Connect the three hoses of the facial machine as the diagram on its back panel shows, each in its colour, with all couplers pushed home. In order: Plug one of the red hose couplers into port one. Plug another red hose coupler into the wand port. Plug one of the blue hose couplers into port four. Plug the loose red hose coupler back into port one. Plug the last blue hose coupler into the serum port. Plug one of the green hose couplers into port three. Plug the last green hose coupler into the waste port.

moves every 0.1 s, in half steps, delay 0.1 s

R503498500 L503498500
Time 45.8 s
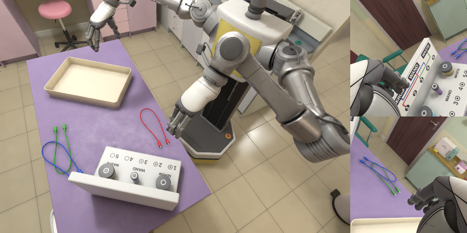C557 R436627424500600500430500429104t509490633i525612635m507613635r489613631e455610522 L517618325500600500570500571104t509510633i525388635m507387635r489387631e608603304

Ri499500500m500498500
Ri497500500m499479498r500489501
Ri494500500m498453484r499455493
Ri493500499m500443458r499438468
Rm501461455r500449443
Rm502485469r500478451
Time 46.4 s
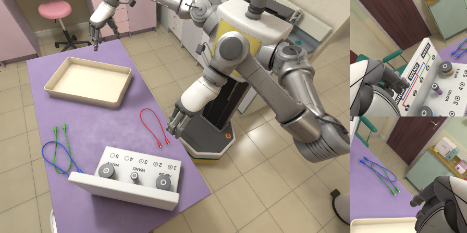C557 R436627424500600500430500429077t509490633i518612634m505554604r488554609e455610522 L517618325500600500570500571104t509510633i525388635m507387635r489387631e608603304

Rr501496479
Rm500499493r501500494
Rr501501497
R514500492t501505501i500491502m500500497
R532504473497502500500t501509501i499488502
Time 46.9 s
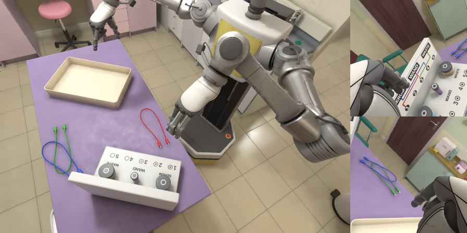C557 R436628423500600500430500429071t509491633i517610635m506547581r489544571e455611521 L517618325500600500570500571104t509510633i525388635m507387635r489387631e608603304

R549516456494504495500t502511501i500487501
R564530445490508490500t502510500i500489498
R569544441489510488500t502509499i500490495 L504500499
R570552440487510490500t502509495i500491492
R567556440487508490500t502509492i500491490
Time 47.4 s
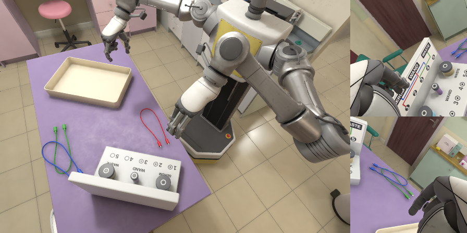C557 R450636410507599492425500434045t511507634i516590632m507547580r489544571e451616512 L517618325500600500570500571104t509510633i525388635m507387635r489387631e608603304

R566558441487508490500t502509490i500491493
R565560439488508491500t502509493i501491497e488558437
R562562439488508491500t502510496i501490499e493564433
R561564437488506491500t502508499i501495500e499566431
R559564439488506491500i501495500
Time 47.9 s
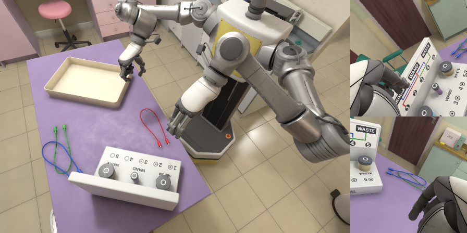C557 R469654392516597480420500440021t515524622i517574623m507547580r489544571e448633493 L517618325500600500570500571104t509510633i525388635m507387635r489387631e608603304

R559564439487508492500t501504500i501496500
R556564438487508492500t501504500i500497500
R556566438487508492500t501505500
R553566438487510492500t500502499i500498499
R553566438485510494500t500505498i501493498m500500498r500500498e533576443
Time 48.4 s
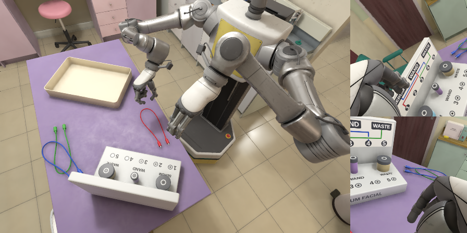C557 R483670376521593469416501446013t516530622i518571624m507547580r489544571e451646479 L517618325500600500570500571104t509510633i525388635m507387635r489387631e608603304

R555568439485508494500t500501500i500499500m500501500r500499500e539580448
R553566443485508494500t500504500i500498500m500500499r500500499e540576457
R547562450484510492500t500499501i499503501m500500501r500500501
R543556461484510492500m500500501
R540550470485510494500
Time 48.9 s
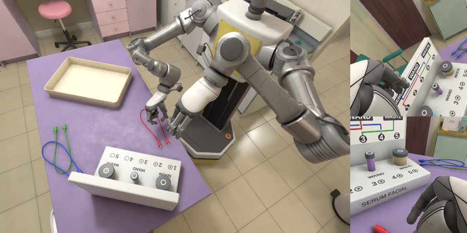C557 R497688359524586455412500453009t517532622i518569623m507547579r489543571e461666466 L517618325500600500570500571104t509510633i525388635m507387635r489387631e608603304

R530544483488508497500
R520538493490504497500
R509526498496502498500
hold
hold
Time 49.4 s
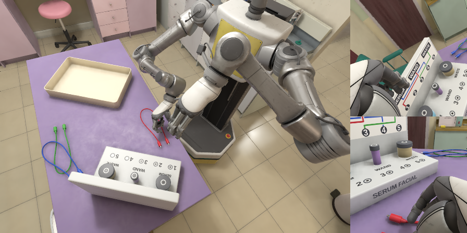C557 R503697355525582448410500457011t517531622i518570623m507547580r489543571e468676466 L518618325500600500570500571104t509510633i525388635m507387635r489387631e608603304

hold
hold
hold
R501496504
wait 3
R510510483497500500500
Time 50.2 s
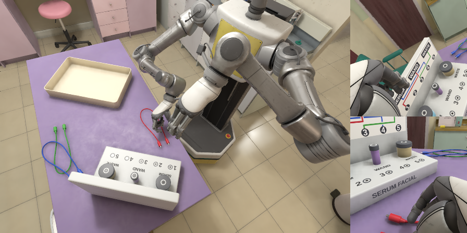C557 R503697356525582448410500457011t517531622i518570623m507547580r489543571e468676466 L518618325500600500570500571104t509510633i525388635m507387635r489387631e608603304

R518524464
R520534463497502500500e497482460
R516536471497502500500e469442456
R508534484e464434462
R502526493e474448472
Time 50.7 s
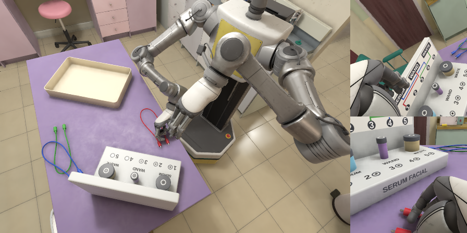C557 R506706347525580446409499458011t517531622i518570623m507547580r489543571e465669456 L518618325500600500570500571104t509510633i525388635m507387635r489387631e608603304

R500514500e485470486
hold
hold
Rt500502500i500499500
Rt501505500i501495500
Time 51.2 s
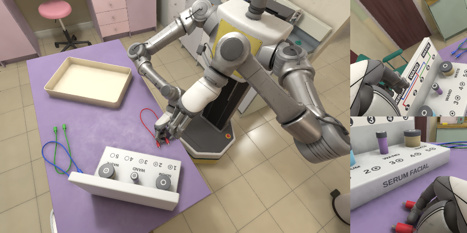C557 R506708347525580446409500458011t517531622i518570623m507547580r489543571e464665454 L518618325500600500570500571104t509510633i525388635m507387635r489387631e608603304

hold
Rt501505500i501495500
Rt501505500i500495500
Rt500501500i499500500
Rt500509497i501491496m500500499r500500499
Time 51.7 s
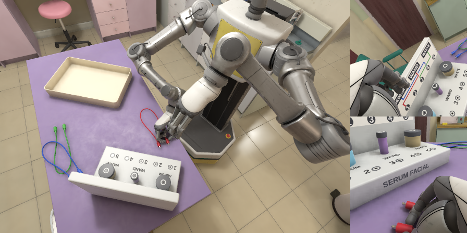C557 R506708347525580446409500458003t517537623i518565624m507547580r489543571e464665454 L518618325500600500570500571104t509510633i525388635m507387635r489387631e608603304

Rt502518492i504482489m500500496r500500497
Rt502524488i505476485
Rt502523489m500500497r500500497
Rt503524489i502478487m500500497r500500497
Rt502524489m500500497r500500497
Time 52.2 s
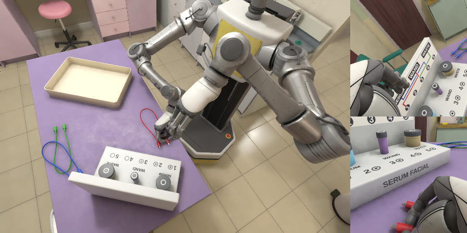C557 R506708347525580446409500458000t518539622i520562622m507547575r489544567e464665454 L518618325500600500570500571104t509510633i525388635m507387635r489387631e608603304

Rt503524489m500500497r500501497
R500494503t503524489m500500497r500501497
R501478504503498500500t503524489m500500497r500501497
R502464503504496502500t503524489m500500497r500501497
R503462500512488506500t503524489m500501497
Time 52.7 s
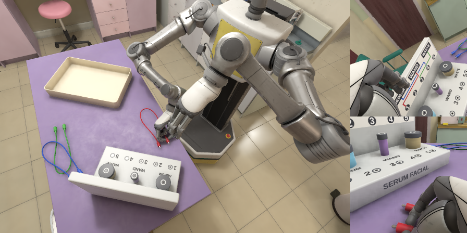C557 R506704347525581447410500457000t518539622i519562622m507547570r489545562e462663453 L517618325500600500570500571104t509510633i525388635m507387635r489387631e608603304

R500472500520482510500t503524489r500501499
R499476498525478514500t503524489r500501499
R500480497526476515500t503524489
R502480499524476515500t503524488
R502480499522476516500t503524488
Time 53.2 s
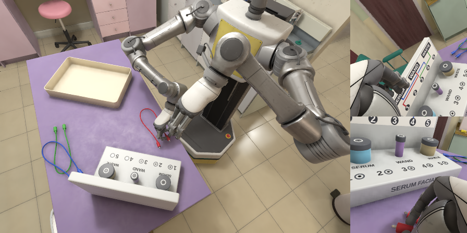C557 R506699348522593470420500440000t518539622i519562622m507548568r489546560e459648445 L518618325500600500570500571104t509510633i525388635m507387635r489387631e608603304

R500482497523478518500t502524489
R501484494522478519500t502524489
R502482493520476520500t502524489
R504484492520476520500t502524489
R503484490520478523500t502524489
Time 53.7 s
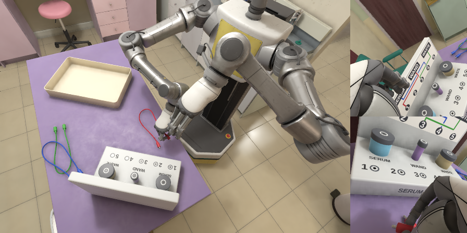C557 R506695347510599491434500425000t518539622i519562622m507548568r489546560e459638437 L518618325500600500570500571104t509510633i525388635m507387635r489387631e608603304

R501484492520478523500t502524489
R503484490517478522500t502524489
R502486489515478524500t502524489
R502486489515476524500t502524489
R503486488515476524500t502524489
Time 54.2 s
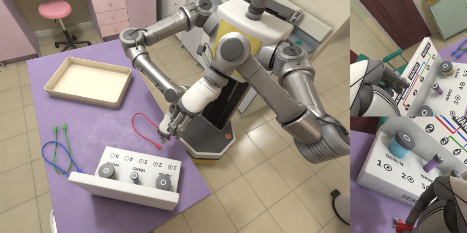C557 R506692344489599507451501413000t518539622i519562622m507548568r489546560e464628427 L518618325500600500570500571104t509510633i525388635m507387635r489387631e608603304

R502486486514478525500t502525489e524476465
R502486483512478526500t502525489e523482468
R502486483510478527500t502524488e525476466
R504488482509478528500t502524488e525472466
R504486479508476527500t502524488e527478470
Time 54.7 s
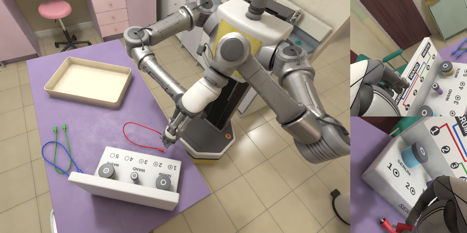C557 R505689340463592513470502405000t518539622i519562623m507548568r489546560e470620418 L518618325500600500570500571104t509510633i525388635m507387635r489387631e608603304

R503486478508476527500t502524488
R503488478506478528500t502524488
R505490476504478529500t502524488
R505488474503476528500t502524488
R506488471502476529500t502524488
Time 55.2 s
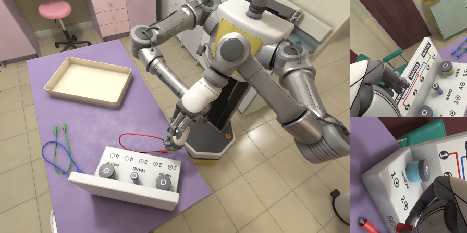C557 R505685332438578508490503400000t518539622i519562623m507548568r489546560e477613409 L518618325500600500570500571104t509510633i525388635m507387635r489387631e608603304

R504486469500478530500t502524488
R508488464500478527500t502524488
R511488454500484520500t502524488
R513490448498490514500t502524488e547480470
R518498447498494507500t502524488e549490469
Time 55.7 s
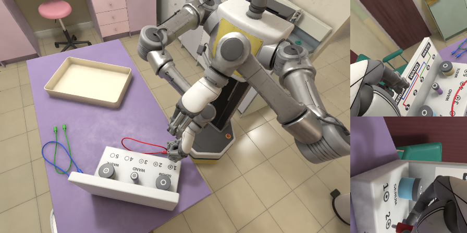C557 R506682321421562496508503400000t518539622i519562623m507548568r489546560e486609402 L518618325500600500570500571104t509510633i525388635m507387635r489387631e608602304

R520506453t502524488
R516516471t502524488
R510524487t502524488
R503516498t502524488
Rt502524488
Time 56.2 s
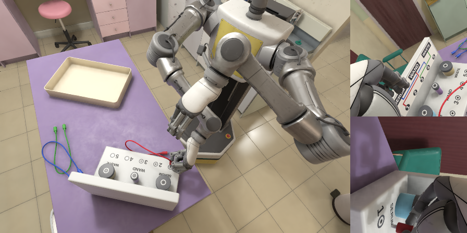C557 R510686311420560494509503400000t518539622i519562623m507548568r489546560e496610396 L518618325500600500570500571104t509510633i525388635m507387635r489387631e608603304

Rt502524488
Rt502524488
Rt502524488
R502502503495500504500t502524488
R502506503492500509500t502524488
R502508503490500513500t502524488
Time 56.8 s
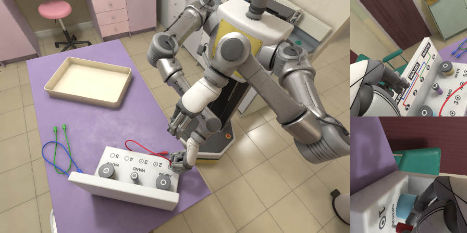C557 R510686311420559493509501400000t518539622i519562623m507548568r489546560e497611396 L518618325500600500570500571104t509510633i525388635m507387635r489387631e608603304

R501506502490500513500t502524488
R502506503t502524488i505478488
R502506503t502524488
R500508503t502524488
R500508503t502524488
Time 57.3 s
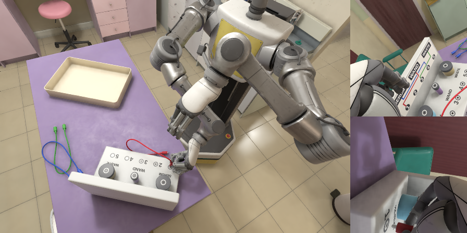C557 R511689311416553490509496401000t518539622i519562623m507548568r489546560e500613394 L518618325500600500570500571104t509510633i525388635m507387635r489387631e608603304

R500508503t502524488
R500510503t502524488
R501510504t502524488
R501510504t502524488
Rt501524488
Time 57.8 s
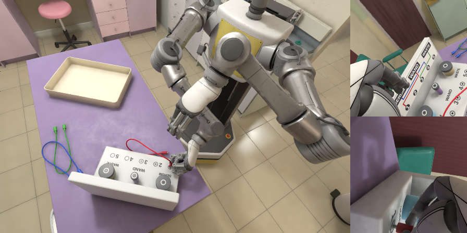C557 R510691311415552490509496401000t518539622i519562623m507548568r489546560e500615394 L518618325500600500570500571104t509510633i525388635m507387635r489387631e608603304

Rt501524488
Rt501524488
Rt501524488
R501506504t501524488
R501510504t501524488
R502514503t501524488
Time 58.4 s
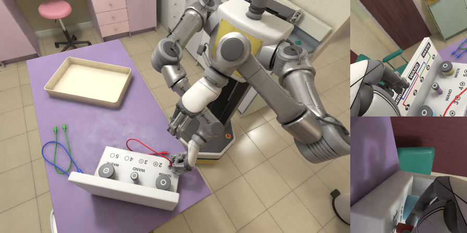C557 R510692311415552490509496401000t518539622i519562623m507548568r489546560e501616394 L518618325500600500570500571104t509510633i525388635m507387635r489387631e608603304

R501518504t501524488
R500522503t501525488
R498526504t503524489i505478486
R498526504t503524489
R498518504t503524489
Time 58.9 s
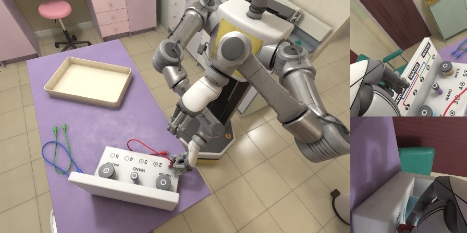C557 R511693311415552489509495401000t518539622i519563623m507548568r489546560e501617393 L518618325500600500570500571104t509510633i525388635m507387635r489387631e608603304

R498506504t503524489
R499494506t503524488
R499486506t503525488
R501484504t503524488
R501486504t503524488
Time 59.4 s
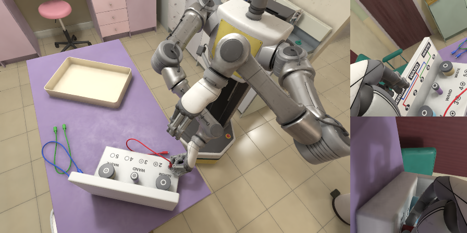C557 R510694311416553490510496401000t518539622i519562623m507548568r489546560e501617394 L517618325500600500570500571104t509510633i525388635m507387635r489387631e608603304

Rt503524488
Rt503524488
Rt502520491i504482490m500501499r500501500
R501500502t501514494i502487494m500501498r500501499
Rt501511496i502490496
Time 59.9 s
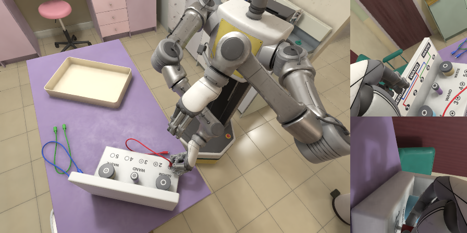C557 R511692311415552490509496401000t518539622i519562623m507549568r489547560e501616394 L518618325500600500570500571104t509510633i525388635m507387635r489387631e608603304

Rt501511495i502490495m500499500
Rt501511495m500500501
R500500503t501512495i502489495m500500501r500500501
R500504503t501512495e498514501
R500506503t501513495i502488494
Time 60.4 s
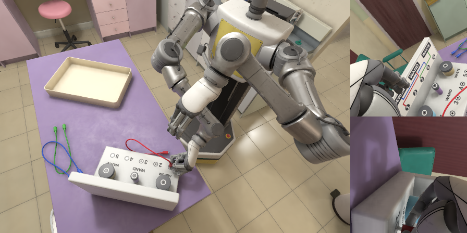C557 R511693311415552490509496401001t518539622i519562623m507549567r489547560e501616394 L518618325500600500570500571104t509510633i525388635m507387635r489387631e608603304

R500508503t502515494i503486493
R500510503t502518492i504484491
R500512503t502520491i503481489
R500514503t502522490i498479487
R502520506t502524488
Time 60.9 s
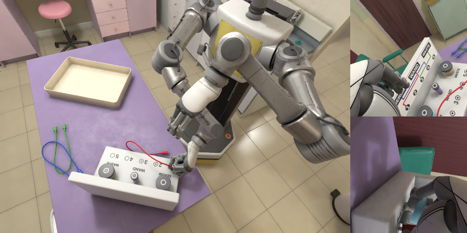C557 R510693310415552490509495401000t518539622i528561623m507549567r489547560e501617394 L518618325500600500570500571104t509510633i525388635m507387635r489387631e608603304

R498512504501500502500t503524488i501478486
R495508504t502525487i503477486
Rt502525488i504476485
Rt502524488i505476484
Rt501524488
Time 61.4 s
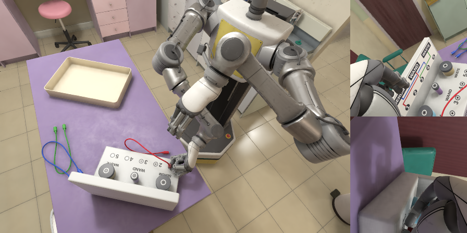C557 R511695311415552490509496401001t518539622i519563624m507549567r489547560e502618393 L518618325500600500570500571104t509510633i525388635m507387635r489387631e608603304

Rt501524488
Rt500524489
Rt500524489
Rt500524488
Rt499524488i505475483
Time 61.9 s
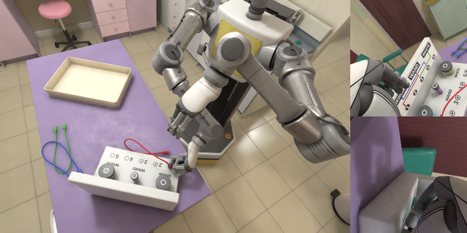C557 R511695311415552490509496401001t518539622i519563624m507549567r489547560e502618393 L518618325500600500570500571104t509510633i525388635m507387635r489387631e608603304

Rt499523489i505476484
R498504504t499511496i502488494
R500500503t500500501i499500500
R498498504t500499500i500501500
R497496502502500499500t500499500
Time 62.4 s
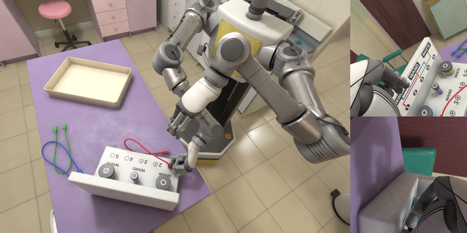C557 R511695311415552490509496401002t518538622i519563624m507549567r489547560e502618393 L518618325500600500570500571104t509510633i525388635m507387635r489387631e608603304

R492490503502500496500t500498500i500502500
R488482501504500492500t500497500i500502500
R488478501506500491500t499495500i499506500m500500501r500499501
R490478500506500491500t499494500i499507500m500499506r500498505
R494484502i499505500m500498508r500499505
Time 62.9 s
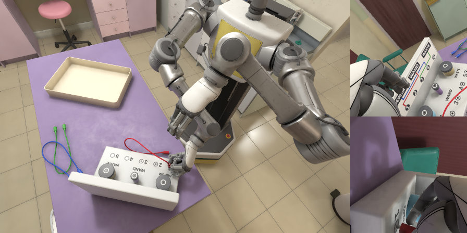C557 R509692311419558492509500400010t517533622i518570624m507548570r489546562e498614395 L518618325500600500570500571104t509510633i525388635m507387635r489387631e608603304

R498492501502500496500m500498508r500499506
Rm500500506r500499505
Ri500499500m500500505r500498506
Rt501504500i501496500
Rt501505500i501495500r500499502
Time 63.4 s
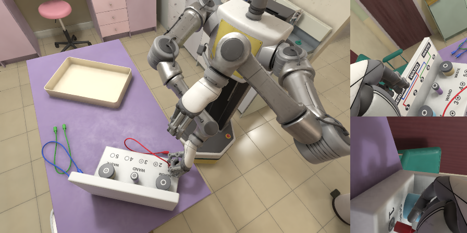C557 R508691310420559493509501400012t516531622i518571624m507547580r489544571e497614396 L518618325500600500570500571104t509510633i525388635m507387635r489387631e608603304

Rt501505500i501495500
Rt501505500i500495500
Rt501505500i500495500
Rt500499500i500495500
Rt500505498i501494497m500500499r500500499
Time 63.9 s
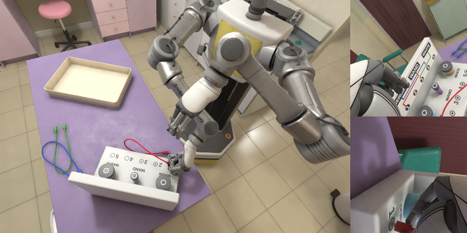C557 R508691310420559493509501400003t517537623i518565625m507547580r489543572e497614396 L518618325500600500570500571104t509510633i525388635m507387635r489387631e608603304

Rt501516494i503485492m500500497r500500497
Rt503525489i505478486m500500496r500500497
Rt503525488i505477485r500500497
Rt503525489i505476485m500500497r500500497
Rt502524489m500500497r500500497
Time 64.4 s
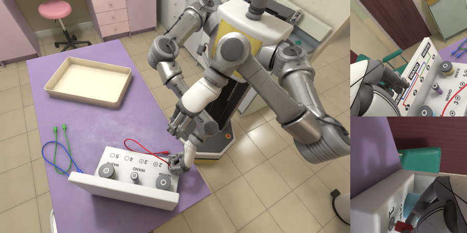C557 R508691310420559493509501400000t518539621i519563623m507547576r489543568e497614396 L518618325500600500570500571104t509510633i525388635m507387635r489387631e608603304

Rt502524490m500500497r500500497
Rt502524490m500500497r500501497
Rt502524490m500500497r500501497
R502500503498500507500t502524489m500500497r500501497
R505500504495500516500t502524489m500500497
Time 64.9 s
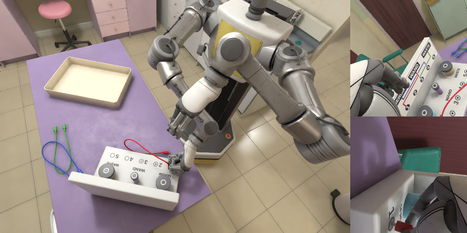C557 R508691310419559493509500400000t518539621i519563623m507547571r489544563e497614396 L518618325500600500570500571104t509510633i525388635m507387635r489387631e608603304

R508502504491498522500t502524489m500501498r500501498
R508502504492498523500t502524490m500501498r500502499
R506504505494500519500t502524490m500502499
R505506504495500514500t502524490m500501499
R502508503496500508500t502524490e523506490
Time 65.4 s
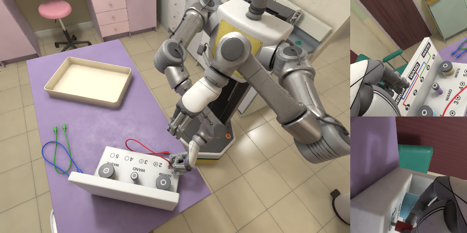C557 R509691311411543489510496401000t518539621i519563623m507549568r489546561e504615392 L518618325500600500570500571104t509510633i525388635m507387635r489387631e608603304

R501510504t502524489e520498490
R500512503t502524489
R501514502t502524490
R500516503t502524490
R500516503t503524490
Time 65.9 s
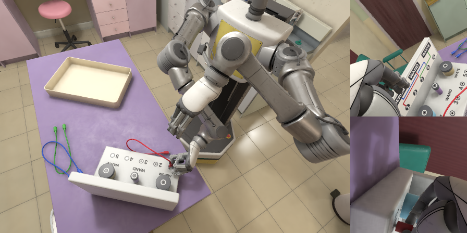C557 R510692311409541489510495401001t518539621i519563623m507549567r489546561e507615391 L518618325500600500570500571104t509510633i525388635m507387635r489387631e608603305

R498514501t502524489
Rt503524489
Rt503524489
Rt502524490
Rt502524490
R500508503t502524490
R500504503t502524490
R500502503t502524490
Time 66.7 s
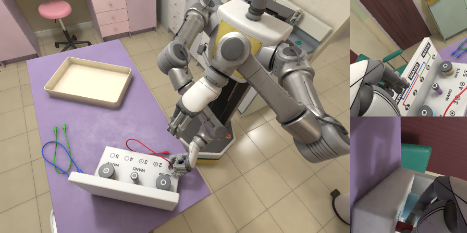C557 R509692311410541489510495401000t518539621i519563623m507549567r489547561e507615391 L518618325500600500570500571104t509510633i525388635m507387635r489387631e608604305

R500500503t503524489
R500498503t503524489
Rt503524489
Rt503524490
Rt503524490
Rt503524490
Rt503524489
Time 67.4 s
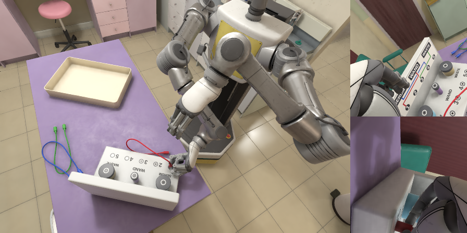C557 R509692311410541489510495401000t518539621i519563623m507549567r489547561e507615391 L518618325500600500570500571104t509510633i525388635m507387635r489387631e608603305

Rt503524489
Rt503524489 Li499500500m500502500
Rt503524490 Li497500500m499521498r499511501
Rt503524490 Li494500500m498547484r499545493
Rt503524490 Li493500500m500557458r500562468
Rt503524489 Lm501539455r501551444
Rt503524489 Lm502515469r502522452
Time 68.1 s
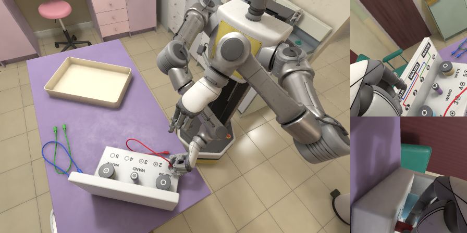C557 R509692311410541489510495401000t518539621i519563623m507549567r489547561e507615391 L518618325500600500570500571077t509510633i518388634m505446604r487446609e608603305

Rt503524489
Rt503524490 Lm500501494r500499492
Rt503524490 Lt500498501i499501500m500500495
Rt503524490 Lt501494501i500504501m500500497
Rt503524489 Lt502491500i500506500
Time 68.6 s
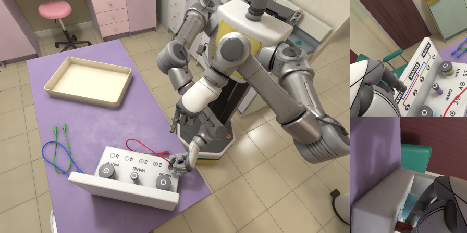C557 R509692311410541489510495401000t518539621i519563623m507549567r489547561e507615391 L518618325500600500570500571071t509509633i516392635m507453581r489456571e608603305

R500500503t503524489 Lt502490500i500507499
Rt503524489 Li500507499
Rt503524490 Lt501495499i500507499
Rt503524490 Lt501493499i500509496
Rt503524490 Lt502491496i500510493
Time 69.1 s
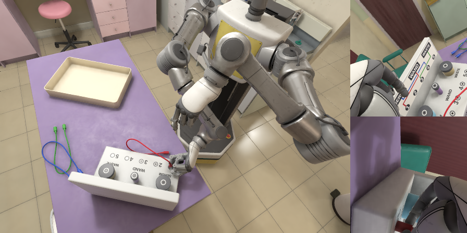C557 R509692311410541489510495401000t518539621i519563623m507549567r489547561e507615391 L518618325500600500570500571051t511496634i517405635m507453580r489456571e608603305

Rt503524489 Lt502490492i500510490
Rt503524489 Lt502491490i500509492
Rt503524489 Lt502491493i500509496
Rt503524490 Lt502490496i501509499
Rt503524490 Li501505500
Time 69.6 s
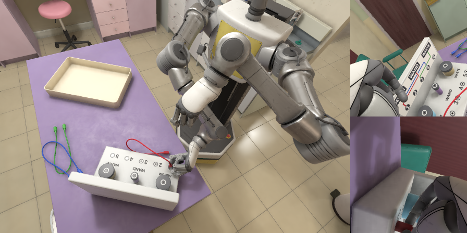C557 R509692311410541489510495401000t518539621i519563623m507549567r489547561e507615391 L518618325500600500570500571026t515480623i517422624m507453580r489456571e608603305

Rt503524489 Lt501495500i501505500
Rt503524489 Lt500497500i500505500
Rt503524489 Lt501495500i500504500
Rt503524490
Rt503524490 Lt499500500
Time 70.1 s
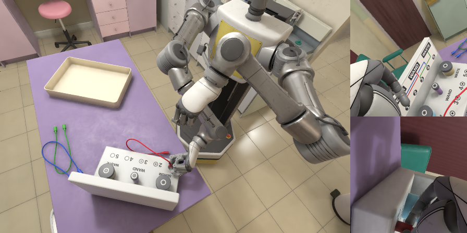C557 R509692311410541489510495401000t518539621i519563623m507549567r489547561e507615391 L518618325500600500570500571014t516471622i518429624m507453580r489456571e608603305

Rt503523490i505477486 Lt500497499i501505498m500500499r500500499
Rt501511496i502488494 Lt500499500i500501500m500499500r500501500
Rt500500499i501500500 Lt500498500i500502500
Rt500499500 Li500498501m500500501r500500501
Ri500501500 Li500499500
Rt500499500
Ri500501500
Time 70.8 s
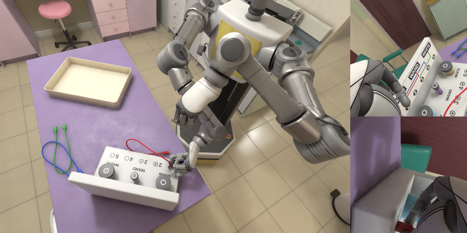C557 R510692311410541489510495401005t517536621i519565624m507549567r489547561e507615391 L518618325500600500570500571011t517469622i518430624m507453581r489457572e608603305

Rt499496500i499505499m500500501r500499501
Rt499494500i499506499m500499506r500498505
Rt499495501i499504500m500498508r500497507
Rt500498501m500498508r500498507
R513490508m500500506r500499505
R533478518i500499500r500500503
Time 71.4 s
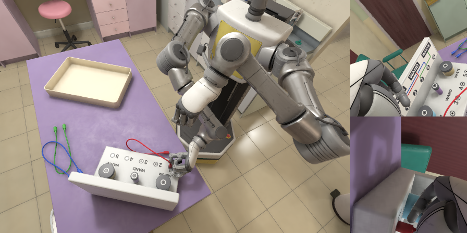C557 R509693311410541489510495401012t516531622i518571624m507546576r489543568e507615391 L518618325500600500570500571011t517469622i518430623m507453581r489456572e608603305

R538468534501506492500m499501502 L495498506499504498500e498494501
R529464553503514478500r500500501 L485498514496512498500e500480503
R509464573503520470500m500500501 L478504517495522496500e495484504
R490468587502522469500 L476516515494528495500e493506500
R475472594500522467500 L480530510492532496500e496522498
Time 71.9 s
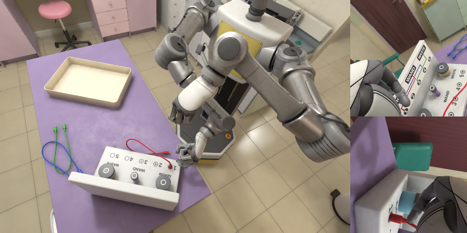C557 R517686322415553496502496400012t516531622i518570624m507547579r489543571e503608393 L515618326502600498576500565011t517469622i518430623m507453581r489456572e607600305

R463476595499522466500 L486540505492534496500e508530494
R453478597498522467500 L494552502491534494500
R445480596497520470500e403494580 L497562502489534496500
R438484594497520470500 L495570506490534497500e510564493
R431486591497520470500 L493578508492534499500
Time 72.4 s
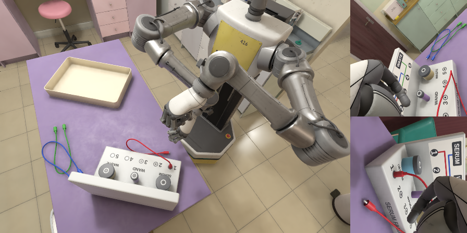C557 R507680347435576508483496402012t516531622i518570624m507547580r489543571e479602409 L512631327505599488592500538011t517469622i518430623m507453581r489456572e609607304

R426486588496520471500 L492586509490532497500t500497500i500503500
R423484585493520470500 L490590510489532498500t500496500i500505500
R421482584493520470500 L489596516490532500500t500496500
R417480579491520472500 L488598517490532500500t501496500i501505500
R416476575490518473500 L488596517493530500500t501496500i501505500
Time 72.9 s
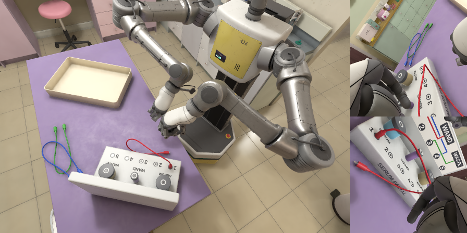C557 R488677369460591513466498406012t516531622i518570624m507547580r489543571e456600441 L509655328502598478600500508006t517465622i518434624m507453580r489456572e611625303

R416474575490518473500 L489596516493526500500t501496500i501505500
R419466575488518474500 L491592512493522500500t500496500i500505500
R423462575488518474500 L494584509494520502500t501496500i500505500
R433460570486516475500 L499572506495516504500t500496501i500505500
R442460563487514480500 L501560504497512502500t501496501
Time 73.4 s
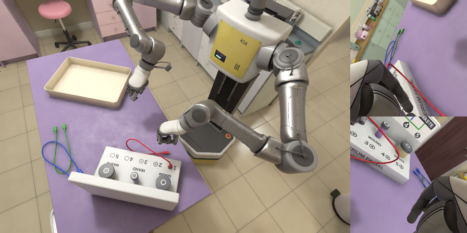C557 R467670389486599507450500413012t516531622i518570624m507547580r489543571e448596483 L505680331496596471599500484000t518459622i519441624m507453580r489456572e613640306

R454468559491510484500 L501550502498508501500t500499500i500501500
R464478552494508489500 L503538500t501492497i502508496m500500499r500500498e501516504
R478488537 L502524499500502500500t501491496i502510495m500500496r500500497
Lt501490496i502511494r500500497
R501496502500500500500 Lt500497499i500504498m500500496r500500497
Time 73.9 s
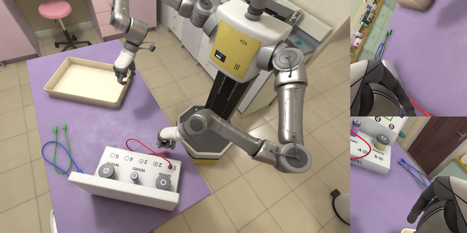C557 R455663403500600500443500418012t516531622i518570624m507547580r489543571e453594508 L505692332493595470597500477000t519456622i520445624m507453579r489456570e615647307

Lt500498499i500502498m500500497r500500497
Lm500500497r500500497
Lt501498499m500500497r500499498
Lm500500499
R504500499 L504496502t500498499
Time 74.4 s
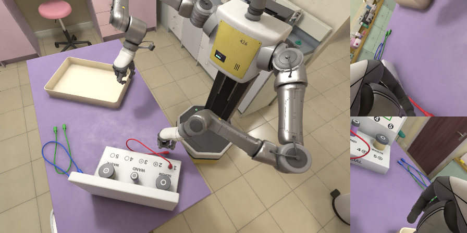C557 R455663403500600500443500418012t516531622i518570624m507547580r489543571e453594508 L505693332493595470597500477000t519457622i520444623m507453573r489456565e615647307

hold
R506498501 Li500502499
L503498500t500498499
R503498500 Li501502499
L504502495
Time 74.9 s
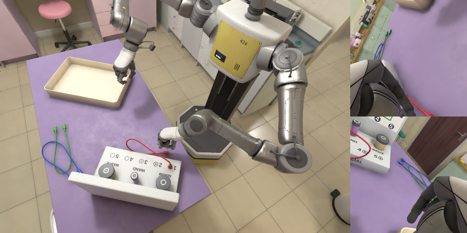C557 R456663403500600500443500418012t516531622i518570624m507547580r489543571e453594508 L505692332493595470597500477000t518457622i520444623m507453573r489455565e615647307

L506518481
L504534469498498501500
L504548469
L504552479
L503550490
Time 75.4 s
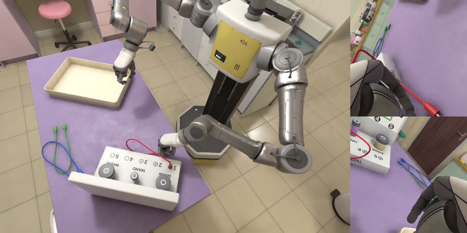C557 R456663403500600500443500418012t516531622i518570624m507547580r489543571e453594508 L506699326493595470598500478000t518457622i520444624m507453573r489455565e617650308

L502538499
L501522514
L500512527
L499512538
L496506538
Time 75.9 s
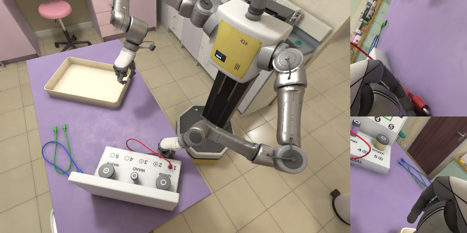C557 R456663403500600500443500418012t516531622i518570624m507547580r489543571e453594508 L506706327492595469598501478000t518457622i520444624m507453573r489456565e618656310

L498498537
L499496536
L500496533
L499492528
L501476514502504499500t501493498i501507496m500500501r500500501
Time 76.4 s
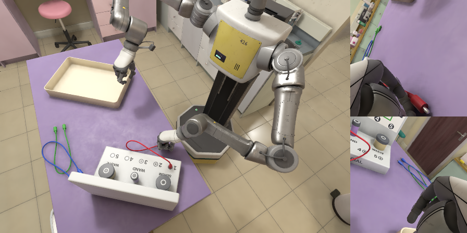C557 R456663403500600500443500418012t516531622i518570624m507547580r489543571e453594508 L504707338493595469598500478000t518457622i520444623m507453573r489455565e613660312

L501460502506506498500t503484493i503516490r501500500
L500456497512514496500t505476487i505523483m500499498r500499498
L499464496518524494500t505477488i505522484m500500498
L500474493521528492500t503487494i503513491m500500501r500500501
L498480491523528490500t500504499i500495498r500501505
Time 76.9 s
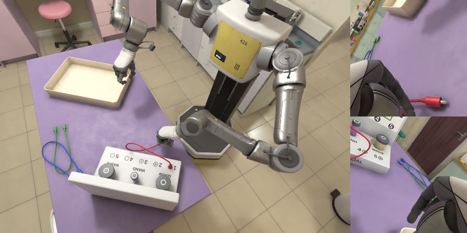C557 R456663403500600500443500418012t516531622i518570624m507547580r489543571e453594508 L504699339493597478595499467000t519455621i520446623m507453572r489455564e613651309

L498484491523526490500t497515501i498483501m500502505r500502507
L498486494522526489500t497515502i498483502m500502505
L496488495520528487500e468458497
L495490496520528487500t499503500m500498503r500500501e457470502
L493490498519528486500i499500500
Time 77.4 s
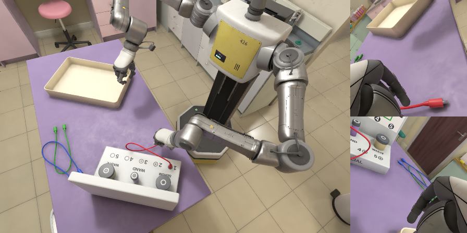C557 R456663403500600500443500418012t516531622i518570624m507547580r489543571e453594508 L503696337500600498583499444012t516470622i518428624m507455578r489457571e609637306

L493490500518528484500i500501500
L491488502518526484500
L491490504517526482500t500499500i500501500
L489490506512526483500
L490492507511522484500i500501500
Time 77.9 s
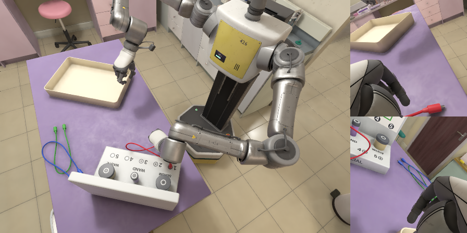C557 R456663403500600500443500418012t516531622i518570624m507547580r489543571e453594508 L501694338515598513566500425013t516470622i518428624m507453580r489457571e594635309

L490494507510518487500
L492500506507516490500
L494510505502510493500
L497518502500504497500
L501512502
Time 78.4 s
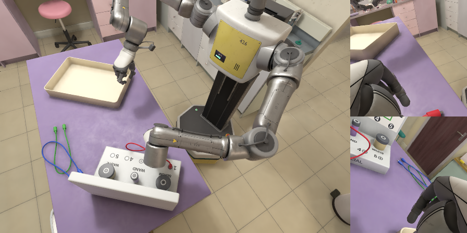C557 R456663403500600500443500418012t516531622i518570624m507547580r489543571e453594508 L498694340528594518553500415012t516469622i518429624m507453580r489457571e581636315

hold
L503498500500500500500
hold
hold
L514508512496498505500
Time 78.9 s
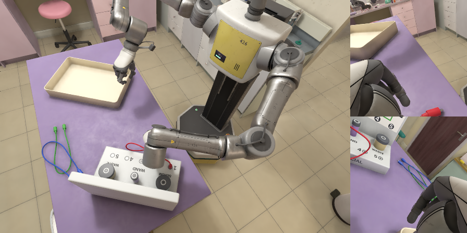C557 R456663403500600500443500418012t516531622i518570624m507547580r489543571e453594508 L498696340529594518553500415012t516469622i518429624m507453580r489457571e580637316

L527516522493498510500e538506481
L531518524491498514500e544506479
L526516521490498517500
L519516516490500517500
L515518514490500517500
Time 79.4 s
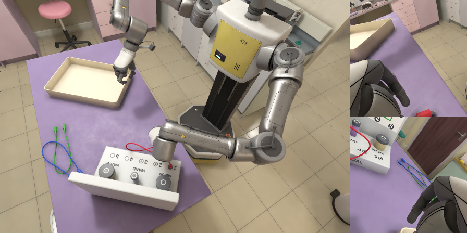C557 R456663403500600500443500418012t516531622i518570624m507547580r489543571e453594508 L502700344519597512554499416012t516469622i518429624m507453580r489457571e590638312

L512520509492498513500
L509522506496498511500
L504522502498500507500
L501522502
L500514500
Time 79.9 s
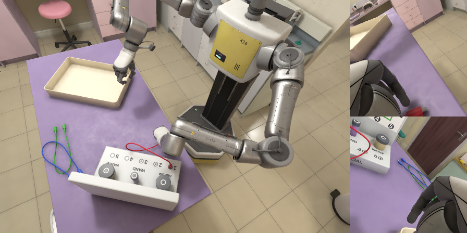C557 R456663403500600500443500418012t516531622i518570624m507547580r489543571e453594508 L504706346508599505554500416012t516469622i518429624m507453580r489457571e596643310

hold
L503496500498500501500
Lt500499500i500501500
Lt501496500i501505500
hold
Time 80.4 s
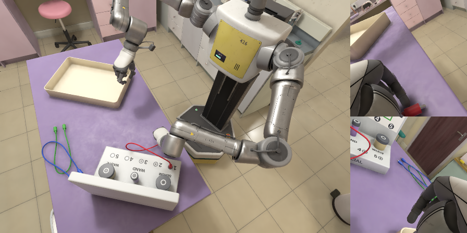C557 R456663403500600500443500418012t516531622i518570624m507547580r489543571e453594508 L504707346508600505554500416011t517469622i518430624m507453580r489457571e596643310

Lt501496500i501505500
Lt501496500i500505500
Lt501496500
Lt500501500i500501499
Lt501492497i502510495m500500499r500500499
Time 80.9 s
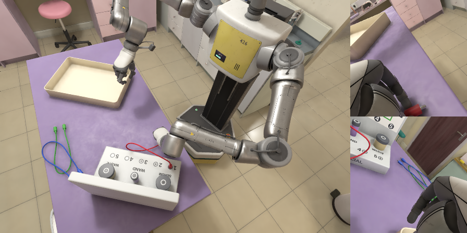C557 R456663403500600500443500418012t516531622i518570624m507547580r489543571e453594508 L503707346508600505554500416003t517464622i519436624m507453580r489457571e596643310

Lt502482493i504518490m500500496r500500497
Lt503475489i505523486
Lt502476489m500500497r500500497
Lt503476489i501522486m500500497r500500497
Lt503476489m500500497r500500497
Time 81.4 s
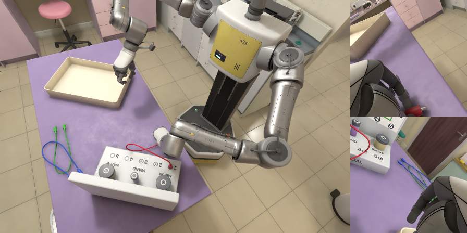C557 R456663403500600500443500418012t516531622i518570624m507547580r489543571e453594508 L503707346508600505554500416000t518462621i520439623m507453576r489457568e596643310

Lt503476490m500500497r500499497
Lt503476489m500500497r500499497
L503494500t503476489m500500497r500499497
L506474501t503476489m500500497r500499497
L510450500498498501500t503476489m500499497
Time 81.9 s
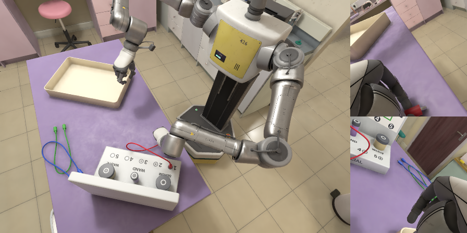C557 R456663403500600500443500418012t516531622i518570624m507547580r489543571e453594508 L504707346508600505554500416000t518462621i519439623m507453571r489455563e596643310

L508438494493494510500t503476489r500499498e527462482
L503436488486488521500t503476489r500499499
L497438482482486526500t503476489
L494442479480486527500t503476489
L490444477479486528500t503476489
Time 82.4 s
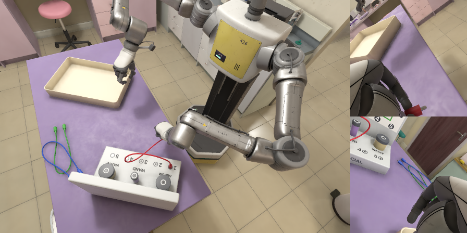C557 R456663403500600500443500418012t516531622i518570624m507547580r489543571e453594508 L503692343496600495561499420000t518462621i519439623m507452568r489454560e604634306

L486448475479486528500t503476489
L482452473478486527500t503476489
L481456472476486525500t503476489
L478460471476486525500t503476489
L477462470476486525500t502476489i504522487
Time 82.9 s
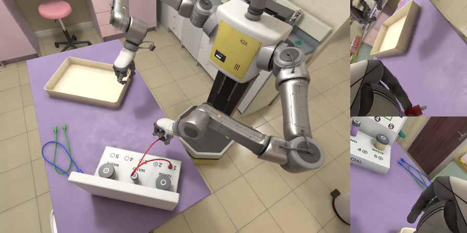C557 R456663403500600500443500418012t516531622i518570624m507547580r489543571e453594508 L498678335474593473571499429000t518462621i519439623m507452568r489454560e611631304

L475464466475486524500t502476489
L472468466474486522500t502476489i504522487
L470472463471486522500t503476489
L469474458471486522500t503476489
L470478453471486522500t502476489
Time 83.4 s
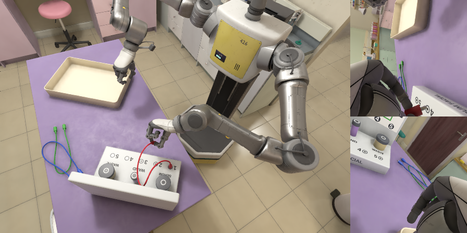C557 R456663403500600500443500418012t516531622i518570624m507547580r489543571e453594508 L489668323461575446580499440000t518462621i520438623m507452568r489454560e610638306

L469484448471486522500t502476489
L467488442470486520500t502476489
L466494438470486517500t502476489
L469500438472486516500t502476489
L473508443474488515500t502476489
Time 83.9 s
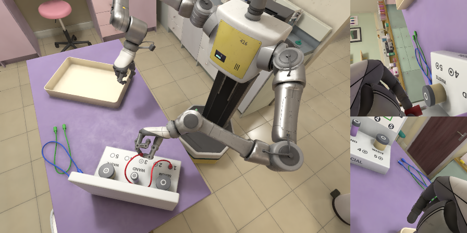C557 R456663403500600500443500418012t516531622i518570624m507547580r489543571e453594508 L479664307458551425587499451000t518462621i520438623m507452568r489454560e605648310

L480518450477490512500t502476489
L486526461480492510500t502476489
L492530476486494508500t502476489
L498528487t502476489
L501516494t502476489
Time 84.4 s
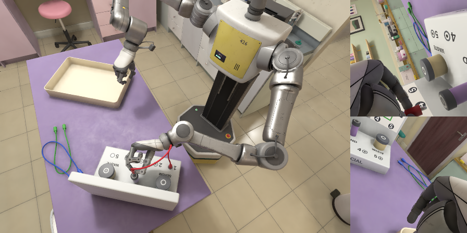C557 R456663403500600500443500418012t516531622i518570624m507547580r489543571e453594508 L475669296461534414591500458000t518462621i520438623m507452568r489454560e602659314

L503506498498500501500t502476489
Lt503476489
Lt503476489
Lt503476489
L502500503502500499500t503476489
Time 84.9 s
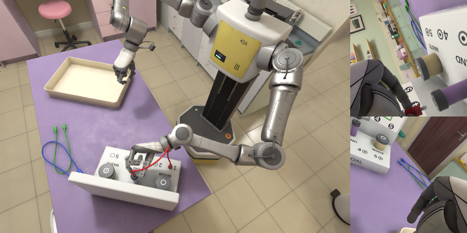C557 R456663403500600500443500418012t516531622i518570624m507547580r489543571e453594508 L475671296461533414591500459000t518462621i520438623m507452568r489454560e602660315

L502506503504500499500t503476489
L502510503506500498500t503476489
L504512502504500499500t503476489
L503510500t503476489
L503510500t503476489
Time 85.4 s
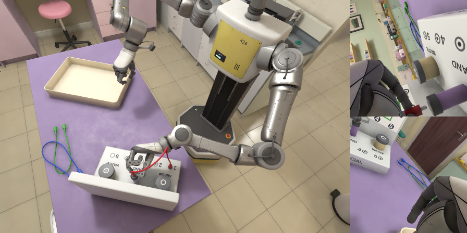C557 R456663403500600500443500418012t516531622i518570624m507547580r489543571e453594508 L475673296461536415591500459000t518462621i520438623m507452568r489454560e602660315

L503510500t503476489
L504510499t503476489
L504510499t503476489
Lt503476489
Lt502476489
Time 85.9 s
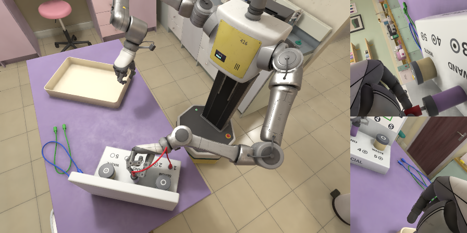C557 R456663403500600500443500418012t516531622i518570624m507547580r489543571e453594508 L475675296461536415591501459000t518462621i519438623m507452568r489454560e602662316

Lt503476489
Lt503476489
L503506500t502476489e496494498
L503496500t502476488e496490495
L504490499t503475488
L506488498501500504500t502476489
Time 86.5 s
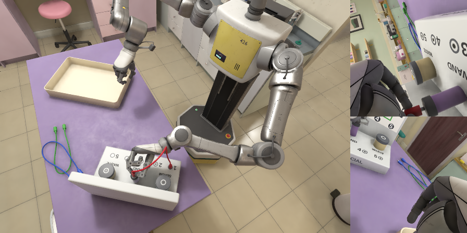C557 R456663403500600500443500418012t516531622i518570624m507547580r489543571e453594508 L475675296461536415591500459000t518462621i519438623m507452568r489454560e602661315

L507492500500500507500t503476489
Lt503476488
L503500500498500501500t503476488
L503504500t503476488
L503510500t503476489
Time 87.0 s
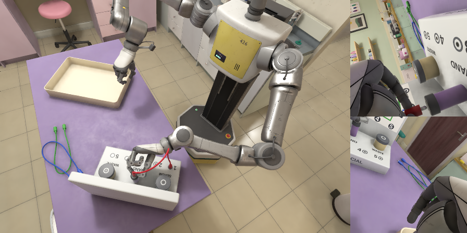C557 R456663403500600500443500418012t516531622i518570624m507547580r489543571e453594508 L475674296460535415591503459000t518462621i519438623m507452568r489454560e604662316

L503510500t503476489
L503512500t503476488
Lt503475488
Lt502475488
Lt502476489
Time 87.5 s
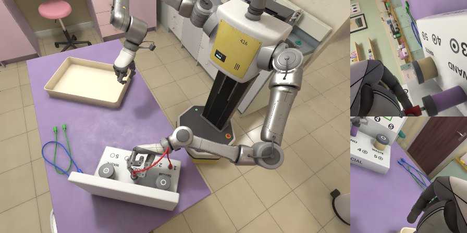C557 R456663403500600500443500418012t516531622i518570624m507547580r489543571e453594508 L475675296460534415591503459000t518462621i519438623m507452568r489454560e603663316

Lt502476488
L504506499t502476488
L504510499t502476488
L504514499t502476488
L504518499t502476488
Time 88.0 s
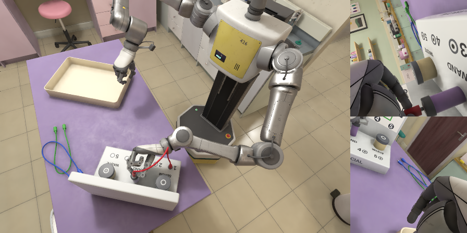C557 R456663403500600500443500418012t516531622i518570624m507547580r489543571e453594508 L475676296460534415591503459000t518462621i519438623m507452568r489454560e603664317

L503518498t502475488
L503516498t503475488
L503512498t503475488
L502508496t502475488
L502506496t502475488
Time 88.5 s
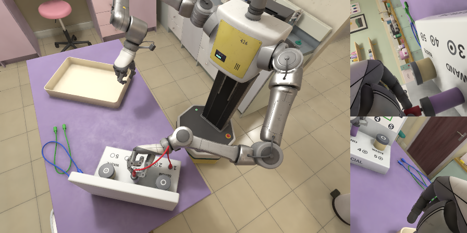C557 R456663403500600500443500418012t516531622i518570624m507547580r489543571e453594508 L475676297460534415591503458000t518462621i519438623m507452568r489454560e603664317

L503504498t502475488
Lt502475488
Lt502476488
Lt502475488
Lt502475488
Lt502475488
Lt502475488
L504508499t502475488
L504512499t502475488
L504516499t502475488
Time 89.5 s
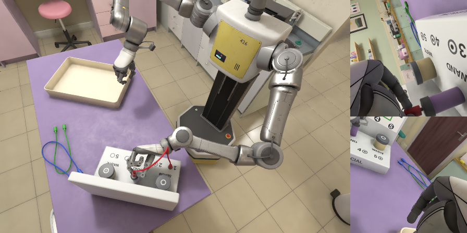C557 R456663403500600500443500418012t516531622i518570624m507547580r489543571e453594508 L475676296460534415591503458000t518462621i519438623m507452568r489454560e603664317

L504520499t502475488
L503522498t502475488
L502524496t503476490i505523486
L502520496t503476490
L502514496t503476490
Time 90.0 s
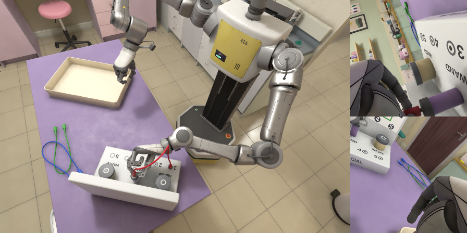C557 R456663403500600500443500418012t516531622i518570624m507547580r489543571e453594508 L475676297460534415591503458001t518462621i519438623m507452568r489454560e603665317

L504508495t503476489
L504504495t503476489
L505502496t503476489
Lt503476489
Lt503476489
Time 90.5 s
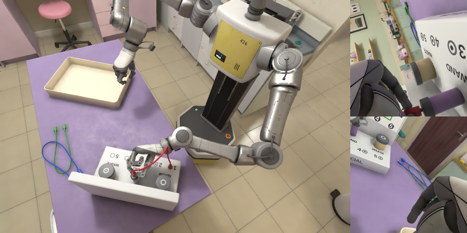C557 R456663403500600500443500418012t516531622i518570624m507547580r489543571e453594508 L475676297460535415591503458000t518462622i519439623m507452568r489454560e603664317

Lt503476489
Lt503476489
L503502498t503476489
Lt503476489
L504500499t503476489
L503498500t503476489
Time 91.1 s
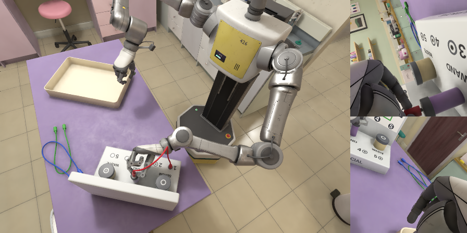C557 R456663403500600500443500418012t516531622i518570624m507547580r489543571e453594508 L475676296460535415591503459000t518462622i519438623m507452568r489454560e603664317

Lt503476489
Lt503476489
Lt503476489
Lt503476489
Lt503476489
Lt503476489
Lt503476489
L504500499t503476489
Lt503476489
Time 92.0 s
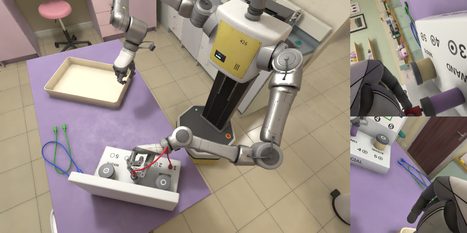C557 R456663403500600500443500418012t516531622i518570624m507547580r489543571e453594508 L475676296460535415591503459000t518462622i519439623m507452568r489454560e603664317

Lt503476489
Lt503476489
Lt503476489
Lt501487495i502512494
Lt500501500i500501500
Li500499500
hold
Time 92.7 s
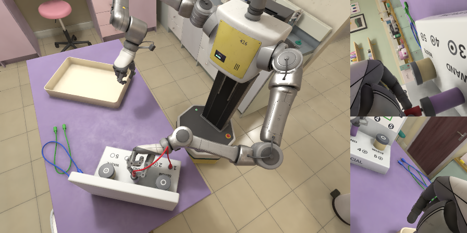C557 R456663403500600500443500418012t516531622i518570624m507547580r489543571e453594508 L475676297460535415591503459003t517463622i519437624m507452568r489454560e603664317

Lt500500499
Lt500501500i500500499
Lt499505500i499496500m500500501
Lt499506500i499493500m500501506r500502505
Lr500501506
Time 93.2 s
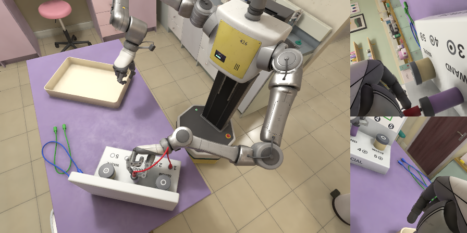C557 R456663403500600500443500418012t516531622i518570624m507547580r489543571e453594508 L475676296460535415591503459008t517467622i518434623m507452569r489454560e604664317

Lt500501500m499500507r500501507
L503496500502500499500m499500506r500501506
L502494499508500497500m500500505
L500492497511500494500i500501500r500501503
L502490499511500494500
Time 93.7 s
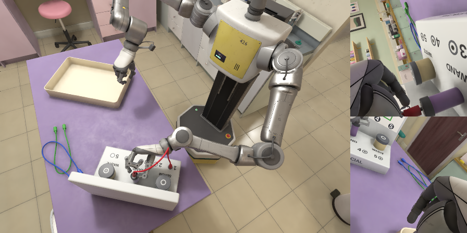C557 R456663403500600500443500418012t516531622i518570624m507547580r489543571e453594508 L475676296461539417591503459012t516469622i518429623m507453579r489457571e603661315

L503492500511500494500m500500501
L502492499511500494500
L502492499510500493500
L503494498511500492500
L502492499512500493500
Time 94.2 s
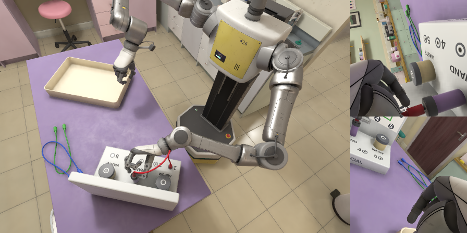C557 R456663403500600500443500418012t516531622i518570624m507547580r489543571e453594508 L475675296464548420591501459011t516469622i518430623m507453580r489457571e602656313

L502494499511500494500
L502492499511502494500
L503492498511502494500
L503492498508500497500
L502496499503500498500
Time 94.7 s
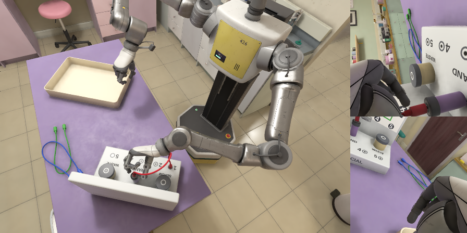C557 R456663403500600500443500418012t516531622i518570624m507547580r489543571e453594508 L475674295466558426591500458011t516469622i518430623m507453580r489457571e601650311

hold
hold
Lt500497500i500503500
Lt501496500i501504500
Lt501496500i501504500
Lt501496500i501504500
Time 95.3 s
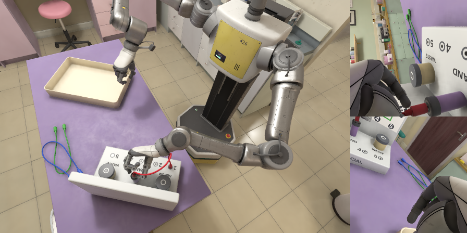C557 R456663403500600500443500418012t516531622i518570624m507547580r489543571e453594508 L475674295466559426591500458007t517466622i519433623m507453580r489457571e601649311

Lt501496500i500504500
Lt501496500i500504500
Lt501496500i500505500
Lt500497499i500503498
Lt501491496i502510494m500500497r500499497
L503498500t501484493i503515491r500500497
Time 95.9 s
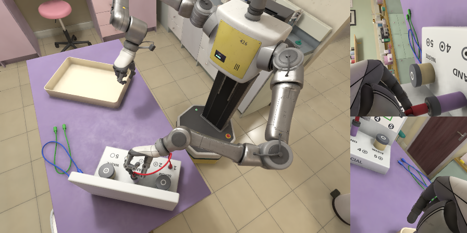C557 R456663403500600500443500418012t516531622i518570624m507547580r489543571e453594508 L475674295466559426591500458001t518462622i519437624m507453580r489457571e601649311

Lt501483493i503516491m500500496r500500497
Lt501483493i503516491m500500497r500500497
Lt502482493i503518490m500500497r500500497
Lt502480491i501520488m500500497r500500497
Lt502478490i502522487m500500497r500499497
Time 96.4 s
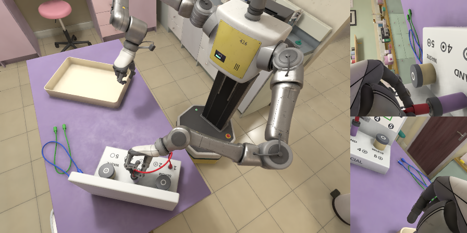C557 R456663403500600500443500418012t516531622i518570624m507547580r489543571e453594508 L474673295466559426591500458000t518459621i521439622m507453575r489456566e600649311

L504504499t502478490m500500497r500499497
L503508500t502478490m500500497r500499497
L503512500t502479490i504521488m500500497
L504516499t502479490m500499498r500499498
L503520498t502478490m500499498
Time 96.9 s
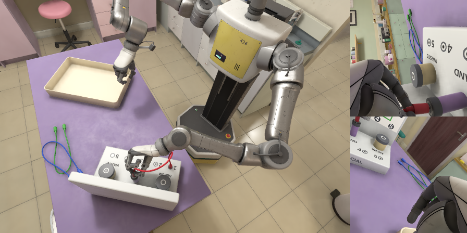C557 R456663403500600500443500418012t516531622i518570624m507547580r489543571e453594508 L475673296466558426591500458000t518457621i520441621m507453570r489455562e600649311

L503524498t502478490r500498499
L503530498t502478490
L502534496t502478490
L504538495t502478490
L504542495t502478490
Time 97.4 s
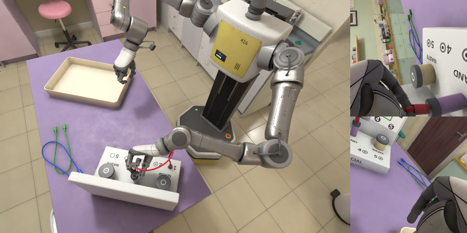C557 R456663404499600500443500418012t516531622i518570624m507547580r489543571e453594507 L475674296465558426591501458000t518458621i520442621m507452568r489453560e600650311

Lt502478490
L504534495t502478490
L504524495t502478490e500500500
L504516495t502478490
L504508495t502478490
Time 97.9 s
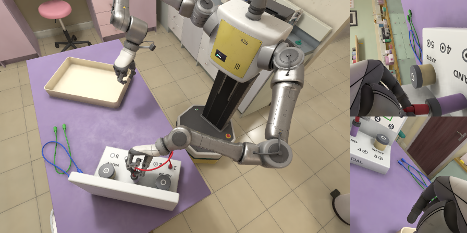C557 R456663403500600500443500418012t516531622i518570624m507547580r489543571e453594507 L475674296466558426591501458000t518458621i520442621m507452568r489453560e600649311

Lt502478490
L505508496t502478490
Lt502478490
L503508498t502478490
L503508498t502479490
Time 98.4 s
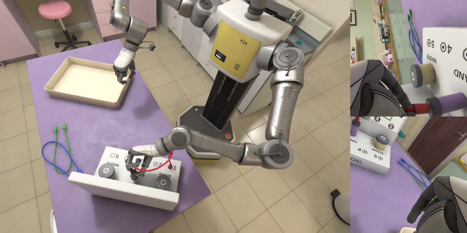C557 R456663403500600500443500418012t516531622i518570624m507547580r489543571e453594508 L475673296466559426591500458000t519457620i520443621m507452568r489453560e600648311

Lt502479490
L503510498t502479490
L503514498t502479490
L503518498t502479490
L503524498t502479490
L503528498t502479490
L505534496t502479490
L504538495t502479491
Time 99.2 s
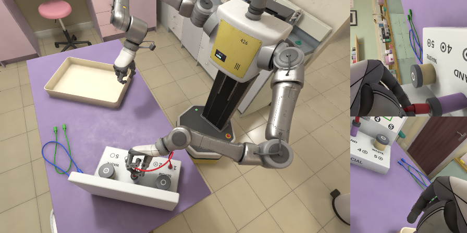C557 R456662403500600500443500418012t516531622i518570624m507547580r489543571e453594508 L475673296466558426591501458000t519457620i520443621m507452568r489453560e600649311

L504542495t502479491
L504544495t502479491
L504536495t502479491
L504526495t502479491
L504518495t502479490
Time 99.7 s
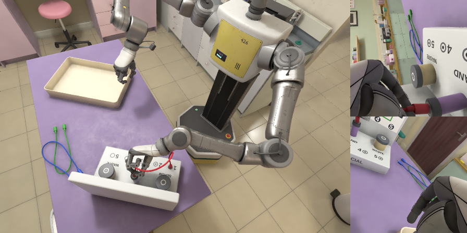C557 R456663403500600500443500418012t516531622i518570624m507547580r489543571e453594507 L475673296465558426591501458000t519457620i520443621m507452568r489453560e600649311

L504510495t502479490
L505508496t502479491
Lt502479491
Lt502481491
Lt502480491i504518490
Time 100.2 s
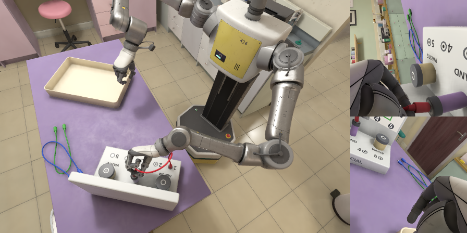C557 R456663403500600500443500418012t516531622i518570624m507547580r489543571e453594508 L475673295466559426591500458000t519454620i520445620m507452568r489453560e600648310

L503510500t502480491
Lt502480490i504518489
Lt500498500i500501501m499501512r500504511
L503516500t501489496i502510496m500501509r500503508
L504520499t502480490i504518489m500500503r500501503
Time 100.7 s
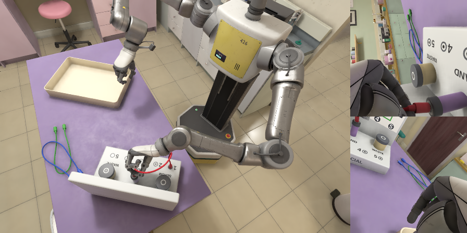C557 R456663403500600500443500418012t516531622i518570624m507547580r489543571e453594508 L475673295466559426591500458000t519456621i520444622m507454574r489456566e600648311

L503526498t503477488i504521486m500500497r500500497
L503530498t502478489m500500497r500500497
L503534498t502478489m500500497r500499497
L503538498t502478489i504519488m500499497r500499497
L505542496t502478490r500499497
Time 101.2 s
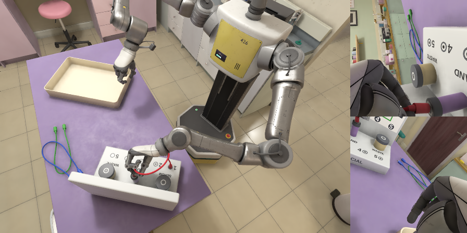C557 R456662403499600500443500418012t516531622i518570624m507547580r489543571e453594508 L474673296465558426591501458000t519455620i520446620m507453570r489455564e600649311

L505542496t502478490m500499498
L505536496t502478490r500499498
L505526496t502477489m500499499r500499499
L505518496t502477489
L505510496t502477489
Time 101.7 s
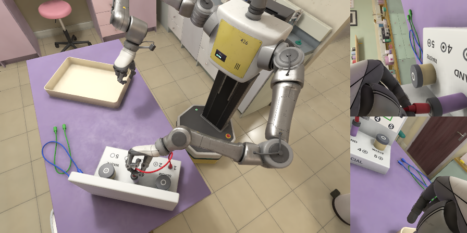C557 R456663403500600500443500418012t516531622i518570624m507547580r489543571e453594507 L474673296466559427591501458000t519455620i520445621m507451568r489454560e600649311

L503508498t502477489
Lt502477489
Lt502478489
Lt502478489
Lt502478489
Lt502478489
L504508499t502479490i504518489
L504504499t501489495i502508495m500500502r500501503
Lt498505500i499493501m500501506r500503507
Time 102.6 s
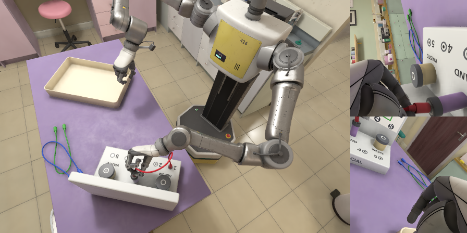C557 R456663403500600500443500418012t516531622i518570624m507547580r489543571e453594508 L475673295466559426591500458000t519455621i520445621m507451568r489454560e600648311

L506508501496500501500t498514501i498484502m500503510r500501507
L508514504492500503500t497514502i496483503m499502510r500501506
L506516505491500504500i496486502m499500509r500500505
L505510504492500503500i498496501m500499503r500501503
Li500501500
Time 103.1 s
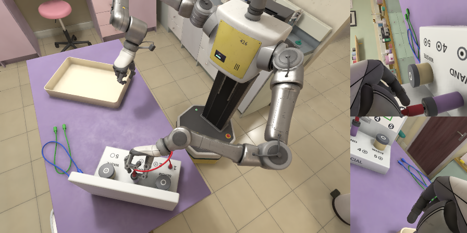C557 R456663403500600500443500418012t516531622i518570624m507547580r489543571e453594508 L475675296465555424591500458012t516469622i517427624m506454580r489456570e601651311

L504500502498500501500
hold
hold
L502498499t500499500i500502500
L502496499t501495499i501504499m500500499
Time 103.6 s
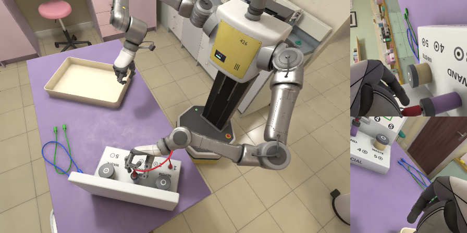C557 R456663403500600500443500418012t516531622i518570624m507547580r489543571e453594508 L475676296465553423591500458013t516470623i518428624m507453581r489457571e602653312

Lt500498500i500501500
Lt501496500i501504500
Lt501495500i500504500
Lt501495500i500505500
Lt501495500i500505500
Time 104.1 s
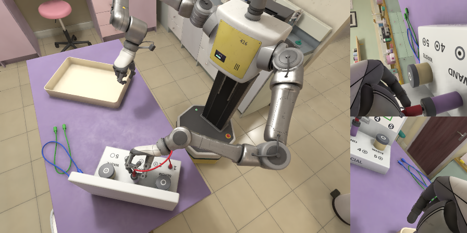C557 R456663403500600500443500418012t516531622i518570624m507547580r489543571e453594508 L475676296465553423591500458004t517464622i518433624m507453580r489457571e602652312

Lt500500499i501505500
Lt500492497i501507496r500500499
Lt502483493i503516491m500500497r500500497
Lt503474489i505522486r500500497
Lt503475489m500500496r500500497
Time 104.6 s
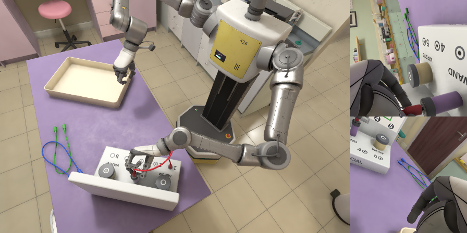C557 R456663403500600500443500418012t516531622i518570624m507547580r489543571e453594508 L475676296465553423591500458000t518461622i519436623m507453578r489457569e602652312

Lt503476489i505523486m500500497r500500497
Lt502476489m500500497r500500497
Lt502476489m500500497r500500497
Lt502476489m500500497r500499497
Lt502476489m500500497r500499497
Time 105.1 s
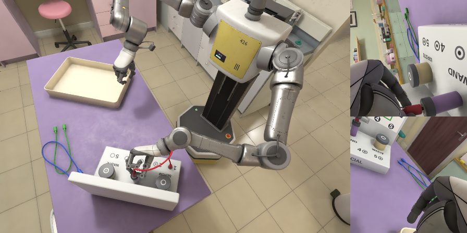C557 R456663403500600500443500418012t516531622i518570624m507547580r489543571e453594508 L475676296465553423591500458000t518460621i519436623m507453573r489457564e602652312

L503498498509500498500t502476489m500500497
L502498493517500500500t502476489m500499497r500499498
L502500493519500498500t502476489
L502504496514500499500t502476489m500499498r500499499
L500508497507500500500t502477489m500499499r500498499
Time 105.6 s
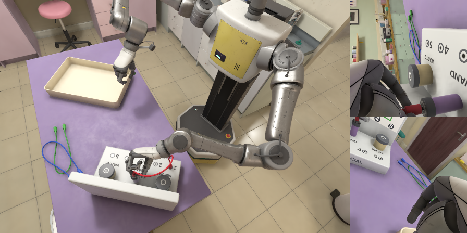C557 R456663403500600500443500418012t516531622i518570624m507547580r489543571e453594508 L475676295465562429591503459000t518460621i519436623m507452568r489455561e602650311

L502514499t502477489
L502520499t502477490
L502524499t502477491
L503528498t502477491
L503530498t503476490i505523487
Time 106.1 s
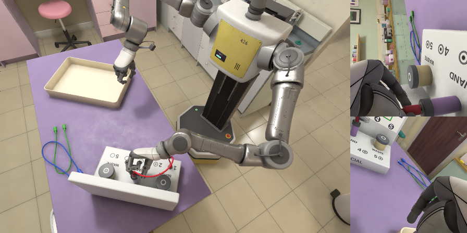C557 R456663403500600500443500418012t516531622i518570624m507547580r489543571e453594508 L475677295465562430591505458000t518460621i519436623m507451567r489453560e602651311

Lt503476490
Lt503477490
Lt502477490
Lt502477491
Lt502477491
L504516499t502477491
L504510499t502477490
L502504499t502477490
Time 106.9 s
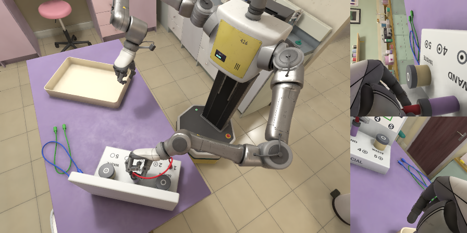C557 R456663403500600500443500418012t516531622i518570624m507547580r489543571e453594508 L475677295465563431591505459000t518460621i519436623m507451567r489453560e602651311

L502500499t502477490
L503498500t503476490
L503496500t503476490
Lt502476490
L502496499500500500500t502476489
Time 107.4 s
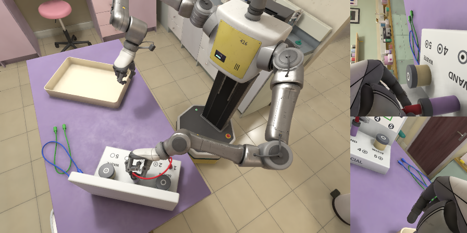C557 R456663403500600500443500418012t516531622i518570624m507547580r489543571e453594508 L475677295466563431591504459000t518460621i519436623m507451567r489453560e602650311

Lt502476489
Lt502476489
Lt502476489
L503498500t502476490
L503500500t502479491i504521488
Lt501490497i502510496
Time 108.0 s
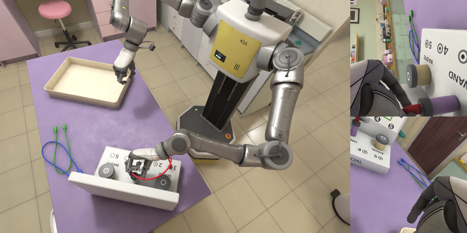C557 R456663403500600500443500418012t516531622i518570624m507547580r489543571e453594508 L475677295466563431591504459000t518460621i519436623m507451567r489453560e602650311

L503502500t500501500i499500500
Li499500500
Li500500499
Lt500500499i500500499
Lt500501500i500499500
Lt499504500i499497500
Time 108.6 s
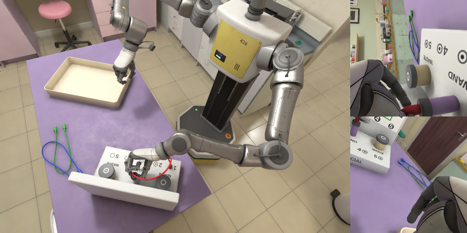C557 R456663403500600500443500418012t516531622i518570624m507547580r489543571e453594508 L475677295466563431591504459003t518462621i518433623m507451567r489453560e601650311

L503498500i499496500
Li500498500m500500501
Lt500502501m500501506r500502505
L510484513t500502501
L519466528t500502501m500500506r500501506e504482492
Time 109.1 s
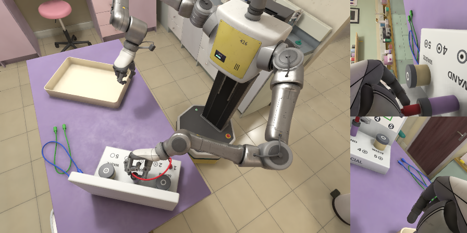C557 R456663403500600500443500418012t516531622i518570624m507547580r489543571e453594508 L475677295466563431591504459009t517466622i518430623m507452571r489455563e602650311

L526442538505494496500t500502500m500500506r500501506e502468489
L530422537511484494500m500501506r500501505e493454488
L534414529517476492500t500501500r500501503e486444488
L538412517523472490500
L542416503526472491500
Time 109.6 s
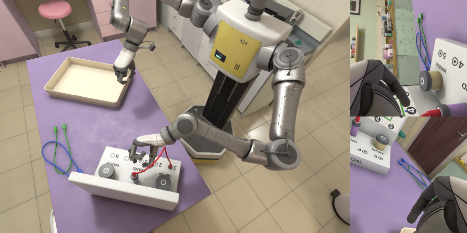C557 R456663403500600500443500418012t516531622i518570624m507547580r489543571e453594508 L481662303474569432595504468011t517468622i518430623m507453579r489456570e602641308

L549422496525472494500r500500501
L557430490524470495500
L563436488524470495500
L569444486526470495500
L575452484526470498500
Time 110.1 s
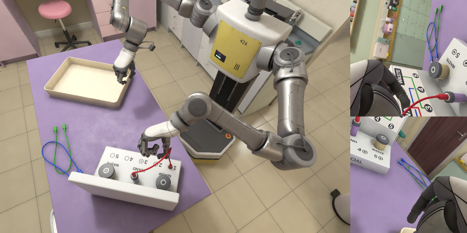C557 R456663403500600500443500418012t516531622i518570624m507547580r489543571e453594508 L496644302495584446600503495011t517469622i518430623m507453580r489456571e604628305

L584460482526470501500
L591464482526470501500
L601464482526470501500t499508501e568474491
L612462483524472502500t498515503
L622466486524472505500t497518503
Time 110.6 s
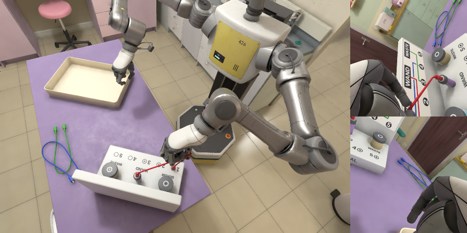C557 R454664403500600501443501418012t516531622i518570624m507547580r489543571e453594508 L516639298506594468597502522000t519457620i518430623m507453580r489456571e619623302

L622476483524472505500t497518502
L612496483524472505500t498511501
L602512479525472506500t500499500
L596512481522476506500t501494499
L592506486518480507500t501493499
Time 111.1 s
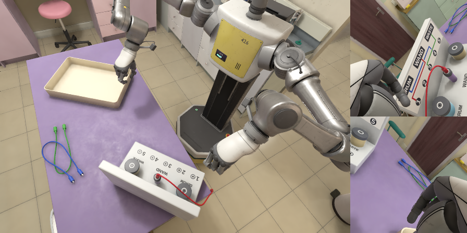C557 R456663403500600500443500418012t516531622i518570624m507547580r489543571e453594507 L549636295503600491587501549016t516474623i518430623m507453580r489456571e655619307

L582498493512484506500
L569494499507490502500
L542494499504496499500
L514496499
hold
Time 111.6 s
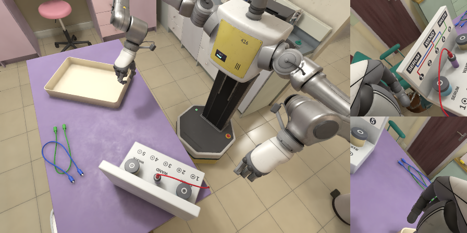C557 R456662403499600500443500418012t516531622i518570624m507547580r489543571e453594508 L566636294500600499582501557011t516469622i518430623m507453580r489456571e671613314

hold
L502498503
hold
hold
L502498503
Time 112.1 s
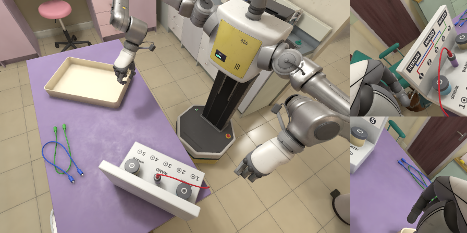C557 R456663403500600500443500418012t516531622i518570624m507547580r489543571e453594508 L566636294500600500582500557011t517469622i518430623m507453580r489456571e671613314

L502498503
hold
hold
B500499501
B500495507
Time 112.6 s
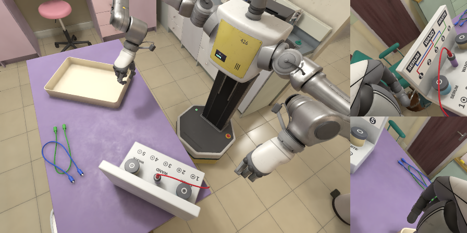C557 R456663403500600500443500418012t516531622i518570624m507547580r489543571e453594508 L566636294500600500582500557011t517469622i518430623m507453580r489456571e672613314

B499488518
B498480531
B498473542
B499466552
B499460561
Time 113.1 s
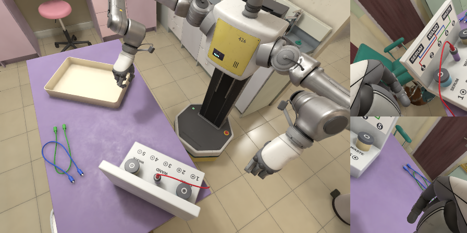C557 R456663396499600500450500413012t516531622i518570624m507547580r489543571e444594501 L575636297500600500577500564011t517469622i518430623m507453580r489456571e678613326

B498455569
B498452574
B499450577
B499449578
B499450576
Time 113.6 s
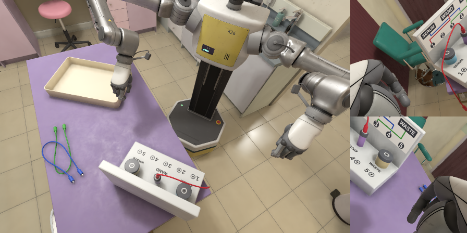C557 R458663378499600500474500403012t516531622i518570624m507547580r489543571e419594475 L598636313500600500558500582011t517469622i518430623m507453580r489456571e691613367

B499452573
B498455569
B498459562
B498465553
B499473543
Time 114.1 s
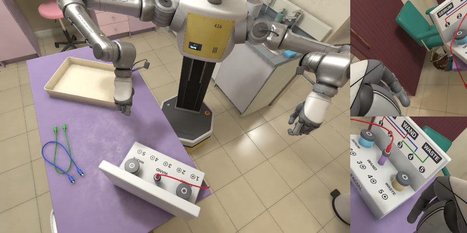C557 R464663360500600500500500400012t516531622i518570624m507547580r489543571e402594444 L617636334500600500534500594011t517469622i518430623m507453580r489456571e692613411

B499480532
B499487519
B499495508
hold
hold
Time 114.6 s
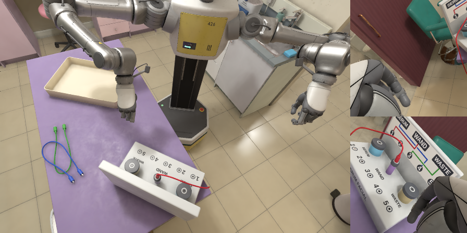C557 R468663354500600500511500401012t516531622i518570624m507547580r489543571e398594431 L623636344501600500525500597011t517469622i518430623m507453580r489456571e690613428

hold
hold
hold
hold
hold
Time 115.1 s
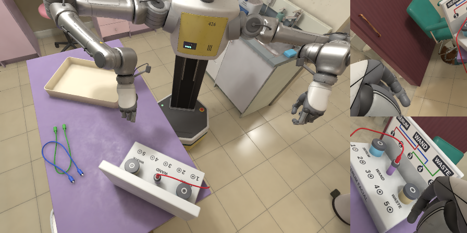C557 R469663354499600500510500401012t516531622i518570624m507547580r489543571e398594431 L623636344500600500525500597011t517469622i518430623m507453580r489456571e690613428

R497498500
R479498488501506494500
R456500478500514490500
R436504468500522483500
R425508463499528478500
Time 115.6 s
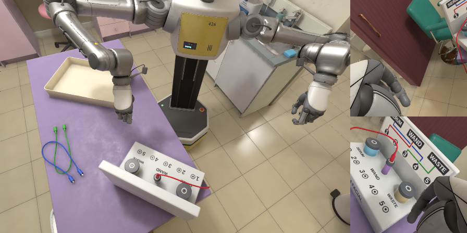C557 R465663351503600500506500400012t516531622i518570624m507547580r489543571e397594433 L624636344500600500525500597011t517469622i518430623m507453580r489456571e690613428

R420512460497530480500
R420516460496530478500
R423520457494530479500
R422524456494530479500
R421528454492530479500
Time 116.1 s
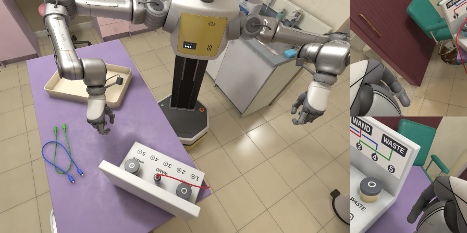C557 R445667340522597496479500402012t516531622i518570624m507547580r489543571e394598439 L623636344500600500525500597011t517469622i518430623m507453580r489456571e690613428

R423534453490530480500
R424538452490530480500e501528484
R426542451488530481500e503530478
R426548451487530482500
R429552451487530482500
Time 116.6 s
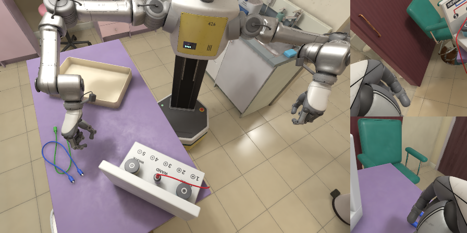C557 R425676325538590481453501412012t516531622i518570624m507547580r489543571e393605438 L623636344500600500525500597011t517469622i518430623m507453580r489456571e690613428

R434556459488526484500
R445556466489524488500
R456552475490518493500
R467546482494512495500
R480540490496506498500
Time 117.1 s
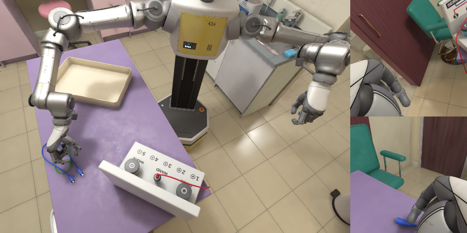C557 R407692313543582463434500425012t516531622i518570624m507547580r489543571e395620432 L623636344500600500525500597011t517469622i518430623m507453580r489456571e690613428

R490532497
R496518501
hold
hold
hold
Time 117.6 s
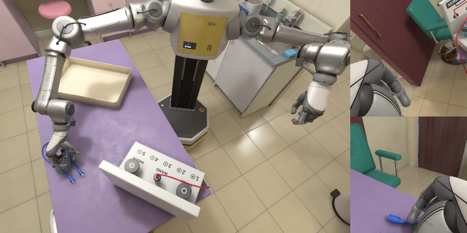C557 R405698312543581461433500426012t516531622i518570624m507547580r489543571e395624431 L623636344500600500525500597011t517469622i518430623m507453580r489456571e690613428

hold
R520508487502502503500
R538520474506504505500
R540530470509506508500
R530536477510508510500e533496440
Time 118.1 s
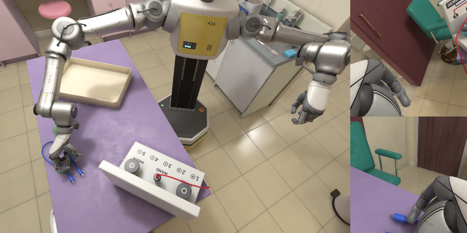C557 R408700309541583462432500427012t516531622i518570624m507547580r489543571e398623426 L623635344501600500525500597011t517469622i518430623m507453580r489456571e690613428

R516532488
R506524498502502503500
R501516504
hold
hold
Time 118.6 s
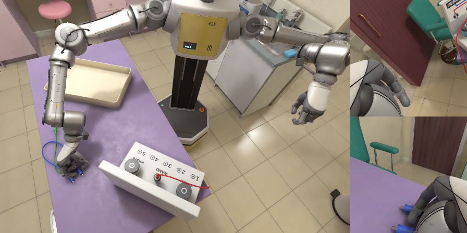C557 R412707306536586464429500429011t516531622i518569623m507547580r489543571e402623418 L623635344500600500525500597011t517469622i518430623m507453580r489456571e690613428

Rt500502500i499500501
Rt501505500i500496501
hold
Rt501505500i501496500
Rt501505500i501495500
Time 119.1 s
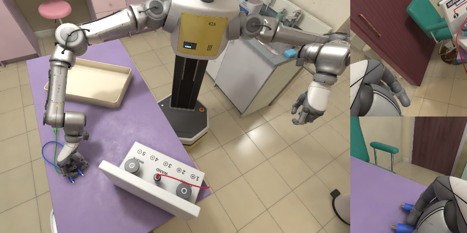C557 R412708306536586464429500429005t517535622i518565624m507547580r489543571e402624418 L623636344500600500525500597011t517469622i518430623m507453580r489456571e690613428

Rt500501500i500499500
Rt501509497i502490495m500500499r500501499
Rt502519492i504481489m500500496r500500497
Rt503525488i505476485r500500497
Rt503524489i505478486m500500497r500500497
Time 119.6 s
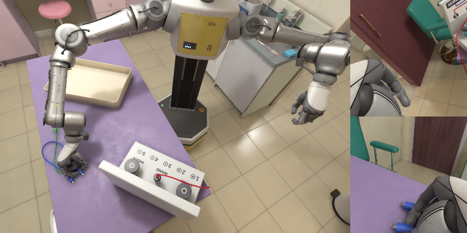C557 R412708306536586464429500429001t518538622i519562623m507547578r489544570e402624418 L623636344500600500525500597011t517469622i518430623m507453580r489456571e690613428

Rt503525489i505477486m500500497r500500497
Rt503525489m500500497r500500497
Rt503525489m500500497r500501497
R501494502t503525489m500500497r500501497
R504472502t503524489m500500497r500501497
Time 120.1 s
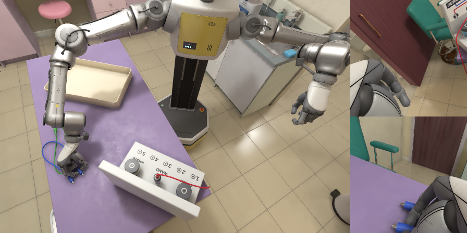C557 R412708306536586465429500429000t518538622i519562623m507547572r489544564e402624418 L623636344500600500525500597011t517469622i518430623m507453580r489456571e690613428

R507446502501498502500t503524489m500500497r500501497
R515432506507494510500t503524489m500501497
R521430512514488515500t503524489r500501499
R528438514518484521500t503524489m500501499r500501499
R532450516521482524500t503524489
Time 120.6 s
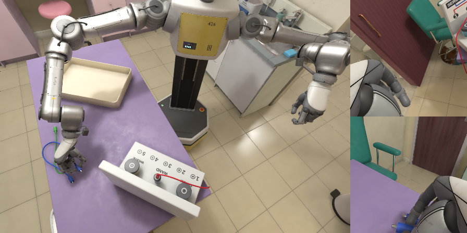C557 R415696307532590470433500426000t518538622i519562623m507548568r489546561e401615419 L623636344501600500525500597011t517469622i518430623m507453580r489456571e690613428

R538458517522480526500t503524489
R539464518522480526500t503524489
R543470520520480527500t503524489
R544474522519480528500t503524489
R546476521519480528500t503524489
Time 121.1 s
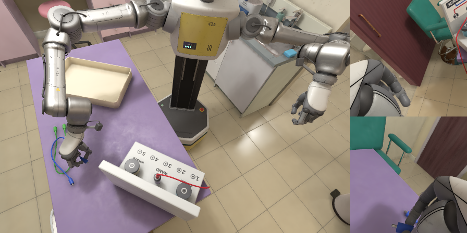C557 R423686312513599491446499416001t518538622i519562623m507549568r489546560e404605416 L623636344501600500525500597011t517469622i518430623m507453580r489456571e690613428

R547478520516482528500t503524489
R548480517514482529500t503524489
R549484519514480529500t503524489
R548486517513480530500t503524489e535474464
R549486516513480530500t503524489e540476460
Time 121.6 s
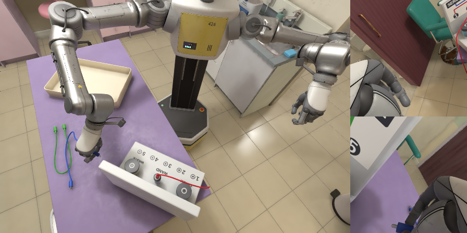C557 R434681318486599505462499407001t518538622i519562623m507549568r489546560e409599410 L623636344501600500525500597011t517469622i518430623m507453580r489456571e690613428

R548488514511482532500t502524489
R548492511510482533500t502524489
R549494509510482533500t502524489
R548496507508482531500t502524489
R546498505506480531500t502524489
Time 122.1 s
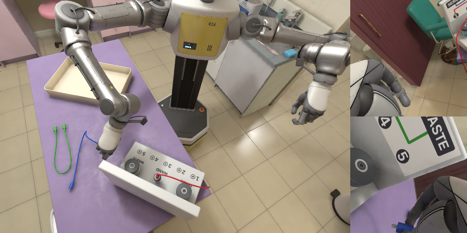C557 R446678321456589509480500402001t518538622i519562623m507549568r489546560e420593400 L623636344500600500525500597011t517469622i518430623m507453580r489456571e690613428

R545500504504480532500t502524489
R540504500504482532500t502524489
R539510498502482533500t502524489
R534516495501482532500t502524489
R528518494500484527500t502524489
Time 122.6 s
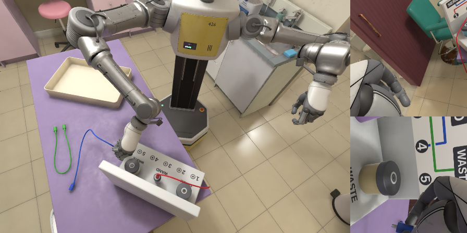C557 R457678321431572502497500400001t518538622i519562623m507549568r489546560e434593390 L624636344500600500525500597011t517469622i518430623m507453580r489456571e690613428

R519522496500486523500t502524489
R513526498499488518500t502524489
R507530500500492513500t502524489
R503528500t502524489
R501518502500498503500t502525489
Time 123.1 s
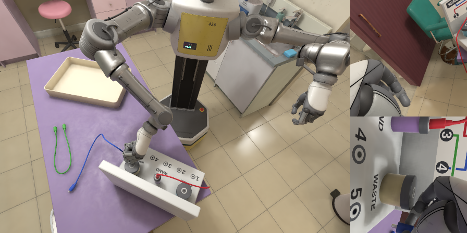C557 R462684319418557492509500400001t518538622i519562623m507549568r489546560e444597383 L624636344500600500525500597011t517469622i518430623m507453580r489456571e690613428

Rt503525489i505477485
Rt502524489
Rt503524489
Rt503525489
R495516504504500502500t503525489
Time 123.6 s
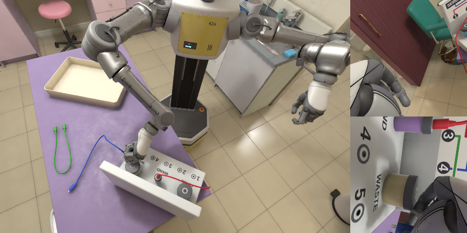C557 R462685318418556490510498401001t518538622i519562623m507549568r489546560e445598383 L624636344500600500525500597011t517469622i518430623m507453580r489456571e690613428

R495522504500500507500t503525489
R495530506498500514500t503525489
R495534506498500517500t503525489
R492538506500500513500t502524489
R492540506504500509500t502524489
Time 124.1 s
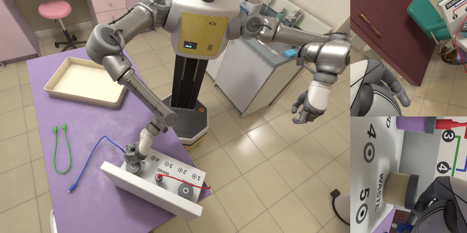C557 R463685318414549487510492401000t518539622i519563623m507549568r489546560e449600381 L624635344500600500525500597011t517469622i518430623m507453580r489456571e690613428

R490542507t502524489
R488546507t502523489
R488550507t502523489
R486554508t502522490
R486558508t502522490
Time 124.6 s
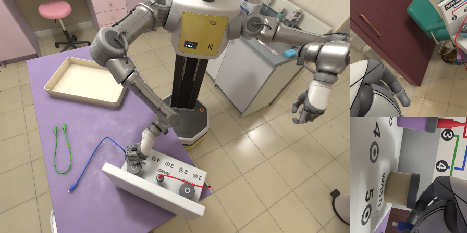C557 R463686318413547484511486401000t518541621i518565623m507549568r489546560e450603380 L624635345500600500525500597011t517469622i518430623m507453580r489456571e690613427

R494506495500500500500t502521490
Rt502521490
R492508496t502521490
Rt502522489 L501496504
Rt502523489
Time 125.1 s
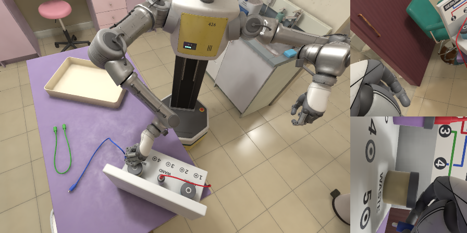C557 R463686316414548482511483402000t518540621i519564623m507549568r489546560e450602380 L623636343500600500525500597011t517469622i518430623m507453580r489456571e690614427

Rt502522489
Rt502522490
Rt502522490 L497498502
Rt502522490
Rt502522489
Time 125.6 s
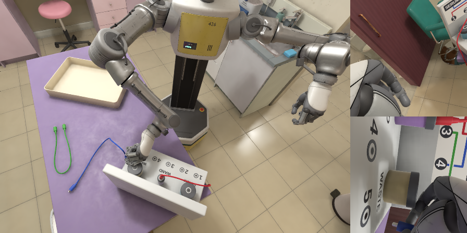C557 R463686317414547483510484402000t518540621i519564623m507549568r489546560e451602380 L624636344500600500525500597011t517469622i518430623m507453580r489456571e690613428

Rt502522489
Rt502522490
Rt502522490
R498506504t502522490
R508496514504500502500t502522490
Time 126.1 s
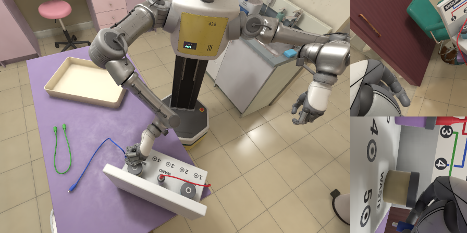C557 R463686317414547483510484402000t518540621i519564623m507549568r489546560e451602380 L624636344500600500525500597011t517469622i518430623m507453580r489456571e690613428

R521482524506498505500t502522490
R546478525508498507500t502522490
R567482520506498508500t502522490i505476486
R580492513504498509500t502519492i505478488e583494478
R581500505504498509500t501514495i503483492m500501499r500501499e589502479
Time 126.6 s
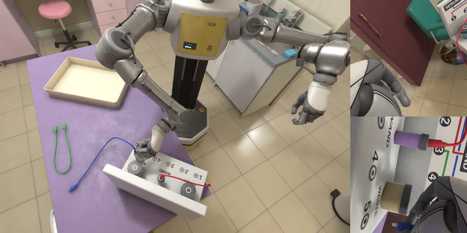C557 R474682321411544484513489401000t518540621i519564623m507549568r489546560e457599378 L624636344500600500525500597011t517469622i518430623m507453580r489456571e690613429

R574508499504498509500t500509497i502487494
R562514499505498506500t501509496e570518487
R543520498504498505500t501510496r500500501e566514491
R526522495t501511496m500499500e552518493
R512518496501498502500
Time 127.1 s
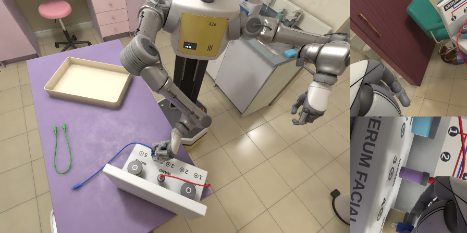C557 R491686321409538484515494401002t518538622i519563624m507549567r489547560e478601374 L624636344500600500525500597011t517469622i518430623m507453580r489456571e690613428

hold
hold
hold
hold
R500498503
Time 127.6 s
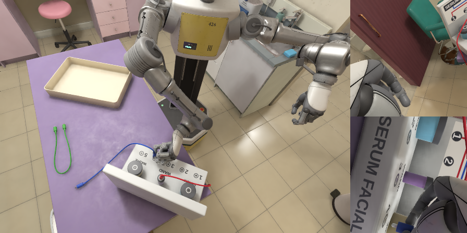C557 R492687320409538483516495401001t518538622i519563624m507549567r489547560e481602374 L623636344500600500525500597011t517469622i518430623m507453580r489456571e690613428

hold
R497498502
hold
hold
hold
R500504503494500499500
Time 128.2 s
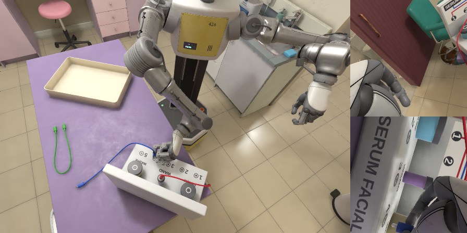C557 R492687320409538483516495401001t518538622i519563624m507549567r489547560e481602374 L624636344500600500525500597011t517469622i518430623m507453580r489456571e690613428

R501508502490500497500
R501510502
R498510501
R497510502
R497510502
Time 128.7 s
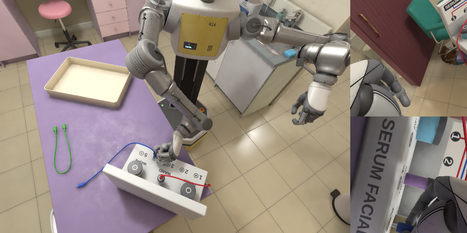C557 R493690320409538482516490402001t518538622i519563624m507549567r489547560e482604374 L624636344500600500525500597011t517469622i518430623m507453580r489456571e690613428

R498508501
R500510503t501513495i502487493m500500501
Rt502515494i503484492
R497508502500500500500t502517493i504482490
Rt502520492i504480489
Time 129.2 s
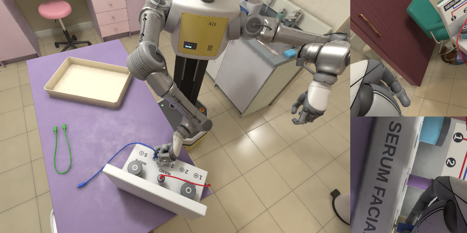C557 R493691320409538482516490402001t518539621i519563623m507549568r489547560e483606374 L624636344500600500525500597011t517469622i518430623m507453580r489456571e690613428

Rt503522490i505478487
Rt503524489i505476485
R497508502t503524489
R497512502t503524490i505476486
R497514502t503524490
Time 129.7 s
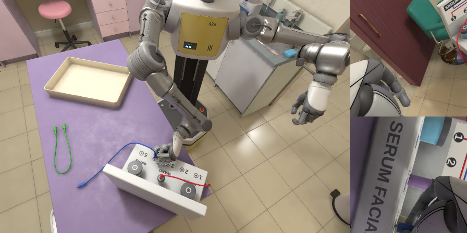C557 R493692320409538482516490402001t518539621i519563623m507549568r489547560e483606374 L624636344500600500525500597011t517469622i518430623m507453580r489456571e690613428

R497516502t503524490
R497520502t503524489
R494522502t502524489
Rt502524490
R494520502t502524490
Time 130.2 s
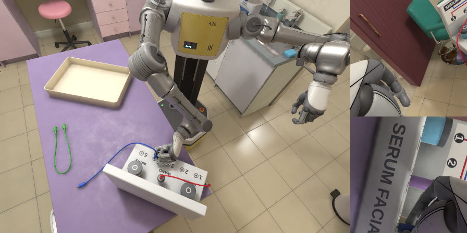C557 R493693320409538481516489402001t518539621i519563623m507549568r489547560e483608373 L624636344500600500525500597011t517469622i518430623m507453580r489456571e690613428

Rt502524490
Rt502524490
R494520502t502524490
R494524502t502524490
R494528502t502524490
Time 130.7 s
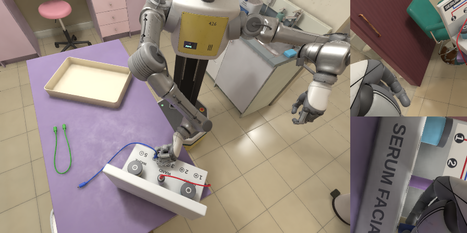C557 R493693320409538481516489402001t518539621i519562623m507549568r489547560e483608373 L624636344500600500525500597011t517469622i518430623m507453580r489456571e690613428

R494524502t503524489
Rt503525489
Rt503525489
Rt503525489
Rt502519492i504482490
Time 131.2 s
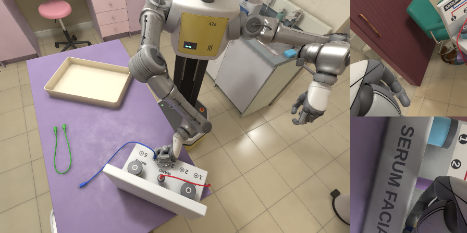C557 R493695320409538482516490402001t518539622i519562623m507549568r489547560e484609373 L624636344500600500525500597011t517469622i518430623m507453580r489456571e690613428

R497506502t500506498i501493497
R497500502502500499500t500499500i501500500
R496494501506500491500i500501500
R493488500510500483500t500499500i500501500
R491484502512498479500t500499500
R488484501512498476500t499497500i499503500
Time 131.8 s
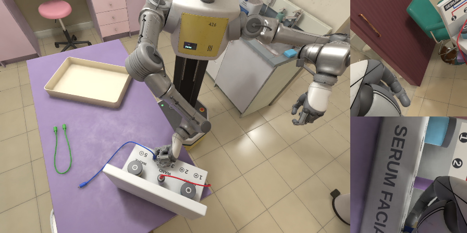C557 R493694319412544483515493401003t517537622i519563623m507549568r489547560e480606374 L624636343500600500525500597011t517469622i518430623m507453580r489456571e690613428

R490484500512500476500t499493500i499508500m500499504r500498503
R490484500512500479500i499509500m500499506r500497507
R496490501508500487500t499497500i499505500m500500506r500497507
R497496502502500493500i500501500m500500507r500499506
Ri500499500m500500506r500500504
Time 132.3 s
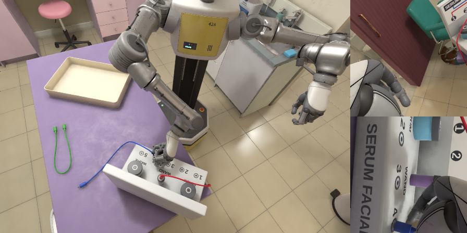C557 R491692319422561488515500401014t516530622i518573624m507548574r489544566e468599376 L623636344500600500525500597011t517469622i518430623m507453580r489456571e690613428

R498498501t500502500i500499500m499499505r500500503
Rt501505500i501495500
Rt501505500m500500501
Rt501505500i501495500
Rt501505500i500495500
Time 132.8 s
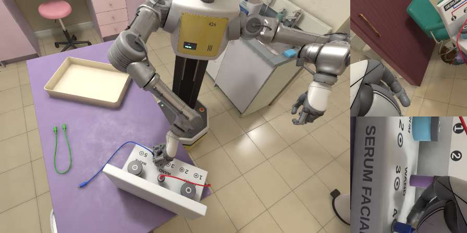C557 R492692319422562488515500401007t517534622i519568624m507547580r489544571e468599376 L624636344500600500525500597011t517469622i518430623m507453580r489456571e690613428

Rt500501500i500495500
Rt500499500i500495500
Rt501506498i501496498m500500499
Rt502517494i503487493m500500497r500500498
Rt503526489i504480487m500500496r500500497
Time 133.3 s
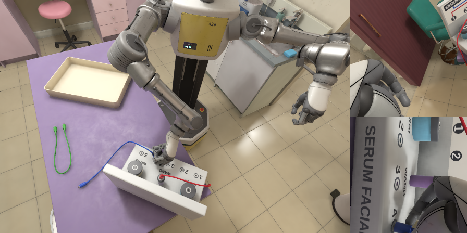C557 R492692319422562488515500401002t517537622i519563624m507547580r489544571e468599376 L624636344500600500525500597011t517469622i518430623m507453580r489456571e690613428

Rt503526488i504478486r500500497
Rt503525488i504476485m500500497r500500497
Rt503525489m500500497r500500497
Rt503525489m500500497r500500497
Rt503525489i505477486m500500497r500501497
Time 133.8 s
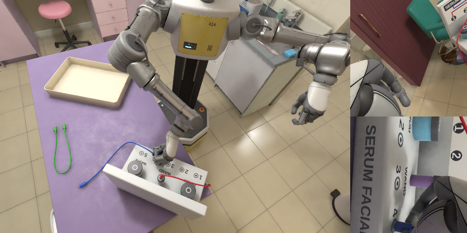C557 R492692319422562488515500401000t518539622i519563623m507547574r489544566e468599376 L624636344500600500525500597011t517469622i518430623m507453580r489456571e690613428

R500500503498500501500t503525489m500500497r500501497
R498500504491500504500t503525489m500500497r500501497
R500500507485500506500t503525489m500500497
R502502506485500506500t503525489m500501498r500501498e516516495
R501504504488500504500t503525489m500501498
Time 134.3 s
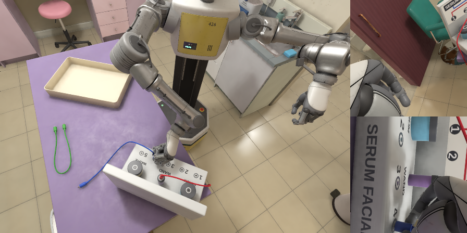C557 R492692320420558484516494401000t518539622i519563623m507547569r489545561e470600375 L624636344500600500525500597011t517469622i518430623m507453580r489456571e690613428

R498508504492500503500t503525489m500501499r500501499
R497512502t503525489
R498516501t502525489
R498520501t502525490
R497520502t502524490
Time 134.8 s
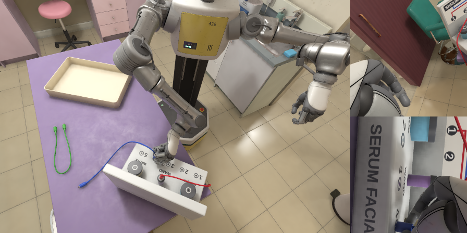C557 R492693320419556481516489402000t518539621i519563623m507548568r489546560e472602375 L624636344500600500525500597011t517469622i518430623m507453580r489456571e690613428

R498520504t503525489
Rt503525489
Rt503524490
Rt503524490
Rt503524490
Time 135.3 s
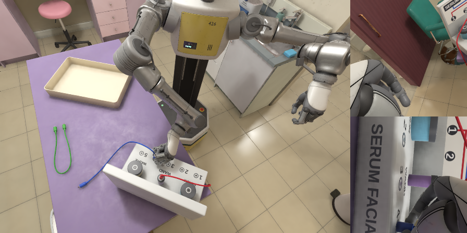C557 R492693320419556481516489402000t518539621i519563623m507548568r489546560e472603375 L624636344500600500525500597011t517469622i518430623m507453580r489456571e690613428

Rt503524490
R498512504t503524490
R498504501t503524490
R498500501t503524490
R497496502t503525490
Rt503525489
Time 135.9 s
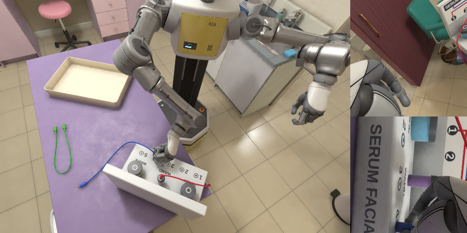C557 R492693320419556481516490402000t518539621i519563623m507548568r489546560e472602375 L624636344500600500525500597011t517469622i518430623m507453580r489456571e690613428

Rt503525489
R500496503t503525489
Rt503525489
Rt503525489
Rt503525489
Rt503525489
R498496501t503525489
Rt503525489
Rt503525489
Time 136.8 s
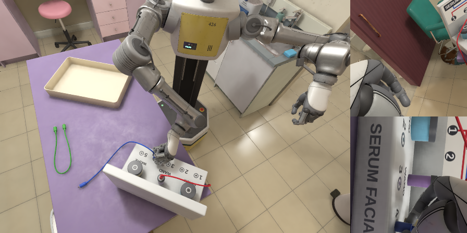C557 R492692320419556481516490402000t518539621i519563623m507548568r489546560e472602375 L624636344500600500525500597011t517469622i518430623m507453580r489456571e690613428

Rt503525489
Rt503525489
Rt503525489
R498498501t503525489
R498500501t501513495i502487494
Rt500501500i500499500
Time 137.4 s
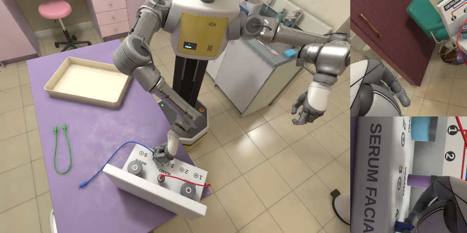C557 R492692320419556481516490402000t518539621i519563623m507548568r489546560e472602375 L624636344500600500525500597011t517469622i518430623m507453580r489456571e690613428

Rt500499500i500501500
hold
Rt500500499i500500499
Ri500501500
Rt499496500i499505500m500500501r500500501
Rt499495501i499506500m500499506r500498505
Rt499495501i499504500r500499506
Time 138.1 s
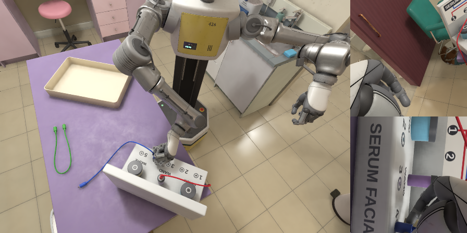C557 R492692320419556481516490402006t517535621i518567624m507548568r489546560e472602375 L624636344500600500525500597011t517469622i518430623m507453580r489456571e690613428

Rt500498501i500501500m500500507r500499506
R509490508m500500506r500499506 L492510499499504498500t499504500i499496500
R528474514m500500505 L480530493498512494500t499507500i499492500
R544456525r500499503 L468550487497520492500
R552442539 L460564483494528489500
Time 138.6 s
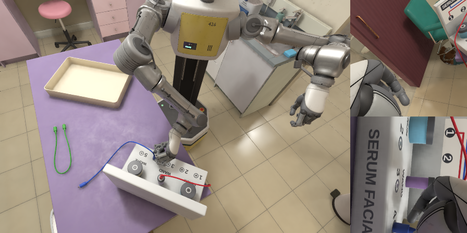C557 R494690321419556481516490402012t516531623i518571624m507547578r489544570e473600375 L622639343502600500528500596017t516472622i517426623m507453580r489456571e689615426

R543440550502506496500m500500501 L455572483493532488500
R524446552503518490500e501476504 L454570485492534486500
R507454550502528486500 L454566485492536486500
R495462546502532483500 L454564485492534489500
R490468543501534482500e489472508 L456564485490534490500
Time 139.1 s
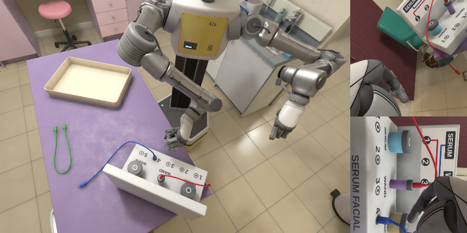C557 R504676333421561490505490401012t516531623i518571624m507547580r489543571e475592376 L611657337513599492555499583022t515476622i517422623m507453580r489456571e685629417

R484470542501534482500e496464511 L459560486489534488500
R480472543501534482500e490462513 L462558486487534490500
R475474544498534481500e484462515 L460558487488534491500
R471476542497534482500e479462516 L460558487487534492500
R470478543497534482500e476464518 L460554487487534492500
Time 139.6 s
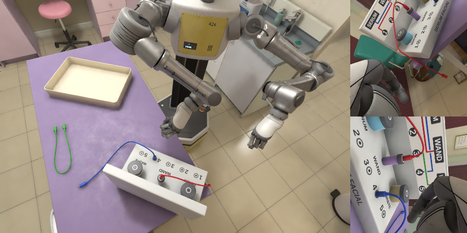C557 R500669346435575513471492405012t516531623i518571624m507547580r489543571e470580380 L600676331518595476581500559022t515476622i517422623m507453580r489456571e678643411

R465478544496534481500e471462522 L463554488487534492500
R462478543494534482500e464468522 L463552488486534495500
R460480543494534482500e451480521 L463552488485534496500
R458482544492534483500 L464552489485534496500
R453482545491534484500 L463552488485534496500
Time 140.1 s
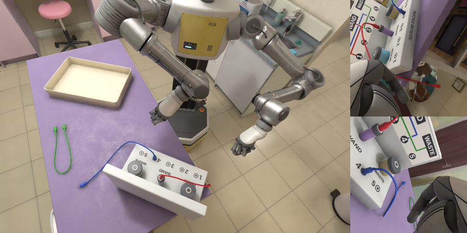C557 R492664356453585525446494416012t516531623i518571624m507547580r489543571e462572385 L591689327514591461594500534022t515476622i517422623m507453580r489456571e674650410

R451482544491534484500 L465552486486534498500
R448484544489534486500 L466552488484534499500
R446486545488534487500 L466550488484534499500
R443486545488534487500 L465550486486534501500
R441488544486532488500 L466548485484534502500
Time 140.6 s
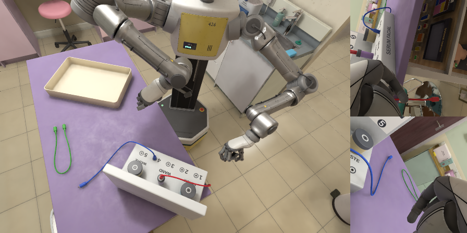C557 R480660368474593527422496438012t516531623i518571624m507547580r489543571e443570394 L581704322501584446600500502022t515476622i517422623m507453580r489456571e669656407

R436490545487532490500 L466548485484534502500
R433490545486532491500 L468548484485534504500
R429490545484532492500e429498565 L468548484485534504500
R423492545484532492500e432500573 L470548483485534504500
R420494543485532494500 L471546482486534505500
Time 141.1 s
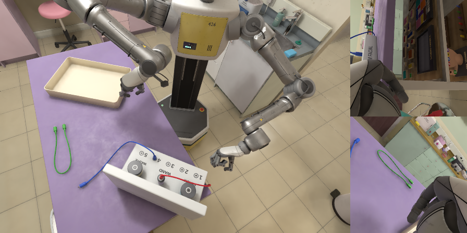C557 R462658380493598517406499467012t516531623i518571624m507547580r489543571e419569415 L571719316479575438595500467022t515476622i517422623m507453580r489456571e661656398

R416496541484532495500 L471542482488532507500
R413498537485530496500 L472538483489528506500
R418500534486526498500 L475534484491524504500
R428502527488520501500 L478530484494516502500
R437504519491516502500 L482528483
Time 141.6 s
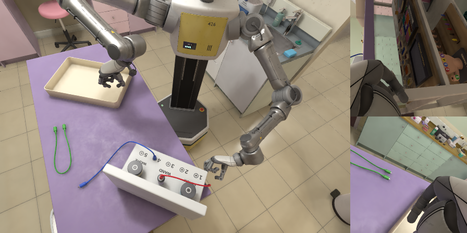C557 R441658388500600505400501491012t516531623i518571624m507547580r489543571e404573435 L563729311460568438584500446022t515476622i517422623m507453580r489456571e650665395

R455504513494512502500 L488520487500502500500
R480500507 L494508495
hold
R504498502500500500500 L503498500
R504498502
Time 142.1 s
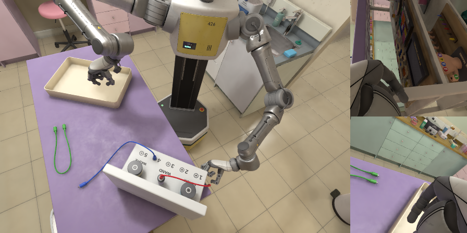C557 R431659390500600500400500500012t516531623i518571624m507547580r489543571e399577444 L560734308457567439582500443022t515476622i517422623m507453580r489456571e643668393

L496504495500498500500t500497500i500503500
L488516484503496498500
L482526476506492495500t501489498i502510497m500500498r500500498
L478532471510488493500t500498500i500502500m500500501r500501500
L481532472510488493500t500495499i500505499m499500500r500500499
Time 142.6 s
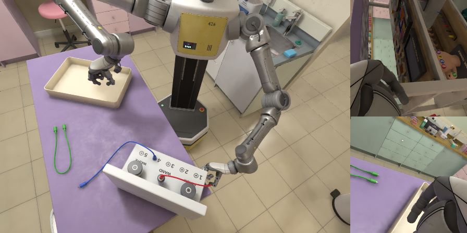C557 R431659390500600500400500500012t516531623i518571624m507547580r489543571e399577444 L557738304461570440584500446011t517469621i518429622m507453579r489456570e635670389

L482528473506492495500t499503501i499497501m500500501r500500501
L487526480i500498501
L491520484
L496512491
L499504498t500501500
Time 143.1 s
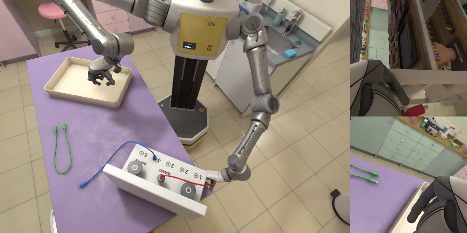C557 R431659390500600500400500500012t516531623i518571624m507547580r489543571e399577444 L554746298466574442587500450015t516471622i518427624m507453580r489457571e622671385

hold
hold
Lt501496500i500503500
Lt501495500i500505500
hold
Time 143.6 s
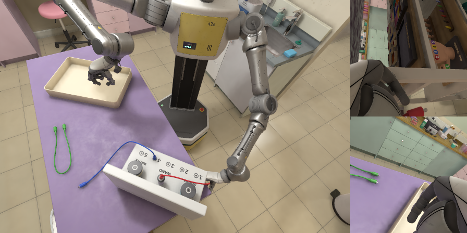C557 R431659390500600500400500500012t516531623i518571624m507547580r489543571e399577445 L553746297466574442587500450014t516471622i518428624m507453580r489457571e622671385

Lt501495500i501505500
Lt501496500i501505500
Lt501496500i501505500
Lt500496500i500505500
Lt501496500i500505500
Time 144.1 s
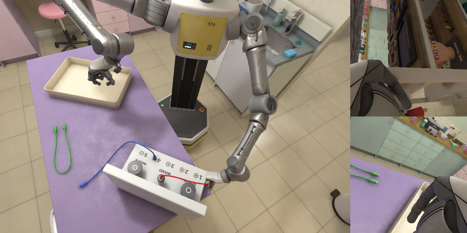C557 R431659390501600500400501500012t516531623i518571624m507547580r489543571e399577444 L553746297466574441587500450003t517464622i519436624m507453580r489457571e622671385

Lt501496500i501505500
Lt500495499i501505498
Lt502486494i503514492m500500497r500500497
Lt502478489i504521486
Lt500502501i499498502m499500501r500500501
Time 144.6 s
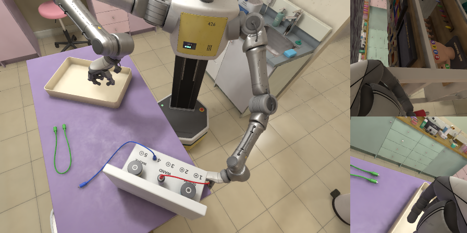C557 R431659390501600500400501500012t516531623i518571624m507547580r489543571e399577444 L553746297466574441587500450000t519456621i521444622m507453579r489457571e622671385

Lt500500502i499500502
Lt500499502i499501502
Lt501497501i500504500
Li500502500
Lt501496498i501504497m500500498r500500497
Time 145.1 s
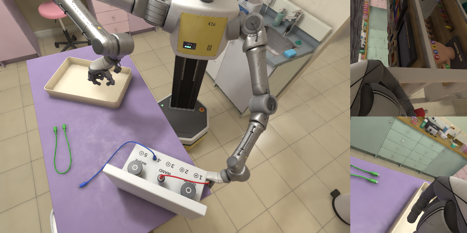C557 R431659390501600500400501500012t516531623i518571624m507547580r489543571e399577444 L553746297466574442587500450000t518457623i520444625m506453580r489457571e622671385

Li500503498m500500497
Li500504498
Lt501496499m500500498r500499498
Li501504498m500500498r500499498
Lt500498499i500501498
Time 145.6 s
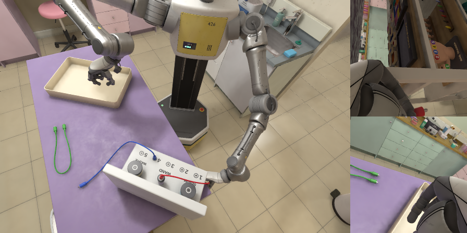C557 R431659390501600500400501500012t516531623i518571624m507547580r489543571e399577444 L553746297466574442587500450000t518456623i520444624m507453576r489456567e622671385

Lt499505499i499494499m500500501r500501501
Lt498513500i498486500m500500502r500501504
Lt497514500i498484500m500500502r500501504
Lm500500502
Lm500500502
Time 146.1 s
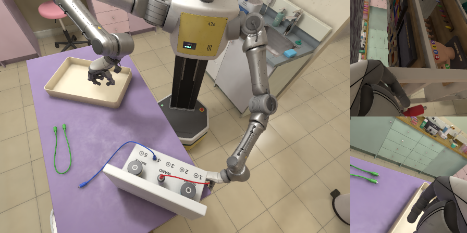C557 R431659390501600500400501500012t516531623i518571624m507547580r489543571e399577444 L553746297466574442587500450012t516469622i518429623m507453578r489457571e622671385

Li500499500m500500502
Li500501500
L502500503497500502500
L502502506494500505500
L503504508489500506500
L505504506486500508500
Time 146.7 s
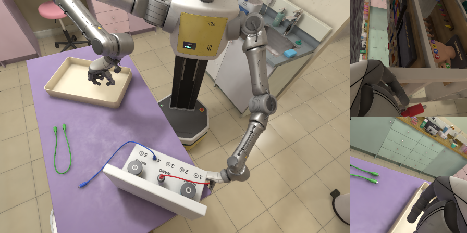C557 R431659390501600500400501500012t516531623i518571624m507547580r489543571e399577444 L553747298465572440587500450015t516471622i518427623m507453580r489457571e623672386

L504504505486500508500
L502504506488500507500
L501504504488500507500
L502504503490500507500
L502502503492498506500
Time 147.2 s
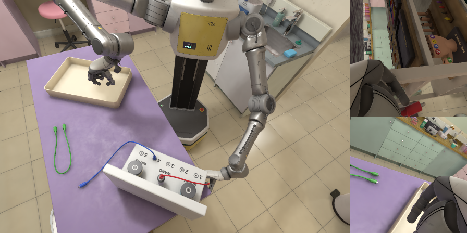C557 R431659390501600500400501500012t516531623i518571624m507547580r489543571e399577444 L553748298461562432587500450015t516471622i518427623m507453580r489457571e625677391

L502500503
hold
hold
hold
L501498502
hold
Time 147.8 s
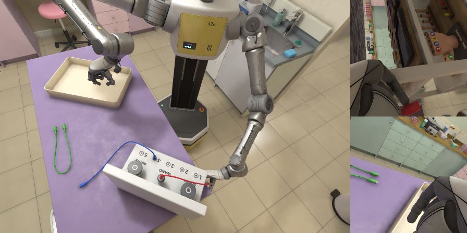C557 R431659390501600500400501500012t516531623i518571624m507547580r489543571e399577444 L554749298460559430587500451015t516471622i518427623m507453580r489457571e625679392

L495496504502502499500
L491496504503502498500
L490498503503500498500
L493500500503500498500
L497498500
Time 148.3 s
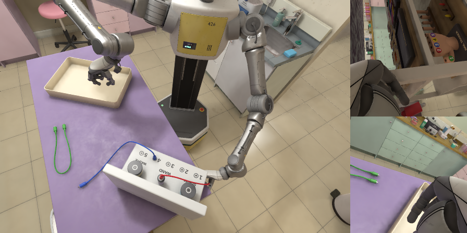C557 R431659390500600500400500500012t516531623i518571624m507547580r489543571e399577444 L552749298460561431587500450015t516471622i518427623m507453580r489457571e624678391

hold
hold
hold
hold
L500498500
hold
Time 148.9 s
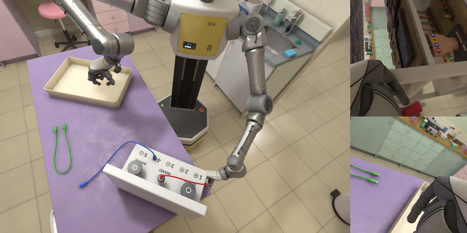C557 R431659390500600500400500500012t516531623i518571624m507547580r489543571e399577444 L551749298461561432587500450015t516471622i518427623m507453580r489457571e622678390

hold
hold
Lt500498500i500502500
Lt500497499
Lt501489497i502510496m500500498r500499498
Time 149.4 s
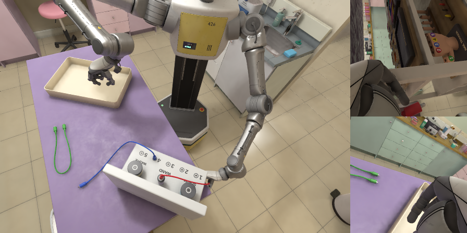C557 R431659390500600500400500500012t516531623i518571624m507547580r489543571e399577444 L551749298461561432587500450014t516471622i518428623m507453580r489457571e622678390

Lt500498500i500502500m500500501r500500501
Lt500497501i500503501r500500501
Lt500498501i500501502
Li500504501
Lt501496500i501505500
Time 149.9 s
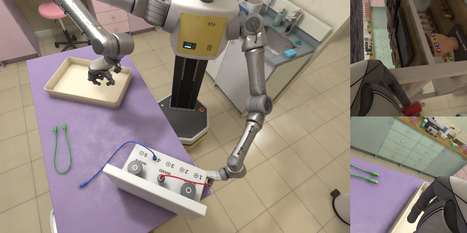C557 R431659390501600500400501500012t516531623i518571624m507547580r489543571e399577444 L551749298461561432587500450004t517464622i518433624m507454580r489457571e622678390

Lt500498500i500503499
Lt501488496i502513494m500499498r500500498
Lt502478491i504521488m500500496r500500497
Lt503474488i505524485r500500497
Lt503475489m500500497r500500497
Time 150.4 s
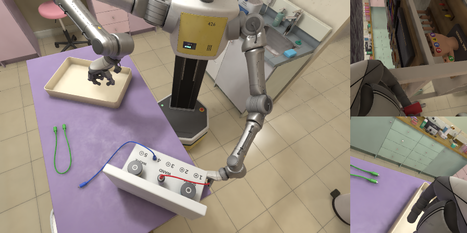C557 R431659390501600500400501500012t516531623i518571624m507547580r489543571e399577444 L551749298461561432587500450000t518461622i519436623m507453578r489457570e622678390

Lt503476489m500500497r500500497
Lt502477490m500500497r500500497
Lt502477489m500500497r500500497
L504496505t502477490m500500497r500499497
L516486521t502477490m500500497r500499497
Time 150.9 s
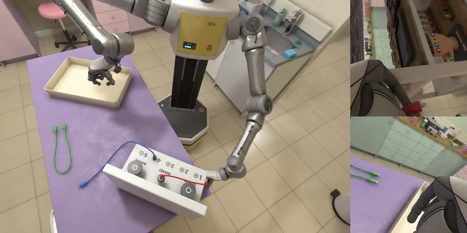C557 R431659390501600500400501500012t516531623i518571624m507547580r489543571e399577444 L551749298461561432587500450000t518460621i519436623m507453573r489456564e623678391

L529470538t502477490m500500497r500499497
L536446548t502477490m500499497r500499498e595480524
L535424551t502477490r500499499
L530410547t502477490m500499499r500498499
L522400539t502477490m500499499
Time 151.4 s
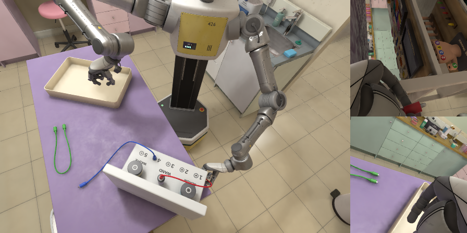C557 R432659390501600500400501500012t516531623i518571624m507547580r489543571e399577445 L558738307461561431587499450000t518460621i519436623m507452568r489455561e642674396

L513394530t502477490e561438502
L506392525500500503500t502477490e552438499
L500390517496496505500t502477490e542444499
L491392512493492508500t502477490
L482392506490490510500t502477490
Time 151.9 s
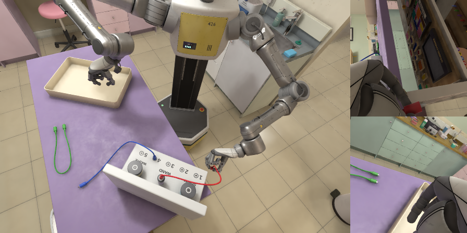C557 R432659390500600500400500500012t516531623i518571624m507547580r489543571e399577444 L561711315461560430588500452000t518460621i519436623m507451567r489453560e660658398

L470396500487490512500t502477490
L457406490485486514500t502477490
L446416478484484515500t502477490
L437436469479482516500t502477490
L438458461479482516500t502477490
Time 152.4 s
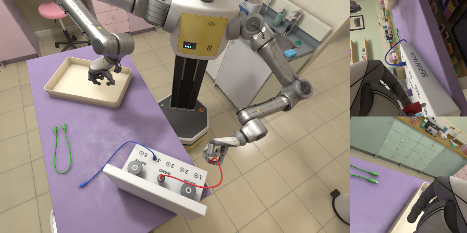C557 R432659390500600500400500500012t516531623i518571624m507547580r489543571e399577444 L552684312464548420592505462000t518460621i519436623m507451567r489453560e659658398

L448484461481482514500t502477490
L461504464481484512500t502477490
L475518474486490508500t502477490
L487524482491494504500t502477490
L496518491t502477490
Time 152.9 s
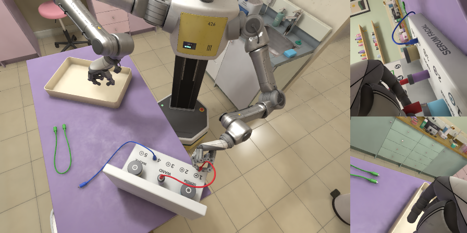C557 R431659390501600500400501500012t516531623i518571624m507547580r489543571e399577444 L539680302471532410596510473000t518460621i519436623m507451567r489453560e641678399

L499506498t502477490
L501498502498498501500t502477490
Lt502477490
Lt502477490
Lt502477490
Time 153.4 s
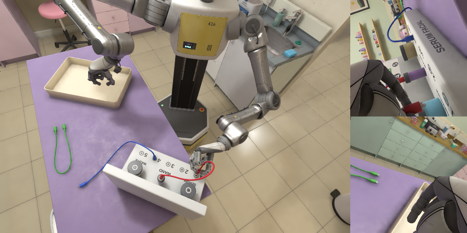C557 R431659390500600500400501500012t516531623i518571624m507547580r489543571e399577444 L539682301473529408596510474000t518460621i519436623m507451567r489453560e638682400

Lt502477490
L503500500t502477490
Lt502477490
Lt502477490
Lt502477490
Lt502477490
Lt502477490
L502510503502500499500t502477490
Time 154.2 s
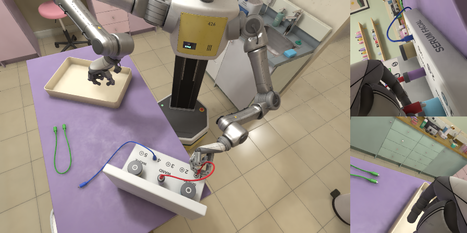C557 R431659390500600500400501500012t516531623i518571624m507547580r489543571e399577444 L539683301473529408596510474000t518460621i519436623m507451567r489453560e638682400

L504528502505500496500t502477490
L503534500505500496500t502477490
L501522502t502477490
L502512503t502477490
L502510503t502477490
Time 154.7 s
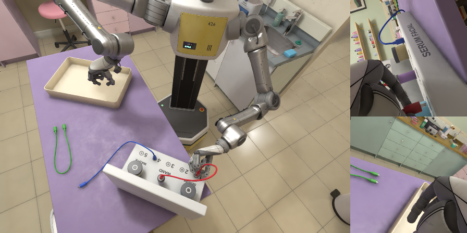C557 R431659390501600500400501500012t516531623i518571624m507547580r489543571e399577444 L539689301473532409596509475000t518460621i519436623m507451567r489453560e638682401

L501510502t502477490
L501510502t502477490
L501510502t502477490
Lt502477490
Lt502477490
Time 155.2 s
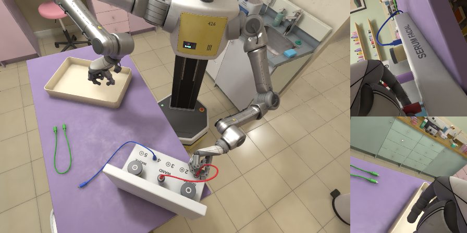C557 R432659391500600500400500500012t516531623i518571624m507547580r489543571e399577444 L539691301473532409596509475000t518460621i519436623m507451567r489453560e637682401

Lt502477490
Lt502477490
L501506502t502477490
L501512502t502477490
L501516502t502477490e494508505
L501520502t502477490e494510505
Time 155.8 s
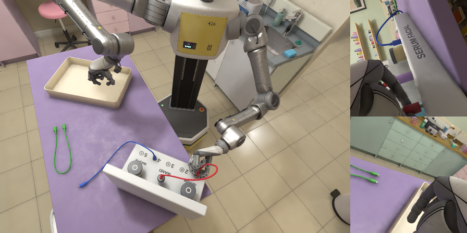C557 R432658391500600500400500500012t516531623i518571624m507547580r489543571e399577444 L539691301473532409596509475000t518460621i519436623m507451567r489453560e637683401

L501524502t502477490e495506504
Lt503477490e497504502
Lt502477490
Lt502477490
Lt502477490
Lt502477491
L501526502t502477491
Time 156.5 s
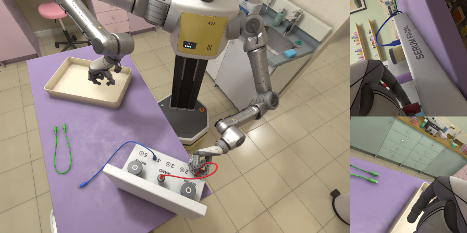C557 R432659391500600500400500500012t516531623i518571624m507547580r489543571e399577444 L539691301473531409596509474000t518460620i519436623m507451567r489453560e637683402

L501530502t502477490
L501532502t502477490
Lt502477490
L503530500t502477490
Lt502477490
Lt502477490
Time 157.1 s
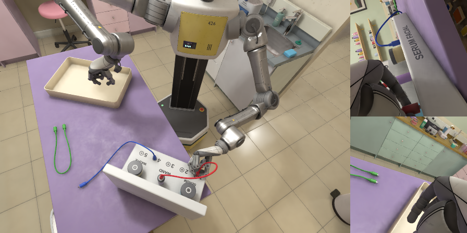C557 R432658391500600500400500500012t516531623i518571624m507547580r489543571e399577444 L539692301473531409596509474000t518460620i519436623m507451567r489453560e637683402

L501534502t502477490
L501540502t502477491
Lt502477491
L504526502t502477490
Lt502477490
Lt502477490
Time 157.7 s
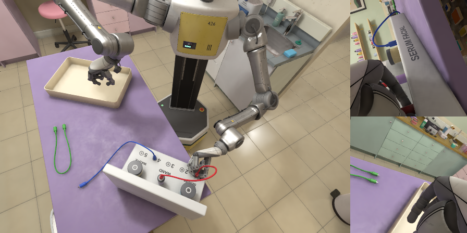C557 R431659391501600500400501500012t516531623i518571624m507547580r489543571e399577444 L538694301473531409596509474000t518460621i519436623m507451567r489453560e636684402

Lt502477490
Lt502477490
Lt502477490
Lt502477490
Lt502477490
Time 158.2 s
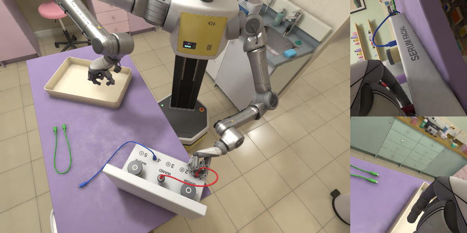C557 R431658391501600500400501500012t516531623i518571624m507547580r489543571e399577444 L538694301473531409596509474000t518460621i519436623m507451567r489453560e636684402

Lt502477490
Lt502477490
Lt502477490
Lt502479491i505522487
L505516504t501490497i502511495
L502504503t500501500i500501500
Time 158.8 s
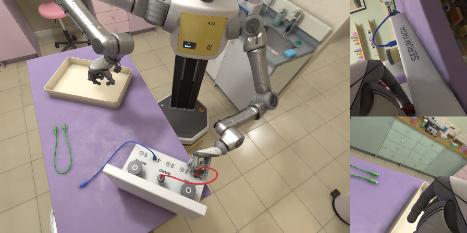C557 R431659391501600500400501500012t516531623i518571624m507547580r489543571e399577444 L538694301473532409596509475001t518460621i519436623m507451567r489453560e636684402

L501496502509500496500i500500499
L501490502519502488500i500500499
L500486503524502485500t500500499
L500484503525502486500t500501500i500499500e500452460
L501484504526502485500t499505500i499495500m500501502r500501502e497450460
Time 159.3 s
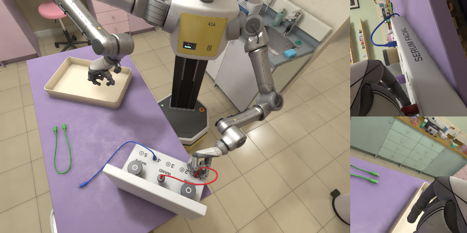C557 R432659390500600500400500500012t516531623i518571624m507547580r489543571e399577444 L538693301476547415597505475004t518463621i518434623m507451567r489453560e638678397

L500484503525502484500t499507501i500494500m500501506r500502505e497444455
L500490503519500488500t499506501i500496500m500501506r500501506e496458468
Li500499500m500500507r500501506
Lm500500506r500501507
Lm500500506r500502507
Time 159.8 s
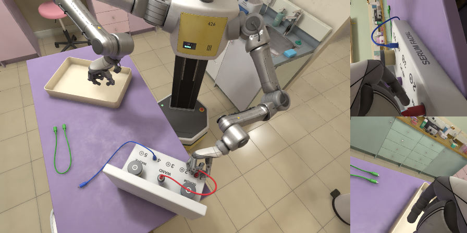C557 R431659390501600500400501500012t516531623i518571624m507547580r489543571e399577444 L538691301480561423597500475013t516470622i518428623m507453576r489455567e637668389

Lt500497500i500504500r500501503
Lt500496500i500505500
Lt501496500
Lt501496500i501505500
Lt501496500i501505500
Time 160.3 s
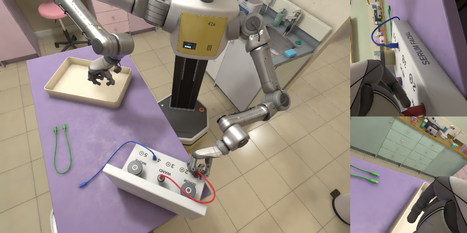C557 R431659390501600500400501500012t516531623i518571624m507547580r489543571e399577444 L538691301480561423597500475007t517466622i518433624m507453580r489457572e637668389

Lt501496500i501505500
Lt500500501i500501499
Lt501490497i502511495m500500498r500500498
Lt502480492i504520489m500500496r500500497
Lt503475488i505525485r500500497
Lt503475489m500500497r500500497
Lt503476489m500500497r500500497
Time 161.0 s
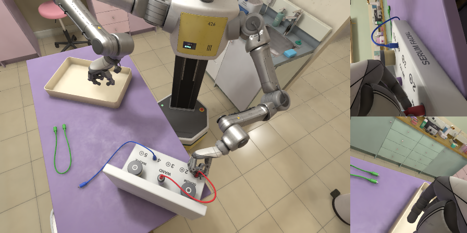C557 R431659390501600500400501500012t516531623i518571624m507547580r489543571e399577444 L538692301480561423597500475001t518462622i519438623m507453577r489457569e637668389

Lt503476489m500500497r500500497
Lt503476489m500500497r500500497
Lt502476489m500500497r500499497
Lt502476489m500500497r500499497
Lt502476489m500500497
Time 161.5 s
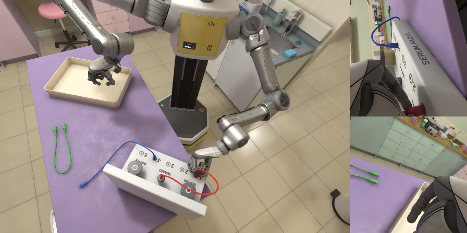C557 R431659390501600500400501500012t516531623i518571624m507547580r489543571e399577444 L538692301480561423597500475000t518462621i519438623m507453572r489456564e637668389

Lt502476489m500499497r500499498
Lt502476489
Lt502476489r500499499
Lt502476490r500498499
Lt502476490
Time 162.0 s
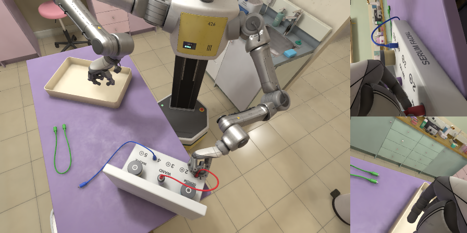C557 R431659390501600500400501500012t516531623i518571624m507547580r489543571e399577444 L538692301480561423597500475001t518462621i519438623m507452568r489454561e637668389

Lt503476489
Lt503476489
Lt502478490i504522487r500501501
Lt501488495i503512493m500501504r500502504
Lt499501500i499498499m500501509r500501505
Lt499507501i499493501m499499508r500503508
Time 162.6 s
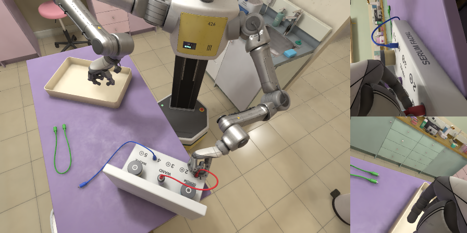C557 R431659390501600500400501500012t516531623i518571624m507547580r489543571e399577444 L538691301480561423597500475001t518462622i520437623m507453571r489455563e637668389

Lt499507501i498492501m499500507r500502509
L501500502t499506501m500500502r500501508
Lt500502500i499498500m500500502r500500505
Li500501500m500500502r500500503
L506490511
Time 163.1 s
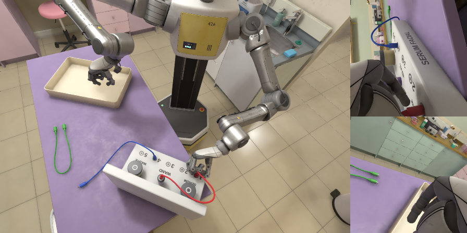C557 R431659390500600500400500500012t516531623i518571624m507547580r489543571e399577444 L538692301480561423597500475013t516469622i518429624m507452579r489457573e637668389

L516476531r499500500
L532466546
L553466551r500500498
L572480543498502501500r501500498
L585498524492504503500
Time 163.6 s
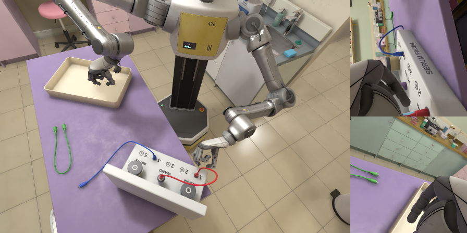C557 R431659390501600500400501500012t516531623i518571624m507547580r489543571e399577444 L548685311480560423597500475012t516469622i518430624m507453580r489457573e650666396

L586518498490506503500t501497500i500504500r500500499
L581532475488506504500t501495500i500506500
L567540455485506504500t501495500
L551546442484506505500t501495500i501506500
L534546432485506506500t501495500i501506500e488476474
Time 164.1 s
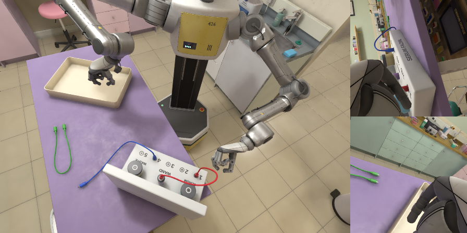C557 R432658390500600500400500500012t516531623i518571624m507547580r489543571e399577444 L566693305474551418595500469004t517464622i518435624m507453580r489457572e662661402

L517542425485504504500t501495500i501506499
L497538430487504502500t501495500i501506499
L483530443488504504500t501495500i500505499
L472518459491504504500t501495500
L468510474t501495498i501505498m500500499r500500499
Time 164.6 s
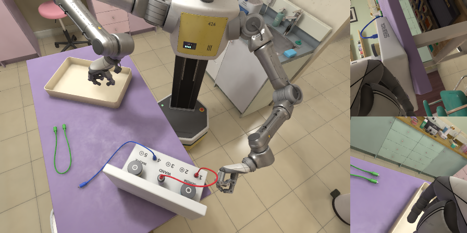C557 R432659390500600500400500500012t516531623i518571624m507547580r489543571e399577444 L567703287468539414594500465000t518457623i520443624m507453580r489457572e652663395

L472504489497502500500t501491496i502510495m500500496r500500497
L480500500t500497499i500504499r500500497
L486496508i500503499m500500497r500500497
L487496510i500502499m500500497r500500497
L486498511500498500500i501503498m500500497r500499497e498494494
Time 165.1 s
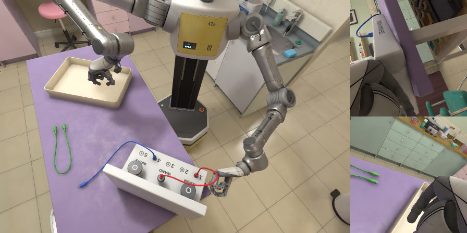C557 R432659390500600500400500500012t516531623i518571624m507547580r489543571e399577444 L560704285467538413593500464000t519456623i519444624m507453576r489457568e645666392

L486498511e498492494
L487498510500498500500r500499499e498494494
L484498509500498500500e495494494
L483498510500496500500i500502499
L481496512500496500500t500498499
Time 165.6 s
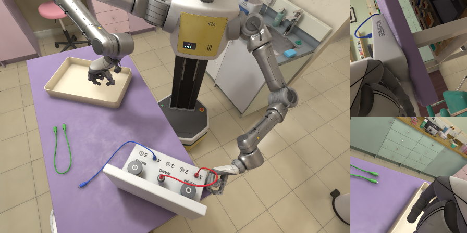C557 R432658390500600500400500500012t516531623i518571624m507547580r489543571e399577444 L557704286469538413594500467000t518457623i520445624m507453574r489456565e646663391

L474498515500496500500
L466498515500494500500
L457496519498494501500t501496499i500497500m500500502r500500501e478528504
L450496520498494501500t501495498i500495500m500500503r500501503
L444496522500494500500t501495498i500494500m500500503
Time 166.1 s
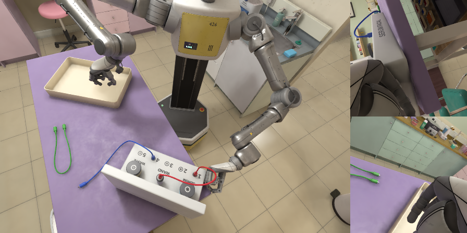C557 R433658390500600500400500500012t516531623i518571624m507547580r489543571e399577444 L555704289472538412595500469000t518461623i521450623m507453574r489456566e647662390

L438496521499492498500
L434498519499490498500i500493500
L430498517500488500500m500499500r500499499
L429498518500486500500r500499498
L429500518500486500500i499491501m500499499
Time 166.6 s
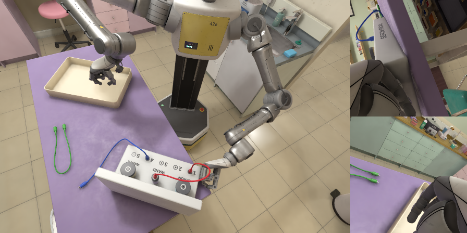C557 R433658390500600500400500500012t516531623i518571624m507547580r489543571e399577445 L549703292473537411596500471000t517463623i521452621m507454574r489456567e643671394

L426500518500486500500t501493498
L426500518500486500500t501494498i500490501m500499500r500500499
L428500517500484500500i500489501
L429500518499484498500
L430500517499484498500
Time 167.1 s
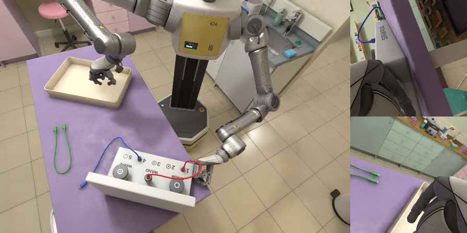C557 R433658390500600500400500500012t516531623i518571624m507547580r489543571e399577445 L541703296477537410597501475000t517464623i522454620m507453573r489456566e633683399

L493498500500500500500t501494498i500487502
L503498498499502498500t501496498i500485503m500500502r500500501
Lt500501500i500488503m500500505r500501504
Lt499504501i499487504m500500506r500501505
L491500504r500501504
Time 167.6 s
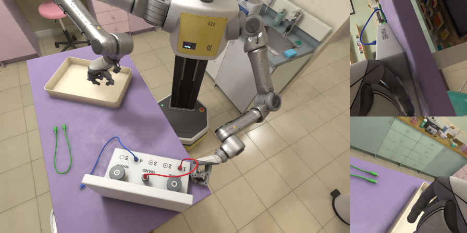C557 R431659391500600500400500500012t516531623i518571624m507547580r489543571e398577445 L541703295474538411596501472000t518462622i521446621m507453577r489456568e636679397

L491500504t500501500i498489504r500500502
Lt500498500i498492503
L495498504i498493503
Lt500497500i498495502
L500496503i498496502
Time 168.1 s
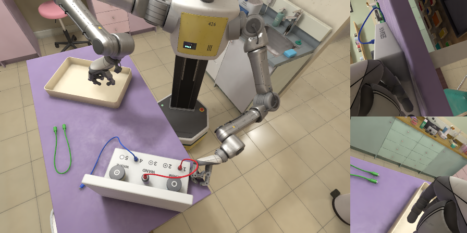C557 R432658390500600500400500500012t516531623i518571624m507547580r489543571e399577444 L541704295476537411596500474000t518462622i520440624m507453580r489457571e635681398

L501496502t500498500
L503496500t500498500i498497501
L500498503
L489498506i498499500
L480498507t500499500i499499500
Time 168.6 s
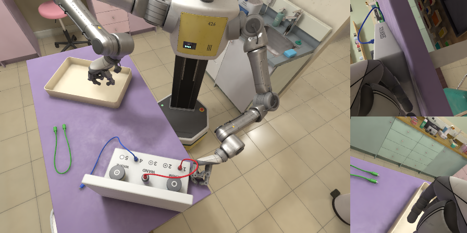C557 R432659390500600500400500500012t516531623i518571624m507547580r489543571e399577445 L541704295476537410597500474000t518459622i519439625m507453580r489457571e635681399

L473498508
L469498508i498495501
L464498509i497492501
L458498511i497490502
L456498511i497488502m499499501
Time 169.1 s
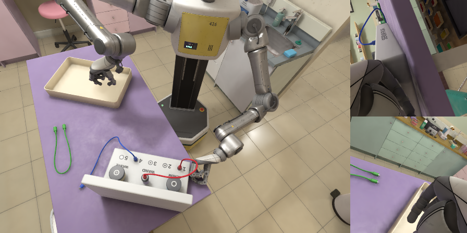C557 R433658390500600500400500500012t516531623i518571624m507547580r489543571e399577444 L540703296475537411596501473000t518460623i520447623m507454579r489457571e634682399

L451498511i496486502m499499502
L448498511i496484502
L446498511i496482503m500498503
L443498510i495481504
L443498507i495480504
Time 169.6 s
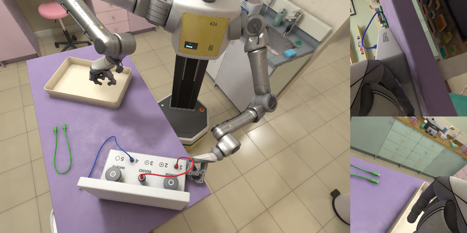C557 R433658390500600500400500500012t516531623i518571624m507547580r489543571e399577444 L536704298473537411596502471000t518460623i520448621m507454579r489457571e632682398

L444498505i495479504m500497503
L448498504i495478504
Li494478504
Li494478504m499498502
L464496499
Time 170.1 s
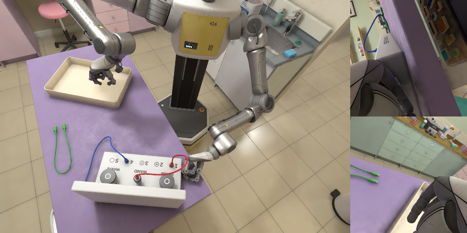C557 R433658390500600500400500500012t516531623i518571624m507547580r489543571e399577445 L531704299472537412596502471000t518459623i519443623m507452581r489457571e629684398

Li495480503
Lm500499500
Lm500500499
Li496484502m500501499
Lt500499500i496486502
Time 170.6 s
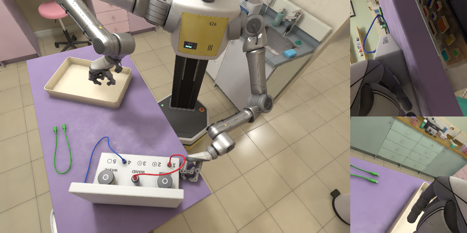C557 R432658390500600500400500500012t516531623i518571624m507547580r489543571e399577444 L530704299473537411596501471000t518458623i518436625m506451582r489457571e628684398

Li496488502m500501499
Li497490501m500501499
Li497492501
Li498494500
Li498495500
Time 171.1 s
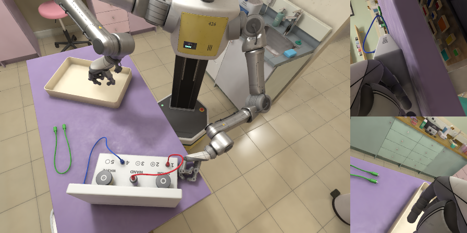C557 R432658391500600500400500500012t516531623i518571624m507547580r489543571e399577444 L529704299474537411596500472000t518458623i518434625m507453580r489457571e626686399

Li498496500
Li498497500
Li499498500
Li499500500
Li499500500
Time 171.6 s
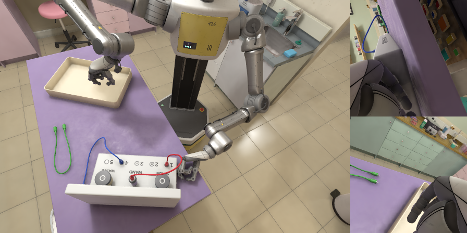C557 R432658390500600500400500500012t516531623i518571624m507547580r489543571e399577444 L528704299474537411596500473000t518458623i518435625m507453580r489457571e625686399

Li499501500
Li499501500
Li499502500
R500498497 L503496500
R494498479497496500500 L521490504i500502500
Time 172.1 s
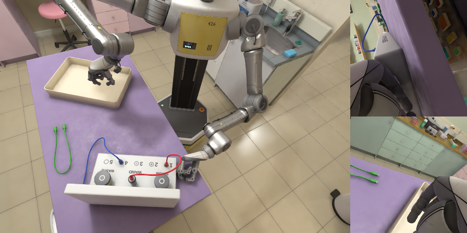C557 R431659390501600500400501500012t516531623i518571624m507547580r489543571e399577444 L527703299476537410597500474000t518458623i519438625m507453580r489457571e623687400

R489500456493490500500 L544482512503498500500i500501499
R484502435487484500500 L563468518512498496500i500500499e554482502
R479504418484478499500 L573452521522498493500t500502500i500498499
R471512412482476499500 L573438518530498493500t499505500i500494500
R467520410480474497500e500508487 L573430511533498490500t499508500i499491500
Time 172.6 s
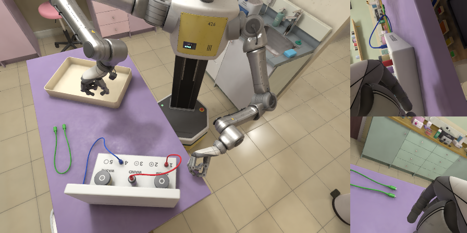C557 R426661371502600490401501484012t516531623i518571624m507547580r489543571e399578442 L543694303479550416597500476000t518460622i519436624m507453580r489457571e638680399

R466528411479472496500 L570426503533498490500t499509500i499491500
R467532412478472497500 L570422497531498492500i499494500
R468538417478470494500 L570418493530498493500
R471542417478470494500 L569418489527498492500
R472546419477470492500 L567418483524500492500
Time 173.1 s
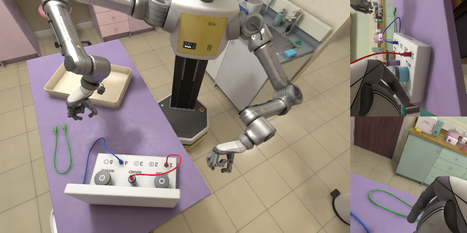C557 R419669349511597477408501462012t516531623i518571624m507547580r489543571e398582439 L560677303485570430598499478012t517468622i518427624m507453580r489457571e650661392

R475546416478470491500e504528465 L566420478522500493500
R480544413480472490500e510528453 L564418475519500496500
R485542409482474489500 L564420475518498497500
R486540411483476490500 L562422473515498496500
R489536411486478491500 L558426471512500496500
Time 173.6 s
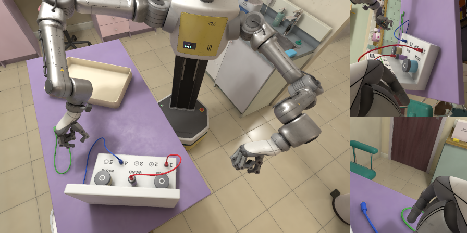C557 R414682324527591467421501439012t516531623i518571624m507547580r489543571e400589430 L577657297489582444598499479012t517468622i518427624m507453580r489457571e655640386

R492536419488482491500 L552432473510500497500
R492536429490486493500 L546440475
R494536442488488494500 L540448477506498498500
R495536456489490496500 L532456483
R494534475 L517474492502500499500
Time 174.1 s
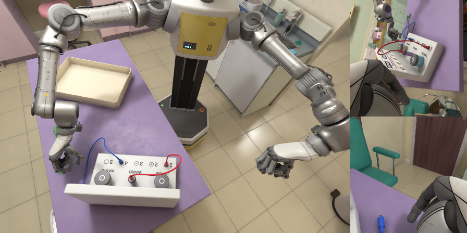C557 R412692305538586465431501428012t516531623i518571624m507547580r489543571e404604417 L589641290490586451598499479012t517468622i518427624m507453580r489457571e652626382

R496530491
R503516498
hold
hold
L502498503
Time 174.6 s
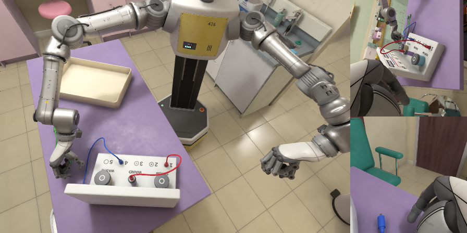C557 R412698302539585464432500427012t516531623i518571624m507547580r489543571e404613415 L591639289491587451598499479012t517468622i518427624m507453580r489457571e651624381

hold
hold
R504498502
R507496502 L504498502
R507496502
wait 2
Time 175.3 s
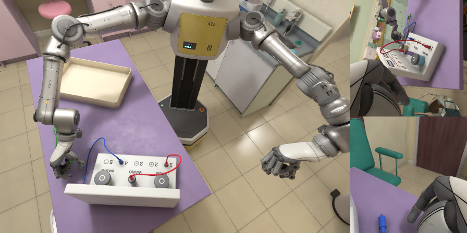C557 R412698302539585464432500427012t516531623i518571624m507547580r489543571e404612414 L591639289491587451598499479012t517468622i518427624m507453580r489457571e652624381

R506498501 L501498504
R521506494
R535516486e525506466
R538528484e532510459
R532534489e530514463
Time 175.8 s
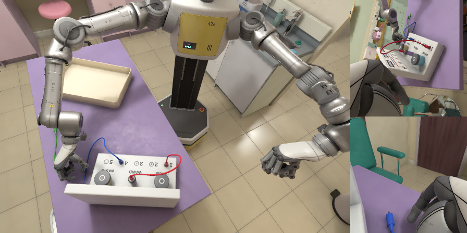C557 R416701300539585464432500427012t516531623i518571624m507547580r489543571e407612411 L591639290491587451598498479012t517468622i518427624m507453580r489457571e652624381

R519534496e521522474
R507528502e514524485
R492516506500504500500e512512486 L501498504e494500495
R481502504500510500500e517494482 Le491502494
R479496506500514500500e516486481
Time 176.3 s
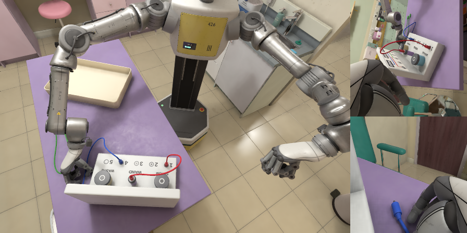C557 R418708298539585463430500428011t516531622i518571624m507547580r489543571e412615405 L591639290491586451598498479012t517468622i518427624m507453580r489457571e652624381

R479496506497516500500
R479500506498516501500
R476496505500516500500
R475498506500514500500
R478494507498514501500
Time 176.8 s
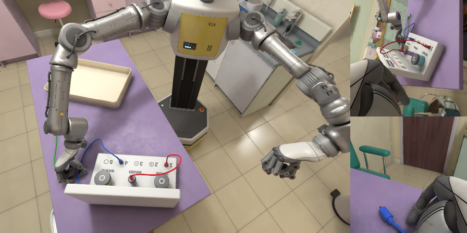C557 R411708298534584457421501439012t516531623i518571624m507547580r489543571e414611403 L591639289491587451598499479012t517468622i518427624m507453580r489457571e652624381

R489482506498512501500
R501468504500512500500
R506468505500516500500
R508474507499520498500
R505480504497524500500
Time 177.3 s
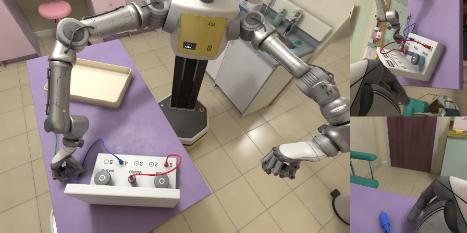C557 R408702299528583452414500450012t516531623i518571624m507547580r489543571e413609405 L591639290491587451598499479012t517468622i518427624m507453580r489457571e652624381

R504482502497524500500
R504484505498524501500
R505486506500524500500
R504488505499524498500
R504490505497522500500
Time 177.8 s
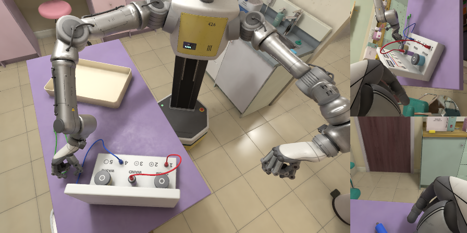C557 R408699299517582446405500470012t516531623i518571624m507547580r489543571e414606404 L591639290491587451598499479012t517468622i518427624m507453580r489457571e652624381

R504492505498522501500
R504492505498524501500
R504496505498524501500
R505498506499522498500
R503500508499518498500
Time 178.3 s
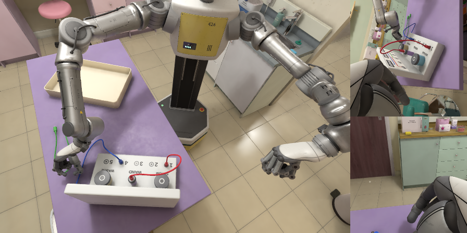C557 R408697299505581442400500491012t516531623i518571624m507547580r489543571e417606401 L591639289491587451598499479012t517468622i518427624m507453580r489457571e652624381

R503502508498514501500
hold
hold
hold
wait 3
R498498501
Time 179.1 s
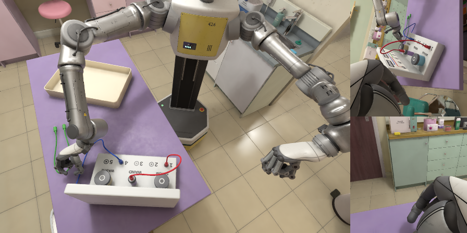C557 R409698300500581441400500499012t516531623i518571624m507547580r489543571e419607399 L591639290491587451598499479012t517468622i518427624m507453580r489457571e652624381

hold
R500498503
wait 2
R508504484502504499500
R514510465502508499500
R515516454501510502500
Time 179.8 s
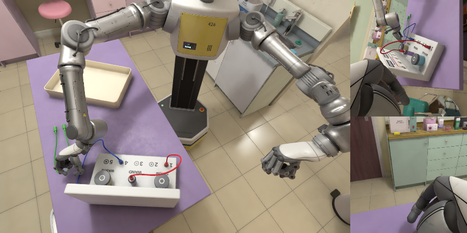C557 R409698299500581441400500500012t516531623i518571624m507547580r489543571e420608398 L591639290491587451598499479012t517468622i518427624m507453580r489457571e652624381

R514518455501514502500
R510524467502514499500
R508528477502512499500
R503526490500508500500
R502522499
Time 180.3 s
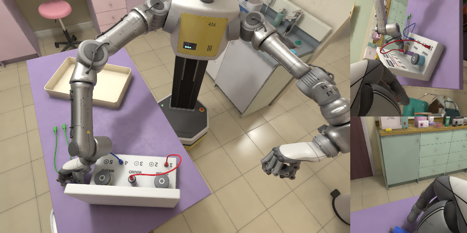C557 R411705288494582444401501512011t516531623i518571624m507547580r489543571e432619388 L591639289491587451598499479012t517468622i518427624m507453580r489457571e652624381

hold
R500502503
hold
Rt500502500i500498500
Rt501505500i501495500
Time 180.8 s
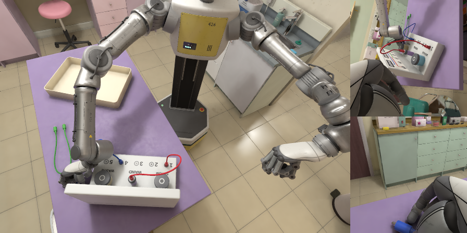C557 R411708287493582443401501513011t517531622i518571624m507547580r489543571e434622387 L591639290491587451598499479012t517468622i518427624m507453580r489457571e652624381

Rt501505500
Rt501506500i501495500
Rt501505500i500495500
Rt500504498i500496498
Rt501513494i502487493m500500497r500501498
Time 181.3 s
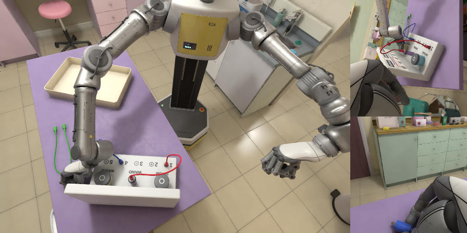C557 R411708287493582443401500513003t517537623i519565625m507547580r489543571e434622387 L591639290491587451598499479012t517468622i518427624m507453580r489457571e652624381

Rt502522490i504479487r500500497
Rt502525489i505477486m500500496r500500497
Rt502524489i504477486m500500497r500500497
Rt502523490m500500497r500500497
Rt502523490m500500497r500500497
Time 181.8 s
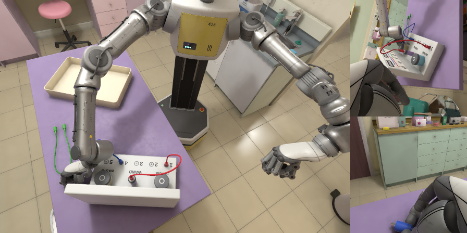C557 R411708287493582443401500513000t518540621i519564623m507547575r489544567e434622387 L591639289491587451598499479012t517468622i518427624m507453580r489457571e652624381

Rt502523490m500500497r500501497
R499494506t502523490m500500497r500501497
R492474519t502523490m500500497r500501497
R483450538t502523490m500500497
R478440564504506499500t502523490m500501497r500501498
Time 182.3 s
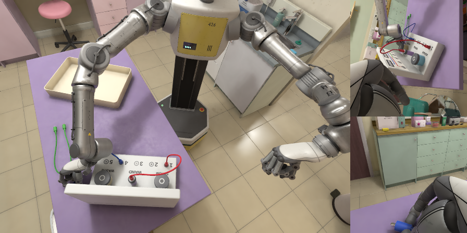C557 R410705290493582443401500513000t518540621i519564623m507547570r489545562e432620388 L591639289490587451598499479012t517468622i518427624m507453580r489457571e652624381

R478440584509514498500t502523490e458434534
R482444596513520498500t502523490r500501499
R487450600516526495500t502523489
R494456602518528494500t502523489
R501460604520528493500t502523490
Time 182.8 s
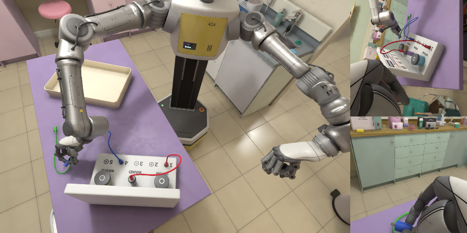C557 R405691313486587453404501529000t518540621i519564623m507548568r489546560e419602399 L591639290491587451598499479012t517468622i518427624m507453580r489457571e652624381

R506462605520528493500t502523490
R512462606518530491500t502523490
R519464606519532488500t502523490
R525466604520532487500t502523490
R530468600520532487500t502523490
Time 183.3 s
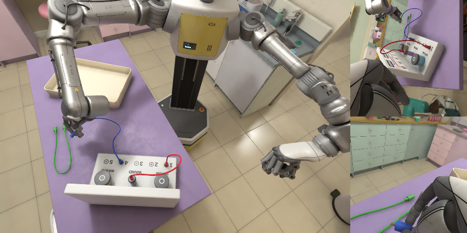C557 R407681342483594471416501554000t518540622i519564623m507548568r489546560e411593410 L591639290491587451598499479012t517468622i518427624m507453580r489457571e652624381

R532470596519534486500t502523489e486484525
R537472590518534484500t502523489e490486520
R541472582517534482500t502523490
R543474575516534481500t502523490
R545478567516534481500t502523490
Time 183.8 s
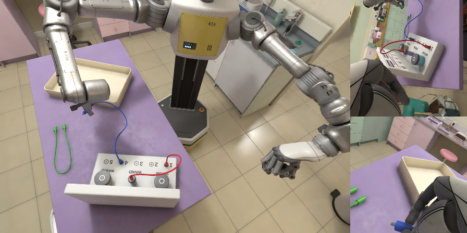C557 R418674368492599491438502578000t518540622i519564623m507548568r489546560e405588421 L591639290491587451598499479012t517468622i518427624m507453580r489457571e652624381

R546480558513534480500t502523489
R547480550512534479500t502523489
R550482540512534479500t502523490
R548484531509534478500t502523490
R550486523506534478500t502523490
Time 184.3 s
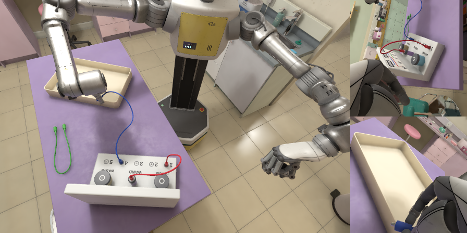C557 R430669381508600501466502594000t518540622i519564623m507548568r489546560e402589426 L591639290491587451598499479012t517468622i518427624m507453580r489457571e652624381

R549486516505534476500t502523489
R549488506505534476500t502523489
R549490499503534478500t502523490
R549492489500534477500t502523490e499508498
R548492481499534476500t502523490e499506498
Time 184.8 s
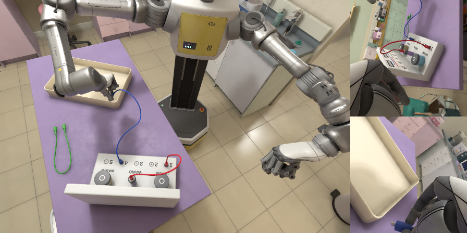C557 R443667382525597499493502600000t518540622i519564623m507548568r489546560e400591428 L591639290491587451598499479012t517468622i518427624m507453580r489457571e652624381

R547492473498534477500t502523489
R546494465495534476500t502523489
R547496455495534476500t502523490
R546496448493534478500t502523490
R546498441490534477500t502523490
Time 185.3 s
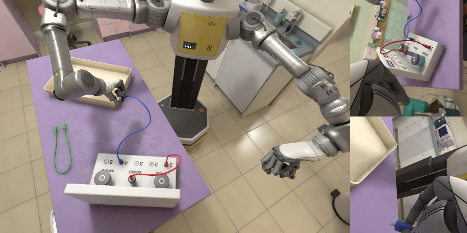C557 R456665372542590487524503597000t518540622i519564623m507548568r489546560e400593428 L591639290491587451598499479012t517468622i518427624m507453580r489457571e652624381

R545500434489534478500t502523489
R545500427489534478500t502523489
R547502420487536480500t502523490
R547504413486536481500t502523490e513524468
R548504407484534482500t502523490
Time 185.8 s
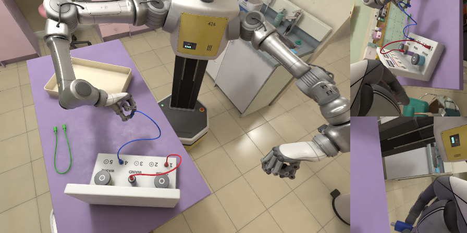C557 R468665352550579465554503584000t518540622i519564623m507548568r489546560e401599423 L591639290491587451598499479012t517468622i518427624m507453580r489457571e652624381

R547504403484534485500t502523489
R549508401482534486500t502523489
R547508403482532486500t502523490
R548510404483530488500t502523490
R553510403482530489500t502523490
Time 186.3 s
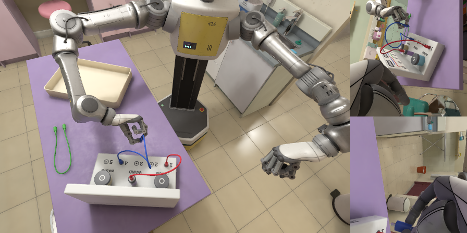C557 R481667325546567442576504565000t518540622i519564623m507548568r489546560e406607413 L591639289491587451598499479012t517468622i518427624m507453580r489457571e652624381

R555512404483528490500t502523489
R556512411488518494500t502523489
R556514418t502524489i504476486
R558516427t502524489e576526431
R557518440t502524489
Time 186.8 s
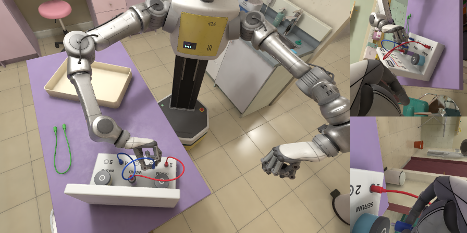C557 R495671300540559430585504553000t518540621i519564623m507548568r489546560e418618399 L591639289491587451598498479012t517468622i518427624m507453580r489457571e652624381

R538510464t502524489
Rt502524489
Rt502524489
Rt502524489
Rt502524488
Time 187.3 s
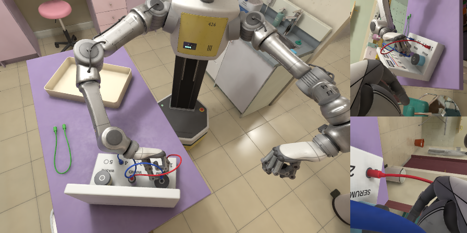C557 R501673294540558429585505552000t518540622i519564623m507548568r489546560e427620391 L591639290491586451598499479012t517468622i518427624m507453580r489457571e652624381

Rt502524488
Rt502524489
Rt502524489
R500498503t502524489
Rt502524489
Rt502524489
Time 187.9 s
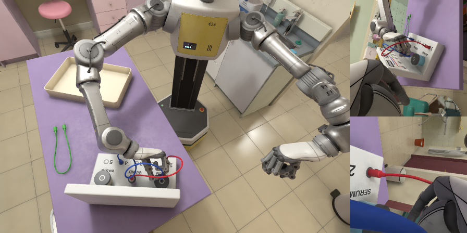C557 R501673294540558429585505552000t518540622i519564623m507548568r489546560e427621391 L591639290491587451598499479012t517468622i518427624m507453580r489457571e652624381

Rt502524489
Rt502524488
R503502498503500500500t502524488
R506506495t502524489
R508508494503500500500t502524489
R506510495t502524489
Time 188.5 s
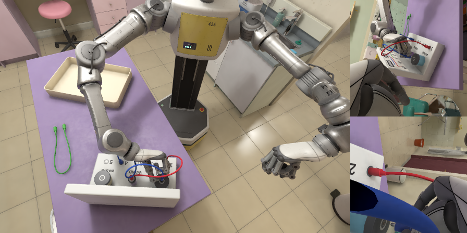C557 R502674293540559430585504552000t518540622i519564623m507548568r489546560e429621390 L591639290491587451598499479012t517468622i518427624m507453580r489457571e652624381

R503510498t502524489
R501510502t502524489
R500510503t502524489
R500510503t502524488
R500510503t502524488
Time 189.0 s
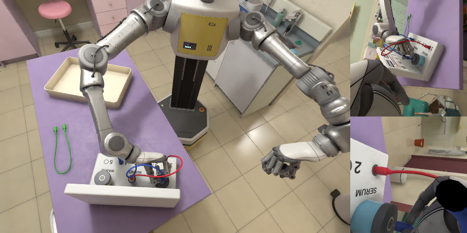C557 R503678292540560430585504552000t518540622i519564623m507548568r489546560e431623389 L591639290491587451598499479012t517468622i518427624m507453580r489457571e652624381

R500512503t502524489
R500512503t502524489
Rt502524489
Rt503524489
Rt503524489
Rt503524489
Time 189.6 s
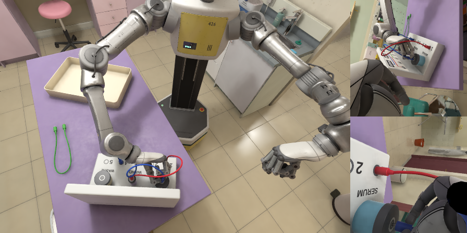C557 R503678292540559430585504552000t518540621i519564623m507548568r489546560e431624389 L591639290491587451598499479012t517468622i518427624m507453580r489457571e652624381

R500506503t503524489
R498502504t503524489
R500504503t503524489
R500508503t503524489
R500512503t503524489
R500516503t503524489
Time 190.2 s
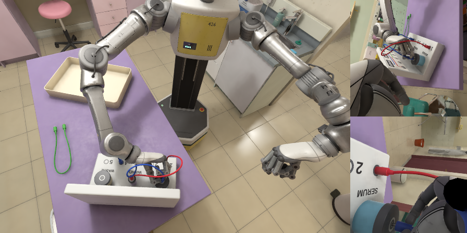C557 R503678292540560430585504552000t518540621i519564623m507548568r489546560e431624389 L591639290491587451598499479012t517468622i518427624m507453580r489457571e652624381

R500514503t503524489
Rt503524489
Rt503524489
Rt503524489
Rt503524489
R498510504497500492500t503524489
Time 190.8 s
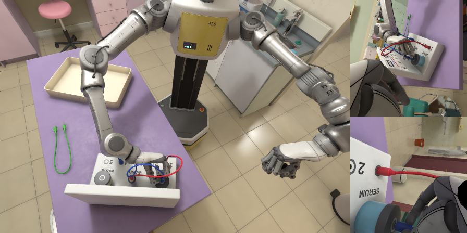C557 R502679292540559430585504552000t518540621i519563623m507548568r489546560e431625389 L591639290491587451598499479012t517468622i518427624m507453580r489457571e651624381

R495510504494500485500t503524489
R495510504493500488500t503524489
R498512504495500494500t503524489
R500514503498500497500t503524489
R500518503t503524489
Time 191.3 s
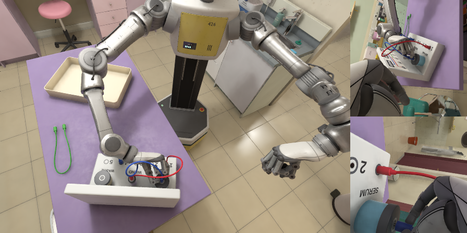C557 R502679292544553428585499552000t518540621i519563623m507548568r489546560e429630391 L591639290491587451598499479012t517468622i518427624m507453580r489457571e651624381

R501522502t503524489
R501524502t503524489
R500522500t503524489
R500522503t503524489
Rt503524489
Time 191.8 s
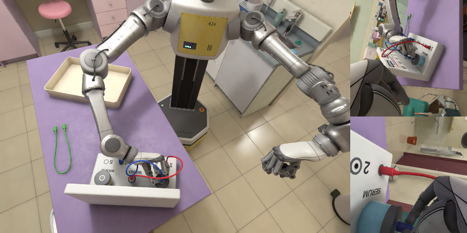C557 R502680292545552428585499552000t518540621i519564623m507548568r489546560e429631391 L591639290491586451598499479012t517468622i518427624m507453580r489457571e651624381

Rt503524489
Rt503524489
Rt503524489
Rt503524489
R500512503t503524489
R500506503t503524489
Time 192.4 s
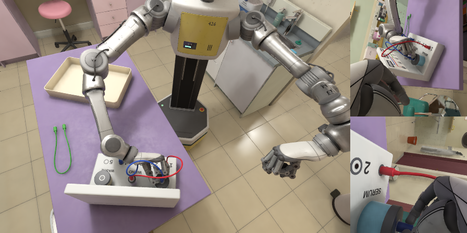C557 R502680292545552428585499552000t518540621i519563623m507548568r489546560e429631391 L591639290490586451598499479012t517468622i518427624m507453580r489457571e651624381

R500500503t503524489
R500496503t503524489
R500494503t503524489
Rt503524489
Rt503524489
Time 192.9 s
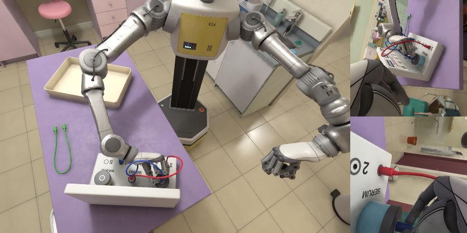C557 R502680292544553428585499552000t518540622i519564623m507548568r489546560e429630392 L591639289491587451598499479012t517468622i518427624m507453580r489457571e652624381

Rt503524488
Rt503524488
R501498502t503524488
R501500502t502524489
Rt502518492i503482489m500500502r500500502
Rt500504498i501494497m500498507r500499506
Rt499493500i499505500m500499508r500500507
Rt498491501i498507500m499500507r500497508
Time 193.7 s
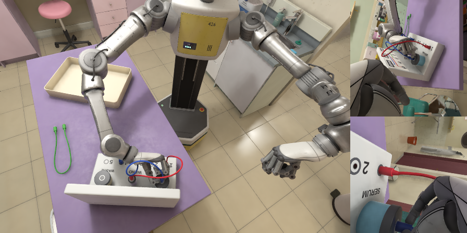C557 R502680292545553428585499552000t518539621i519564623m507547573r489545565e429631392 L591639290491587451598499479012t517468622i518427624m507453580r489457571e652624381

R500500503t498491501i498507500m499500506r500499505
R500500503t499496501i499503501m500500502r500499503
Rm500500502
R499498506t500501500i500499500
R490488517
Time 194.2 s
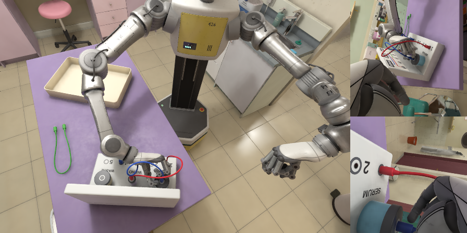C557 R502680292545553428585499552012t516530623i518571624m507547579r489544571e428631392 L591639289491587451598499479012t517468622i518427624m507453580r489457571e652624381

R480474533m500500501
R469464546504500502500
R463458550508500504500
R460454550513500508500
R460454550517500510500
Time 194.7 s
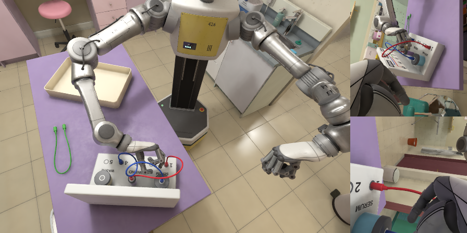C557 R494671303542558430586499551012t516531622i518571624m507547580r489544571e417620400 L591639290491587451598499479012t517468622i518427624m507453580r489457571e652624381

R461454549518498511500e480432520
R461454549520498513500e488430517
R460452550520498510500
R460454550517500510500
R463458545514500509500
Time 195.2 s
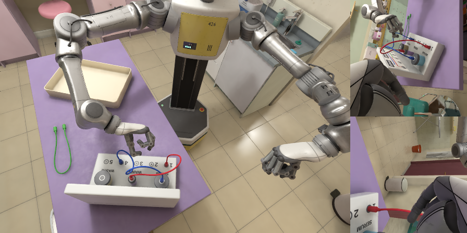C557 R484661315537571440586500552012t516531622i518571624m507547580r489544571e412606406 L591639289490587451598499479012t517468622i518427624m507453580r489457571e652624381

R470464540512498506500
R481478524508498504500
hold
hold
hold
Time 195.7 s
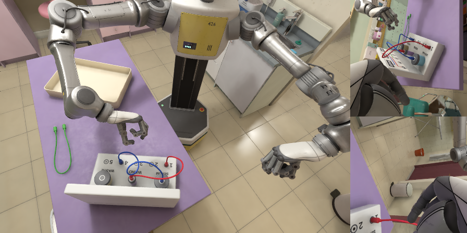C557 R478655321534576445585500552012t516531622i518571624m507547580r489544571e409598411 L591639290491587451598499479012t517468622i518427624m507453580r489457571e652624381

hold
hold
R502496506
hold
hold
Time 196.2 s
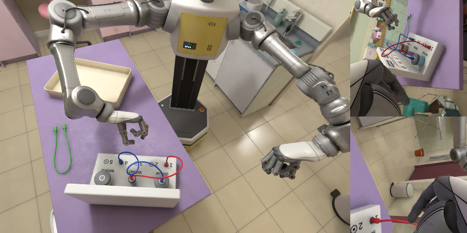C557 R478655321534576445585500552012t516531622i518571624m507547580r489544571e409598411 L591639290491587451598499479012t517468622i518427624m507453580r489457571e652624381

R500498503
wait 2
L500484503504494499500
L498468501509486498500
L494460499514478499500
L490458500519474498500
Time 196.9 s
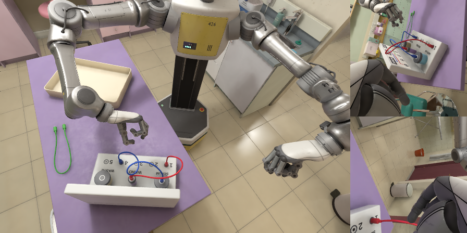C557 R478655321534576445585500552012t516531622i518571624m507547580r489544571e409598411 L591635289494589454599499486012t517468622i518427624m507453580r489457571e651622380

L487460500519472498500
L486464498517472500500
L485466496518472501500
L484466495518472501500
L480468497517474502500
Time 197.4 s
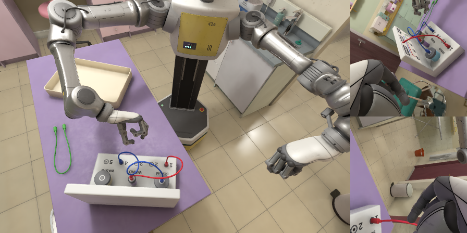C557 R478655322534576445585500552012t516531622i518571624m507547580r489544571e409598411 L588626288504596471599499512012t517468622i518427624m507453580r489457571e644613376

L480472497514478505500
L479476496512482503500
L479478496510484503500
L487486500
hold
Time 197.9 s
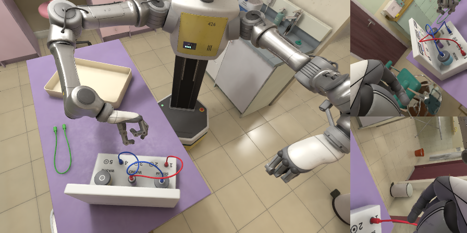C557 R478655321534576445585500552012t516531622i518571624m507547580r489544571e409598411 L582620287505599484596500529012t517468622i518427624m507453580r489457571e636606373

L502498503
hold
L501498504500500500500
B500501496
B501502488
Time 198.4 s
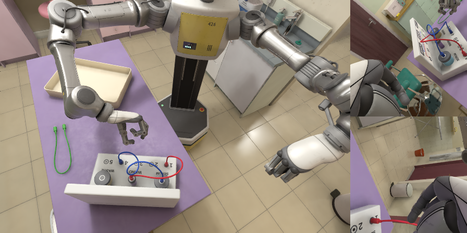C557 R478655322534576445586500552012t516531622i518571624m507547580r489544571e409598412 L581619287505599484596500529012t517468622i518427624m507453580r489457571e635606372

B502503478
B502504468
L498500501 B502505459
L500498503 B503507452
B504508445
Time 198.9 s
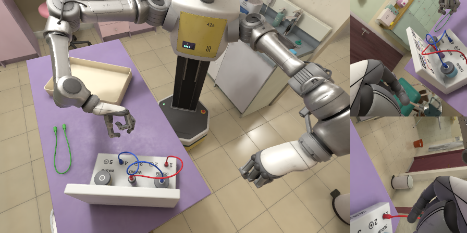C557 R462655329527577442591500542012t516531622i518571624m507547580r489544571e404598423 L561620283503599483598500519012t517468622i518427624m507453580r489457571e626606364

B505508437
B505509431
B505510427
B505510423
B506510420
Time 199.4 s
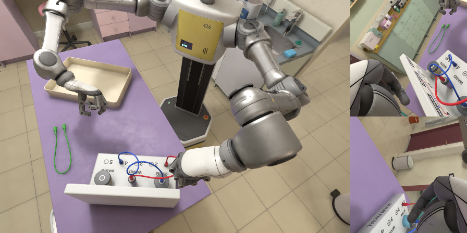C557 R429655351512576437598500518012t516531622i518571624m507547580r489544571e397598455 L514620281499599483600500494012t517468622i518427624m507453580r489457571e598606344

B506510418
B506511417
B506511418
B506511420
B505510423
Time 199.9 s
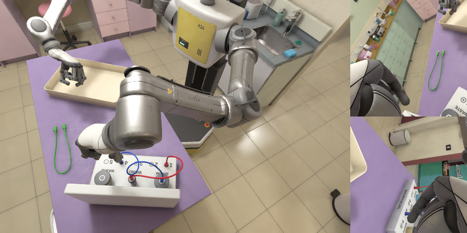C557 R398655388492576436599500488012t516531622i518571624m507547580r489544571e399598497 L458620296494599484593500464012t517468622i518427624m507453580r489457571e557606330

B505509427
B505509431
B504508437
B504507443
B503507451
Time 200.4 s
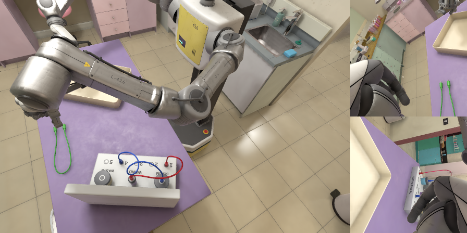C557 R381655425476576440593500463012t516531622i518571624m507547580r489544571e411598532 L416620321490599486581500441012t517468622i518427624m507453580r489457571e519606329

B503506459
B502504468
B502503477
B501502486
hold
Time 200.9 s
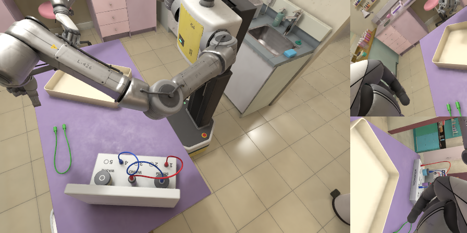C557 R377655445469576443587500451012t516531622i518571624m507547580r489544571e421598548 L398619337488599487573500431012t517468622i518427624m507453580r489457571e500606332

hold
hold
hold
hold
L493500508505492496500
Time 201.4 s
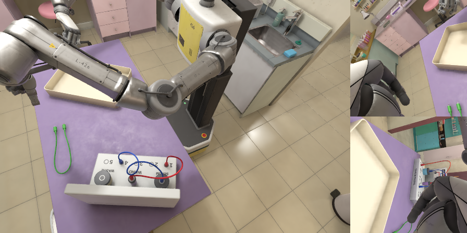C557 R377655445468576444587500451012t516531622i518571624m507547580r489544571e422598549 L398619338488599487572500431012t517468622i518427624m507453580r489457571e498606333

L485502514508484494500
L481506514512476489500
L482514513516472488500
L486524508517468490500
L491534504517468490500
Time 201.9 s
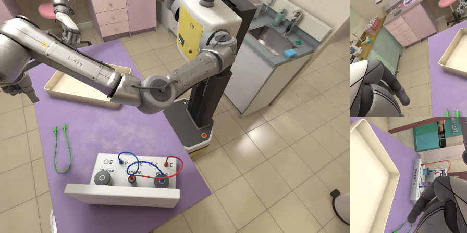C557 R377655445468576444587500451012t516531622i518571624m507547580r489544571e422598549 L393622341498600497584500446012t517468622i518427624m507453580r489457571e494605336

L496542501518468491500
L497548500520468493500
L498556501520468493500
L497562502521468494500
L495568504522468496500
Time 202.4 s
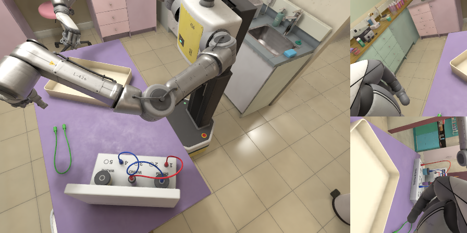C557 R377655445468576444587500451012t516531622i518571624m507547580r489544571e422598549 L391637342504598518597500477012t517468622i518427624m507453580r489457571e496617334

L494572505522468496500
L492576509522470499500e512556496
L490582510520468500500e515558496
L490588510521468502500e514564499
L490592513521468502500
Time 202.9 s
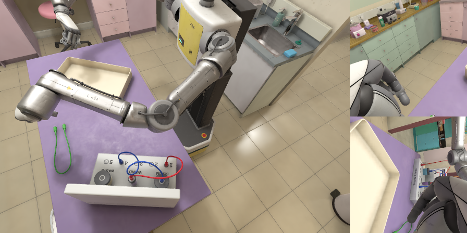C557 R377655445468576444587500451012t516531622i518571624m507547580r489544571e422598549 L388656345499593536600500503012t517468622i518427624m507453580r489457571e499629332

L488596514522468503500
L486600515521468504500
L491598514519472506500
L494592512515476506500
L498580507512480506500
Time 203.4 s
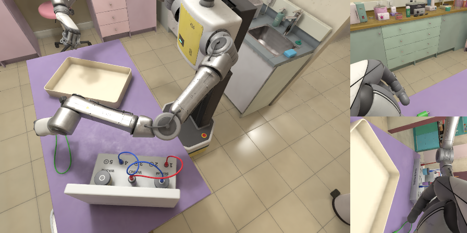C557 R377655445468576444587500451012t516531622i518571624m507547580r489544571e422598549 L383682349484585551595499531012t517468622i518427624m507453580r489457571e504648335

L500566503509484506500
L501552502505490504500
L501538502
L503520500500498500500
hold
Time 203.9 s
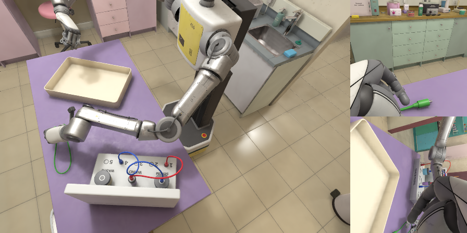C557 R377655445468576444587500451012t516531622i518571624m507547580r489544571e422598549 L382698350477581554592500540012t517468622i518427624m507453580r489457571e507660339

hold
L503496500
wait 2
L501498502
L501496504
hold
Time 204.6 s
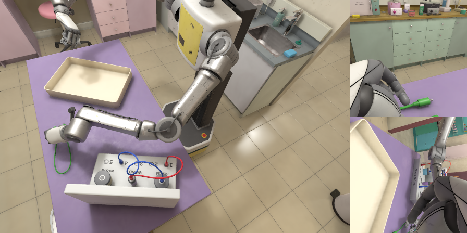C557 R377655445468576444587500451012t516531622i518571624m507547580r489544571e422598549 L382698350476581553592500540012t517468622i518427624m507453580r489457571e507661339

hold
hold
L494508519
L486520538496498498500
L483532545493496498500
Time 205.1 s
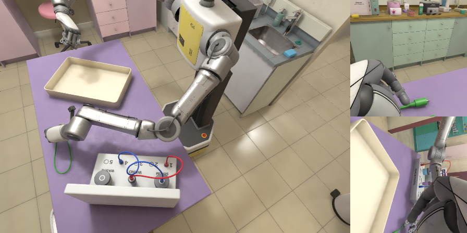C557 R377655445468576444587500451012t516531622i518571624m507547580r489544571e422598549 L380700354477582552591500541012t517468622i518427624m507453580r489457571e505662342

L488536537493496498500
L496536521
L500528507e490506513
L503516500500498500500
hold
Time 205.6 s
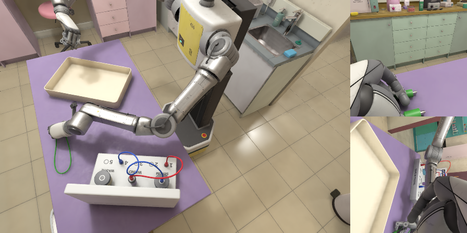C557 R377655445468576444587500451012t516531622i518571624m507547580r489544571e422598549 L378707359476584549590501543012t517468622i519428623m506453580r489457571e503665346

Lt501496500i500500501
Lt501495500i500502501
Lt501495500i500502501
Lt501495500i499503500
Lt501495500i499503500
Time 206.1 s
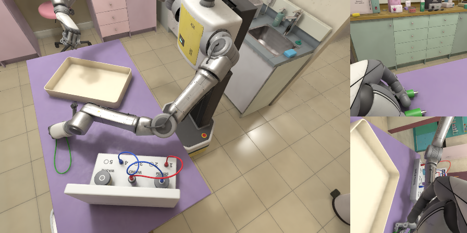C557 R377655445468576444587500451012t516531622i518571624m507547580r489544571e421598549 L378707359476584549590501543005t517463623i519431623m506453580r489457571e503666346

Lt501495500i500503501
Lt501495500i500502501
Lt501495498i500503498m500500499
Lt503486494i502513493m500500497r500500497
Lt502478489i504521487m500500496
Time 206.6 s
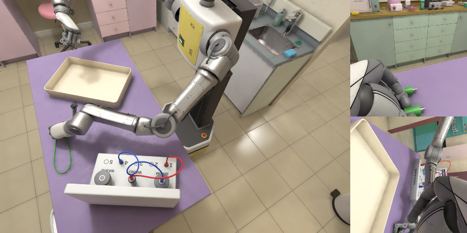C557 R377655445468576444587500451012t516531622i518571624m507547580r489544571e421598549 L378708359476584549590500543000t518459622i519434623m507453580r489457571e503666346

Lt503475488i505523487r500500497
Lt503475488i504522488m500500497r500500497
Lt503475488m500500497r500500497
Lt503475488m500500497r500500497
Lt503475487m500500497r500499497
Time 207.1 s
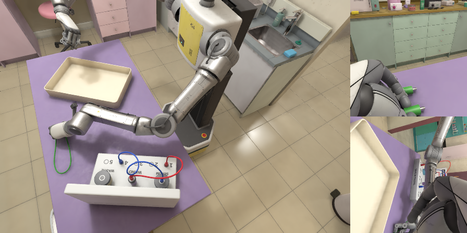C557 R377655445468576444587500451012t516531622i518571624m507547580r489544571e421598549 L378708359477584549590500543000t518458622i519435623m507453574r489456566e503666346

L502488499t503476487m500500497r500499497
L499462498t503476487m500500497r500499497
L496436495493504498500t503478489i504521489m500500497
L497426492482510493500t502483492i503516492m500500497r500499498
L502430489476514491500t502484493i503515493m500499498
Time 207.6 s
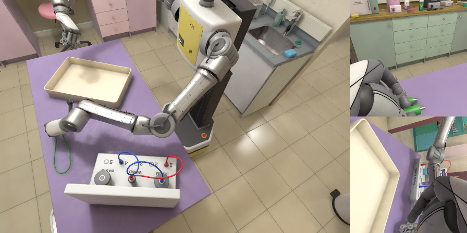C557 R377655445469576444587500451012t516531622i518571624m507547580r489544571e422598549 L377699358479586547591500541000t518458622i519435623m507453569r489455561e502662344

L508440487472516489500t501486494i502512494r500498499
L516454485468516487500t501488495i500511495m500499499
L526462485466518488500t501489495
L537468482467518490500t501486494i502513494
L544472482467518492500t502483493i503515493e511466474
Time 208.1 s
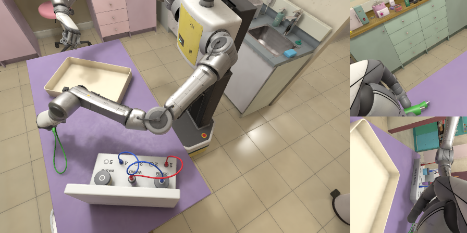C557 R377655445469576444587500451012t516531622i518571624m507547580r489544571e422598549 L382686353495598519597500526000t518459622i519435623m507451567r489453560e498647339

L551476482467516492500t502481491i503517491m500500501
L557480483467516492500t503479489i504519489
L562484483467516492500t503476488i505522488
L568488481467518492500t503475487i505523487
L574492479466518495500t503475487
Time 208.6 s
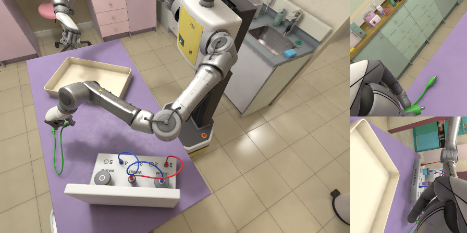C557 R377655445469576444587500451012t516531622i518571624m507547580r489544571e422598549 L398681347502599488599499510000t518458622i519435623m507451568r489453560e507641329

L576494478468516497500t503475487
L580496477468516497500t503475487
L586498478466516498500t503475487
L590502477466516498500t503475487
L594502475466516498500t503475487e569484469
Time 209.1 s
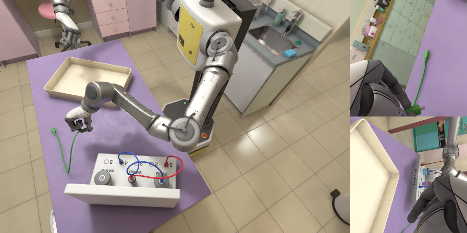C557 R377655445469576444587500451012t516531622i518571624m507547580r489544571e422598549 L420680340499590457600499496000t518458623i519435623m507451568r489453560e525639320

L594504472466516501500t503475487
L594506472467516502500t503475487
L598510471467516502500t503475487
L599510469465516504500t503475487
L599510466466516505500t503475487
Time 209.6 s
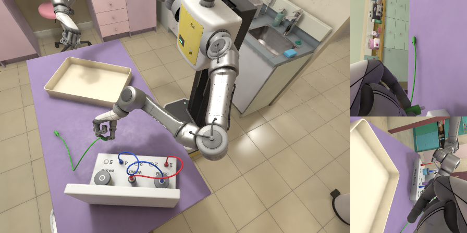C557 R377655445469576444587500451012t516531622i518571624m507547580r489544571e421598549 L442681332490574434598498482000t518458623i519435623m507451568r489453560e543636314

L601514462466516505500t503475487
L594514459469514506500t503475487e602476496
L585514457478510504500t503475487e590462500
L572514456488504504500t503475487
L558514457t503475487
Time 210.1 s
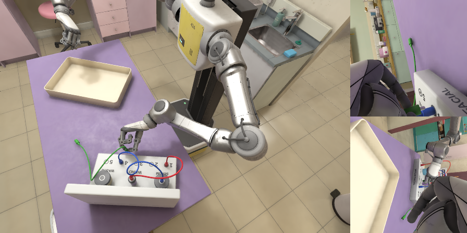C557 R377655445468576444587500451012t516531622i518571624m507547580r489544571e421598549 L466683321477554419596496471000t518458623i519435623m507451568r489453560e572630312

L540514460499500498500t502480490i504518490m500500499
L526512465t502486493i503513493r500500499
L515510476t501489495i502510495
L507504490t501489495
Lt501489495r500500501
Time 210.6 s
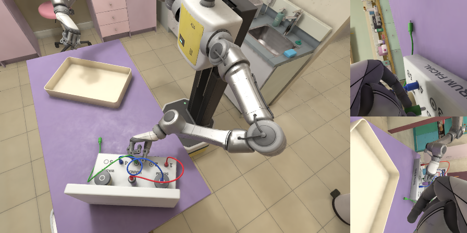C557 R377655445468576444587500451012t516531622i518571624m507547580r489544571e421598549 L474687312477553419596496471000t518458622i520435623m507451567r489453559e583623314

hold
hold
L502500503500500507500
L502502506500500513500
L502506506500500513500
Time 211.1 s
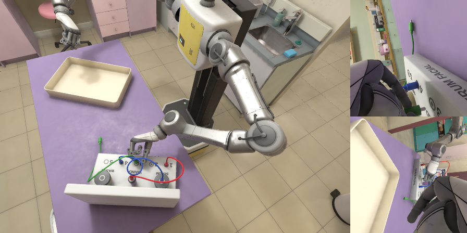C557 R377655445468576444587500451012t516531622i518571624m507547580r489544571e421598549 L474687313476553419596499471000t518459622i520435623m507451567r489453560e583623314

L502508503500500510500
L501508502499500506500
L501510502500500503500
L501510502
L501510502
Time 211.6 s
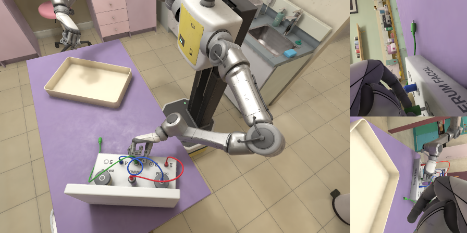C557 R377655445468576444587500451012t516531622i518571624m507547580r489544571e421598549 L474690313473551419596505471000t518459622i520435623m507451567r489453560e584627314

L503510500
L503510500
Lt502486494i501513494m500500501
L503508500t502483493i502515493
Lt503481491i503517491
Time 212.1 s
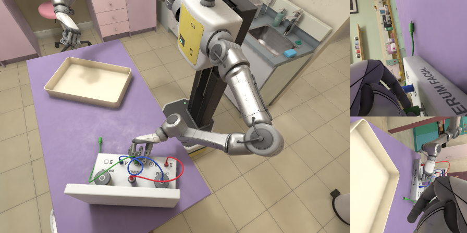C557 R377655445468576444587500451012t516531622i518571624m507547580r489544571e421598549 L474691313472551418596505471000t518459622i519435623m507451567r489453560e584629314

Lt503478490i504519490
Lt504475487i505522487
L501506502498500501500t504475487
L502512503495500504500t504475487
L502514503495500504500t504475487
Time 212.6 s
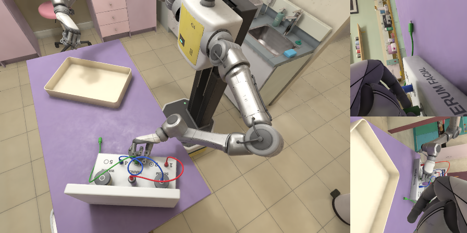C557 R377655445468576444587500451012t516531622i518571624m507547580r489544571e421598549 L474692314472550418595506471000t518459622i519435623m507451568r489453560e584629314

L501516502t504475487
L500518500t504475487
L502520499t504475488
L502520499t503475488
Lt503475488
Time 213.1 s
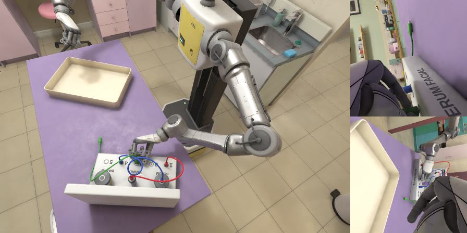C557 R377655445468576444587500451012t516531622i518571624m507547580r489544571e421598549 L474693314471547417595507471000t518459622i519436622m507451568r489453560e584632315

Lt503474488
Lt503474488
Lt503474488
L502516499t503474488
L500514497t503474487
L499516496t503474487
Lt503474487
L501518494t503474488
L500518497t503474488
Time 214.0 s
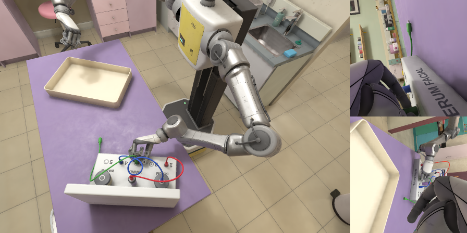C557 R377655445468576444587500451012t516531622i518571624m507547580r489544571e421598549 L474694313471548417595506471000t518459622i519436622m507451568r489453560e584632315

L502514499t503474488
L503516500t503474488
Lt503475488
Lt503475487
Lt503475487
Lt503475488
Lt503474488
L503512500t503474488
L501504502t503475488
L501500502t503475487
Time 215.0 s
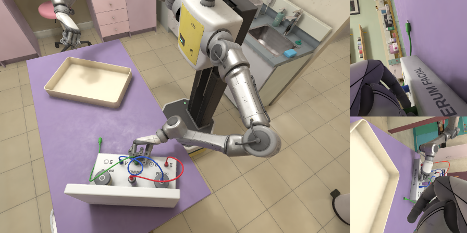C557 R377655445468576444587500451012t516531622i518571624m507547580r489544571e421598549 L474694313471547417595506471000t518459622i519436622m507451568r489453560e584633315

L501494502t503475487
Lt503475487
L501494502t503475487
Lt503475487
Lt503475487
Lt503475487
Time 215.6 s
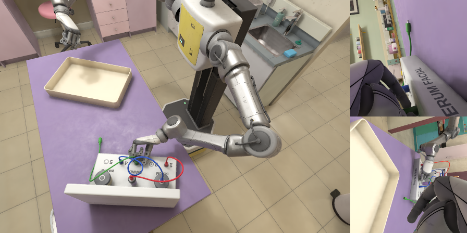C557 R377655445468576444587500451012t516531622i518571624m507547580r489544571e421598549 L474694313471548417595506471000t518459622i519436622m507451568r489453560e584632315

L501496502t503475487
L501500502t503477489i504520489
Lt501489496i502510496
Lt500501500i500501500
Li499500500
Lt500501500i500499500
Li500499500
Lt500501500i500498500
Lt499506500i499494500m500501502r500501502
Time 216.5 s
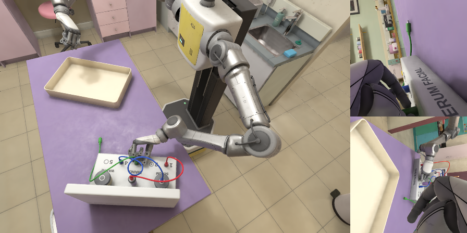C557 R377655445468576444587500451012t516531622i518571624m507547580r489544571e421598549 L474694313471548417595506471002t518461622i519434623m507451568r489453560e584632315

Lt499509499i499493500m500501506r500502505
Lt499507500i499495501m500502508r500501506
Lt500503500i500500501m500501508r500501506
L500488517m500500506r500501505e490498497
L500474537i500503500r500502504e485498496
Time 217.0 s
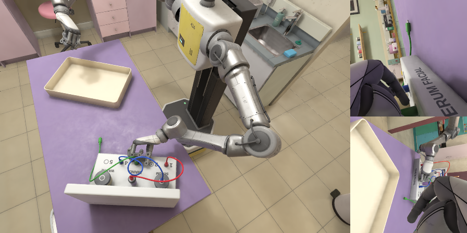C557 R377655445468576444587500451012t516531622i518571624m507547580r489544571e421598549 L474693314471548417595506471012t516469622i518428624m507453578r489455568e584632315

L486468541508496497500
L465468534521492492500
L448472524530488490500m500500501r500500501
L439476518533488490500
L433478517536488491500
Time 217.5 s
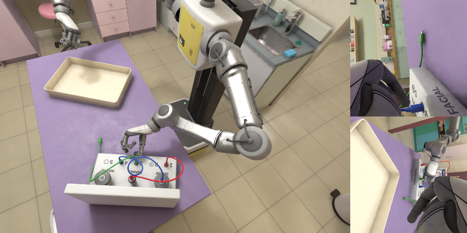C557 R377655445468576444587500451012t516531622i518571624m507547580r489544571e421598549 L466687322480562425597505478011t516469622i518430624m507453580r489457571e576632313

L432480519536488491500
L430480517537488492500
L429482515535488494500e427494499
L432486519536488495500
L433488520536488495500
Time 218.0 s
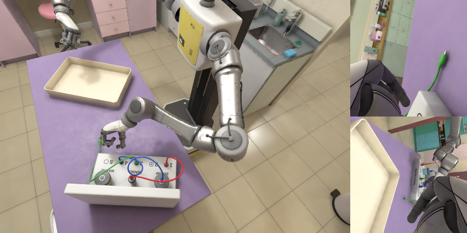C557 R377655445468576444587500451012t516531622i518571624m507547580r489544571e421598549 L447684327493585448600503491011t516469622i518430624m507453580r489457571e557631312

L437490522538488497500
L441492521536488498500
L447496522537488500500
L452498526537488500500
L461504524536488501500
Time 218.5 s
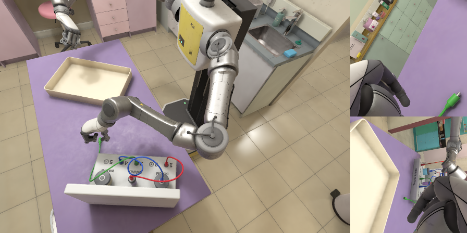C557 R377655445468576444587500451012t516531622i518571624m507547580r489544571e421598549 L430683333500598480600501503011t516469622i518430624m507453580r489457571e541632314

L468510524537488502500
L480516520535490504500
L491520514531490504500
L502526506528490504500
L510530497524492505500
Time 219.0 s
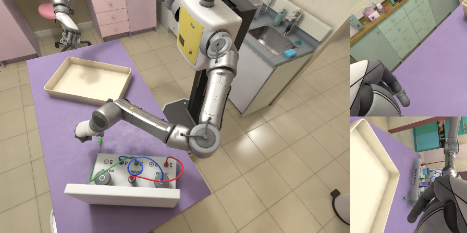C557 R377655445468576444587500451012t516531622i518571624m507547580r489544571e422598549 L423687340498599511599500513011t516469622i518430624m507453580r489457571e536637316

L513530488517494502500e519512498
L514528485511496502500
L509518488
L506506495
hold
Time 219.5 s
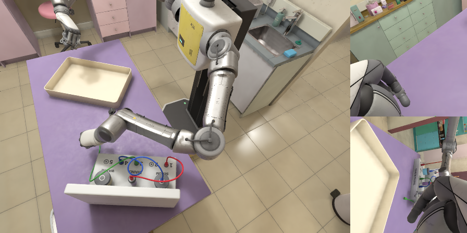C557 R377655445468576444587500451012t516531622i518571624m507547580r489544571e421598549 L426694338496597523598500517011t516469622i518430624m507453580r489457571e541641315

hold
L502512509507500502500
L501524514514500502500
L502528513517500502500
L501526512517500502500
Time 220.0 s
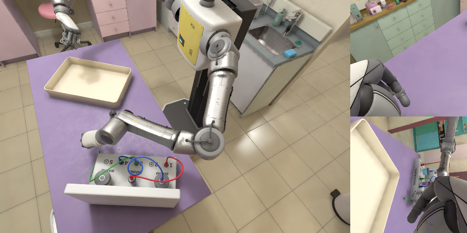C557 R377655445468576444587500451012t516531622i518571624m507547580r489544571e421598549 L426697340495595529599500517011t516469622i518430624m507453580r489457571e542643316

L502524509518498504500
L503522508518498504500
L504524505515500504500
L502524503511500502500
L502524503
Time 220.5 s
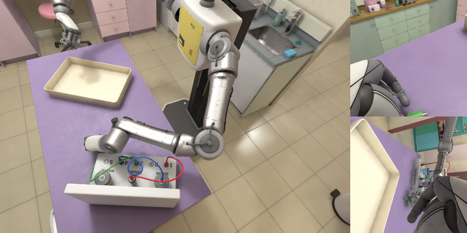C557 R377655445468576444587500451012t516531622i518571624m507547580r489544571e421598549 L426704342492590543598500518011t516469622i518430624m507453580r489457571e543648317

L501520502
L502510499
hold
hold
Lt500499500i500502500
Lt501495500i501505500
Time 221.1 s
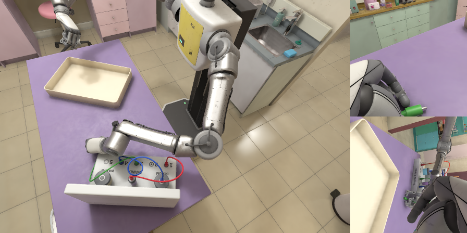C557 R377655445468576444587500451012t516531622i518571624m507547580r489544571e421598549 L426708342492589545598500518011t516469622i518430624m507453580r489457571e543650318

hold
Lt501495500i501505500
Lt501495500i500505500
Li500505500
Lt500496498i500505497
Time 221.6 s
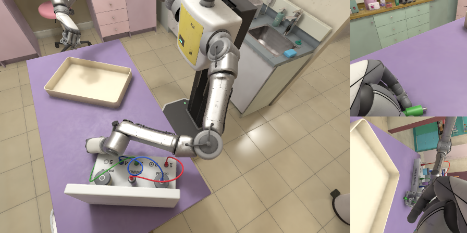C557 R377655445468576444587500451012t516531622i518571624m507547580r489544571e421598549 L426708342492589545598500518003t517463622i519435625m507453580r489457571e543650318

Lt501486494i503514491m500500497r500500497
Lt502477490i505522486
Lt503476489i505522486m500500496r500500497
Lt502476489m500500497r500500497
Lt502476490i505522487m500500497r500500497
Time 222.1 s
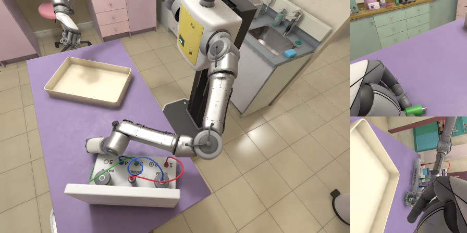C557 R377655445468576444587500451012t516531622i518571624m507547580r489544571e421598549 L426708342492589545598500518000t518461621i519437622m507453576r489457568e543650318

Lt502477490m500500497r500500497
Lt502477490m500500497r500499497
Lt502477490m500500497r500499497
L502494503t502477490m500500497r500499497
L500472507t502477490m500500497
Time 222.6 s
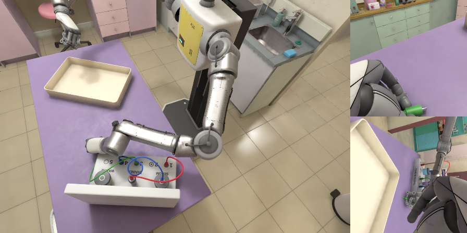C557 R377655445468576444587500451012t516531622i518571624m507547580r489544571e421598549 L426708342492589545598500518000t518461621i519437623m507453571r489456563e543650318

L501446514t502477490m500499498r500499498
L500424530490496497500t502477490m500499498
L499412546479494496500t502477489m500499499r500498499
L498416551472492493500t502477489m500499499
L496426548467490492500t502477490
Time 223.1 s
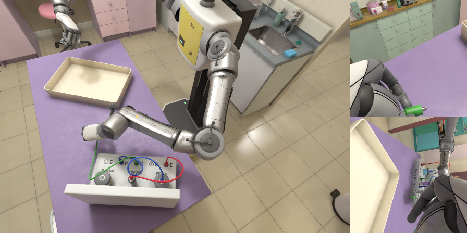C557 R377655445468576444587500451012t516531622i518571624m507547580r489544571e421598549 L425689350493594532597500522001t518461621i519437622m507452568r489453560e540643316

L496438541466488491500t502477490
L495444534466488491500t502477490
L498452527464490489500t502477490
L497458520463490488500t502477490
L497464512463490488500t502477490e427460522
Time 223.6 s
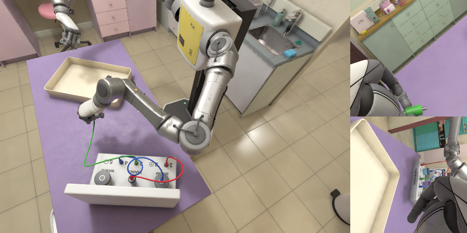C557 R377655445468576444587500451012t516531622i518571624m507547580r489544571e421598549 L424676357498600503595500532001t518461621i519437623m507451568r489453560e528637318

L498468507465490486500t502477489e429460525
L499472498465488484500t502477489e438472527
L498476491465488484500t502477489e442476529
L501480484465488484500t502477490e446474528
L500484477465490484500t502477490
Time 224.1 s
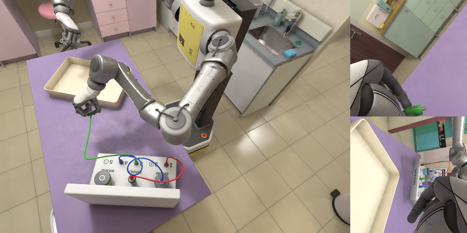C557 R377655445468576444587500451012t516531622i518571624m507547580r489544571e421598549 L423668355513595472591500542001t518461621i519437622m507451568r489453560e512628324

L502488469467490482500t502477490
L505490464468488481500t502477490
L507494455468488481500t502477490e467458520
L509496448467488482500t502477489e472440516
Re495506494 L512498436467488480500t502477489e479438516
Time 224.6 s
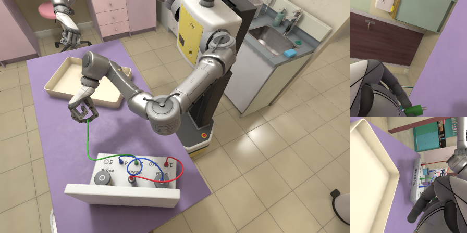C557 R377655445468576444587500451012t516531622i518571624m507547580r489544571e422598549 L425665344532579448586500552001t518461621i519437623m507451568r489453560e502621329

L517500425470490480500t502477489e484450515
L523506413474490482500t502477490e498468504
Re497502492 L527512402479492486500t502477490
L533514398488496494500t502477490
L539514398t502477489
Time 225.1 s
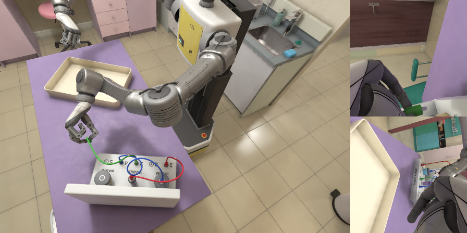C557 R377655445468576444587500451012t516531622i518571624m507547580r489544571e422599549 L430666321549558435580499560001t518461621i519437622m507451568r489453560e501609330

L545520407t501477489
L543516418t501477489
L540516433t501477490
L538514447t501477490
L533514460t501477490
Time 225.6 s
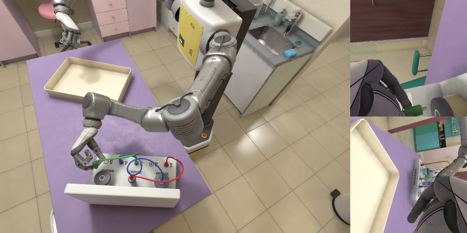C557 R377655445468576444587500451012t516531622i518571624m507547580r489544571e422598549 L441671299549558435580500560001t518461621i519437622m507451568r489453560e516611321

L524512472t501477489e517502492
L515506486t501477489
Lt501477489
Lt501477490
L501498502t501477490
L501500502499500498500t501477490
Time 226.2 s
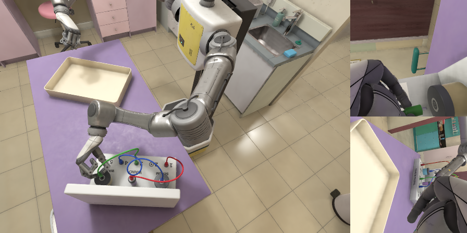C557 R377655445468576444587500451012t516531622i518571624m507547580r489544571e421598549 L445673294548558435580500559001t518461621i519437622m507451568r489453560e522611318

L501502502494500499500t501477489
L500506503490500500500t501476489
L500508503489500498500t501477489
L500510503490500497500t501477489
L501510502494500499500t501477489
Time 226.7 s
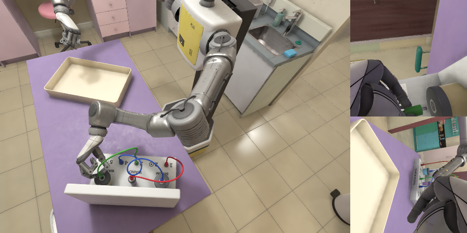C557 R377655445468576444587500451012t516531622i518571624m507547580r489544571e421598549 L445675294549554431580503559001t518461621i519437622m507451568r489453560e520612319

L503508500t501477490
L503508500t501477490
L503510500t501477490
L501510502t501476489
L501510502t501476489
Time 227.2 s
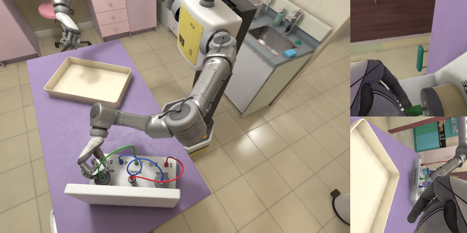C557 R377655445468576444587500451012t516531622i518571624m507547580r489544571e422598549 L445677294549552430580504559001t518461621i519437622m507451568r489453560e519615320

L502510499t501477489
L503510498t501477490
Lt501477490
Lt501477490
L504508499t501477490
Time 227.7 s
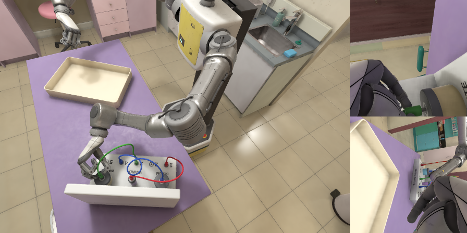C557 R377655445468576444587500451012t516531622i518571624m507547580r489544571e421598549 L445678294549552430580504559001t518461621i519437622m507451568r489453560e518615320

L504502499t501477490
L503496498t501477490
L503492498t501477490
L503492498t501477490
L503494498t501477489
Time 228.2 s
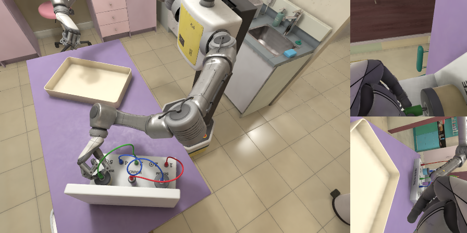C557 R377655445469577444587500451012t516531622i518571624m507547580r489544571e421598549 L445677294549552430580504559001t518461621i519437622m507451568r489453560e519615320

L503496498t501477489
L503502498t501477489
L502508499t501477490
L503510500t500477490
L503508500t500477490
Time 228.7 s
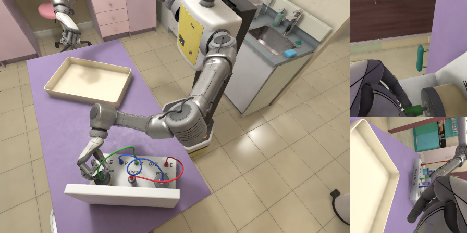C557 R377655445468576444587500451012t516531622i518571624m507547580r489544571e422598549 L445678293549552430580504559001t518461621i519437622m507451568r489453560e519615320

L503508500t500477490
L503506500t500477490
Lt500477490
Lt500477490
Lt500476490
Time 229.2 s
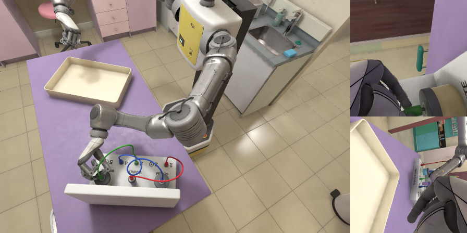C557 R377655445468576444587500451012t516531622i518571624m507547580r489544571e421598549 L445678293549552430580504559001t518461621i519437622m507451568r489453560e519616320

L503508500t500476490
L503512498t500477489e491502502
L503514498t500476489
L503516498t500477490
L503520498t500477490
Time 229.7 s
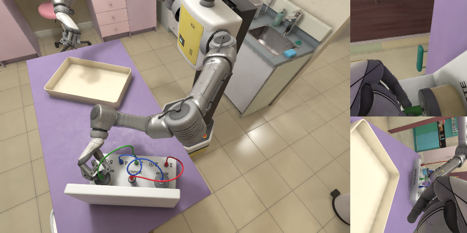C557 R377655445468576444587500451012t516531622i518571624m507547580r489544571e421598549 L445679293549552430580504559001t518461621i519437622m507451568r489453560e518615320

L505522496t500477490
L505524496t502477491
L503520498t502477490
Lt503477490
Lt502477490
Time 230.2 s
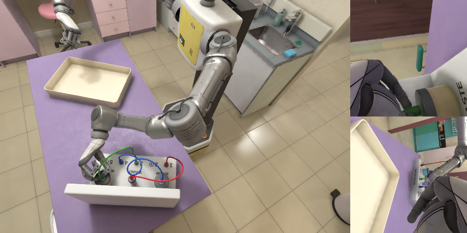C557 R377655446468576444587500451012t516531622i518571624m507547580r489544571e421598549 L445680293549552430580505560001t518461621i519437622m507451568r489453560e518616320

Lt502477491
Lt502477491
Lt503477490
L503514498t503477490
L503508500t503477490
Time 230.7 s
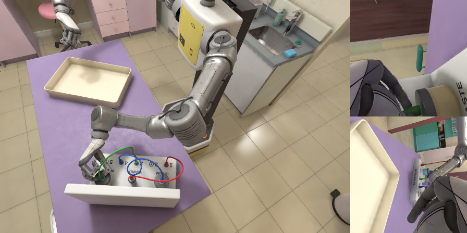C557 R377655446468576444587500451012t516531622i518571624m507547580r489544571e421598549 L445680293549552430580505560001t518461621i519437622m507451568r489453560e518616320

L503502500t502477490
L503496500t502477490
L501496502t503477490
L501496502t503476490
Lt503476490
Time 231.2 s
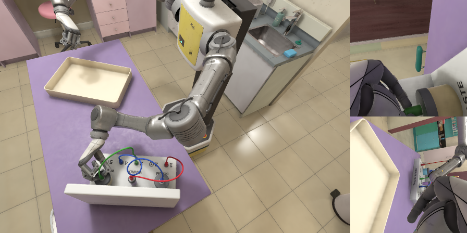C557 R377655445468576444587500451012t516531622i518571624m507547580r489544571e421598549 L445680293549552430580504559001t518462621i519438622m507451568r489453560e518616320

Lt503476490
Lt503476490
Lt503476490
L503500500t503476489
Lt501488495i502512494
Lt500501500i500501500
Li500499500
hold
L503500500t500500499
Li500499500
Lt499504500i499496500
hold
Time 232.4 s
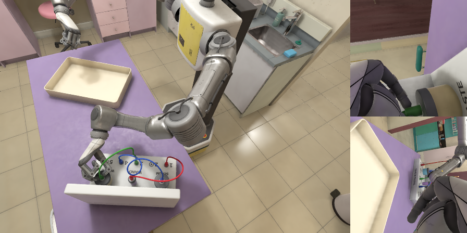C557 R377655445468576444587500451012t516531622i518571624m507547580r489544571e422598549 L445680293549552430580504559005t517464621i519435623m507451568r489453560e518616320

Lm500500501
Li500499500m500501506r500502505
L496490511i500499500m500502508
L485478526t500501501m500502508r500501506
L474464549m500500506r500501506
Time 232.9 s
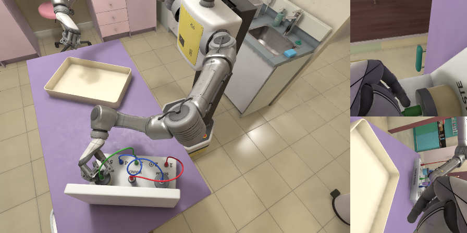C557 R377655445468576444587500451012t516531622i518571624m507547580r489544571e422598549 L445679294549552430580504559009t517468621i518431623m507453573r489455564e518616320

Re497502492 L469454568r500501505e454484525
L471448584500496500500r500501503e447478529
L482448593502492499500m500500501r500501502
L495452596502490499500m500500501e446472538
L509456598502490499500e447450542
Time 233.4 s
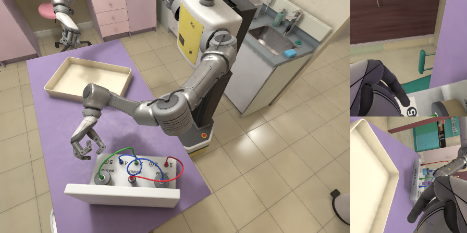C557 R377655445469576444587500451012t516531622i518571624m507547580r489544571e421597549 L437668312551552431579504561011t517468622i518430623m507453579r489457571e508611326

L525456596503488498500e452430546
L539460593503488498500e460412547
L558468584503488498500e468406551
L570472570502488499500e482408546
L578480554502488499500e495422536
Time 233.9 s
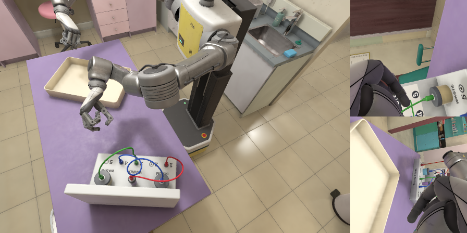C557 R377655445469576444587500451012t516531622i518571624m507547580r489544571e422597549 L445658338557553437573502568011t517468622i518430623m507453580r489457571e498591336

L578486534503490498500e504432529
L572492519503492498500e510442523
L563496508e512452516
L544498502502496499500e507468512
L522500499
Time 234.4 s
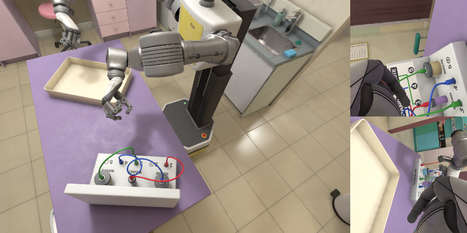C557 R377655445469576444587500451012t516531622i518571624m507547580r489544571e421598549 L464654347561553441569501572011t517468622i518430623m507453580r489457571e500571344

hold
hold
hold
hold
hold
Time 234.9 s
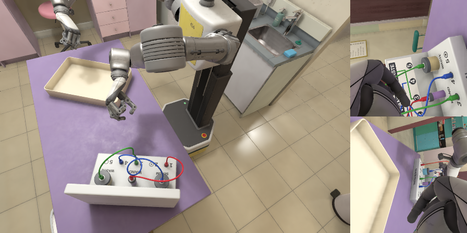C557 R377655445469576444587500451012t516531622i518571624m507547580r489544571e421598549 L465655347562553442568500573011t517468622i518430623m507453580r489457571e500571344

L504498499
hold
L503500498
hold
hold
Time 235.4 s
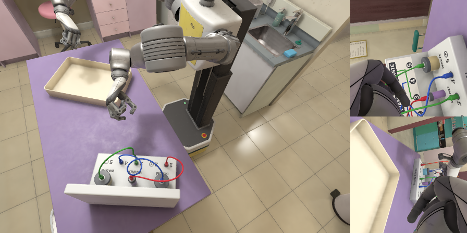C557 R377655445468576444587500451012t516531622i518571624m507547580r489544571e421598549 L466655347562553442568500573011t517468622i518430623m507453580r489457571e500571344

hold
hold
hold
hold
hold
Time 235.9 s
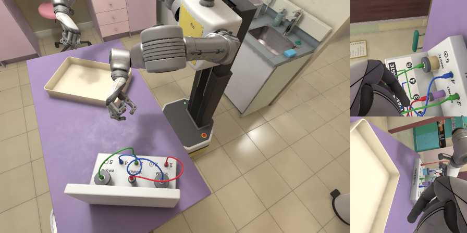C557 R377655445468576444587500451012t516531622i518571624m507547580r489544571e421598549 L466655347562553442568500573011t517468622i518430623m507453580r489457571e500571344

done
